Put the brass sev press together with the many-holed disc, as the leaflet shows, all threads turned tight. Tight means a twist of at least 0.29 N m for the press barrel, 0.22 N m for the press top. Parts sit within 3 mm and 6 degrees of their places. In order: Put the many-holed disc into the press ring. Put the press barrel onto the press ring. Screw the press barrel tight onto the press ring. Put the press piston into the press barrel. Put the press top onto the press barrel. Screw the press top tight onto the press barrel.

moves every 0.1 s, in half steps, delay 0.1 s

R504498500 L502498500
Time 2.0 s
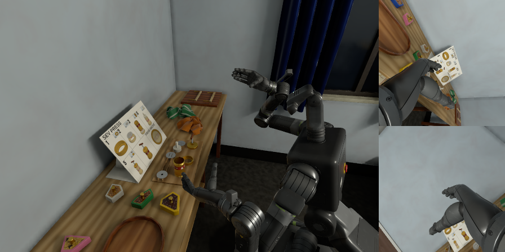C532 R560578477417485446454462580096t515488623i521606624m504606625r487607622l472604602e613660526 L505630379487484598594467507096t515512623i521394624m504394625r487393622l472396602e550707341

R506490497e491500487 L504490500e505494493
R510474495500500502500e480498466 L506474497500500502500e516480484
R511456493e479490450 L510456495e526462479
R512444495502500502500e484478443 L510444495502500502500e528448477
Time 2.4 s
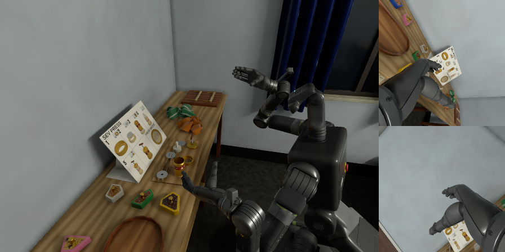C532 R561573476418485445454462580096t515488623i521606624m504606625r487607622l472604602e610659520 L505625378487483598595468507096t515512623i521394624m504394625r487393622l472396602e552702338

R508438499e486470445 L506438499e522440476
R502446504e493472452 L502444502500500500500e518444480
R498454504e500474458 L500452502e519450486
R498458504e502476462 L500458502e519454490
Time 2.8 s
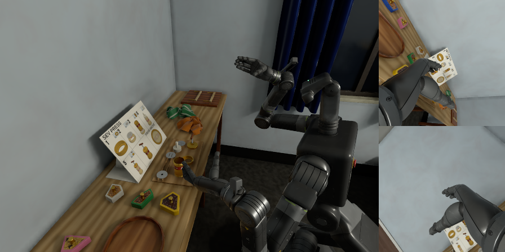C532 R562562475418485445454461580096t515488623i521606624m504606625r487607622l472604602e609653511 L506614378487483598595468507096t515512623i521394624m504394625r487393622l472396602e556691334

R500458502e502472462 L500456502e519454490
R500460502498500500500e502474460 L500460502e519454490
R498468504e501482458 L500466504e523458491
R497482506498500498500e501494456 L500480504498500498500e525470493
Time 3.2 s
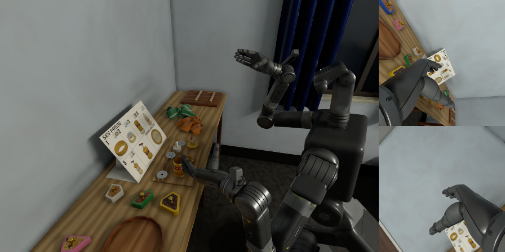C532 R561554476418485445454462580096t515488623i521606624m504606625r487607622l472604602e609648503 L505606378487483598595468507096t515512623i521394624m504394625r487393622l472396602e560682332

R497494506e496502466 L500492504e517484494
hold
L500500502
R504496502
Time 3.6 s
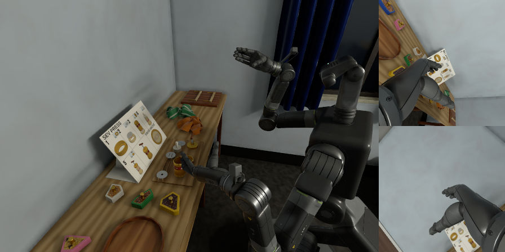C532 R560554477418485445454462580096t515488623i521606624m504606625r487607622l472604602e609649499 L505606379487484598594468507096t515512623i521394624m504394625r487393622l472396602e563680331

hold
hold
Ri499500500m500495500r500499500
Ri497500500m500471496r500482501l500495503
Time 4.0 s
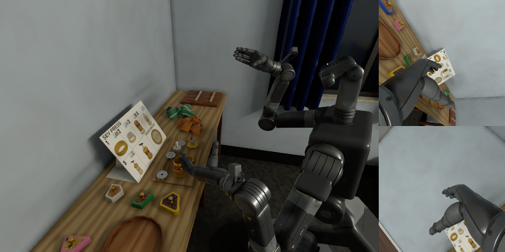C532 R560554476418485445454462580096t515488623i521606624m504605625r487606622l472604602e609649499 L505606379487484598594468507096t515512623i521394624m504394625r487393622l472396602e562680331

Ri495500500m501447477r501452490l503467506
Ri495500500m502448460r502438461l507440489
Rm502469456r502457449l507443460
Rr501483462l502471455
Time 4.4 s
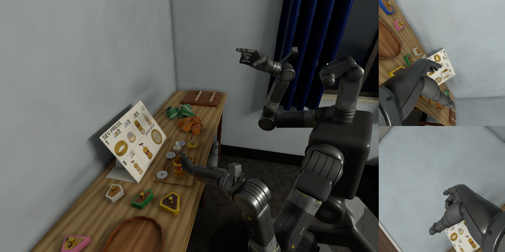C532 R560554476418485445454462580072t515488623i515605624m506546587r489542586l478544591e609648499 L505606379487484598594468507096t515512623i521394624m504394625r487393622l472396602e562680331

Rm501498488r501498481l500496471
Rl500501489
Rr500500495l501500496
Rm500500499r500500498
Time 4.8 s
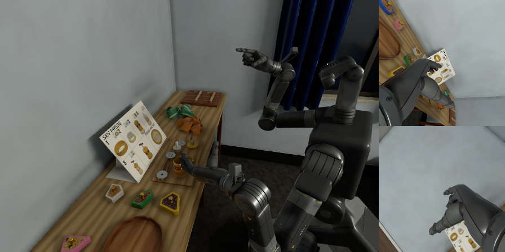C532 R560554476418485445454462580072t515488623i515605624m507544575r490540567l478539561e609648499 L505606379487484598594468507096t515512623i521394624m504394625r487393622l472396602e562680331

Lr500502500
Li501500500m501500500r500520501l501508504
Li502500500r501551487l503537506
Li502500500m502500500r502562457l507561486
Lr502542447l506553460
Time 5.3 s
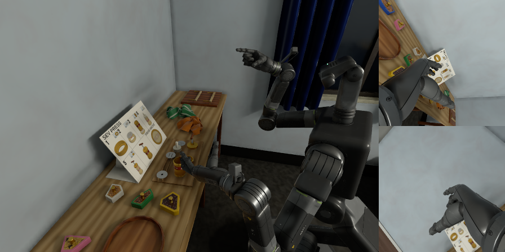C532 R560554476418485445454462580072t515488623i515605624m507544574r490540566l479539560e609648499 L505606379487484598594468507096t515512623i522395624m505394625r488432616l474421609e562680331

Lr502515463l504526456
Lr501501487l500504474
Lr500500498l501500492
Lr500499496l501500495
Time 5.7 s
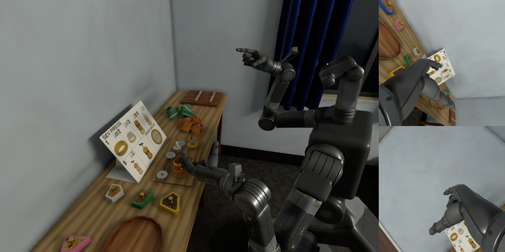C532 R560554476418485445454462580072t515488623i515605624m507544574r490540566l479539560e609648499 L505606379487484598594468507096t515512623i523394624m506394625r490460570l479461564e562680331

Lr500500498l501500498
Lr500500498l500500498
Lr500500499l500500499
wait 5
B502501503
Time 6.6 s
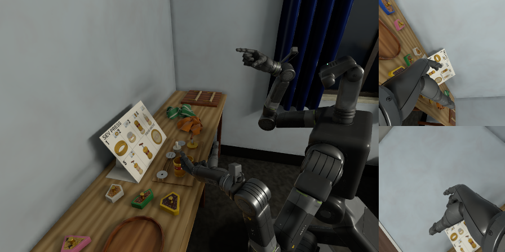C532 R560554476418485445454462580072t515488623i515605624m507544574r490540566l479539560e609648499 L505606379487484598594468507096t515512623i523394624m506394625r490460566l479461560e562680331

B507503514
B515506529
B523509544
B530512556
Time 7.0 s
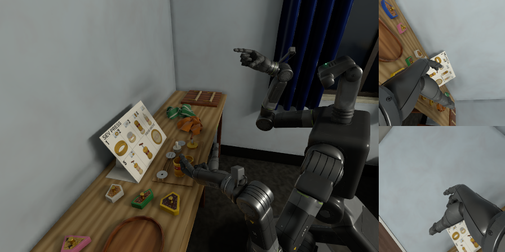C532 R553554472421485441449462577072t515488623i515605624m507544574r490540566l479539560e596648497 L503605371481483597594468513096t515512623i523394624m506394625r490460566l479461560e563680327

B534515564
B537517570
B537517572
B537516571
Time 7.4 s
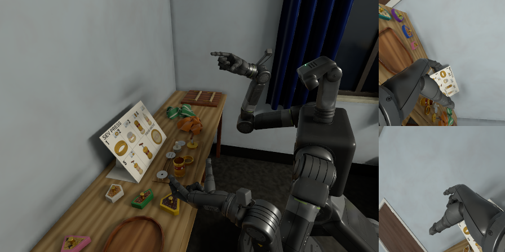C532 R525554456434485426435463566072t515488623i515605624m507544574r490540566l479539560e562648488 L496606347463484591589468531096t515512623i523394624m506394625r490460566l479461560e564680315

B534515566
B530514559
B524511547
B518507534
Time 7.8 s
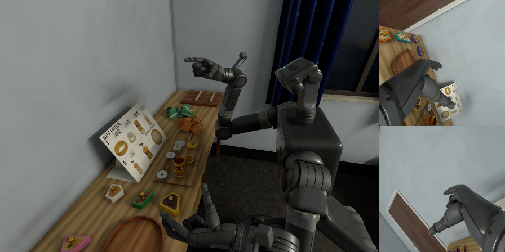C532 R502554435449485415423463552072t515488623i515605624m507544574r490540566l479539560e535648475 L494606323446484583582467547096t515512623i523394624m506394625r490460566l479461560e567680304

B510504519
hold
hold
hold
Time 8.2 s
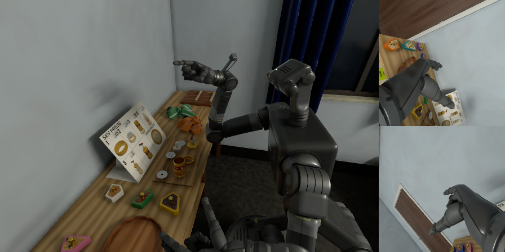C532 R498554429454485413421462549072t515488623i515605624m507544574r490540566l479539560e530648472 L495606317442484580580468551096t515512623i523394624m506394625r490460566l479461560e568680302

hold
hold
R500498502 L500498502
hold
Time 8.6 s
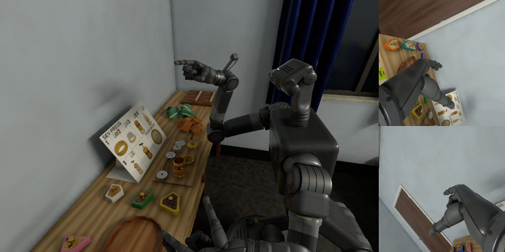C532 R498554429453485413421462549072t515488623i515605624m507544574r490540566l479539560e530648472 L495606317442484580580468551096t515512623i523394624m506394625r490460566l479461560e568680302

hold
R504500500502500502500
R499506492510500501500
R494516481522500502500e501492524
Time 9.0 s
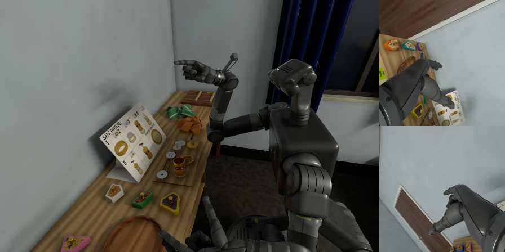C532 R498554429454486413421461548072t515488623i515605624m507544574r490540566l479539560e530648473 L495606317442484580580468551096t515512623i523394624m506394625r490460566l479461560e568680302

R489526469534502502500e500488540
R484542462547502503500e502484554
R474562461559500504500e507480566
R464582466568500501500e511474579
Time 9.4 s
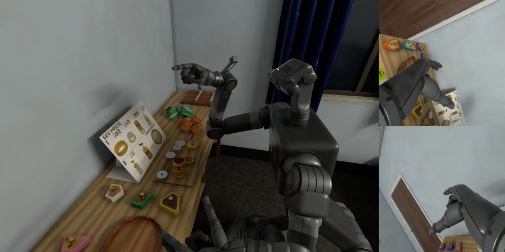C532 R495562422453508412422449537072t515488623i515605624m507544574r490540566l479539560e530645483 L495606317442484580580468551096t515512623i523394624m506394625r490460566l479461560e568680302

R455602479576500498500e518468591
R448622500580502493500e524464596
R442638526581502489500e535460603
R442650559579500484500e545458604
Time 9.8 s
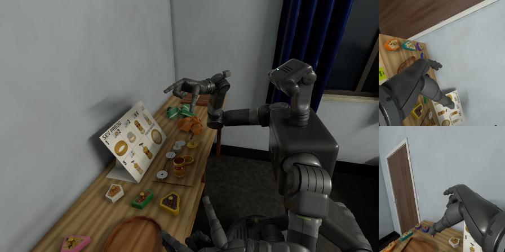C532 R485585419453552429421439507072t515488623i515605624m507544574r490540566l479539560e535639501 L495606317442484580580468551096t515512623i523394624m506394625r490460566l479461560e568680302

R443656591576500478500e555454605
R453654622570500474500e563454598
R465648647563502471500e570456593
R481636663553502468500e575460584
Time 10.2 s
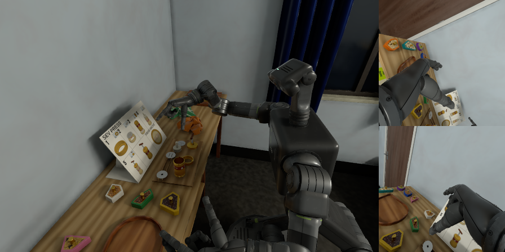C532 R474618440464586465413455479072t515488623i515605624m507544574r490540566l479539560e548630522 L495606317442484580580468551096t515512623i523394624m506394625r490460566l479461560e568680302

R498624671543504467500e581462576
R514608669533504468500e581468566
R525592660525506469500e578474554
R532578647517506472500e573478544
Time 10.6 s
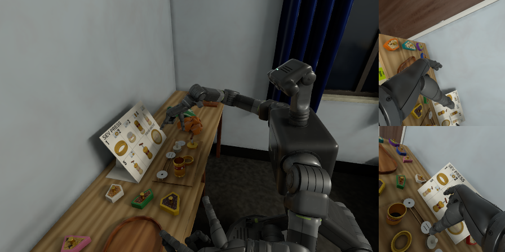C532 R476645478487599494405485473072t515488623i515605624m507544574r490540566l479539560e564624535 L495606317442484580580468551096t515512623i523394624m506394625r490460566l479461560e568680302

R536564625512506477500e564482535
R535550601508504483500e553488526
R530536575505504487500e540494518
R521520550503502492500e527496511
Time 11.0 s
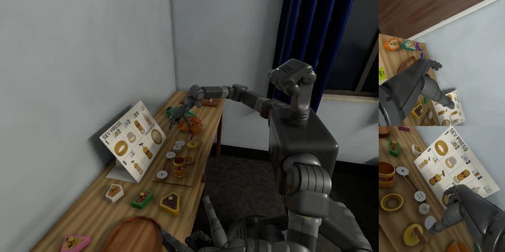C532 R482656498499600500403499475072t515488623i515605624m507544574r490540566l479539560e575621541 L495606317442484580580468551096t515512623i523394624m506394625r490460566l479461560e568680302

R513512525e513498505
hold
hold
hold
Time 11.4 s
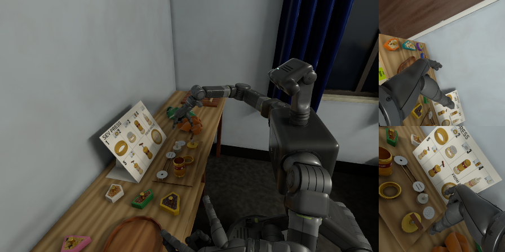C532 R484658503502600501403502476072t515488623i515605624m507544574r490540566l479539560e577621542 L495606317442484580580468551096t515512623i523394624m506394625r490460566l479461560e568680303

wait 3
R502496500
hold
R502496500
hold
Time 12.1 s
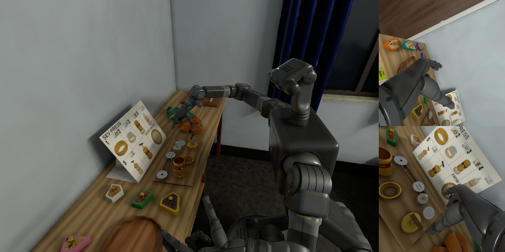C532 R484658503501600501403502476072t515488623i515605624m507544574r490540566l479539560e577621542 L495606317442484580580468551096t515512623i523394624m506394625r490460566l479461560e568680303

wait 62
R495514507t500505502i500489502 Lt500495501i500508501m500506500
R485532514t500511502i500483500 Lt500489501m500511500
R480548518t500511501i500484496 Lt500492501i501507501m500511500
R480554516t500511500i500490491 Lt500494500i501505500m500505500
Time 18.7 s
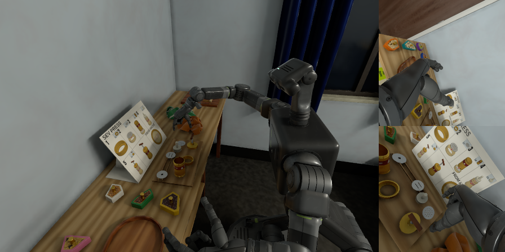C532 R482663505502600501403502476054t515497625i515588624m507544574r490540566l479539560e576623542 L495606317442484580580468551085t515503624i523403625m506404625r490460566l479461560e568680303

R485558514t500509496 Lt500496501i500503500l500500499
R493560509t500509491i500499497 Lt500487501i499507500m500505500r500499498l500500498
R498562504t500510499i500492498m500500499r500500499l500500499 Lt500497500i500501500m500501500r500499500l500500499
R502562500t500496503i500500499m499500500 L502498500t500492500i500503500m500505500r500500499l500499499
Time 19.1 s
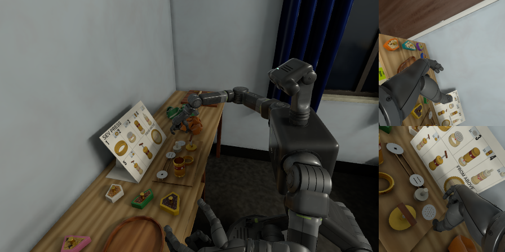C532 R480676507502600501403502476039t515510619i515583617m507544574r490540566l479539560e575628541 L495606317442484580580468551071t515494625i523409626m506408625r490460565l479461559e568680303

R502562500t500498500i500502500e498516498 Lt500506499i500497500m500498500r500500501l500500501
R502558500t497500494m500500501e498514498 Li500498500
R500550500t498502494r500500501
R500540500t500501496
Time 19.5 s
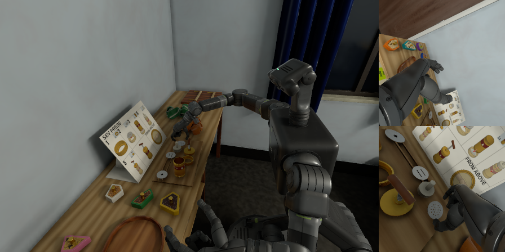C532 R480688507502600501403502476040t514509618i515584617m506544575r490540566l479539559e575631541 L495606317442484580580468551078t515499624i523407626m506406625r490460566l479461560e568680302

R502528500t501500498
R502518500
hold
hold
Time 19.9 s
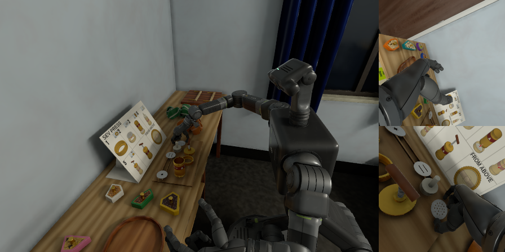C532 R480691507501600500403501476040t515509616i515584616m506544575r490540566l479539559e575633540 L496606317442484580580468551079t515500624i523406626m506406625r490460566l479461560e568680302

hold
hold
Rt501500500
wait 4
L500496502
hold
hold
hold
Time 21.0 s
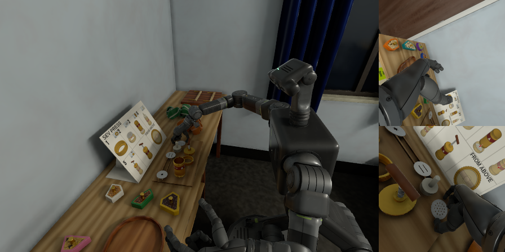C532 R480691507501600500403501476039t515509615i515584616m506544575r490540566l479539559e575633540 L496605317442484580580468551079t515500624i523406626m506406625r490460566l479461560e568680302

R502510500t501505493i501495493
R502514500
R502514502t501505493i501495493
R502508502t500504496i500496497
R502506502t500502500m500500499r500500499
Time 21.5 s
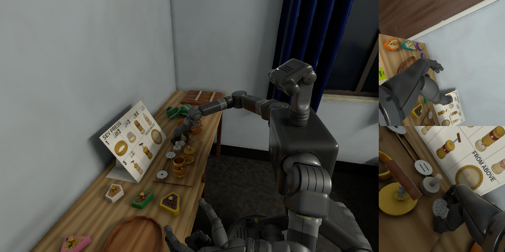C532 R480693507501600500403501476032t516515608i516579608m506544575r490540566l479539559e575633540 L495605317442484580580468551079t515500624i523406626m506406625r490460566l479461560e568680302

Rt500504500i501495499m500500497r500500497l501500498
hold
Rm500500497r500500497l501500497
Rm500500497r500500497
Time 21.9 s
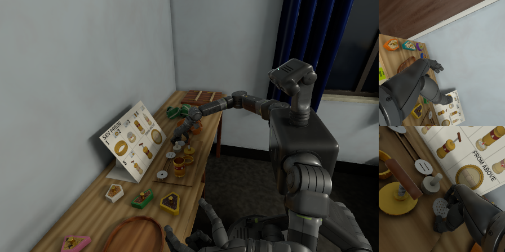C532 R480694507501600501403501476032t516515608i516580608m506544572r490540563l479539557e575633540 L496605317442484580580468551079t515500624i523406626m506406625r490460566l479461560e568680302

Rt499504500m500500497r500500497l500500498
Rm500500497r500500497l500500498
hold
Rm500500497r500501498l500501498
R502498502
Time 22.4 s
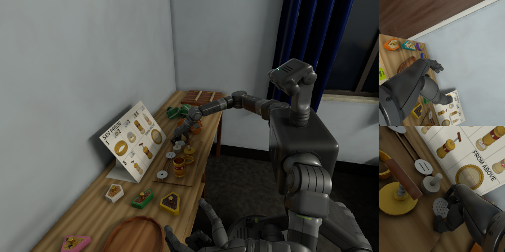C532 R480693507501600501403501476032t516515608i516580608m506544567r490540560l479539554e575633540 L496605317442484580580468551079t515500624i523406626m506406625r490460566l479461560e568680302

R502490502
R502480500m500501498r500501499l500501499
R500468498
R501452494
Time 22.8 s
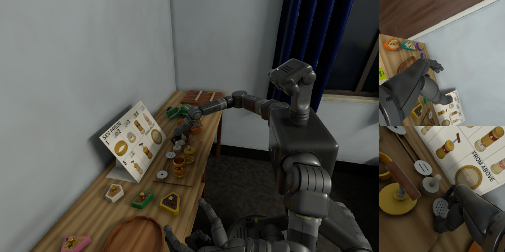C532 R480690507502600501403502476032t515515608i516579608m506545564r490541558l478541553e575632540 L495605317442484580580468551079t515500624i523406626m506406625r490460566l479461560e568680302

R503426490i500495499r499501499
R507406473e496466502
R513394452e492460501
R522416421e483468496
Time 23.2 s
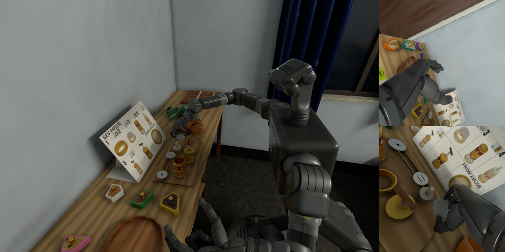C532 R481672500501600501403501476032t515515609i516579608m506545564r490542558l478541552e575626541 L495605317442484580580468551079t515500624i523406626m506406625r490460566l479461560e568680302

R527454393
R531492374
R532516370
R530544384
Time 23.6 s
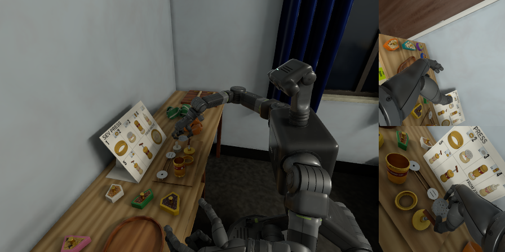C532 R487670478501600501403501476032t515515609i516579608m506545564r490542558l478541552e568626538 L495605317442484580580468551079t515500624i523406626m506406625r490460566l479461560e568680302

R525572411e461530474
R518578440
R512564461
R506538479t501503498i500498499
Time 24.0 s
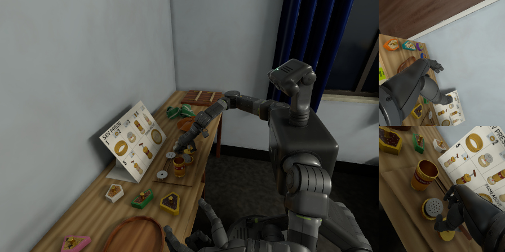C532 R490683464502600501403502476026t515519608i516574607m506545564r490542558l478541552e561632533 L495605317442484580580468551079t515500624i523406626m506406625r490460566l479461560e568680302

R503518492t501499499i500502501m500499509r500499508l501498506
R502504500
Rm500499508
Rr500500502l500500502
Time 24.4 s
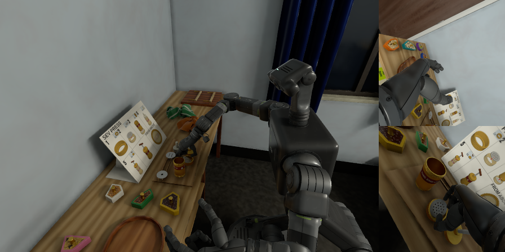C532 R491686463501600501403502476027t516518607i516576608m506544573r490541565l479539558e561633532 L495605317442484580580468551079t515500624i523406626m506406625r490460566l479461560e568680302

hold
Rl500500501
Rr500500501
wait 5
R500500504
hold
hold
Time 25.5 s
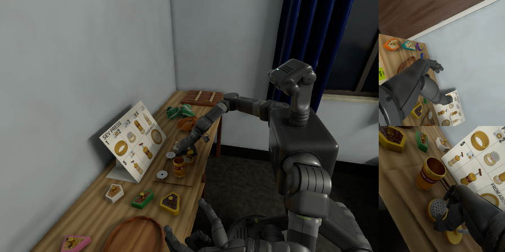C532 R490686463501600501403502476027t517518607i516576608m506543574r490541566l478539560e561633533 L495605317442484580580468551079t515500624i523406626m506406625r490460566l479461560e568680302

hold
R502478500t499498500i499502500
R502458500t499492508i499508508
R502442502t499489512i499508511
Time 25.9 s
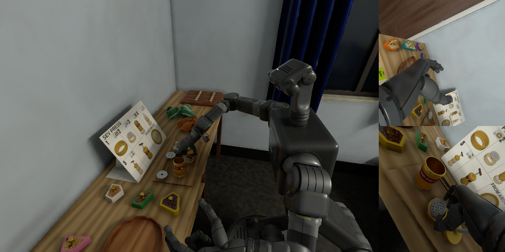C532 R490684463502600501403502476029t516517607i516577608m506543574r490541566l478539560e561632533 L495605317442484580580468551079t515500624i523406626m506406625r490460566l479461560e568680302

R502436502i500505509
R502432500i500503505
R500434500t499499502
R500442500t500500501
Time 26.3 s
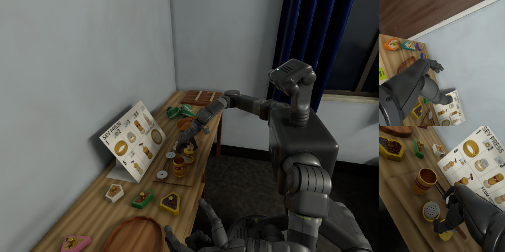C532 R491671463501600501403501476043t515506619i515586620m506543574r490541566l478539560e560627533 L495605317442484580580468551079t515500624i523406626m506406625r490460566l479461560e568680302

R500452502
R502472502e500482502
hold
hold
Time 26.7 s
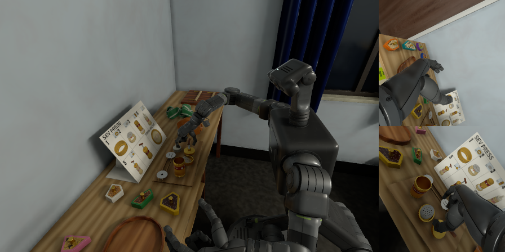C532 R491663463501600501403502476043t515507620i515587620m506543574r490541566l478539560e560623533 L495605317442484580580468551079t515500624i523406626m506406625r490460566l479461560e568680302

hold
hold
R497498506500492500500
R489498513500480500500
R480498524500466500500
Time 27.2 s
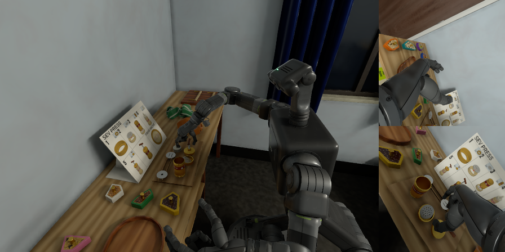C532 R490663464501600501404502473043t515507620i515587620m506543574r490541566l478539560e561623533 L495605317442484580580468551079t515500624i523406626m506406625r490460566l479461560e568680302

R473500531500452500500
R466500540500438500500
R463502544498430500500
R464502542498434500500
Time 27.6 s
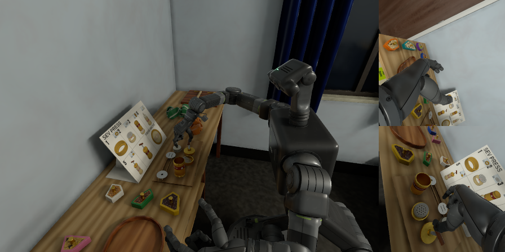C532 R484664470502600502419502441043t515507620i515587620m506543574r490541566l478539560e561625534 L495605317442484580580468551079t515500624i523406626m506406625r490460566l479461560e568680302

R470502535498444502500
R478504524500458502500
R488502515502472502500
R495500507502486500500
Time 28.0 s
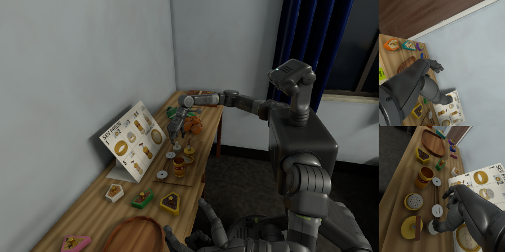C532 R478665476501600501445501417043t515507620i515587620m506543574r490541566l478539560e557628531 L495605317442484580580468551079t515500624i523406626m506406625r490460566l479461560e568680302

hold
hold
hold
R502498502
hold
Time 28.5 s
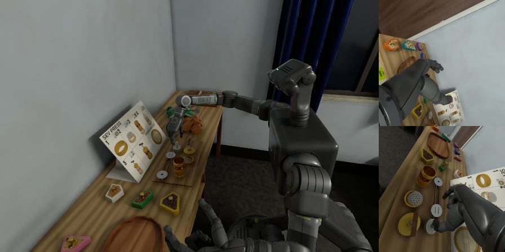C532 R478665477501600502448502415043t515507620i515587620m506543574r490541566l478539560e556628530 L495605317442484580580468551079t515500624i523406626m506406625r490460566l479461560e568680302

hold
R507498493500490500500
R513500487500480500500
R516510480498468500500e489504491
R516524480498456500500
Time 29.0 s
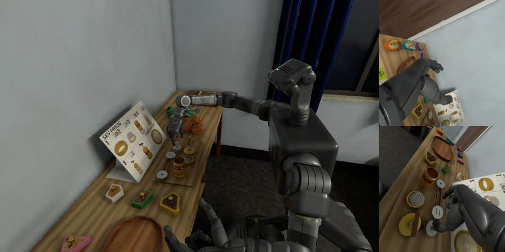C532 R479666475501600501458502409043t515507620i515587620m506543574r490541566l478539560e555628529 L495605317442484580580468551079t515500624i523406626m506406625r490460566l479461560e568680302

R512542485500444500500
R511556487500436502500
R507558491500440502500
R507550493500450500500
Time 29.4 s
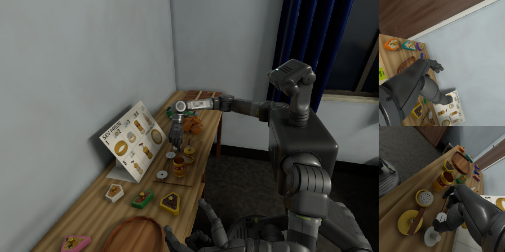C532 R481676472500600502497502400043t515507620i515587620m506543574r490541566l478539560e549633523 L495605317442484580580468551079t515500624i523406626m506406625r490460566l479461560e568680302

R506534495500464500500
R506520497500476500500
R504510500500488500500
hold
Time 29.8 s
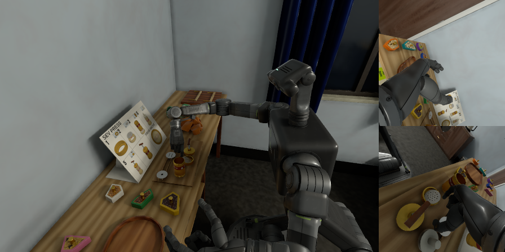C532 R482681471500600501516501401043t515507620i515587620m506543574r490541566l478539560e546636519 L495605317442484580580468551079t515500624i523406626m506406625r490460566l479461560e568680302

hold
hold
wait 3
R502504502
R502508502
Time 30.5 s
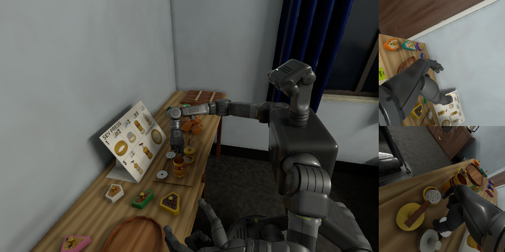C532 R482682471500600502516502401043t515507620i515587620m506543574r490541566l478539560e546636519 L495605317442484580580468551079t515500624i523406626m506406625r490460566l479461560e568680302

R502512502
R502508502
R502506502
R504504502e500494502
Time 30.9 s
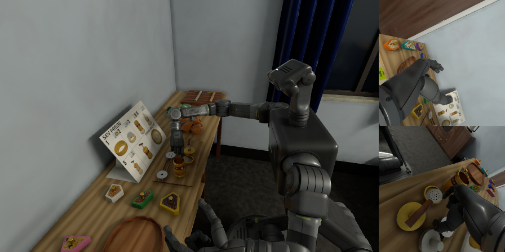C532 R482684471500600501516501401043t515507620i515587620m506543574r490541566l478539560e546637519 L495605317442484580580468551079t515500624i523406626m506406625r490460566l479461560e568680302

R504504502
R504504502
R504506504
R506506503
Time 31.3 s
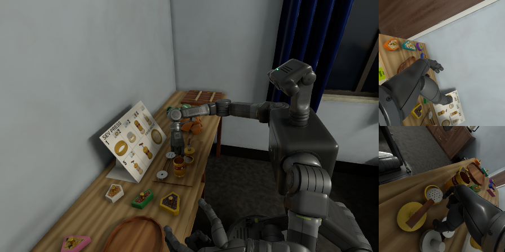C532 R482685471500600501516501401043t515507620i515587620m506543574r490541566l478539560e547637519 L495605317442484580580468551079t515500624i523406626m506406625r490460566l479461560e568680302

hold
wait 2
R502494500
R502488502
R505486508
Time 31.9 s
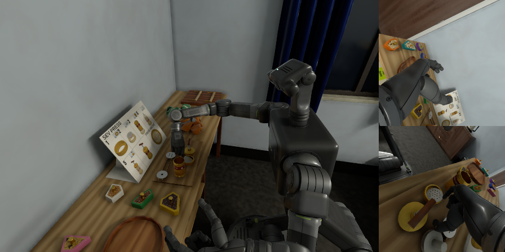C532 R482685471500600501516501401043t515507620i515587620m506543574r490541566l478539560e547637519 L495606317442484580580468551079t515500624i523406626m506406625r490460566l479461560e568680302

R509488511
R511494509
R509498505
R506504503
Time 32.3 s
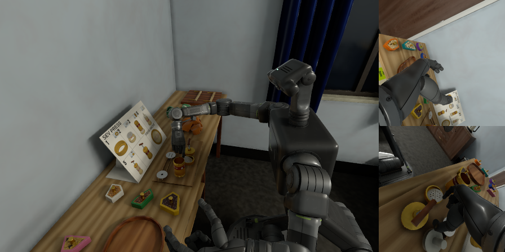C532 R484684472500600502516502401043t515507620i515587620m506543574r490541566l478539560e548636521 L495605317442484580580468551079t515500624i523406626m506406625r490460566l479461560e568680302

R504506502
hold
R502502502
R504504502
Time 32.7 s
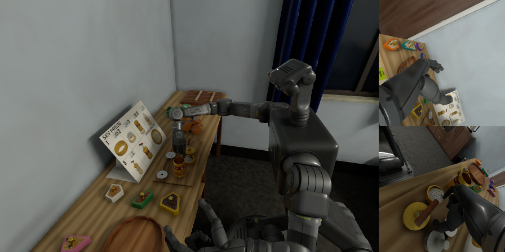C532 R484684473500600501516501401043t515507620i515587620m506543574r490541566l478539560e548637521 L495605317442484580580468551079t515500624i523406626m506406625r490460566l479461560e568680302

R506504501
R506502501
R506502501
R506502501
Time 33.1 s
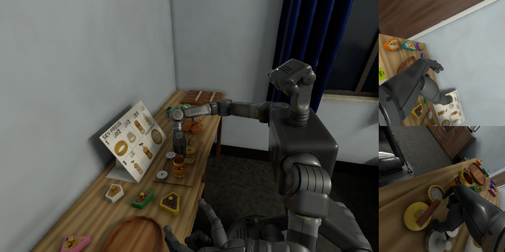C532 R485685473500600502516502401043t515507620i515587620m506543574r490541566l478539560e549637522 L495605317442484580580468551079t515500624i523406626m506406625r490460566l479461560e568680302

R506502501
hold
hold
hold
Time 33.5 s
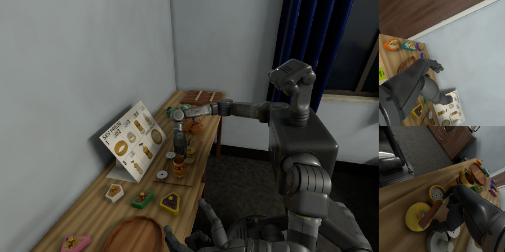C532 R485686473500600502516502401043t515507620i515587620m506543574r490541566l478539560e549638522 L495605317442484580580468551079t515500624i523406626m506406625r490460566l479461560e568680302

R501500494500490500500
R503504488500478500500
R504506479500470500500
R504506479500468500500
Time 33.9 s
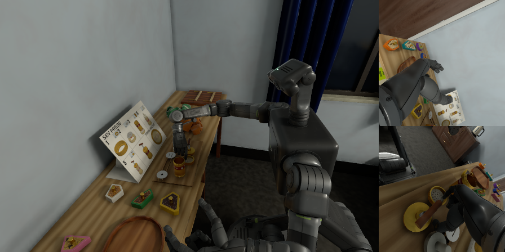C532 R486687471500600501528501404043t515506620i515587620m506543574r490541566l478539560e547638519 L495605317442484580580468551079t515500624i523406626m506406625r490460566l479461560e568680302

R502504480500474500500
R498502482500484502500
R494500483
R492500483
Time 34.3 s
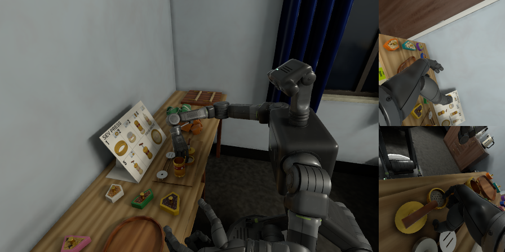C532 R485688466499600502540502409043t515506620i515586620m506543574r490541566l478539560e543638514 L495605317442484580580468551079t515500624i523406626m506406625r490460566l479461560e568680302

R490498483
R492498483
R495498488i499501500
hold
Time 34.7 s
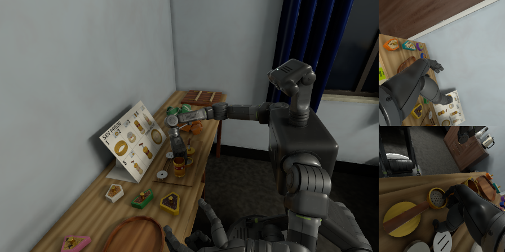C532 R483688463499600502540502408043t515506620i515586620m506543574r490541566l478539560e541639512 L495606317442484580580468551079t515500624i523406626m506406625r490460566l479461560e568680302

Ri499502500
hold
hold
Rt499501499i500500499 L500500504
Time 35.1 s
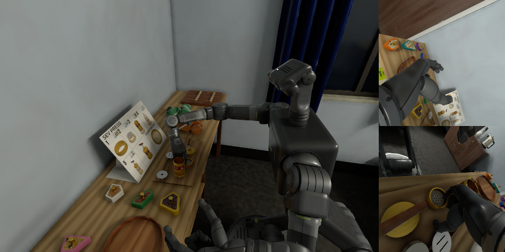C532 R483688463499600502540502408044t515506620i514587620m506543574r490541566l478539560e541639511 L495605317442484580580468551079t515500624i523406626m506406625r490460566l479461560e568680302

Rt500504497i501497498 L491512511498500496500
R502496502t500508500i501492500m500500499r500500499l501500499 L476530521495498492500
R502494502t501515498i502484498m500500497r500500497l501500497 L458554537491498487500
R502492502t500500498i500500499m500500501r500499500l501500500 L443574552488498483500
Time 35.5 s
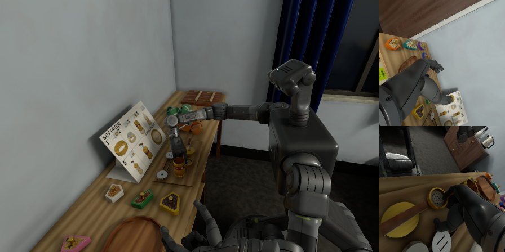C532 R483688463499600502540502408031t515515618i516579619m506543573r490541565l479539558e541639511 L490612320441489580577465553079t515500624i523406626m506406625r490460566l479461560e569681303

R502492502t500503499i500497499m500500499r500500499l500501500 L439586565486498481500
R502488502t501508498i501493498m500500497r500500497l500501498 L440590575482498482500
R502472502498502498500t500496501i500503500m500500501r500500501l500500501e498482502 L447588586480500484500
R502448502496504498500t500499500i500500499m500500501r501500500l501500500 L454584595478502484500
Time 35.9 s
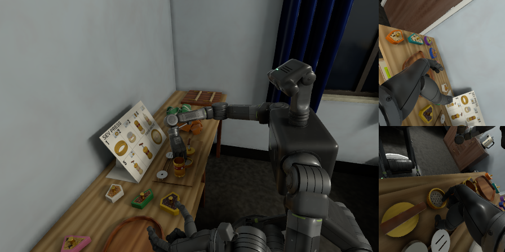C532 R483685463499600501540501408023t516520617i516574618m506543571r490540563l479540557e541637512 L477631335440506580573462558079t515500624i523406626m506406625r490460566l479461560e570684306

R502416502498508498500t500504499i500496499m500501498r500501498l500500498 L465578602477504488500
R502392498498512500500t501509498i501491498m500500497r500500497l501500497 L472574610475506491500
R499386476500518500500i501495499m500500497r500500497l501500498 L480564617473508495500
R496400448500522500500t500493494i499508492m500500504r500499503l500499503e487452491 L489556626474508497500
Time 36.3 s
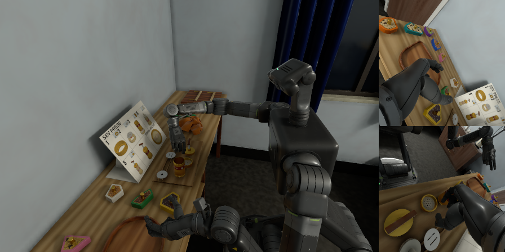C532 R483666462500600500532500405018t516524616i517570616m506543570r490540562l479539556e541629514 L471647356444523579573467561079t515500624i523406626m506406625r490460566l479461560e565686311

R493444414500520500500t497486499i498514499r500500504l500499503e479472474 L502546631474510501500
R491488400500518500500t496487500i498512501l500500502e474492463 L510538634474512505500
R493514412500512500500t497493502l500500501e476508462 L520526635473514509500
R496514440500508500500e485508473 L529514636473514513500
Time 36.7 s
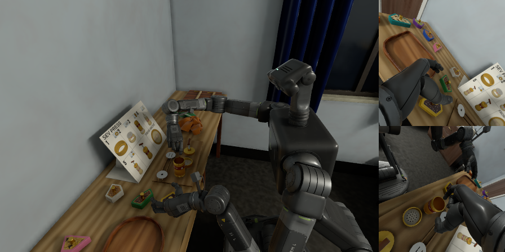C532 R481661444500600500520500402038t513510615i515583615m506544574r490540565l479539558e536626507 L472656383449536578578481560079t515500624i523406626m506406625r490460566l479461560e557689321

R499508472498504500500l500500501e493506487 L538500629477514514500
Rt502500500 L543492618482514516500
L536490589485510514500
Rt502500500 L526492560491506511500
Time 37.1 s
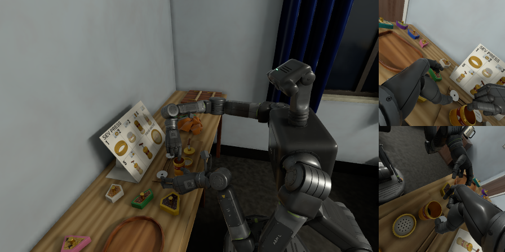C532 R481662441500600500519500402039t514510615i515584615m506544574r490540566l479539559e535627506 L480656407451542577584498554079t515500624i523406626m506406625r490460566l479461560e551692335

R502498500 L513494529495504507500
hold
L502498500
hold
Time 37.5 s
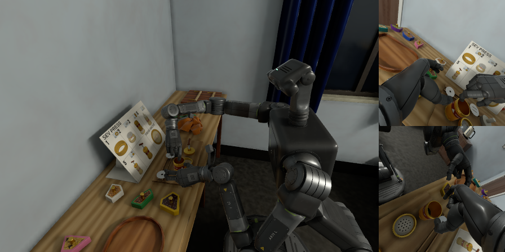C532 R481662440500600500519500402039t515510615i515584615m506544574r490540566l479539559e535627506 L481656409452542577585500553079t515500624i523406626m506406625r490460566l479461560e551693338

hold
hold
hold
L502498498
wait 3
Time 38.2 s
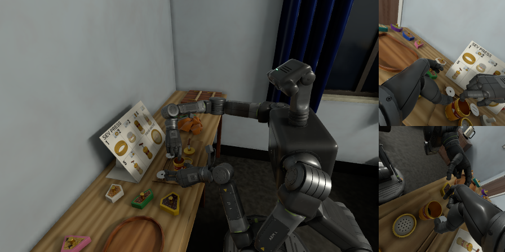C532 R481662440500600500519500402039t515510615i515584615m506544574r490540566l479539559e535627506 L481656409452542577585500553079t515500624i523406626m506406625r490460566l479461560e551693337

Rt500499501i501501502m500500501
Rt501495505i502506506m499501512
Rt503488508i504514509m498514535
Rt500483507i505518506m499537546
Rt498484503i506514502m501557536
Rt499490500i505507500m502548515
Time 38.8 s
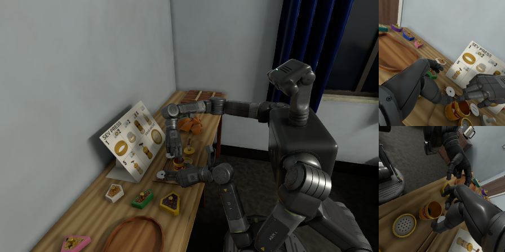C532 R481662440500600500519500402074t516495623i519602624m504567618r490540566l479539559e535627506 L481656409452542577585500553079t515500624i523406626m506406625r490460566l479461560e551693337

Rt500496500
Rt500498500m500510499
Rm500504500
hold
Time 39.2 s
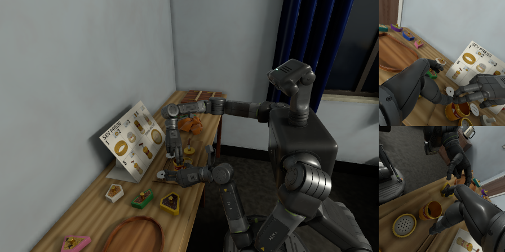C532 R481662440500600500519500402096t515488623i523606624m506605625r490540566l479539559e535627506 L481656409452542577585500553079t515500624i523406626m506406625r490460566l479461560e551693337

R504506500t500505501i500492501m500493500
R506518499t500511501i500486501m500488500
R506532499t500515501i500487500m500488500
R504542500t500506501i500499500m500499500
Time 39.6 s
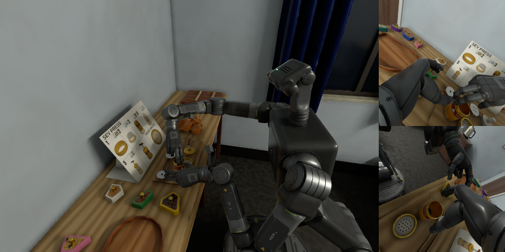C532 R481665440500600500519500402085t515496624i523594625m506597625r490540566l479539559e536629506 L481656409452542577585500553079t515500624i523406626m506406625r490460566l479461560e551693337

R502540500t500518501i500493501m500492500r500500498l500501499
R502532500t500502500i500498500m500496500r500500501l501500500
R502518500t500512500i500493500m500493500r500500499l500500499
R502508500t500495499i500502499m500499500r500500501l500500501
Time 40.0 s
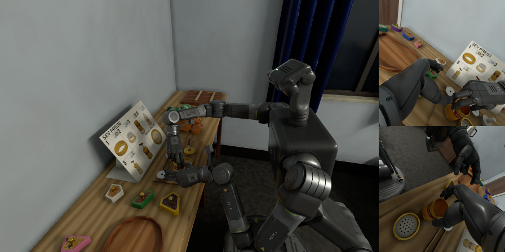C532 R481672440500600500519500402067t515508625i523589626m506590625r490540565l479539559e536633506 L481656409452542577585500553079t515500624i523406626m506406625r490460566l479461560e551693337

hold
R502498500m500501500
Rt500497500
hold
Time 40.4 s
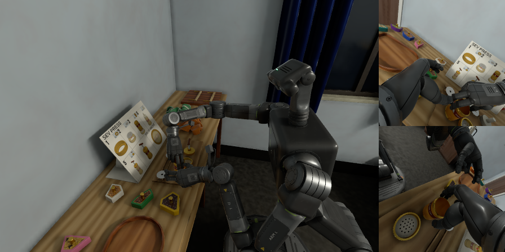C532 R481673440500600500519500402072t515503625i523591625m506590625r490540566l478539560e536633506 L481656409452542577585500553079t515500624i523406626m506406625r490460566l479461560e551693337

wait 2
Rt500502500i500496500m500497500
Rt500504500i500494500m500495500
Ri500493500m500495500
Rt500504500i500494500m500495500
Rt500504500i500494500m500495500
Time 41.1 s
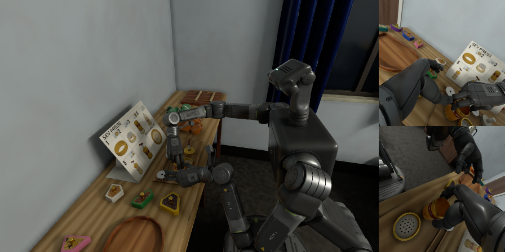C532 R481673440500600500519500402061t515507625i523583625m506584625r490540566l478539560e536633506 L481656409452542577585500553079t515500624i523406626m506406625r490460566l479461560e551693337

Rt500504500i500495500m500495500
Rt500504500i500495500m500495500
Rt500504500i500501500m500495500
Rt500504500i500501500m500499500
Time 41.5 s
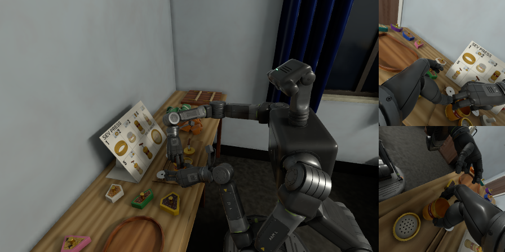C532 R481673440500600500519500402053t515511625i523580625m506579626r490540566l478539560e536633506 L481656409452542577585500553079t515500624i523406626m506406625r490460566l479461560e551693337

Ri500498500m500498499
Rt500512499i500493500m500494498r500500498l501500498
Rt501519497i499489499m500489497r500500497
R502496500t501521497i499489499m500489498l501500497
R502484502500496500500t502522496i499488498m500487497r500500497
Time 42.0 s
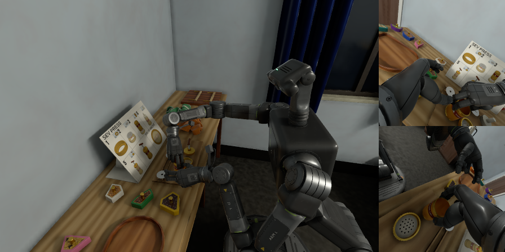C532 R481673440500600500519500402050t515514624i524579625m506579625r490540563l479539557e536633506 L481656409452542577585500553079t515500624i523406626m506406625r490460566l479461560e551693337

R505472506500488500500r500500497l501500497
R505468508500470502500r500500497
R507470511500450502500r500500497l500500498e478476464
R510474515500428500500r500500497l500500498e470472445
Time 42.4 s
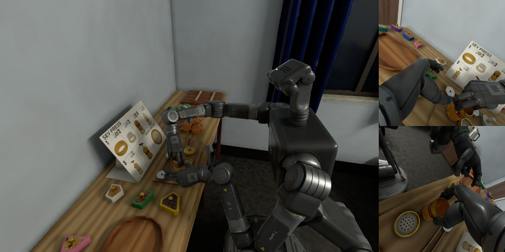C532 R482669442500600500532500405049t515513624i524578625m506578625r491540560l480539555e534630503 L481656409452542577585500553079t515500624i523406626m506406625r490460566l479461560e551693337

R513476523500414500500e469472437 L504500502
R517484528502406500500r499501498l500501498e471464437 L510506519498506498500
R518490534502404500500e478448444 L517512542492514497500
R518494536502404500500e485440453 L526524576485522494500
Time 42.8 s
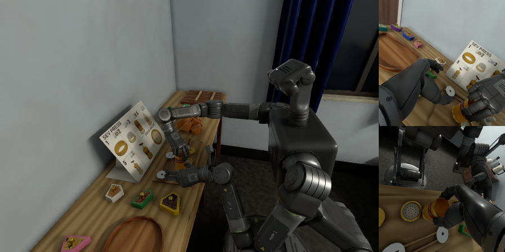C532 R484666446500600500580500439049t516513624i524578625m506578625r490540558l479540552e529623492 L482657411454544577586500551079t515500624i523406626m506406625r490460566l479461560e550693339

R518496538500404500500r500501499l500501499e490432461 L535534601481530492500e472494541
R518496536500404500500e496424466 L541544618479536490500e471492547
R518494536500406500500e502430478 L539550619479536492500e473490549
R518496532502416500500t501523496r500502499l500501499e505450489 L531564605483528494500e478492535
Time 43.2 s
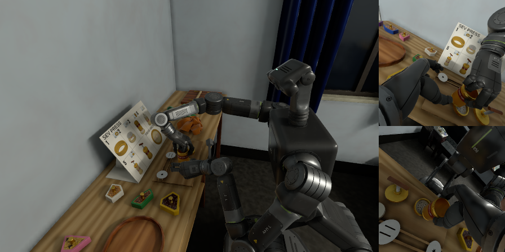C532 R487666454500600500600500501049t516513624i524578625m506578625r490541556l478541551e528609486 L489665432473556579595501532079t515500624i523406626m506406625r490460566l479461560e545691348

R515496527502430500500e506470501 L519572584489518495500e484492518
R510496519500450500500e505482506 L506566556e497498506
R507496511500466500500e503492506 L500550534
R505498506500482500500e500498502 L500528514500500500500
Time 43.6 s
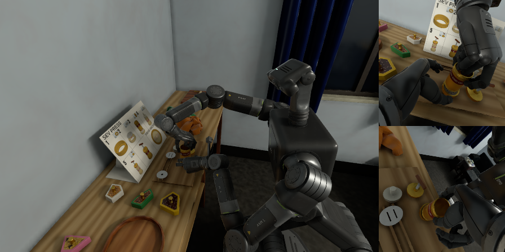C532 R489666459500600500590500544049t515513624i524578625m506578625r490543556l478542551e529604487 L492678447483561577598499522079t515500624i523406626m506406625r490460566l479461560e544691351

R504496502
hold
hold
L502498500
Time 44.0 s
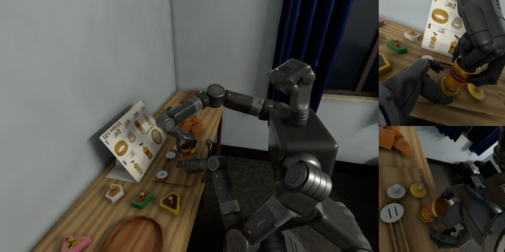C532 R490666459500600500588500548049t515513624i524578625m506578625r490543556l478542551e529604487 L492681448483562577598499522079t515500624i523406626m506406625r490460566l479461560e544691351

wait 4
R502494498
hold
hold
hold
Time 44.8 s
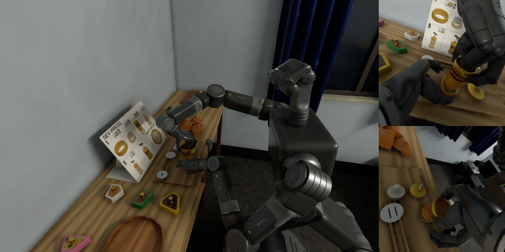C532 R490666459500600500588500548049t515513624i524578625m506578625r490543556l478542551e529604487 L492681448483562577598499522079t515500624i523406626m506406625r490460566l479461560e545691351

R504500498
R506506495 L502500502
R506508495 L498510514
R504504500 L493522529
R502504500 L492526535
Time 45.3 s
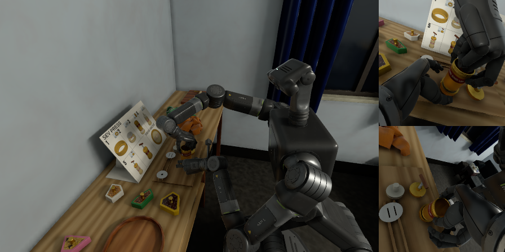C532 R490667458500600500588500548049t515513624i524578625m506578625r490543556l478542551e529605487 L491683451483561577598499522079t515500624i523406626m506406625r490460566l479461560e545692353

R502504502 L493524531
R502506500 L497518526
R502506500 L498512520
R502508498 L499506512
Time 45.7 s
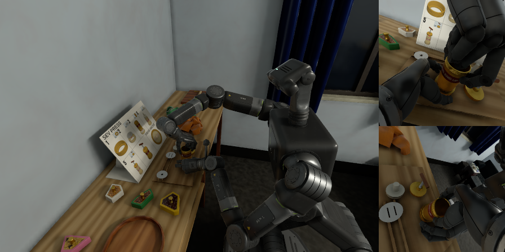C532 R490669459500600500588500548049t515513624i524578625m506578625r490543556l478542551e529606487 L490687456483562577598499522079t515500624i523406626m506406625r490460566l479461560e546692357

R502508498
hold
hold
hold
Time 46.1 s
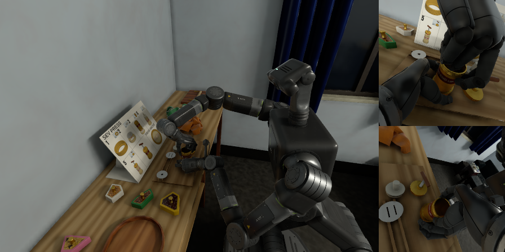C532 R490671458500600500588500548049t515513624i524578625m506578625r490543556l478542551e529607487 L490688457483562577598499522079t515500624i523406626m506406625r490460566l479461560e546692358

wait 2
Rt500521497m500490498 Lt500494500i500504500m500505500
R502498500500502500500
Rt500520497i499490499 Lt500494500i500504500m500505500
R502498500500500500500t501519497 Lt500495500i500504500m500505500
Lt500495500i500504500m500505500
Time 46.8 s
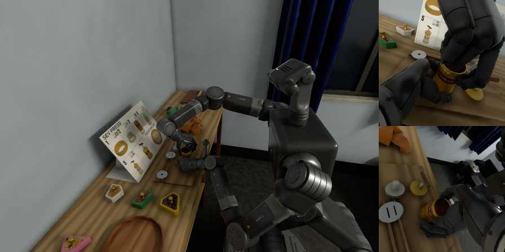C532 R490671459500600500588500547050t515513625i524578625m506578625r490543556l478542551e529607487 L490688457483562577598499522068t515494624i523411626m506411625r490460566l479461560e546692358

Ri498491499m500491498 Lt500499500i500504500m500505500
Lt500501500i500504500m501500500
Li500504500
Li500504500
R504498500500504500500 Li500505500
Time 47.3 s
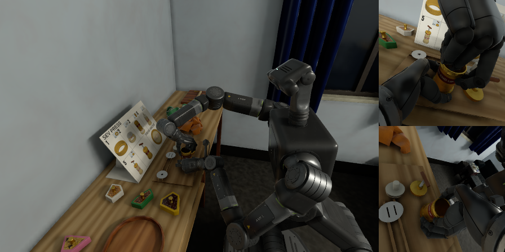C532 R490671459500600500588500548050t515513624i523578625m506577625r490543556l478542551e529607487 L490688457483562577598499522064t515494624i523417626m507413625r490460566l479461560e546692358

R504498498500522500500e500502500 Li500501500m499500500
R502498498500546500500 Lt500492500i500502500m499503500r500500499l500500499
R500498498500576500500e501514514 Lt500485499i500504499m499507499r500500497l501500497
R500498500500600500500 Lt501480499i499507499m500509499
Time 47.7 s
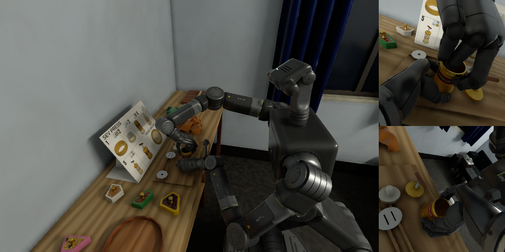C532 R490671458500600500598500520050t515513624i523578625m506578625r490543556l478542551e529608489 L490688457483561577598499522059t515491624i524420625m506414625r490460565l479461559e546692358

R500498500500610500500e515510551 Lt501483499i499507499r500500497l501499497
R500498500500614502500 Lt501482498i499509499m500511498r500500497l501499497
R500498500500616502500e537496583 Lm500512498r500500497
R500498500498616502500t505518497 Lt502482498r500500497l500500498
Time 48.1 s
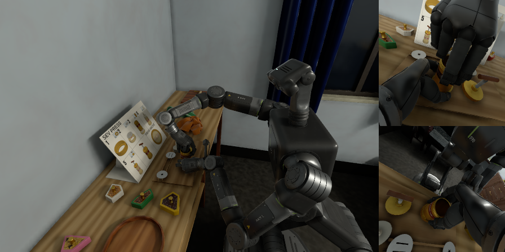C532 R490671458500600501584500446050t513513624i523578625m506578625r490543556l478542551e534609501 L490688457483562577598500521058t515489624i524420625m506414625r490460561l479460555e546692358

R500498500498614500500 Lr500500497l500500498
R500498500500616500500
R498498500500616502500 Lr500499497l500499498
R498498502500616502500
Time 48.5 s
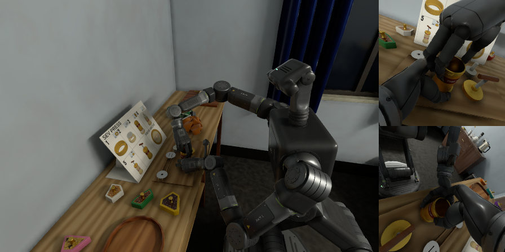C532 R490671458501600500521500402050t514513624i524578625m506578625r490543556l478542551e545608519 L490688457484562577598499521058t515490624i524420625m506414625r491460558l479460553e545692358

R498498502500612502500e564452551
R498498502500606502500 Li498509499r499499499l500499499
R500498500500592504500
R500498500500578502500e522408478
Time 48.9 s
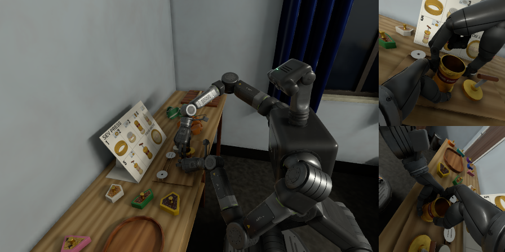C532 R489671458500600499446500416050t516513624i524578625m506578625r490543556l478542551e556597526 L490688457484562577598500521058t515490624i524420625m506414625r490458556l478459551e545692358

R500498498502566502500 Lr500498499
R500498500502560500500e498388424
R502498502502552500500e498426442
R502498502500544500500e499464468
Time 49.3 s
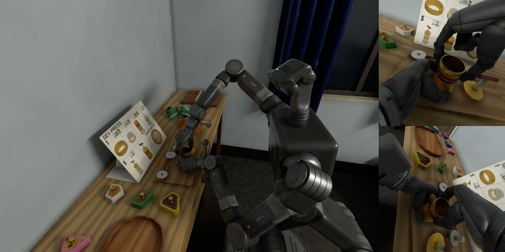C532 R489671458500600500420500440050t516513624i524578625m506578625r490543556l478542551e557578515 L490688457484562577598499521058t515490624i524421625m506414625r490457556l478459551e546692358

R502500502500540500500e498484484
R502498502500538500500e498500496
R500498502502538500500e497518512
R500498502502540500500e494532521
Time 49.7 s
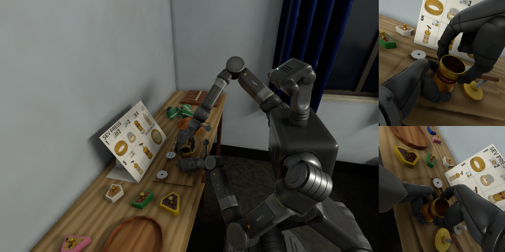C532 R489671458500600500406500465050t516513624i524578625m506578625r490543556l478542551e557577514 L490688457484562577598500521058t515490624i524421625m506415625r490457556l478459551e546692358

R500500502502560498500e485552526 L502498498
R500500502500586500500e468572520
R502498504500608500500e451566493
R502496502500616500500
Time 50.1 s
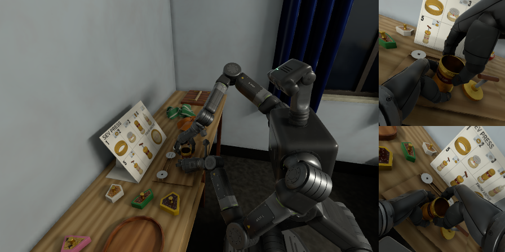C532 R489671459500600499401500514049t514513624i524578625m506577625r490543556l478542551e551589517 L490688457483562577598500521058t515490624i524421625m506415625r490457556l478459551e545692358

R502498498500616500500
R502498498502618500500e438500412
R502498500502618500500t505519498m500494499
R502498500502618498500e451512417
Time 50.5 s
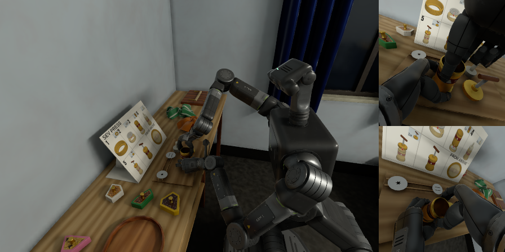C532 R490671459499600499440500580049t513512624i523577625m506576625r490543556l478542551e540590502 L490688457484562577598499521058t516490624i524420625m506415625r490457556l478459551e546692358

R504498500500616498500
R504498498502616498500e465522433
R504498498502602500500t508520498
R502498498502580500500e482516462
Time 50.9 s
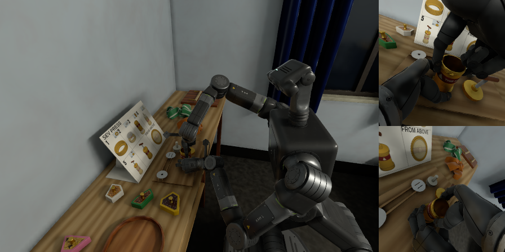C532 R490671459500600500512500599049t513512624i523577625m506576625r490543556l478542551e533594489 L490688457484562577598499521058t516490624i524420625m506415625r490457556l478459551e545692358

R502498500500550500500
R502498500
hold
hold
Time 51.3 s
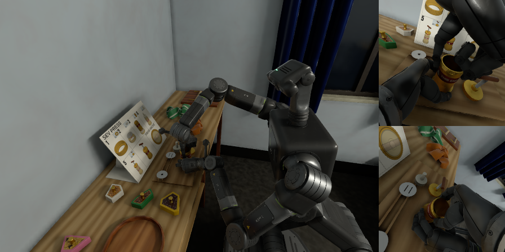C532 R490671459499600500532500595049t513512624i523577625m506576625r490543556l478542551e532596487 L490688457484561577598499521058t516490624i524420625m506415625r490457556l478459551e545692358

R500500502500502498500t505513499i499495499m500496499
R500500500500500498500t501503500i500499500m500499500
R500500500500488498500t500499500i500501500m500501500
R502500500500470500500t501499500i500501500m500502500 Lt499482498m501511499
R500500502498436500500t501499500i500502500m500502500
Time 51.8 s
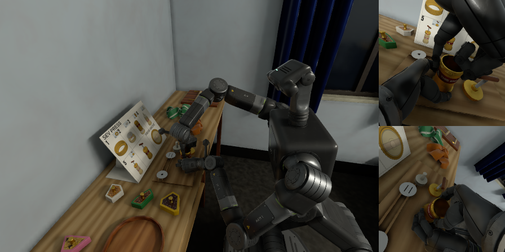C532 R490671459500600501527500596053t512509624i523578625m506577625r490543556l478542551e532595488 L490688457484562577598499521058t516490624i524421625m506415625r490457556l478459551e545693358

R500498502498406500500t501499500i500503500m500503500e524468536
R502498500500388498500t501495500i500508500m500508500r500499502l500499501
R504496500500384500500m500508500r500496503l501497503
R502500500500384500500t501498500r500499505l500499504e544484576
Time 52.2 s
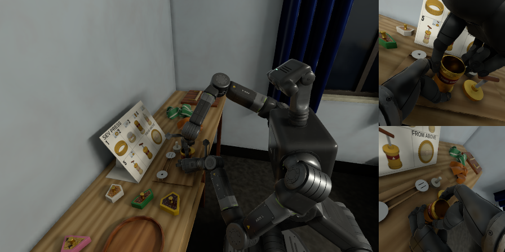C532 R490671459500600500464500593063t514506624i523584626m506583625r490542557l478541551e538590498 L490688457483562577598500522058t515490624i524421625m507415625r490457556l478459551e546692358

R500498500500384500500t501502500i501501500m500502500r500499504l500499503
R500498498500384500500r500501505l501499506e555502585
R500498498500386500500r500499505
R500496496500388500500e558512576
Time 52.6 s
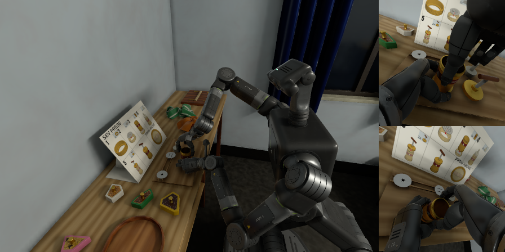C532 R489672459501600500408501539065t515506624i524586625m506586625r490541563l479539557e549589514 L490688457483562577598499522058t515490624i524421625m507415625r490457556l478459551e546692358

R502496496498392500500t500501500r500500502e555510562
R500496498498408502500r500500501e542498540
R500498500498426502500
R498496498498436500500
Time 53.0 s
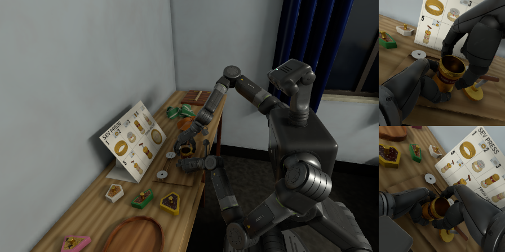C532 R489671459500600500404500471064t515507624i524586625m506586625r490540566l479539559e557590523 L490688457483562577598499522058t515490624i524421625m507415625r490457556l478459551e546692358

R500498496500440500500
R498498498500440500500e505550528
R500498498500438500500e502586536 Le498500500
R502498498500436500500e500600534 Lt502482498m499511498
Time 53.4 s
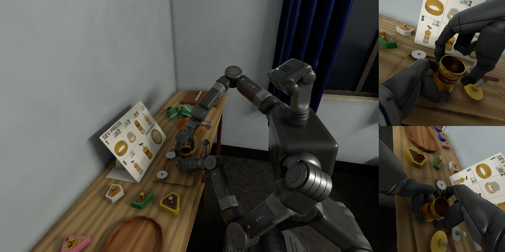C532 R489671458501600500424500435064t515507624i524586625m506586625r490540566l479539559e558599528 L490688457483562577598499522058t515490624i524421625m507415625r490457556l478459551e546692358

R504498498500432502500e490596517
R504498498500420502500
R502498498500406500500
R502498496500396500500
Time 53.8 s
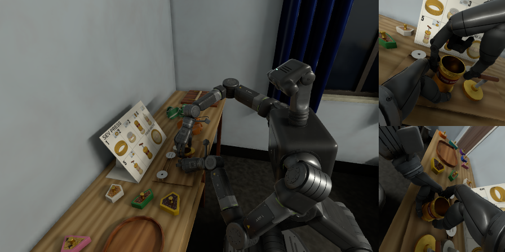C532 R489671459500600500474500403064t515507624i524586625m506586625r490540566l479539559e554615528 L490688457483562577598500522058t515490624i524421625m506415625r490457556l478459551e545692358

R501498494500388500500e435530439
R504498496500382502500
R504498496500382500500e428508411
R504500498502384500500
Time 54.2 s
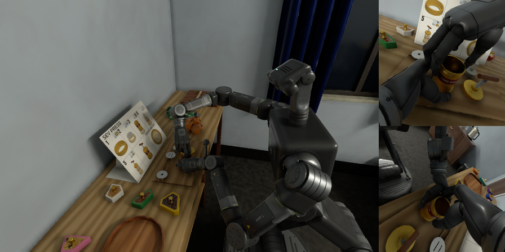C532 R489671458500600499541499409064t515507624i524586625m506586625r490540566l479539559e541620515 L490688457483562577598500522058t515491624i524421625m506415625r490457556l478459551e546692358

R504498498502384500500e441494404
R504498500502382502500
R504498500502382502500e463466413
R502498502504382502500e471452421
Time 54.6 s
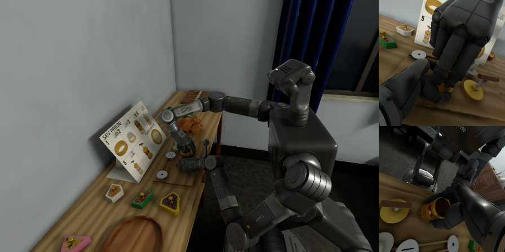C532 R490671458500600498594499465064t515507624i524586625m506586625r490540566l479539559e531618497 L490688457483562577598500522058t515491624i524421625m506415625r490457556l478459551e546692358

R500496504504384502500e481452436
R502496502502402502500
R502496502502426502500e496480480
R502498502502458502500
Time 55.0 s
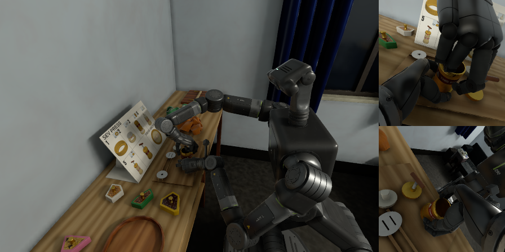C532 R490671458500600499593500536064t515507624i524586625m506586625r490540566l479539559e529611489 L490688457483562577598500522058t515491624i524421625m506415625r490457556l478459551e546692358

hold
hold
hold
R500496498t500506500i500495500m500495500
R498492498e497492490 Lt500481498m501510499
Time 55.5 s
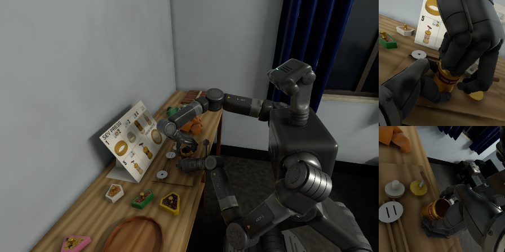C532 R490671459500600500588500548064t515507624i524586625m506586625r490540566l479539559e529610488 L490688457483562577598500522058t515491624i524421625m506415625r490457556l478459551e546692358

Rt500506500i500495500m500495500
R500496498t500505500i500495500m500495500
Rt500500501i500495500m500495500
Rt500499500i500498500m500499500
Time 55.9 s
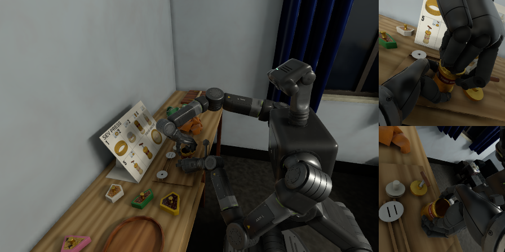C532 R490671458500600500588500548053t515511625i524579626m506580626r490540566l479539559e529609487 L490688457483562577598500522058t515490624i524421625m507415625r490457556l478459551e546692358

Rt500507500i499497500m500497499
R500498500500502500500t501515498i499495499m500495498r500500497l500501498
R500498500500520500500t501519497i499492499m500492498l501500497
R502498498500546500500r500500497l501500497
R502498500500578500500t502518498i499490499m500489498r500500497l501500497e504514518
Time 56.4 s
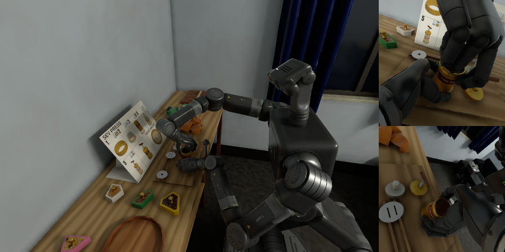C532 R489671458500600500592500540050t514514624i524579625m507580625r490540563l479539557e529610488 L490688457483562577598499522058t514490624i524421625m507415625r490457556l478459551e546692358

R504498500500600500500r500500497
R502498500500612500500t504517498m499489498r500500497l500500498e518510552
R502498500498614500500r500500497l500500498 Lt503482498
R500498500498616500500e537500583
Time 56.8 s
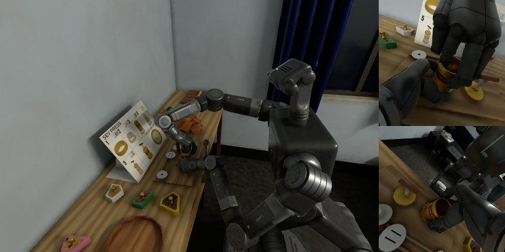C532 R490671458500600500596500473050t513514624i524578625m507580625r491540560l479539554e532612498 L490688457484562577598499521058t514490624i524421625m507414625r490457556l478459551e545692358

R500498500500616500500
R500498500500616500500t505518498r499501498l500501499e558490592
R500498500500614502500
R500498500500616502500e569478583
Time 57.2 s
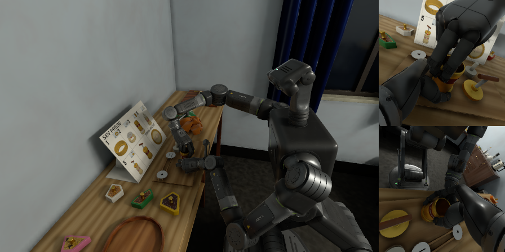C532 R490671458501600500540500408050t515514625i524579626m506580625r490541557l479540552e542610515 L490688457484562577598499521058t515490624i524420625m507414625r490457556l478459551e545692358

R500500500500616502500r500501499l500501499e572464571
R500498500500612502500
R500498500500606502500e554434530 Le502500500
R500498500500594502500t502518497m499490498r500502499l500501499
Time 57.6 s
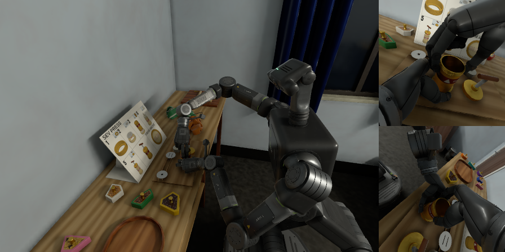C532 R490671458501600500473500404050t516514625i524579626m506579625r490541557l478541551e555601526 L490688457484562577598499521058t515490624i524420625m507414625r490457556l478459551e545692358

R500498498500580502500
R500500498500570502500e506388445
R502498500500564502500e500380422
R502498502502554500500e499414436
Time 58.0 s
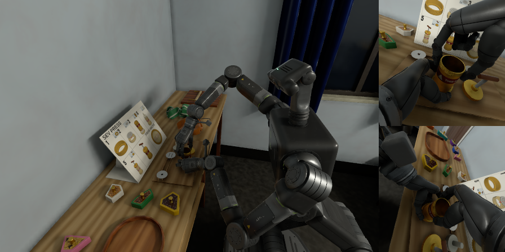C532 R490671458500600500427500431050t516514625i524578626m506579625r490543556l478542551e557581517 L490688457484562577598500521058t515490624i524420625m507414625r490457556l478459551e545692358

R502498500500544500500e498458460
R502498500500542500500e497490486
R500498502500542500500e497510506
R500498502500542500500e496526521
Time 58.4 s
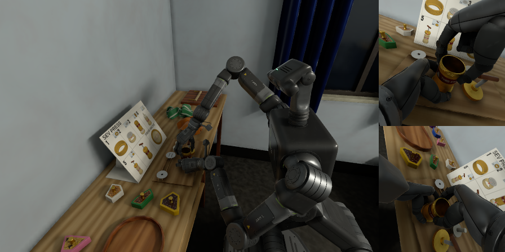C532 R490671458500600500410500457050t515514625i524578626m506579625r490543556l478542551e557577513 L490688457484562577598500521058t515490624i524421625m507414625r490457556l478459551e545692358

R502500500500558500500e487550528 L502498498500500500500
R500500500502584500500e470570523
R500498500500604500500e451570497
R500498502500614500500
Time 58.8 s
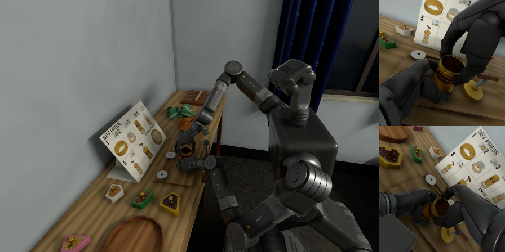C532 R490671458500600500400500500050t516514625i524578626m506579625r490543556l478542551e552588517 L490688457484562577598500521058t515490624i524420625m507414625r490457556l478459551e545692358

R500498500500618500500
R502498498502616500500
R502498500502618500500e442508412
R502498500502616500500
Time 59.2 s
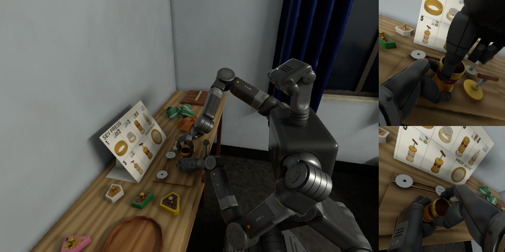C532 R489671458500600499430500571050t516514624i524578626m506579625r490543556l478542551e540590502 L490688457484562577598500521058t515490624i524421625m507414625r490457556l478459551e545692358

R502498500502616500500e458520426
R504498500500616500500e465524433 Lt503482498m499511498
R504498500500604500500e474516444
R502498500500582500500
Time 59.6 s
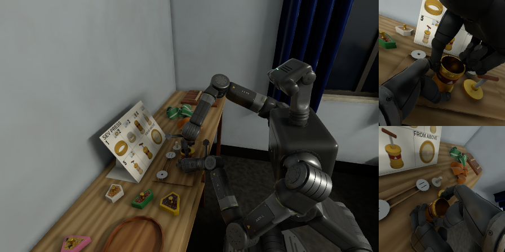C532 R490671458500600500502500600050t515513624i524578626m506579625r490543556l478542551e533594489 L490688457484562577598500521058t515490624i524421625m507415625r490457556l478459551e545692358

R502498500500552500500
R502498500500524500500
hold
hold
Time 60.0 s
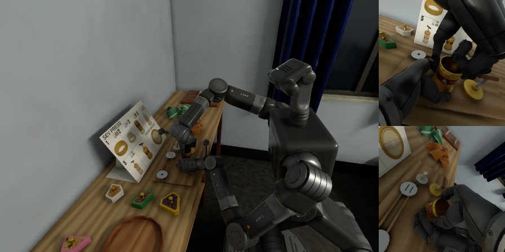C532 R490671458500600500533500594050t515513624i524578626m506579625r490543556l478542551e531596486 L490688457484562577598500521057t515490624i524421625m506415625r490457556l478459551e546692357

R502498500500500500500t502514498i499494499m501494499 Lt503477497i498510498m500512498
Rt501505500i500498500m500498500 Lt504465493i498516497m500518496r500501501
R502498500500488500500t500499500i500501500m500501500 Lt505460491i498518497m500520496
R502498500500470500500t500499500i500501500 Lt505459490i498519496m500521495
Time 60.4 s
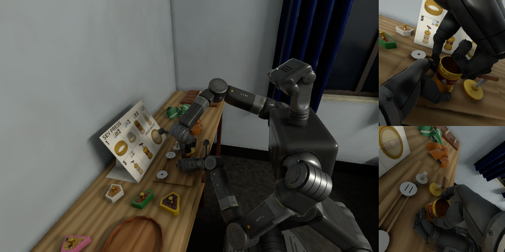C532 R490671458500600500531500595052t515512625i524578626m506580626r490543556l478542551e531596486 L490688457484562577598500521057t516490624i524422625m506416625r490457556l478459551e546692358

R502498500500436500500t500499500i500502500m500502500e514478521 Lr500499499
R502498500500404500500t499498500i500502500m500503500 Lt504458489
R502496500500386500500t500495500i500507500m500506500r500499501l500499501e532468553
R502496500500384500500t500495500r500499502l501497503
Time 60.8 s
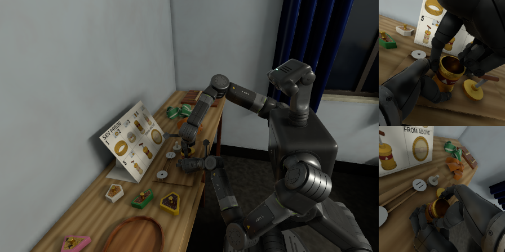C532 R490671458500600500474500596058t515509625i524582626m506583626r490543556l478542551e536591493 L490688457483562577598500521056t516490624i524422625m506416625r490457556l478459551e545692358

R502496500500384500500t500497500i499504500r500498506l500499504e544480572
R502498500500386500500t500500499r500499504l501498504
R502498500500384500500t500501500l501499505e558498588
R502498500498384500500r500498503
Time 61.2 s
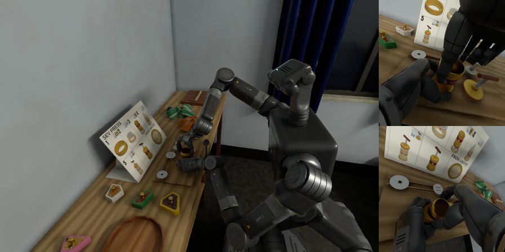C532 R490671458501600500412500548064t515507624i524586626m506586626r490541561l479539556e545589509 L490688457483562577598500521056t516490624i524422625m506416625r490457556l478459551e545692358

R502498500498386500500r500498503e563512582
R502498500498390502500r500499503l500500502 Lt502459489
R502498498500408502500e542496540
R500498498500426500500r500500502
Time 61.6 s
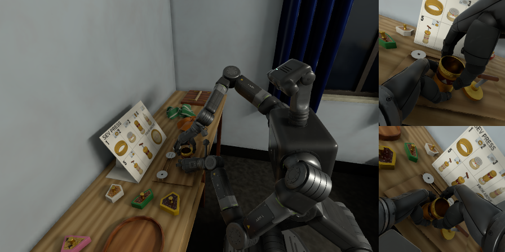C532 R490671458500600500403500476064t515507625i523586626m506586626r490539564l479539559e556590522 L490688457483562577598500521056t516490624i524422625m506416625r490457556l478459551e545692358

R498496498500436500500r500501501
R498496498498440500500r500501501e510524521
R500496500498440500500e505560532
R500498500500438500500e502584536 Le502500500
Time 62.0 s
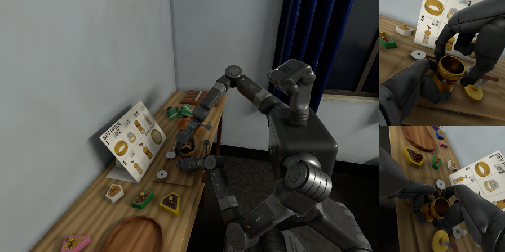C532 R490671458500600500422500438064t515507625i523586626m506586626r490540566l479539559e558594526 L490688457483562577598500521056t516490624i524422625m506416625r490457556l478459551e545692358

R502500500500436502500e497592528
R502498498500430502500e488600515
R502498498500416500500e474604497
R502498500500402500500
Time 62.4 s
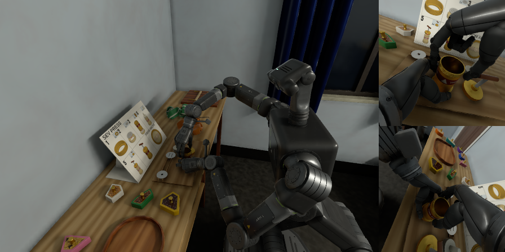C532 R490671458500600500460500408064t515507625i523586626m506586626r490540566l479539559e556614530 L490688457483562577598500521056t516490624i524422625m506416625r490457556l478459551e546692358

R502498498500392500500
R502498496500386502500
R502498496500384502500
R502498496500382500500m501500500e428500409
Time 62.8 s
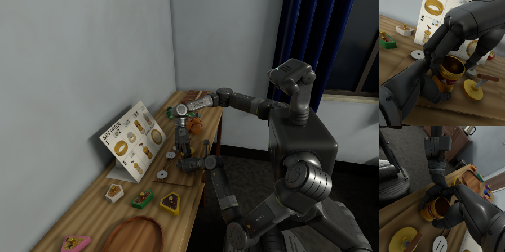C532 R490671458500600499534499406064t515507625i523586626m506586626r490540566l479539559e544622518 L490688457483562577598500521056t516490624i524422625m506416625r490457556l478459551e546692358

R500496498502382500500
R500494498502382502500e439482400
R502496498502382502500e452478407
R502496498502382502500e462454412
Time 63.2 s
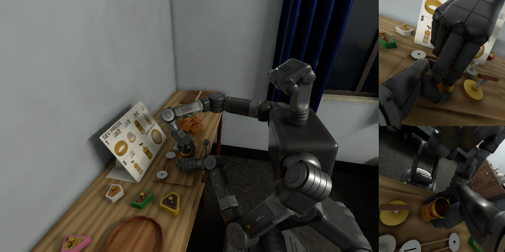C532 R490671458500600498592499460064t515507625i523586626m507586625r490540566l479539559e532620500 L490688457483562577598500521056t516490624i524422625m506416625r490457556l478459551e546692358

R500498500504382502500e471450421
R500496502504388504500e484448441
R500496502502408502500
R500494502502432500500e498476478
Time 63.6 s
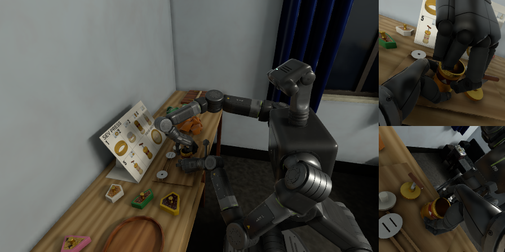C532 R490671458500600499594500533064t515507625i523586626m507586625r490540566l479539559e529611489 L490688457484562577598500521056t516490624i524422625m506416625r490457556l478459551e546692358

R500498500502464500500
hold
hold
R502498500
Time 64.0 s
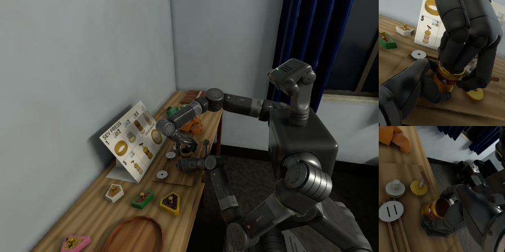C532 R490671458500600500588500547064t515507625i523586626m507586625r490540566l479539559e528609487 L490688457484562577598500521056t516490624i524422625m506416625r490457556l478459551e546692358

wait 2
Lt502459489i501492500m500521496
Li501484500
Li500484499
L500498498t502465491i500484498m499528494
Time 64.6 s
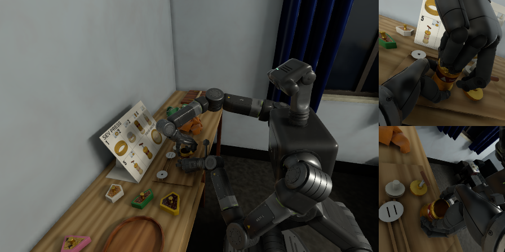C532 R490671458500600500588500547064t515507625i523586626m507586625r490540566l479539559e528609487 L490688457483562577598500521060t515484624i525408625m507410626r490457556l478459551e546692358

Lt503468491i500493499m499530493
Li500500501
hold
Rt500501500
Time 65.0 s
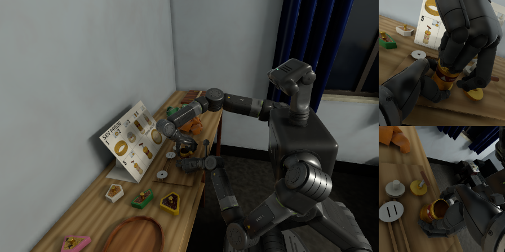C532 R490671458500600500588500547065t515506625i523586626m507586625r490540566l479539559e528609487 L490688457483562577598500521063t516484624i524403625m507410626r490457556l478459551e546692358

hold
Rt500502500
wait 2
R498498496t501500500i500496500m500495500
R493498495t500499500
R493498495500498500500i500496500m500495500
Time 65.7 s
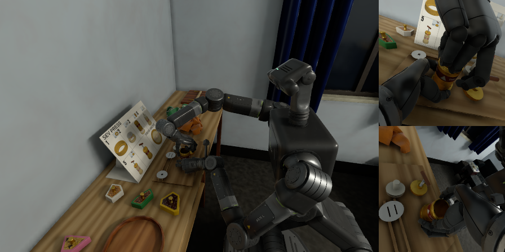C532 R489671458500600500588500547061t515507624i523583626m507583626r490540566l479539559e528610486 L490688457483562577598500521062t516484624i524404625m507410626r490457556l478459551e546692358

Ri500496500m500495500
Ri500496500m500495500
Ri500495500m500494500
Ri500495500m499500500
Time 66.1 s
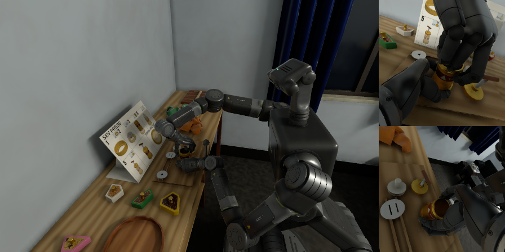C532 R488671458500600500588500548058t515506625i523579626m507578626r490540566l479539559e528610485 L490688457483562577598500521062t517484624i524404625m507410626r490457556l478459551e546692358

R502498500500504500500i500494500
R502498500500522500500t500509500i500496499m500495499e502498502
R502498500500544502500t501523498i499490498m500488497r500500497l500501498
R500498498500574502500t502535493i498484496m500482494l501500497
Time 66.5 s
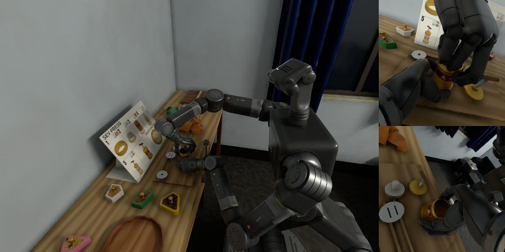C532 R488671458500600500594500535051t515510625i524575625m506576625r490540565l479539559e528610486 L490688457483562577598500521062t517484624i524404625m507410626r490457556l478459551e546692358

R500498498498598500500t503537492i498482496m499481494r500500497l501500497e508518533
R500498500498610500500t504539490i498478495m499478493r500500497l501501497
R500498500500612500500m499477493l501500498e525508568
R500498500500612500500r500500497l500500498
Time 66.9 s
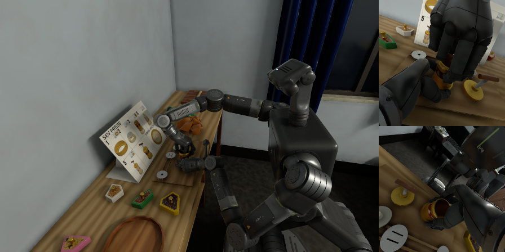C532 R488671458500600500594500465048t515512625i524575625m506576625r491540561l479540555e531613495 L490688457483562577598500521062t517484624i524404625m507410626r490457556l478459551e546692358

R500498500500612500500r499500497l500500498e544494588
R500498502500612502500
R500498502500614502500e562484594
R500498502500614502500r500501498l500501498e570474587
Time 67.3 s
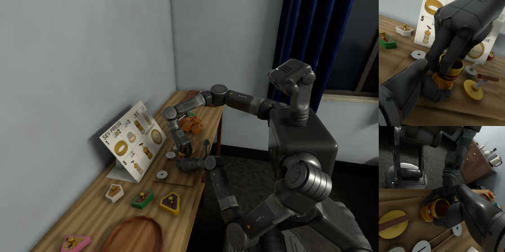C532 R488671458500600501543500410048t515512625i525575625m506576626r490540558l479540553e540611513 L490688457484562577598500521062t517484624i524404625m507410626r490457556l478459551e546692358

R500498502500612502500
R500498502500610502500e567456559
R502498502500608502500
R502498500498596502500r500502499l500501499e544424513
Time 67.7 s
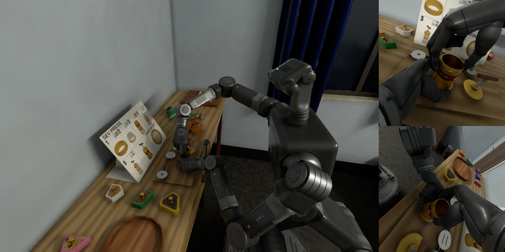C532 R488671458501600500468501405048t515512625i525575625m506576626r490541557l478541551e553602525 L490688457484562577598500521062t517484624i524404625m507410626r490457556l478459551e546692358

R504500500500584502500
R504500498502574502500
R504498500500562502500
R504498502500548502500e499414434
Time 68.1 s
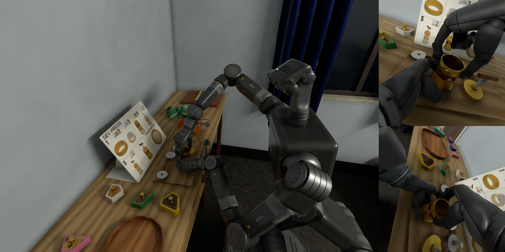C532 R488671458500600500425500434048t515512625i525575626m506576626r490543556l478542551e556582517 L490688457483562577598500521062t516484624i524404625m507410626r490457556l478459551e546692358

R504498502500540500500e500452460
R504498500500538500500e500480482
R502498502500540500500e500498498
R504498500502542500500e498520516
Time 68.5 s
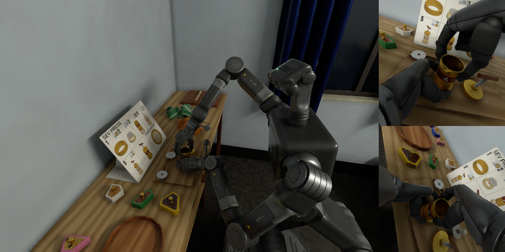C532 R488671458500600500410500456048t515512625i525575626m506576626r490543556l478542551e556576512 L490688457483562577598500521062t516484624i524404625m508410626r490457556l478459551e546692358

R504498500502562500500e489552533
R502498500500586502500e475574533
R502496502500604502500e456574505
R502496502500612502500
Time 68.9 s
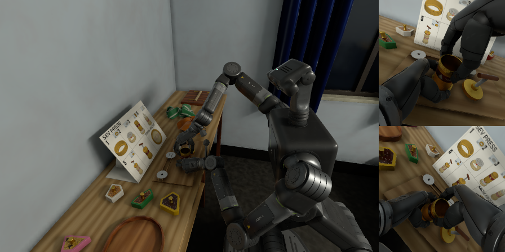C532 R488671458500600499400500508048t515512625i525575626m506576626r490543556l478542551e551587516 L490688457483562577598500521062t515484624i524404625m508410626r490457556l478459551e546692358

R504498500502614500500
R504498498502614500500
R504498498502614500500e444506411
R504498498502612500500
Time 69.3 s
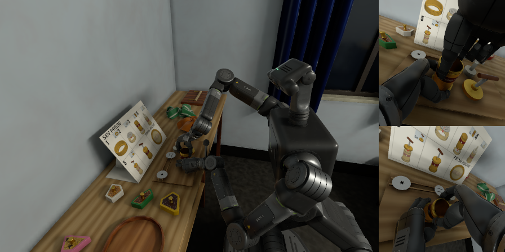C532 R488672458500600499435501576048t516512625i525575626m506576626r490543556l478542551e540590502 L490688457483562577598500521062t516484624i524404625m507410626r490457556l478459551e546692358

R504498498502594500500
R504498496502572500500
R504498498500542500500
R504498498500518500500
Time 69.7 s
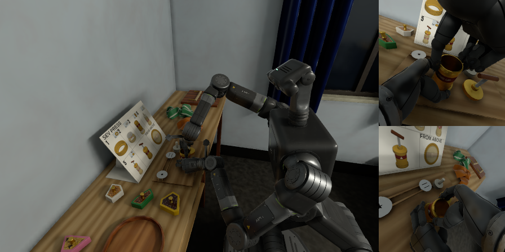C532 R488672458500600500482500598048t516512625i525575626m506576626r490543556l478542551e534593492 L490688457483562577598500521062t516484624i524404625m507410626r490457556l478459551e546692358

hold
hold
R502500498500510500500
R502500498500522500500t501538490i497478494m500478492e494502485
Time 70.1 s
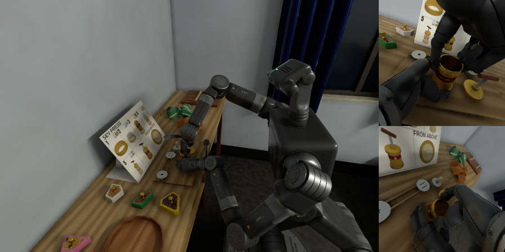C532 R488672458500600500486500599048t516512625i525575626m506576626r490543556l478542551e534594491 L490688457483562577598500521062t516484624i524404625m507410626r490457556l478459551e546692358

R502500498500540500500
R502498498500548500500
R502500498500546500500
R502500498500534500500
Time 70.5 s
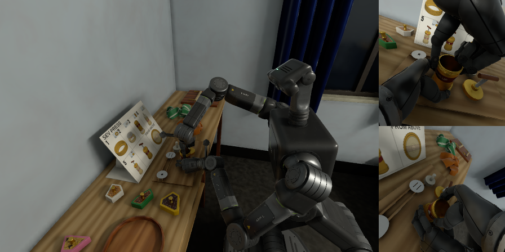C532 R488672458500600500516500599048t513512624i525574625m507576626r490543556l478542551e532596487 L490688457483562577598500521062t516484624i524404625m507410626r490457556l478459551e546692357

R504498498500520500500t505539490
hold
hold
hold
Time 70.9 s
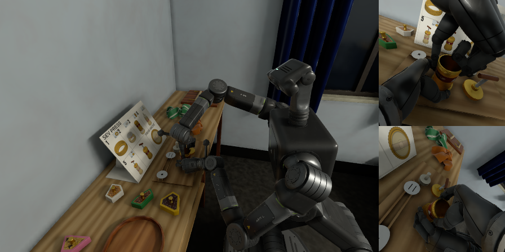C532 R489672458500600501525499597048t513511624i525574625m507576626r490543556l478542551e531597487 L490688457484562577598500521062t516484624i524404625m507410626r490457556l478459551e546692357

R502500498498520500500t507539490
R502500498498540500500
R500500498500552500500
R500498498500550502500e492512485
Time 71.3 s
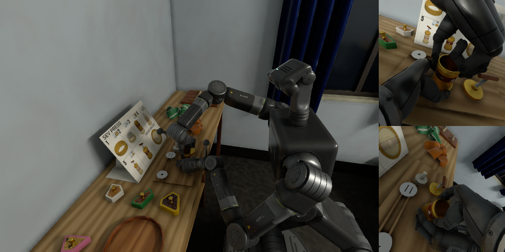C532 R489672458501600500545500589048t512512624i525574625m507576626r490543556l478542551e530600485 L490688457484562577598500521062t515484624i524404625m507410626r490457556l478459551e546692357

R500498498500534502500
Rt512539490m498476491
R502498498498504500500
Rt515539490
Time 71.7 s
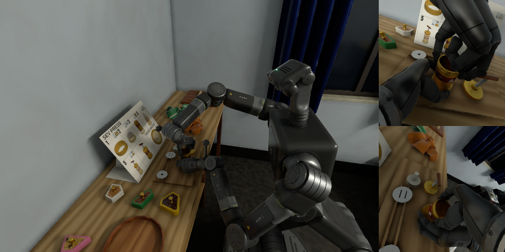C532 R488672458500600500557499582048t509512624i525573625m508576626r490543556l478542551e529600484 L490688457484562577598500520062t514484624i524404625m508410626r490457556l478459551e545692357

hold
R502498498500504500500e499496492
R500498498500510500500t515539489i496479494e502480480
R500498498500514500500e503474475
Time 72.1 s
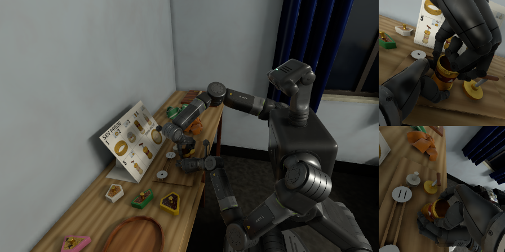C532 R489672458501600500560499580048t512511624i525573625m507576626r490543556l478542551e530598482 L490688457485562577598500520062t513484624i524404625m508409626r490457556l478459551e546692357

R500498498500516502500e501476474
R500498498500514502500e502484482
hold
Rt514540489
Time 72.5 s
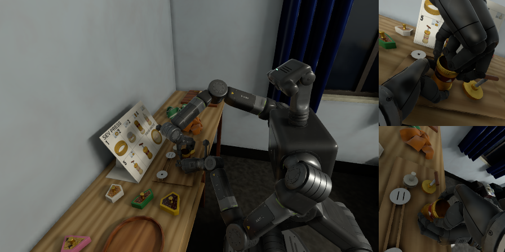C532 R488672458500600500564500577048t513511624i525573625m507576626r490543556l478542551e530595479 L490688457485562577598499520062t512483623i524404625m508409626r490457556l478459551e545692357

hold
hold
Rt508521498i497489498m499488497 Lt503484497m499516498
R502498500498504500500t499500500i500499500m500499500 Lt501500500m500501500
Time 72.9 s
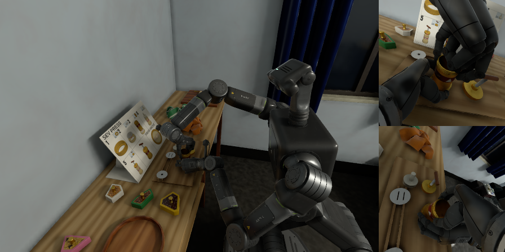C532 R488672458500600500564500577049t514511624i525574625m507576626r490543556l478542551e530595479 L490688457485562577598499520062t512484623i524404625m508409626r490457556l478459551e545692357

Rt499499500i500501500m500501500 Lt500501500i500499500m500499500
R502494500t500499500i500502500m500502500 Lt500501500i500498500m500499500
R500474500t501499500i500502500m500502500 Lt500501500i500497500m500498500
R500454500500498500500t501498500i500502500m500502500e507474493 Lt501501500i500497500m500497500
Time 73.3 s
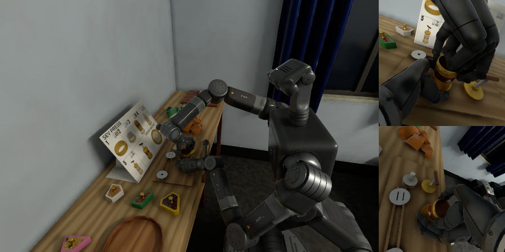C532 R488670458500600499565500576054t513508624i525576626m508579626r490543556l478542551e530594479 L490688457484562577598500521068t512487623i524402625m508407626r490457556l478459551e546692358

R502444500502484500500t501496500i499510500m500507500r500500503l500499503 Lt502511500i500496500m499492499r500502504l500500502
R502448502502466500500t501496500i499511500m499508500r500499504 Lt502515501i499496500m499494499l500501503
R496462515500444500500t501498500m499506499r500498507l501498506 Lt502512501m499498499r500502507l501502506
R489478529500426500500t501500500m499503499l501499503 L500498500t501505500i499501500m499502499r500500504
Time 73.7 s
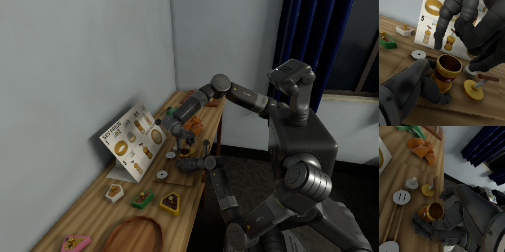C532 R488661458500600500548500588067t514505624i524587626m507587626r490541560l478540554e534587480 L490688457484562577598500521087t514500624i524397625m507400626r490459560l478460554e546692358

R484490542500414500500t501501500r500500504l500500502 L498498500t501500500i500503500m499503500r500500504l500500503
R483494548500410500500i499500500r500500502l500500502e528488573 L496498498i501500499m499504500l500500502
R481498550500408500500r500500502e535492585 L494498497i501500499m500504500r500500502l500500502
R479498550500408502500e541492586 L493500495i501498498
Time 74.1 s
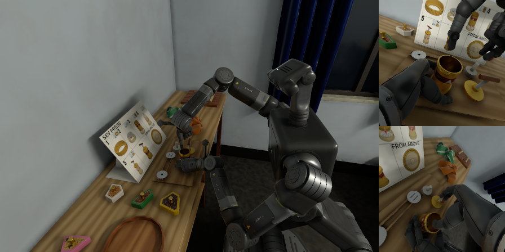C532 R484660468501600500488500599067t515506624i524588626m506588625r490541564l478540558e539583494 L489688457484562577598500521081t515500624i524403627m506405625r490459564l479461558e545692357

R481498550500410502500r500500502l500500502e550494587 Li500501498m500501500r500501501
R481500548500408500500 L500496498i500498498r500501501l500500501
R481504548500408500500e555534605 Li500499498
R481508548500408500500 Li500501499
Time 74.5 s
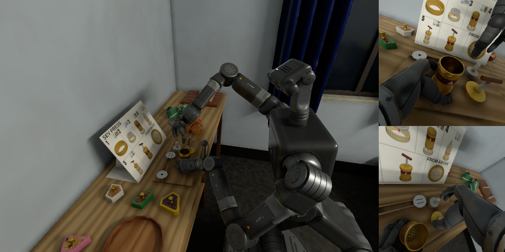C532 R480660478501600500432501573067t515506624i523587626m506588625r490541566l478539559e550585512 L488688456484562577598500521081t515500624i524403626m506406625r490460566l478461559e545692357

R483512548500410502500
R483514544500412502500
R486514538500422502500e546538555 Li500501500
R487514530500434500500e534530539
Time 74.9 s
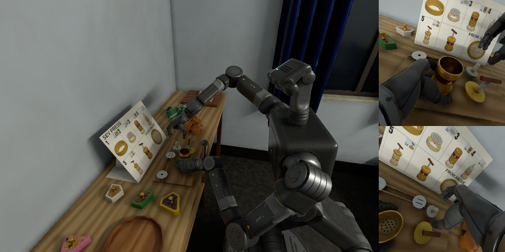C532 R476663487500600500402500522067t515506624i523587626m506588625r490541566l478539559e561593528 L488688457484562577598500521079t515500624i524406625m506406625r490460566l478461560e545692357

R490510521500454500500e520518522
R493508513500470500500
R499502506500484502500
hold
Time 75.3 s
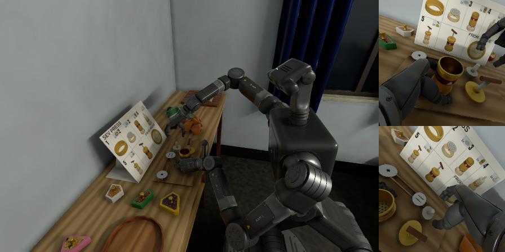C532 R474665490500600500400500497067t515506624i523587626m506588625r490541566l478539559e564596531 L488688457484562577598500521079t515500624i524406625m506406625r490460566l478461560e545692357

hold
hold
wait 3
R502496496
hold
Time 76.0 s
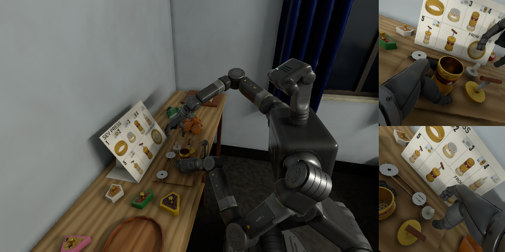C532 R475665490500600500400500497067t515506624i523587626m506588625r490541566l478539559e564596531 L488688457484562577598500521079t515500624i524406625m506406625r490460566l478461560e545692357

hold
hold
R502512496t500503500i500498500m500497500
R502528496t500509500i500493500m500492500e492522503
R502544496t500513500i500489500m500488500e489540507
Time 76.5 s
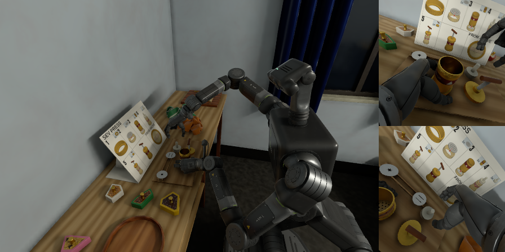C532 R475667490500600500400500497064t515507624i523586626m506586625r490541566l478539559e563598531 L488688457484562577598500521079t515500624i524406625m506406625r490460566l478461560e545692357

R500548498t500512500i500489500m500488500
R502542498t500510500i500488500m500489500
R502528498500500500500t500502500i500494500m500495500
R502512496t500502500i500495500m500497500
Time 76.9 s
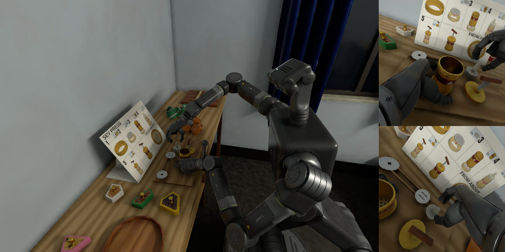C532 R475677490500600500400500497034t515521624i523571626m506571625r490541566l478539559e562604532 L488688457484562577598500521079t515500624i524406625m506406625r490460566l478461560e545692357

Rt500503500
Rt501506499i500496499m500496499r500500499
Rt500501500i500500499m500499500r500499500
Rt500501500i500501500
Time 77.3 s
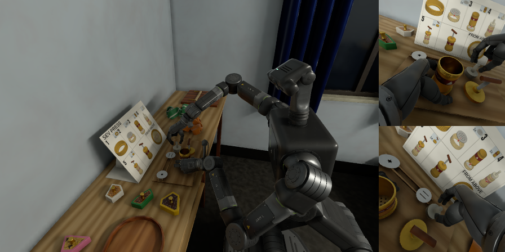C532 R474677489500600500400500497028t515525624i523568625m506568625r490541566l478539559e562604532 L488688457484562577598500521079t515500624i524406625m506406625r490460566l478461560e545692357

hold
hold
Rt500504500i500495500m500495500
Rt500504500
Rt500504500i500495500m500495500
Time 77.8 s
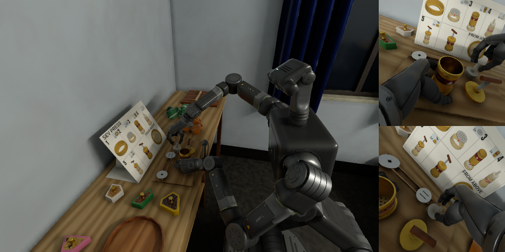C532 R474677489500600500400500497023t515527624i523566625m506565625r490540566l478539559e562604532 L488688457484562577598500521079t515500624i524406625m506406625r490460566l478461560e545692357

Rt500504500i500495500m500495500
Rt500504500i500495500m500495500
Ri500495500m500495500
Rt500504500i500495500m500495500
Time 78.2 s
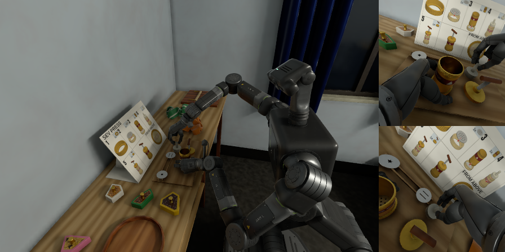C532 R474677489500600500400500497013t515532624i524560626m506559625r490540566l478539559e562604532 L488688457484562577598500521079t515500624i524406625m506406625r490460566l478461560e545692357

Rt500504500i500495500m500495500
Rt500499500i500494500m500499500
Ri500494500
Rt500503499i500499499m500498499
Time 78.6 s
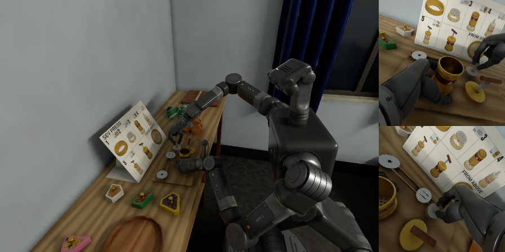C532 R474677489500600500400500497010t515531625i524554626m506557626r490540566l478539559e562604532 L488688457484562577598500521079t515500624i524406625m506406625r490460566l478461560e545692357

Rt500510498i499499499m500495499r500501498l501500499
Rr500500497l501500497
Rt500509498i499497499m499495498
R502488498t500509497r500500497
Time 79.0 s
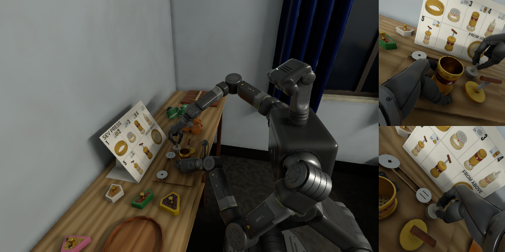C532 R475677489500600500400500497007t516533624i523555626m507557626r490540564l479540557e562604532 L488688457484562577598500521079t515500624i524406625m506406625r490460566l478461560e545692357

R502472498r500500497l500500498
R503444494l500500498
R507420487t500508498r500500497l500501498e512464497
R510400477i499496498m500494497l500501498e513456495 L502498498
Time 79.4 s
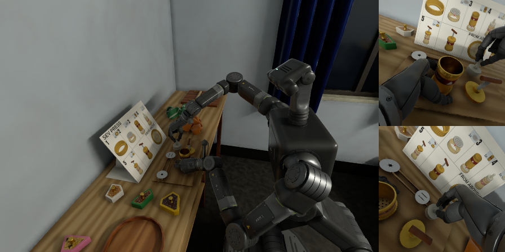C532 R475668489500600500400500497007t516534624i523555626m506557626r491540561l479540555e563600532 L488688457484562577598500521079t515500624i524406625m506406625r490460566l478461560e545692357

R516390462t500509498r500500497l500501498e511450489
R527408437t500511497i499496498m500493497r500501498l500501498e502456484
R538442407t500512497r499501498l500501498e489458475
R545478393l500501498e476466468
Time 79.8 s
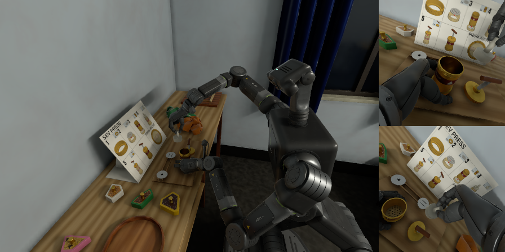C532 R480651477500600500400500497006t516534624i523555625m506557626r490541558l478541552e564591529 L488688457484562577598500521079t515500624i524406625m506406625r490460566l478461560e545692357

R545494391m500493496r499501499e470470463
R539498409e472476465
R529498435
R518496460t500511496r500502499
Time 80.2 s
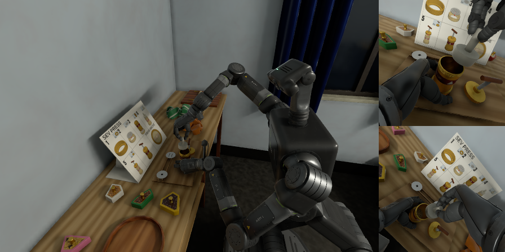C532 R487651459500600500400500497006t516534625i523555625m507557626r490541557l478542551e559586522 L488688456484562577598499521079t515500624i524406625m506406625r490460566l478461560e545692357

Rt499508497i500497499m499494497
hold
hold
hold
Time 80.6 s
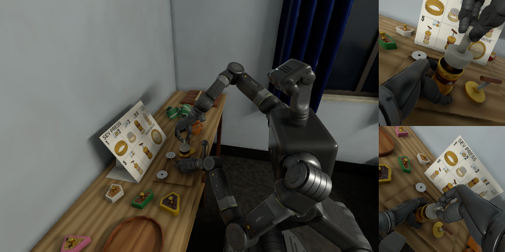C532 R488650457500600500400500497006t515534624i524554625m506557625r490543556l478542551e558586521 L488688457484562577598500521079t515500624i524406625m506406625r490460566l478461560e545692357

R502498498
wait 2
R503502494
R505508489502500502500t500509497
R503508492i499497499m500493497
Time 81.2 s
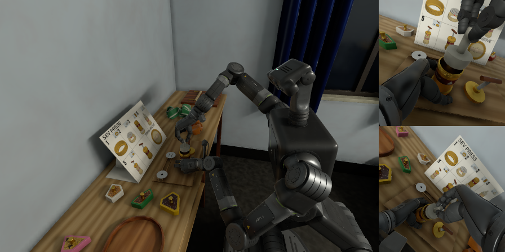C532 R488651456500600500400500497006t516534624i524554625m506557625r490543556l478542551e557586521 L488688457484562577598500521079t515500624i524406625m506406625r490460566l478461560e545692357

R502506496
R502506498
R502506498t500510497
R502508498
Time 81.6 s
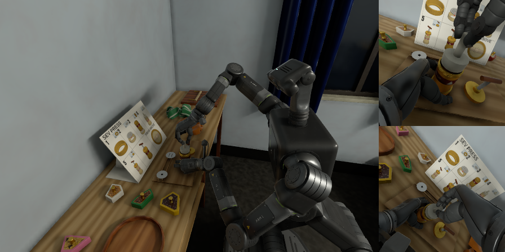C532 R488653456499600501400499497006t516534624i524554625m506557625r490543556l478542551e557586521 L488688457484562577598500521079t515500624i524406625m506406625r490460566l478461560e545692357

R502508498
R502508498
R502506498
hold
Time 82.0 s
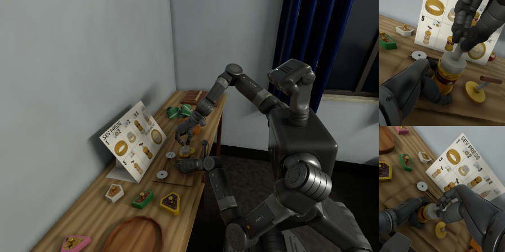C532 R488655456499600501400499497006t516534624i524554625m506557625r490543556l478542551e556587521 L488688457484562577598500521079t515500624i524406625m506406625r490460566l478461560e545692357

hold
hold
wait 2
R502516498
R502534498
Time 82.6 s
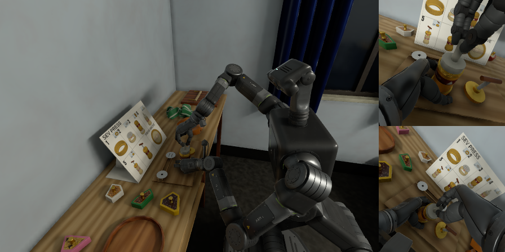C532 R488656456499600501400499497006t516534624i524554625m506557625r490543556l478542551e556588521 L488688457484562577598500521079t515500624i524406625m506406625r490460566l478461560e545692357

R502546498e486520498
R502544498e485516494
R502536498
R502524498
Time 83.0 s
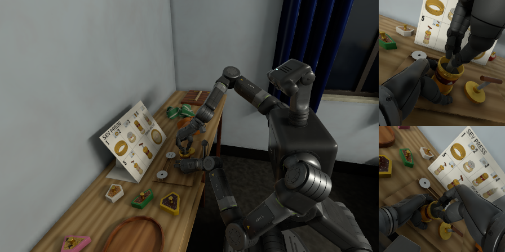C532 R488665456499600501400499497006t516534624i524554625m506557625r490543556l478542551e553592520 L488688457484562577598500521079t515500624i524406625m506406625r490460566l478461560e545692357

R502512498
hold
hold
hold
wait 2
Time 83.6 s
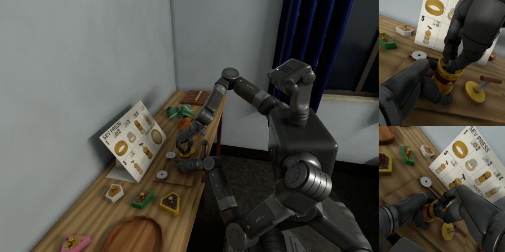C532 R488667456499600501400499497006t516534624i524554625m506557625r490543556l478542551e553593520 L488688457484562577598500521079t515500624i524406625m506406625r490460566l478461560e545692357

R500496500
hold
hold
hold
Rt499505499i499498500m500496499
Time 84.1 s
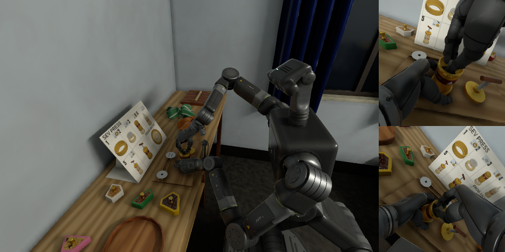C532 R488667456499600501400499497006t516534624i524554625m506557625r490543556l478542551e553593521 L488688457484562577598500521079t515500624i524406625m506406625r490460566l478461560e545692357

Rt499500500i500499500m500499500
Rt500499500i500501500m500501500
R502494498t500499500i500502500m500502500
R502480498t500498500i500503500m500502500
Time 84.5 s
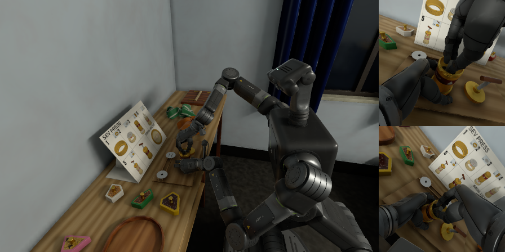C532 R488667456499600501400499497009t515532624i524555625m506558626r490543556l478542551e553593521 L488688457484562577598500521079t515500624i524406625m506406625r490460566l478461560e545692357

R502462502498498498500t500498500i500503500m500503500
R507454523498488498500t500495500i500508500m500507499r500498503l500499503
R512456551500476500500t500498500i500508500m500506499r500497504
R519470584500466500500r500498507l501498506e581512566
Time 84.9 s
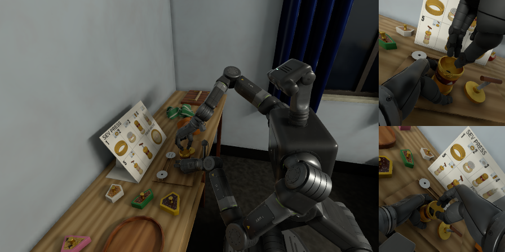C532 R489660459500600500400500492018t515529624i524561625m506563625r490542558l478541552e559591526 L488688456484562577598500521079t515500624i524406625m506406625r490460566l478461560e545692357

R521488606500462500500l500499503e592532573
R521506606500462500500r500500504l500500503e587542565
R518518591500464500500r500500502l500500502e572544551
R512526555500472500500t500499500r500500502
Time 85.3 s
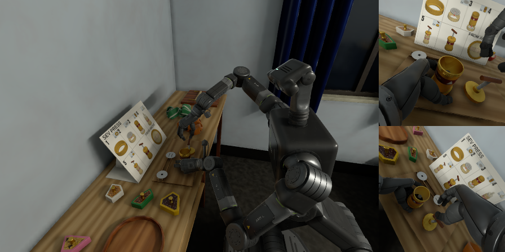C532 R493659479500600500405500467022t515529624i524565625m506566625r490540564l478540557e576598538 L488688457484562577598500521079t515500624i524406625m506406625r490460566l478461560e545692357

R507528523502482500500r500500502
R502520504502490500500l501500501
hold
hold
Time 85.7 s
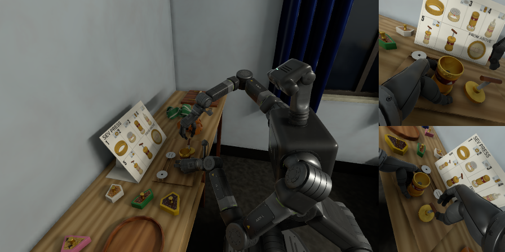C532 R493664484500600500410500457022t515528624i524565625m506566625r490540566l479540559e578601540 L488688456484562577598500521079t515500624i524406625m506406625r490460566l478461560e545692357

Rl500499501
R502498498
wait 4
Rt500496501i500506502m500502501r500500501
Rt500484502i500519503m500512502r500498512l501499504
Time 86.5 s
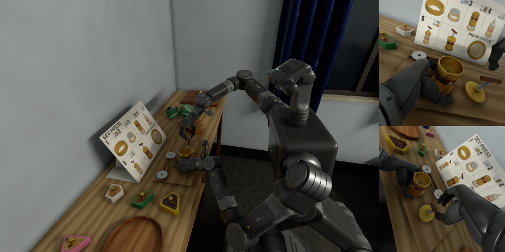C532 R493664484500600500410500457024t515527625i524567626m506566625r490540566l478539560e578601540 L488688457484562577598500521079t515500624i524406625m506406625r490460566l478461560e545692357

Rt500470501i498530501m499525503r499508537l501501526
Rt500467498i497530498m498529501r495543553l497524546
Rt500475496i497521496m498527498r498567540l492559538
Ri499511497m499518497l492562516
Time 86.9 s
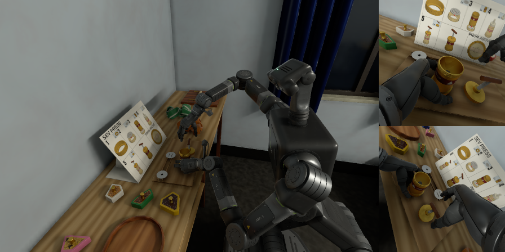C532 R493664484500600500410500457096t515491624i521603625m504601627r487590624l473578609e578601540 L488688457484562577598500521079t515500624i524406625m506406625r490460566l478461560e545692357

Rr501523500l496537498
Rm500503499r500509498l500513495
Rl501504498
R502502498t500509502i500497501m500497500r500498499l501496502
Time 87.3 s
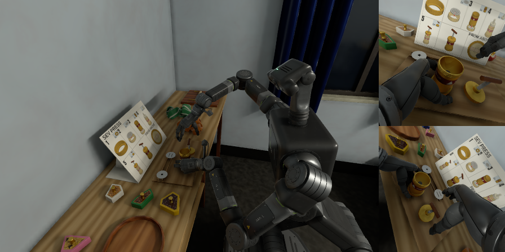C532 R493664484500600500410500457096t515488623i521606624m504606625r487606622l472602603e578601540 L488688457484562577598500521079t515500624i524406625m506406625r490460566l478461560e545692357

R502518496t500510501i500491501m500491500r500489500
R502540496t500509501i500489501m500489500
R502562496t500505500i500495500m500495500l500501500
R502576498i500501500l500499500
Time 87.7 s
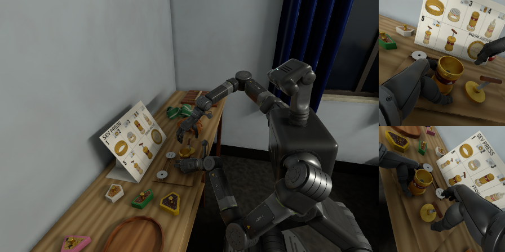C532 R493672484500600500410500457082t515498624i521595625m504596625r487595622l472597606e576604540 L488688457484562577598500521079t515500624i524406625m506406625r490460566l478461560e545692357

R502578498t500507501i500498500m500499500
R502572498t500501500i500498500m500497500e488538501
R502554498t500499500l500498501
R502536498m500499500
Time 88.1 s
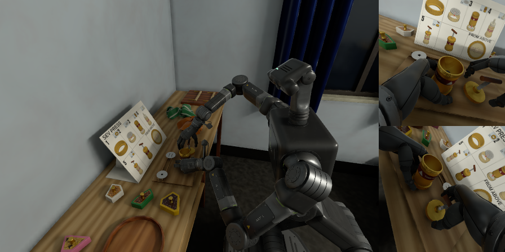C532 R493686484500600500410500457078t515501625i521594626m504595625r487595622l472595606e573611540 L488688457483562577598500521079t515500624i524406625m506406625r490460566l478461560e545691357

R502518498
hold
hold
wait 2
Rt500503500i500497500m500497500r500497500l500491502
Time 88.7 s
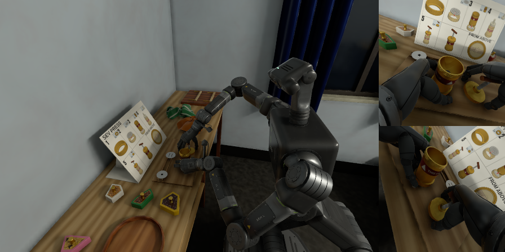C532 R494689484500600500410500457080t515500624i521594625m504594625r487595622l472594607e573612540 L488688457484562577598500521079t515500624i524406625m506406625r490460566l478461560e545691357

Rt500504500i500495500m500495500r500495500l500489502
Rt500504500m500495500r500495500
Rt500504500i500495500m500495500r500495500l500494500
Rt500504500i500495500m500495500r500495500l500495500
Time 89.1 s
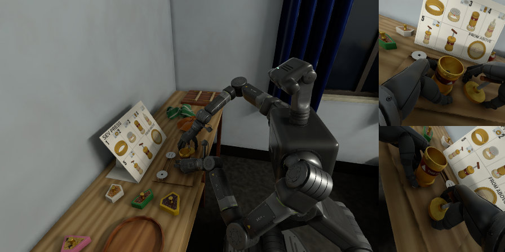C532 R494689484500600500410500457070t515504625i521589625m504589625r487589622l472582609e573612540 L488688457484562577598500521079t515500624i524406625m506406625r490460566l478461560e545691357

Rt500504500i500495500m500495500r500495500l500495500
Rt500504500i500495500m500495500r500495500l500495500
Rt500499500i500500499m500495500r500495500l500495500
Rt500504500i500498500m500499500r500496500l500505500
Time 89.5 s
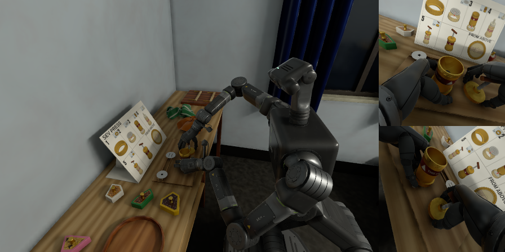C532 R493689484500600500410500457063t515506624i521585625m504584625r487583622l472575609e573612540 L488688457484562577598500521079t515500624i524406625m506406625r490460566l478461560e545691357

Rt501513500i500495500m500499500
Rt501522498i500490500m500497499
Rt501521498i500490500m500495499
R500494498t501521498i499487499m500492499r500498500l500499500
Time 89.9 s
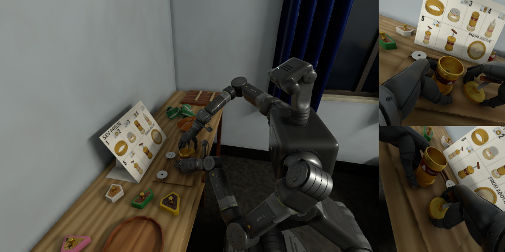C532 R494689484500600500410500457061t515510624i521585625m504585625r487581622l472582609e573612540 L488688457484562577598500521079t515500624i524406625m506406625r490460566l478461560e545691357

R500482498500494500500i499486499m500491499r500497500l500498500
R500468498500486500500
R502460498500468500500
R502460498502450500500
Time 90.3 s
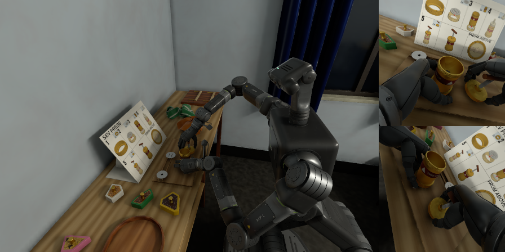C532 R494684484501600500417500444060t515509625i521585625m504584625r487578622l472580609e574611540 L488688457484562577598500521079t515500624i524406625m506406625r490460566l478461560e545691357

R500458498500436500500e500526504
R500454498500426500500e488544499
R502450498498416500500
R502444496498408502500
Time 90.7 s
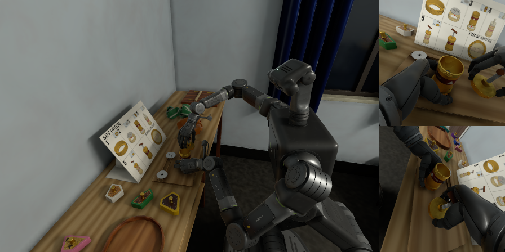C532 R493676484501600500449500414060t515509625i521585625m504584625r487578622l472580609e572616540 L488688457484562577598500521079t515500624i524406625m506406625r490460566l478461560e545692357

R501446494500404502500
R501448492500404500500e429494457
R499454486500404500500e420488446
R498460480502404500500e417486437
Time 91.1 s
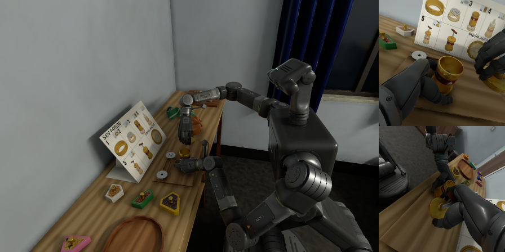C532 R493666483500600499512499401060t515509625i521585625m504584625r487578622l472580609e559616532 L488688457484562577598500521079t515500624i524406625m506406625r490460566l478461560e545692357

R497470470502402500500e413486425
R494478464502404500500e419482418
R493486456502402500500e422484410
R493492450502404502500e430490409
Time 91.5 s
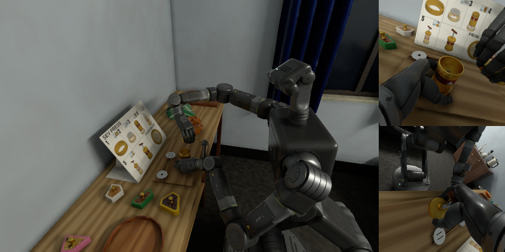C532 R492662477500600499571499430060t515509625i521585625m504584625r487578622l472580609e543613517 L488688457484562577598500521079t515500624i524406625m506406625r490460566l478461560e545692357

R492494447502404502500e435486404
R490498447502404502500e445472401
R490496445502406500500e457450396
R492496447502406500500e469444401
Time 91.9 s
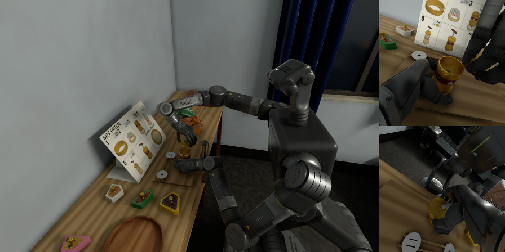C532 R490662466500600499599500489060t515509625i521585625m504584625r487578622l472580609e532608498 L488688457484562577598500521079t515500624i524406625m506406625r490460566l478461560e545692357

R493494452502414502500e479456418
R494496460500426502500e487470437
R495498470500444500500e493482454
R498498478500462500500e497490472
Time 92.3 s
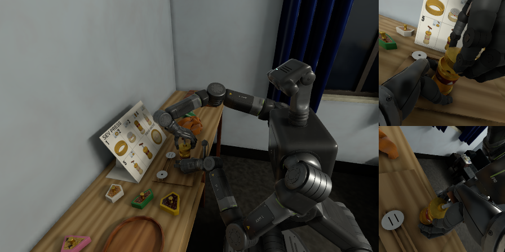C532 R488662458500600500592500540060t515509625i521585625m504584625r487578622l472580609e529601484 L488688456484562577598500521079t515500624i524406625m506406625r490460566l478461560e545692357

R501498488500480500500e499496486
hold
hold
hold
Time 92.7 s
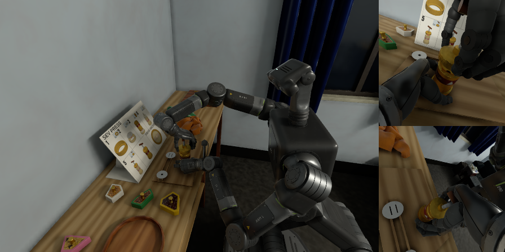C532 R488662457500600500588500548060t515509625i521585625m504584625r487578622l472580609e529600483 L488688456484562577598500521079t515500624i524406625m506406625r490460566l478461560e545692357

Rt500521498m501493499
hold
hold
hold
hold
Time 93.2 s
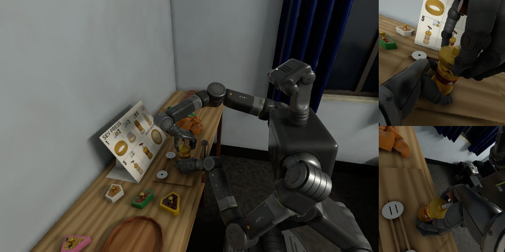C532 R488662457500600500588500548060t514509625i521584625m504584625r487578622l472580609e529600483 L488688456484562577598500521079t515500624i524406625m506406625r490460566l478461560e545692357

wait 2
R504504500
R506510499
R504512500
R502510500
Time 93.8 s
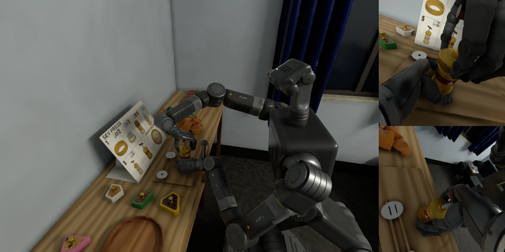C532 R488664457500600500588500548060t514509625i521584625m504584625r487578622l472580609e529601483 L488688456484562577598500521079t515500624i524406625m506406625r490460566l478461560e545692357

R502508500
R502506500
R502504500t502521498
R502502500m500493499
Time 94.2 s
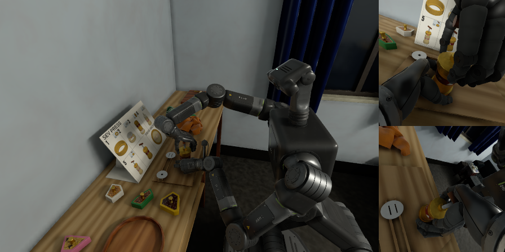C532 R488666457500600500588500548060t514509625i521584625m504584625r487578622l472580609e529602483 L488688456484562577598500521079t515500624i524406625m506406625r490460566l478461560e545692357

R502500500
Rt503521498
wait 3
L503498494
L505498489
hold
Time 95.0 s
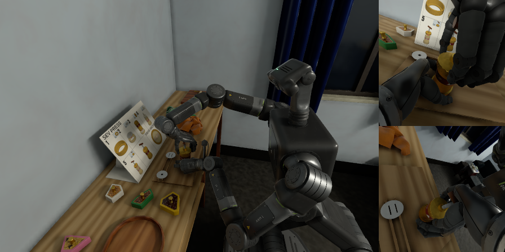C532 R488666457500600500588500548060t514509625i521584625m504584625r487578622l472580609e529602483 L488688455484562577598500521079t515500624i524406625m506406625r490460566l478461560e545692356

L502498496
hold
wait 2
Lt500494500i500506500m500505500
hold
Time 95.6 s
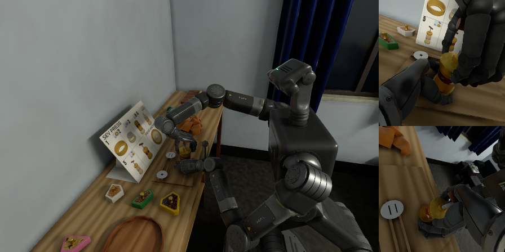C532 R488666457500600500588500548060t514509625i521584625m504584625r487578622l472580609e529602483 L488688455484562577598500521077t515499624i524408625m506407625r490460566l478461560e545692356

Rt503519498i499488499 Li500506500m500505500
Lt500495500i500506500m500505500
Rm500494499 Lt500495500i500506500m500505500
Ri499489499 Lt500495500i500505500m500505500
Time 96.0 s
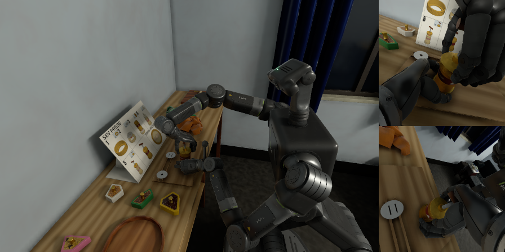C532 R488666457500600500588500548060t515509625i521584625m504584625r487578622l472580609e529602483 L488688455484562577598500521063t515493624i524416625m506414625r490460566l478461560e545692356

Lt501500500i500505500m500501500
Lt500497500i500501500m500501500
Lt501490500i500503500m500504500r500500499l500500499
R502498500500504500500 Lt501482499i499506500m500508499r500500497l501500497
R502498500500522500500 Lt501481499i499508500m500509499
R502500500500548500500 Lt501481498i499508499m500511498r500500497
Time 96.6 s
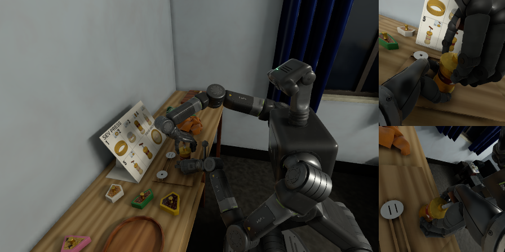C532 R488666457500600500589500546060t515509625i521585625m504584625r487578622l472580609e529603483 L489688455484562577598500521059t515491624i524419625m506414625r490460564l479461558e545692356

R502500500500580500500e502516520 Lr500500497l500500498
R500500498500602500500 Ll500500498
R500498500500614500500e514508553 Lt501481498r500500497l500500498
R500498500498616500500t501518498 Lr500500497l500499498
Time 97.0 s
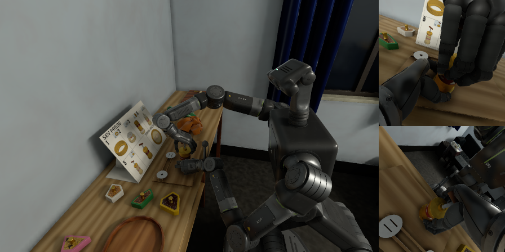C532 R488666457500600500600500491060t516509625i521585625m504584625r487578622l472580609e530606490 L488688455484562577598500521058t515491624i524420625m506415625r491460561l479460555e545692356

R500500500500618500500
R500500500500618500500e550516605 Lr499499498l500499498
R500498500500618502500 L502498500
R500498500498620502500t500517498
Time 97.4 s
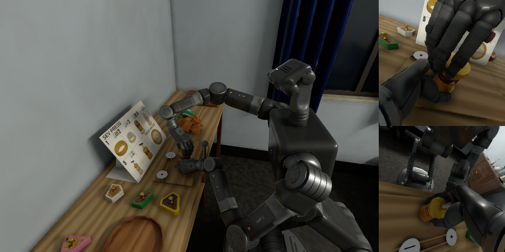C532 R488667457500600501562500422060t516510624i521585625m504584625r487578622l472580609e539607509 L488688455484562577598500521058t514491624i524420625m506415625r490459558l479459553e545692356

R500498500498618502500e571474585 Lt502481498r500499499l500499498
R500498500500618500500
R500498500500612500500e561444544 Le500500502
R500498500500606502500 Lr500499499
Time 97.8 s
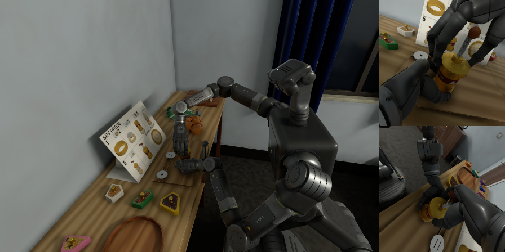C532 R488667457501600501477501403060t516509624i521585625m504584625r487578622l472580609e552600523 L488688455484562577598500521058t515490624i524419625m506414625r490458557l478458551e545692356

R500498500498586502500t499517498e536422498
R500498498498560502500
R498498498500544500500
R500498498500540500500
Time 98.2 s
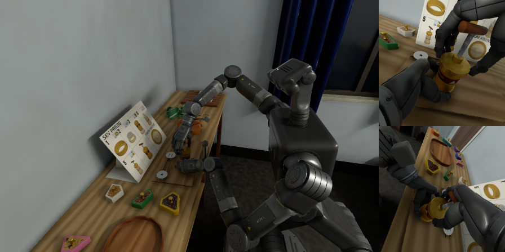C532 R488667457500600500437500422060t515509624i521585625m504584625r487578622l472580609e557586521 L488688455484562577598500521058t515490624i524419625m506414625r490458556l478458551e545692356

R500498498500538500500
R500498500502538500500e500434444
R500498500502540500500e499454456
R500498500500540500500e499476474
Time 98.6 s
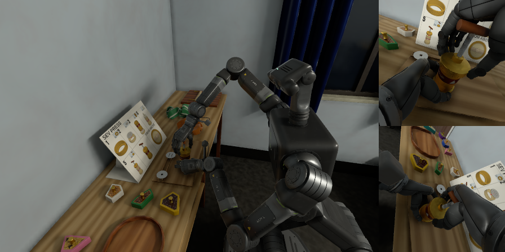C532 R488667457500600500417500444060t515509624i521585625m504584625r487578622l472580609e557574511 L488688455484562577598500521058t516490624i524419625m506414625r490458556l478458551e545692356

R502500500500540500500e498488484
R500498500500540500500e495498492
R500498500502542500500e492512505
R500498500500542500500e491522513 Lt500482498r500499500
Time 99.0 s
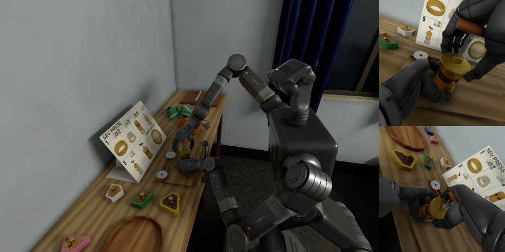C532 R488667457500600500406500465060t515509624i521585625m504584625r487578622l472580609e557573510 L488688455484562577598500521058t515490624i524419625m506414625r490458556l478458551e545692356

R500500500500560500500e482536516
R500498502500586502500e463558510
R500498502500608502500e448548481
R502498502500616500500
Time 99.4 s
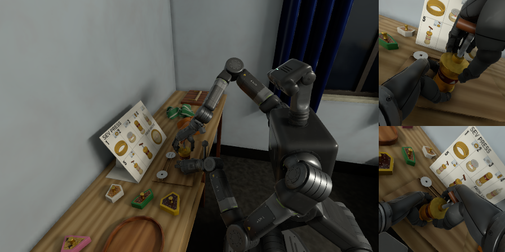C532 R488667457500600500401500512060t515509624i521584625m504584625r487578622l472580609e551582511 L488688455483562577598500521058t515490624i524419625m506414625r490457556l478458551e545692356

R504498498500618500500t499519499m501495500e440500410
R504500498502618500500
R504500498502620500500
R504500500500620498500e449542433
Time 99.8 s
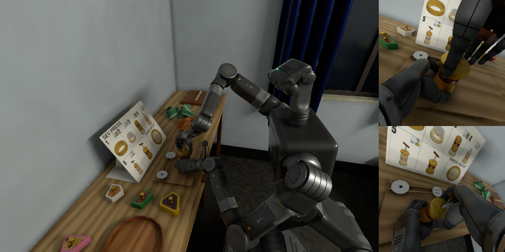C532 R488667457499600500440500580060t513508624i521584625m504583626r487578622l472580609e540583495 L488688455484562577598500521058t515490624i524419625m506414625r490457556l478458551e545692356

R504500500500618498500
R506500499500618498500t503520498
R506498499500606498500e472528449
R506500497500582498500
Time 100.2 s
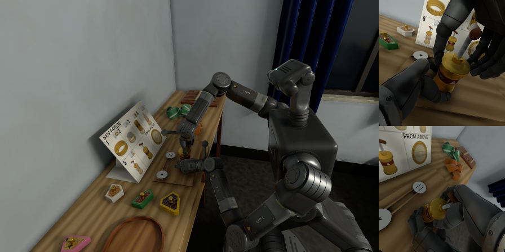C532 R488667457499600500516500599060t513508624i521583625m504583626r487578622l472580609e533591485 L488688455484562577598500521058t515490624i524420625m506414625r490457556l478458551e545692356

R504498498500552500500
hold
hold
Rt503518499i499490500
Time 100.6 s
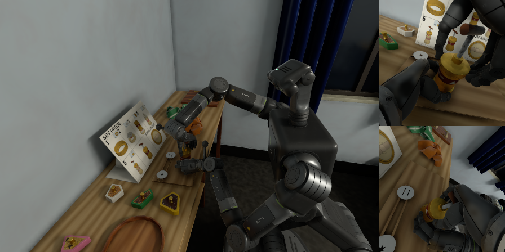C532 R488667457500600500546500589060t514508624i521584625m504584626r487578622l472580609e531593482 L489688455484562577598500521058t515490624i524420625m506415625r490457556l478458551e545692356

R502500500t501509500i499495500m500498500
R502500500500502500500t499500500i500500499m500501500
R502498500t500499500i500501500r500501500l500501500
R502494500500500500500t500499500i500502500m500502500r500502500l500502500
R502484500t500499500i500502500m500502500r500503500l500503500
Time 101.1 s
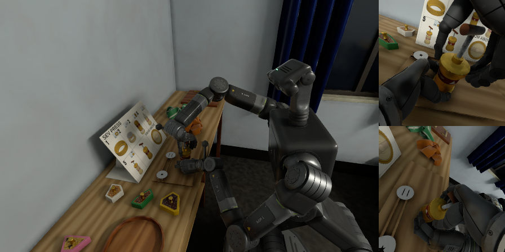C532 R488667457500600500546500589064t514506624i521586625m504585626r487579622l472581609e531593482 L489688455484562577598500521058t515490624i524420625m506415625r490457556l478458551e545692356

R502476500500496500500t500497500i500503500m500504500r500504500l500504500
R502480500500486500500t501494500i500506500m500507500r500512500l500510499
R502490500500468500500t501496500r500512500l500510499e508480503
R502496500500434500500m500503499r500508500e516472516
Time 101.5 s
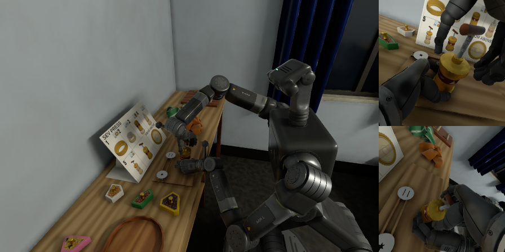C532 R489664457500600500537500593075t514501624i521591625m504591626r487590622l472591608e533590483 L489688455484562577598500521058t515490624i524420625m506415625r490457556l478458551e545692356

R500496500500404500500t501500500l501502499
R502498502500386500500e529480561
R500498502500382500500e533494581
R500498500500382500500t500501500l499503499
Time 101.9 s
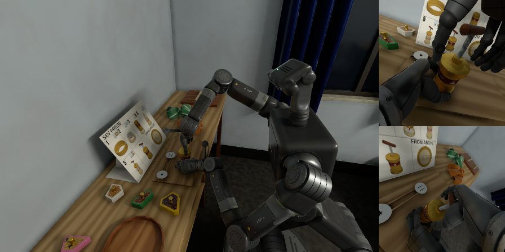C532 R488664458500600500456500590076t515501624i521592625m504592625r487592622l473590609e538586494 L489688455484562577598500521058t515490624i524420625m506415625r490457556l478458551e545692356

R500498498500382500500e548496589
R500496500500382500500
R500498500500382500500e561512596
R500498500498384500500
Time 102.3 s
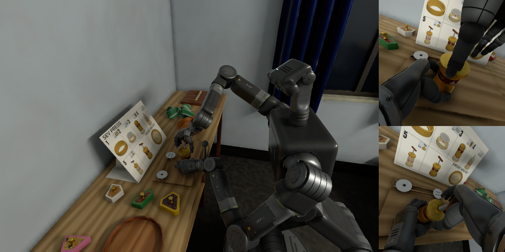C532 R488664457501600500408501538075t515502624i521592625m504592625r487592622l472593608e548587512 L489688455484562577598500521058t515490624i524420625m506415625r490457556l478458551e545692356

R500498498498388502500e556526576
R500498498498400502500
R500498500500416500500
R498498500500424500500
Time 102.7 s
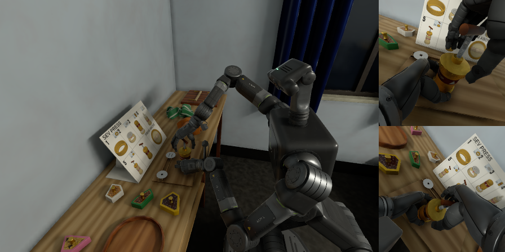C532 R488664457500600500405500470075t515502624i521592625m504592625r487592622l472593608e557591524 L489688455484562577598500521058t514490624i524420625m506415625r490457556l478458551e545692356

R498498498498426500500
R498498498498426500500e501562526
R500498498500426502500e490588521
R502498498500420502500e481602512
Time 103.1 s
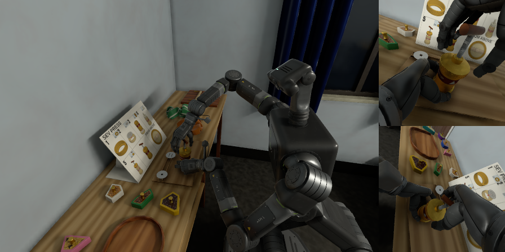C532 R488664457500600500431500427075t515502624i521592625m504592625r487592622l472593608e558603529 L489688455484562577598500521058t514490624i524420625m506415625r490457556l478458551e545692356

R502498498500410500500e467608493
R502500498500402500500
R502500496500392500500
R502496496500384502500
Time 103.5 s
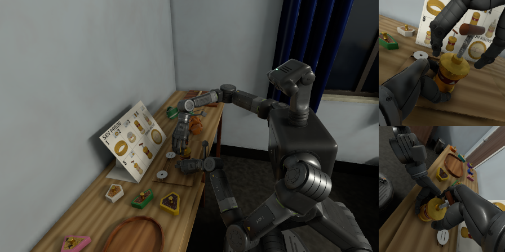C532 R488664457501600500490500400075t515502624i521592625m504592625r487592622l472593608e550619525 L489688455484562577598500521058t514490624i524420625m506415625r490457556l478458551e545692356

R504498496500380502500 Lt502482498
R504498496500380502500e430494407
R504498496502380502500
R502496498502380502500e441476396
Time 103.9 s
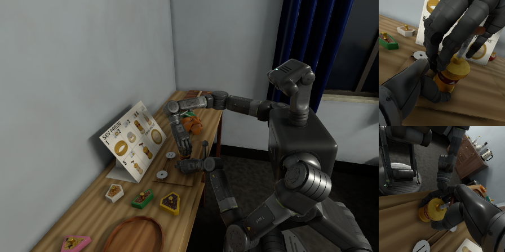C532 R488664457500600499567499425075t515502624i521592625m504592625r487592622l472593608e536620508 L489688455484562577598500521058t514490624i524420625m506415625r490457556l478458551e545692356

R502498498504382502500e453458400
R502496500504384502500e466434407
R502494500504382502500e481416414
R502494502502386502500e490420429
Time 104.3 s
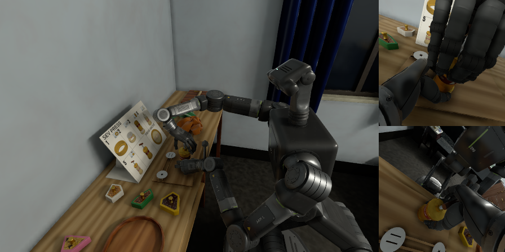C532 R488664456500600499600500497075t515502624i521592625m504592625r487592622l472593608e529609490 L489688455484562577598500521058t515490624i524420625m506415625r490457556l478458551e546692356

R502496502502404502500
R500498504502428500500e501472476
R500498502502460500500
hold
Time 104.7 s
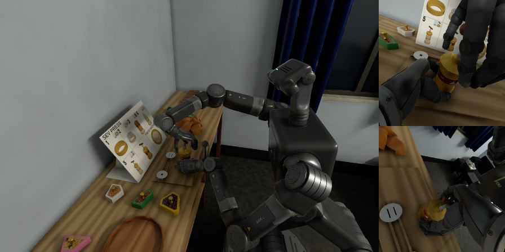C532 R488664457500600500588500547075t515502624i521592625m504592625r487592622l472593608e529602484 L489688455484562577598500521058t515490624i524420625m506415625r490457556l478458551e545692356

hold
hold
R502504500t500505500i500494500m500495500r500496500l500495501
R500510500
R500514502t500505500i500494500m500495500r500496500l500494501
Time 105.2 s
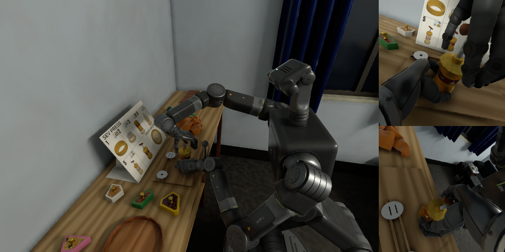C532 R488665457500600500588500548068t515505624i521587625m504588625r487589622l473587610e529602483 L489688455484562577598500521058t515490624i524420625m506415625r490457556l478458551e545692356

R500514500t500505500i500494500m500495500r500495500l500499499
Rt500505500i500494500m500495500r500495500l499501499
Rt499500500i500499500m500500501r500495500l499503498
R500500500t500506500i500496500m500499500r500495500l499499498
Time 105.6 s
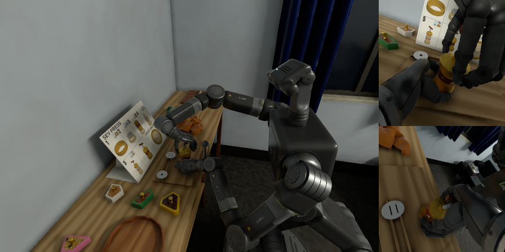C532 R488666457500600500588500548062t515508624i521585625m504585625r487583622l473582611e529603483 L489688455484562577598500521058t515490624i524420625m506415625r490457556l478458551e545692356

Rt501513499i500493500m500497499
Rt501518499i500490500m500495499
R502500498500504500500i500489500
R502500500500522500500t501518498i499488499m500493499r500498500l500499500
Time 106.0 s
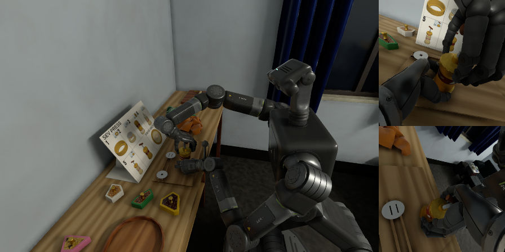C532 R488666457500600500588500548060t515510624i521585625m504586625r487580622l473581609e528604483 L489688455484562577598500521058t515490624i524420625m506415625r490457556l478458551e545692356

R502500500498546500500
R502500500498578500500e502516520
R502500500500604500500
R502500498500616500500e516510557
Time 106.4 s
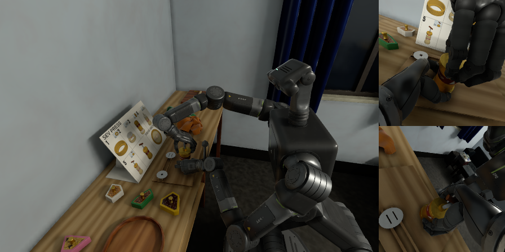C532 R488666457500600500599500512060t515510624i521585625m504586625r487578622l473580609e529606487 L488688455484562577598500521058t515490624i524420625m506415625r490457556l478458551e546692356

R502500498500618500500
R500500500500618502500
R500500500498620502500
R500500500498620502500e560512608
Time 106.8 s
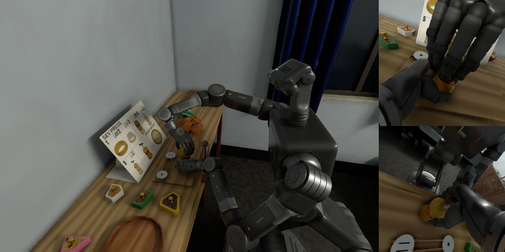C532 R488667457500600501577500436060t516511624i521585625m504586625r487578622l473580609e536607504 L488688455484562577598500521058t515490624i524420625m506415625r490457556l478458551e545692356

R500500500498620500500
R498500500500620500500e572486587
R498500500500620502500
R498500500500612502500e564450551
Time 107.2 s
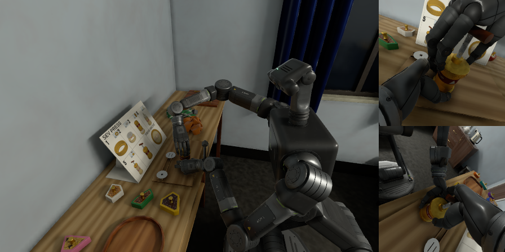C532 R488667457501600501507501400060t516511624i521585625m504586625r487578622l473580609e549605522 L488688455484562577598500521058t515490624i524419625m506414625r490457556l478458551e545692356

R500500500498604502500 Le496500498
R500500500500588502500t499516499i499487500
R498500500500572502500
R500502498500560502500e510412459
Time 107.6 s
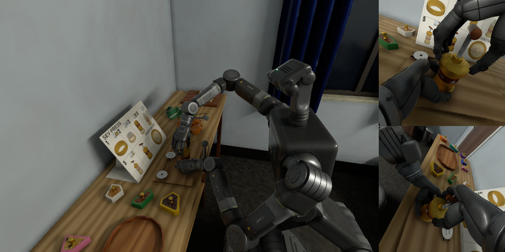C532 R488667457501600500443500418060t517510624i521585625m504585625r487578622l473580609e557591523 L488688455484562577598500521058t516490624i524419625m506414625r490457556l478458551e545692356

R500502500500554502500t498518498m500494500
R500500502502550502500e500406426
R500502504502546500500e500438444
R502502504502544500500e498468466
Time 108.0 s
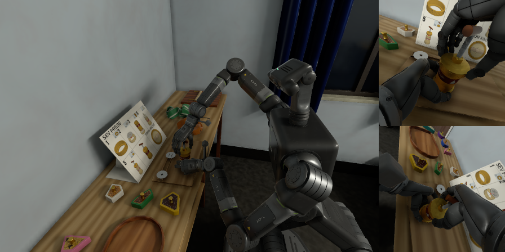C532 R488667457500600499416500446060t516509624i521584626m504585625r487578622l473580609e557574512 L488688455484562577598500521058t516490624i524419625m506414625r490457556l478458551e545692356

R500502504502542500500e496488484
R500502504502542500500e494504499
R500502502502542500500e491518509
R500502502502552500500e486534518
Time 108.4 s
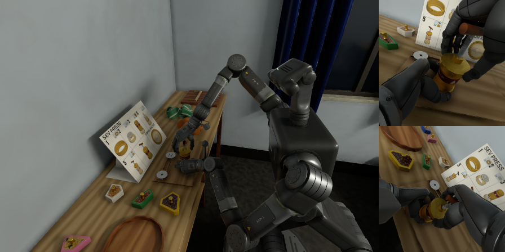C532 R488667457500600499405500469060t515509624i521584626m504585625r487578622l473580609e557574511 L488688455483562577598500521058t515490624i524419625m506414625r490457556l478458551e545692356

R500502504502576500500e469554515
R500502504502600500500e453554495
R500500504502614500500
R500502502502620500500
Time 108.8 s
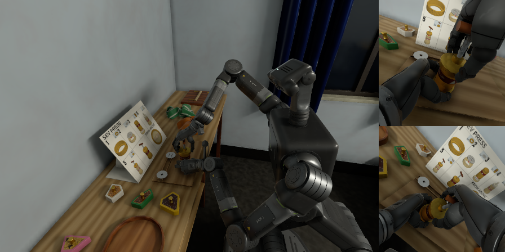C532 R488667457500600499406501533060t515509624i521584626m504585625r487578622l473580609e549582509 L488688455483562577598500521058t515490624i524419625m506414625r490457556l478458551e545692356

R502502502502620500500e442502408
R502502502502618498500
R504500502502618498500e446538427
R504500502502618498500
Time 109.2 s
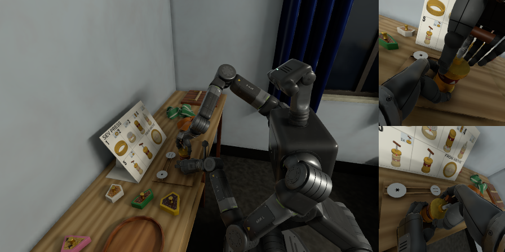C532 R487667457499600499450501587060t514509624i521583626m504584625r487578622l473580609e538585493 L488688455483562577598500521058t515490624i524419625m506414625r490457556l478458551e545692356

R504502502502620498500
R506502501502612498500e470532445
R506500499500590498500t502519498i499490499m501495499
R504500500500564498500
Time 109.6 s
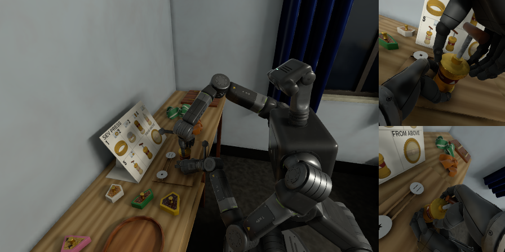C532 R488667457499600500526500597060t513509624i521583626m504584625r487578622l473580609e532591483 L489688455484562577598500521058t515490624i524420625m506414625r490457556l478458551e545692356

R504500500500534498500
R504500500500512498500
Rt503519498
hold
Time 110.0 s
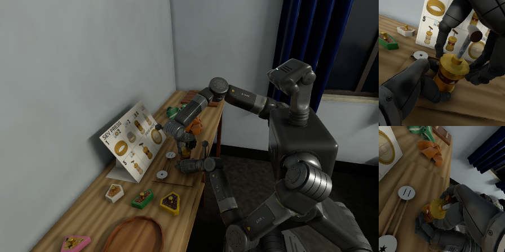C532 R488667457499600501546500589060t514509624i521583625m505585625r487578622l473580609e531593482 L489688455484562577598500521058t515490624i524420625m506414625r490457556l478458551e545692355

Rt503517499i499490499 Lt501481498i498509499
Rt501508500i500496500m500498500 Lt502470495i498514498m500516497l500500501
Rt499500500i500501500m500501500 Lt503465493i498517498m500519496
Rt499499500r500501500l500501500 Lt503464492i498518497m500520496
R502496500t499499500i500502500m500502500r500502500l500502500 Lt503463492
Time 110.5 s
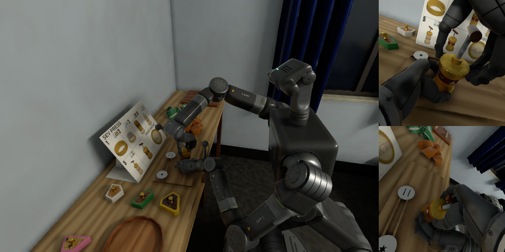C532 R488667457500600500546500589063t514507624i521585625m504586625r487578622l473580609e531594482 L488688455484562577598500521057t515490624i524421625m506415625r490457556l478458551e545692355

R502488500t500498500i500502500m500502500r500503500l500503500 Ll501500500
R504476500t500497500i500504500m500504500r500505500l500504500
R504476500500490500500t500494500i500506500m500505500r500512500l501508500
R502486500500476500500t501496500r500511500l501507499
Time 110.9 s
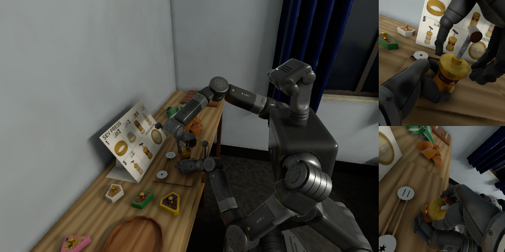C532 R488664457500600500542500591073t514503624i521590625m504591625r487588622l473588609e532592482 L488688455484562577598500521057t514490624i524421625m506415625r490457556l478458551e545692355

R500496500500446500500e513476513
R502498500500412500500l500503499
R502498500500388500500l500502500
R502496500500382500500e537468562
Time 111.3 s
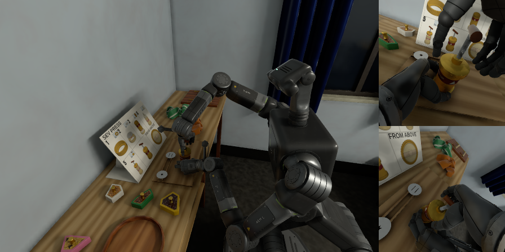C532 R488664457500600500481500598075t515502624i521592625m504592625r487592622l473592608e536586488 L488688455484562577598500521057t514490624i524421625m506415625r490457556l478458551e545692355

R502498500500382500500l499501500
R504498500500382500500e549480581
R502498500500382500500
R502496500500382500500
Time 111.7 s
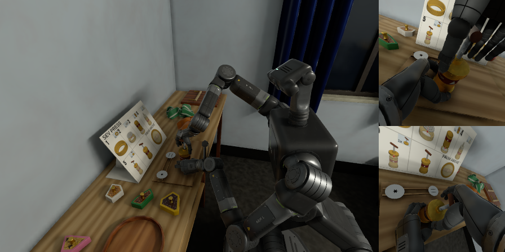C532 R488664457500600500421500561075t515502624i521592625m504592625r487592622l472593608e545583504 L488688455484562577598500521057t514490624i524421625m506415625r490457556l478458551e545692355

R502498500500384500500l500501500e559522596
R502498500498386500500
R500498502498396500500e551516563
R500498502498412500500
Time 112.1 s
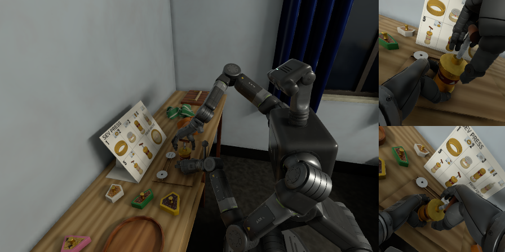C532 R488664457501600500401501487075t515502624i521592625m504592625r487592622l472593608e556587520 L488688455484562577598500521057t514490624i524421625m506415625r490457556l478458551e545692355

R500496500498424500500e523510526
R500498498500428500500
R498498498500430502500e503554530
R500498498500430502500e496588537
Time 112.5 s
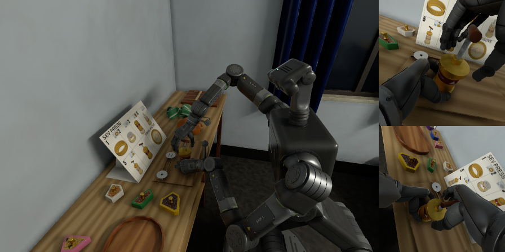C532 R488664457500600500419500441075t515502624i521592625m504592625r487592622l472592608e559592526 L488688455484562577598500521057t514490624i524421625m506415625r490457556l478458551e545692355

R500498502500428500500e489600527
R502498502500418500500e477612513 Lt504463492
R502500500500408500500e465602492
R502500500500396500500
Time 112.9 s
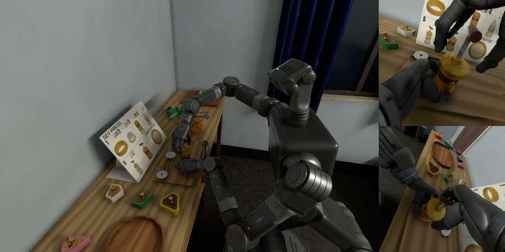C532 R488664458501600500462501408075t515502624i521592625m504592625r487592622l472592608e555613529 L488688455484562577598500521057t515490624i524421625m506415625r490457556l478458551e545692355

R500496496500388502500
R502498496500382502500
R502498496500380500500e426506411
R502498498500378500500e429488401
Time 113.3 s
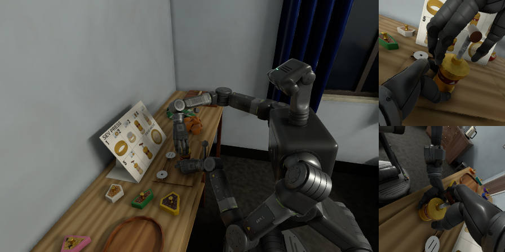C532 R488664457500600499539499408075t515502624i521592625m504592625r487592622l472592608e542619516 L488688455484562577598500521057t515490624i524421625m506415625r490457556l478458551e545692355

R500496498502380502500
R502498498502380502500e445478395
R502498498502380502500e457458400
R500496500504380502500e472434406
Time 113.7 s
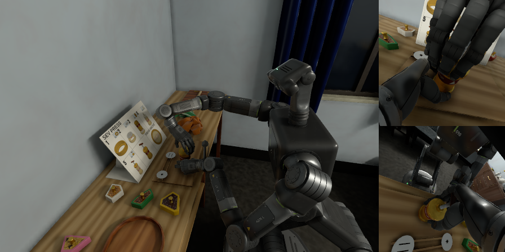C532 R488664457500600498594499466075t515502624i521592625m504592625r487592622l472592608e531615496 L488688455484562577598500521057t515490624i524421625m506415625r490457556l478458551e545692355

R500494500504380502500e483426415
R500494502504392502500e495432436
R500496502502414502500
R502498502502444502500
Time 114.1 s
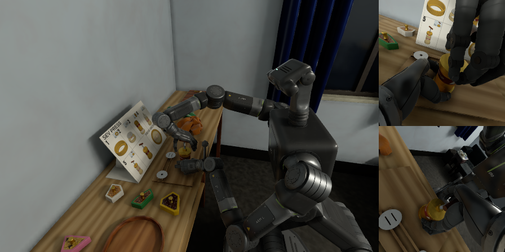C532 R488664457500600499593500537075t515502624i521592625m504592625r487592622l472592608e529603484 L488688455484562577598500521057t515490624i524421625m506415625r490457556l478458551e545692355

R502498502
hold
R500498500500500500500
R502498500
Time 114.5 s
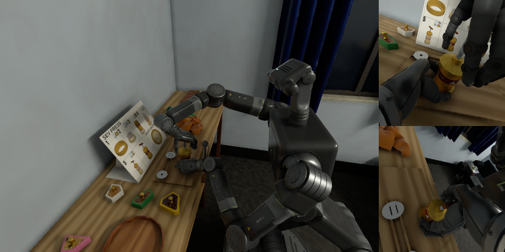C532 R488664457500600500588500548075t515502624i521592625m504592625r487592622l472592608e529602483 L488688455484562577598500521057t515490624i524421625m506415625r490457556l478458551e545692355

hold
hold
R502504500t500503500i500497500m500497500r500498500l500497501
R502512498t500506500i500495500m500495500r500496500l500495501
R502516498i500495500r500496500l500494501
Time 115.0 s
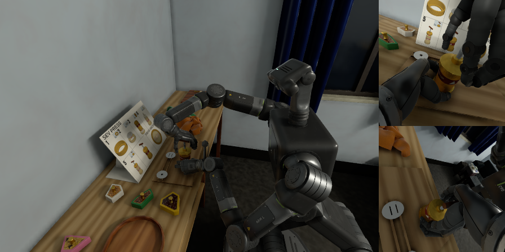C532 R488665457500600500588500548068t515505624i521588625m504588625r487590622l473586610e529603484 L488688455484562577598500521057t515490624i524421625m506415625r490457556l478458551e545692355

R502514498t500505500i500495500m500495500r500496500l500498500
R502508500t500505500i500495500m500495500r500496500l499501499
Rt500505500i499500500m499500500r500495500l499503498
R502500500t500506500i500497500m500499500r500494500l499501498
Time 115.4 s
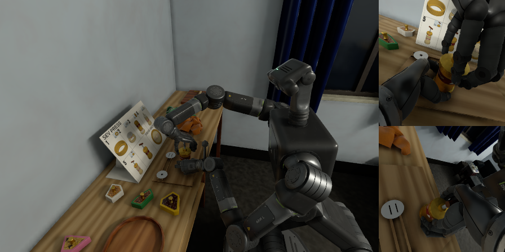C532 R488667457500600500588500548063t515508624i521586625m504586625r487585622l473582611e528604484 L488688455484562577598500521057t515490624i524421625m506415625r490457556l478458551e545692355

Rt501520498i500490499m500495499l499500498 Lt505463492
Rt502533494i500481498m500490498
R502500500500504500500t503537492i499479498m500488498
R502500500500522500500t503538491i499478497m500487498r500499500e500504500
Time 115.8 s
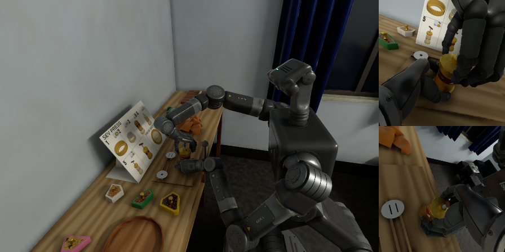C532 R488667457500600500589500546059t515511624i521585625m504586625r488581622l472582609e528604484 L488688455484562577598500521057t515490624i524421625m506415625r490457556l478458551e545692355

R504500500500544500500i499477497r500497500l500498500
R504500500500574500500m501486498e502514518
R504500500500598500500
R502502500500610500500e513512551
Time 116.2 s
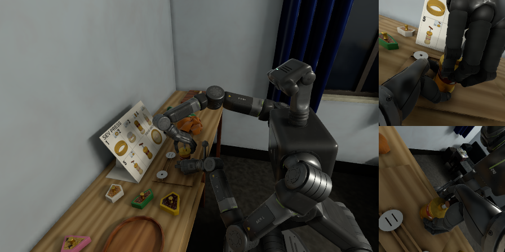C532 R488667457499600500600501504059t515512624i522585625m504586625r488578622l472580609e529606487 L488688455484562577598500521057t515490624i524421625m507415625r490457556l478458551e545692355

R502502500498614500500
R502500500498614500500e531498581
R502502500498614498500e542508594
R502502498498614498500e551518601
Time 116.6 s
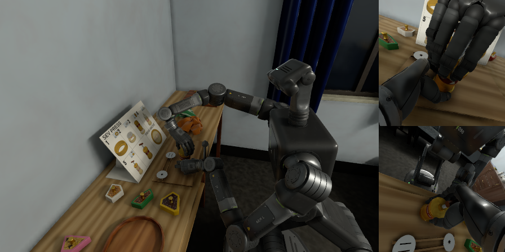C532 R488667457500600501568500427059t515512624i522585625m504586625r488578622l472580609e535606502 L488688455484562577598500521057t515490624i524421625m507415625r490457556l478458551e545692355

R502502498498616500500
R500500498500614500500
R500500498500614500500e570474575
R500502498498614502500
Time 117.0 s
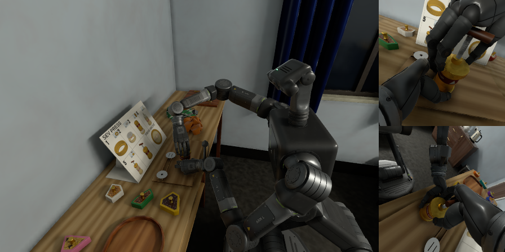C532 R488667457501600501506501400059t516512624i522585625m504585625r488578622l472580609e547605520 L488688455483562577598500521057t515490624i524420625m506415625r490457556l478458551e545692355

R500502498498612502500e560436538 Le502500502
R500502498498602502500
R500502498498590500500e528400477
R500502496498578500500
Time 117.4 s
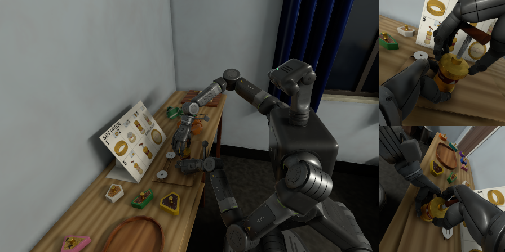C532 R488667457500600500441500419059t516511624i522585625m504585625r488578622l472580609e556591523 L488688455483562577598500521057t515490624i524420625m506415625r490457556l478458551e545692355

R498500498500564502500
R498500500500548502500e501420434
R500502500500540500500e500458460
R500502500500540500500e498480478
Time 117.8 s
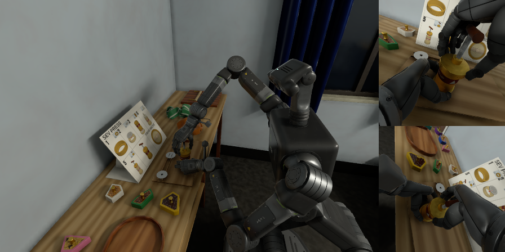C532 R488667457501600500414501449059t516511624i522585625m504585625r488578622l472580609e557574511 L488688455483562577598500521057t515490624i524420625m506415625r490457556l478458551e545692356

R500502500500540500500e497490486
R500502500500550500500e492512505
R500502500500570500500e484540524
R498502500500586502500e468560522
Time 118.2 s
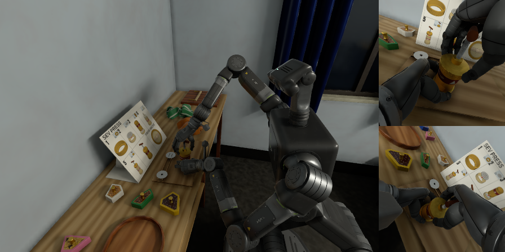C532 R489667457501600500402501478059t515511624i522585625m504585625r488578622l472580609e556576512 L488688455483562577598500521057t515490624i524420625m506415625r490457556l478458551e545692356

R498502502500600502500e452566501
R498502502502608502500
R498502502502612500500
R498502500502610500500
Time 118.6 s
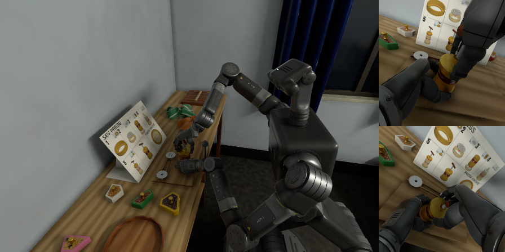C532 R488667457500600499412501547059t514511624i522584625m504585625r488578622l472580609e546583506 L488688455483562577598500521057t515490624i524420625m507415625r490457556l478458551e545692356

R500504502502594500500
R502504504502570502500
R505504506502540500500t511538491i497479497m500487498r500496499
hold
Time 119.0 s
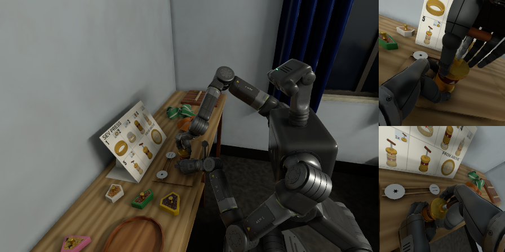C532 R488667456500600499443500582058t507512624i523583625m505585625r487578622l472580609e540585496 L488688455484561577598500520057t514489624i524420625m507415625r490457556l478458551e545692356

R504504504t515538491r500495499
hold
Rt516539491i496479497r500497500
R504504504500506500500t508520498i498489499m500493499r500499500 Lt503481498i498509499m500511499
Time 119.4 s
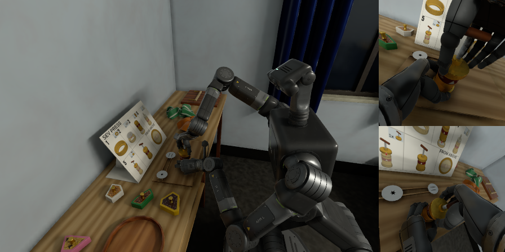C532 R488667456500600500444500583058t509511624i523584625m505585625r487577621l472580609e540585496 L489688455485562577598499520057t514489624i524420625m507415625r490457556l478458551e545692355

Rt499500500i500499500m500499500r500501500 Lt501500500i500501500m500501500
Rt499499500i500501500m500501500r500501500l500501500 Lt500501500i500499500m500499500
Rt500499500i500502500m500502500r500502500l500502500 Lt500501500i500499500m500499500
Rt501499500i500502500m500502500r500503500l500503500 Lt500501500i500498500m500498500
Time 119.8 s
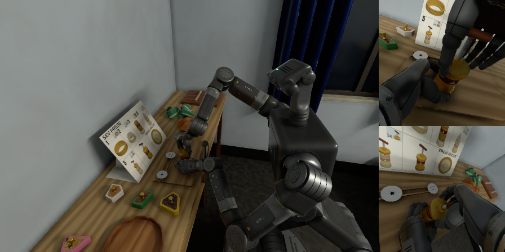C532 R488667457500600499445500584063t507508624i524586625m505587625r487579622l472581609e540585496 L489688455484562577598499521061t514492624i525418626m507413626r490457556l478458551e545692355

Rt500498500i500502500m500503500r500504500l500504500 Lt500502500i500497500m500497500
R500490500t503490500i499508500m499508500r500511500l500511499e503488494 Lt501508500i499490500m500492500r500502503l500502502
R500472500t506485500i498512500m499513500r500516500l500513497e508482495 Lt501512500i499486500m499487500r500503504l501502503
R500448500t508482499i498513500m499513500r501516500l500512496 L503492492i499488500r500502507l500502506
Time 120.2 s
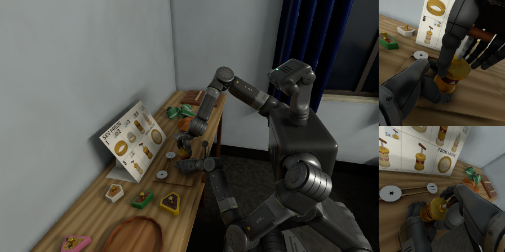C532 R488665457500600500446500584086t512496624i523597625m505598625r487593622l472594607e540583496 L488688455484562577598499521083t514502624i524406626m507402626r490459559l479460554e545692356

R502428502t505492500i498506500m499507500 L507484475t501505500m499496500
R504410504t502500501i499500500m500501500 L510476461i500499500m500501499r500500504
R507396507t500504501m500497500r500501500e537454510 L511470455m500503499l500500502
R518408522491500509500 L509462451t500499500r500500502
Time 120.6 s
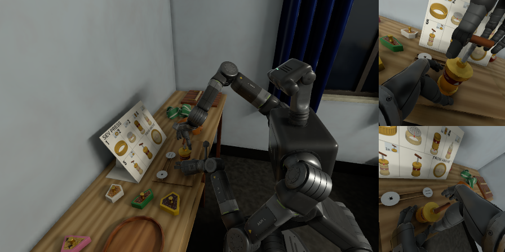C532 R488649458500600499446500584093t515492624i521599626m504601625r488600622l472599605e546576498 L490684449483562577598500521087t515505624i524403626m506402625r490460564l478461558e545692351

R537440544474500523500t500502500 L506448445l501500502e484488462
R557472564459500535500 L504438441e475482458
R567488577454500541500 L504432439e474478461
R568494575454500541500 L504436445e478478466
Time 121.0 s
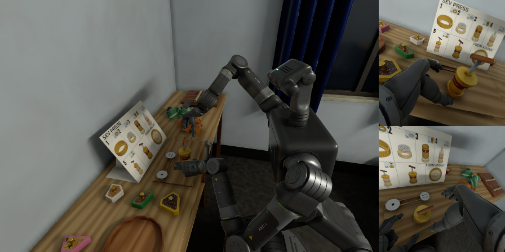C532 R497641468479595477445509583090t515494624i521599625m504600625r488600622l472599605e565577521 L491673437483562577598500521086t515504624i524403626m506403625r490460566l479461560e542689343

R566496569456500539500 L503448453e481480474
R556496556463500532500 L501466470
R540498540474500523500 L500484486
R522498522485500514500
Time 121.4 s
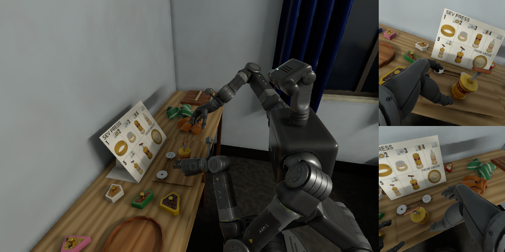C532 R507640479459579454442517580090t515494624i521599625m504600625r488600622l472599605e591595542 L491666431484562577598500521086t515504624i524403626m506403625r490460566l479461560e539686339

R509498509
R502498500498500500500
hold
hold
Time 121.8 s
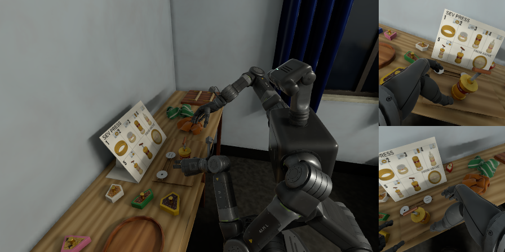C532 R508640480458576451442518579090t515494624i521599625m504600625r488600622l472599605e594598543 L491666431484562577598500521086t515504624i524403626m506403625r490460566l479461560e539686339

hold
hold
hold
hold
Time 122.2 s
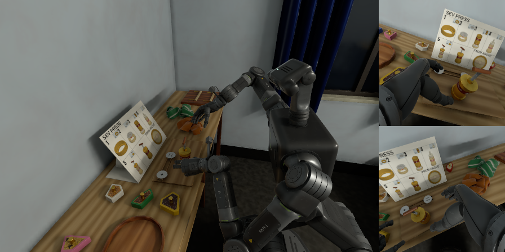C532 R508640481458576451442518579090t515494624i521599625m504600625r488600622l472599605e594598543 L491666431484562577598500521086t515504624i524403626m506403625r490460566l479461560e539686339

hold
hold
hold
hold
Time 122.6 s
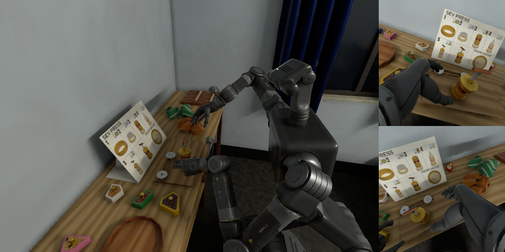C532 R508640481458576451442518579090t515494624i521599625m504600625r488600622l472599605e594598543 L491666431484562577598500521086t515504624i524403626m506403625r490460566l479461560e539686339

done
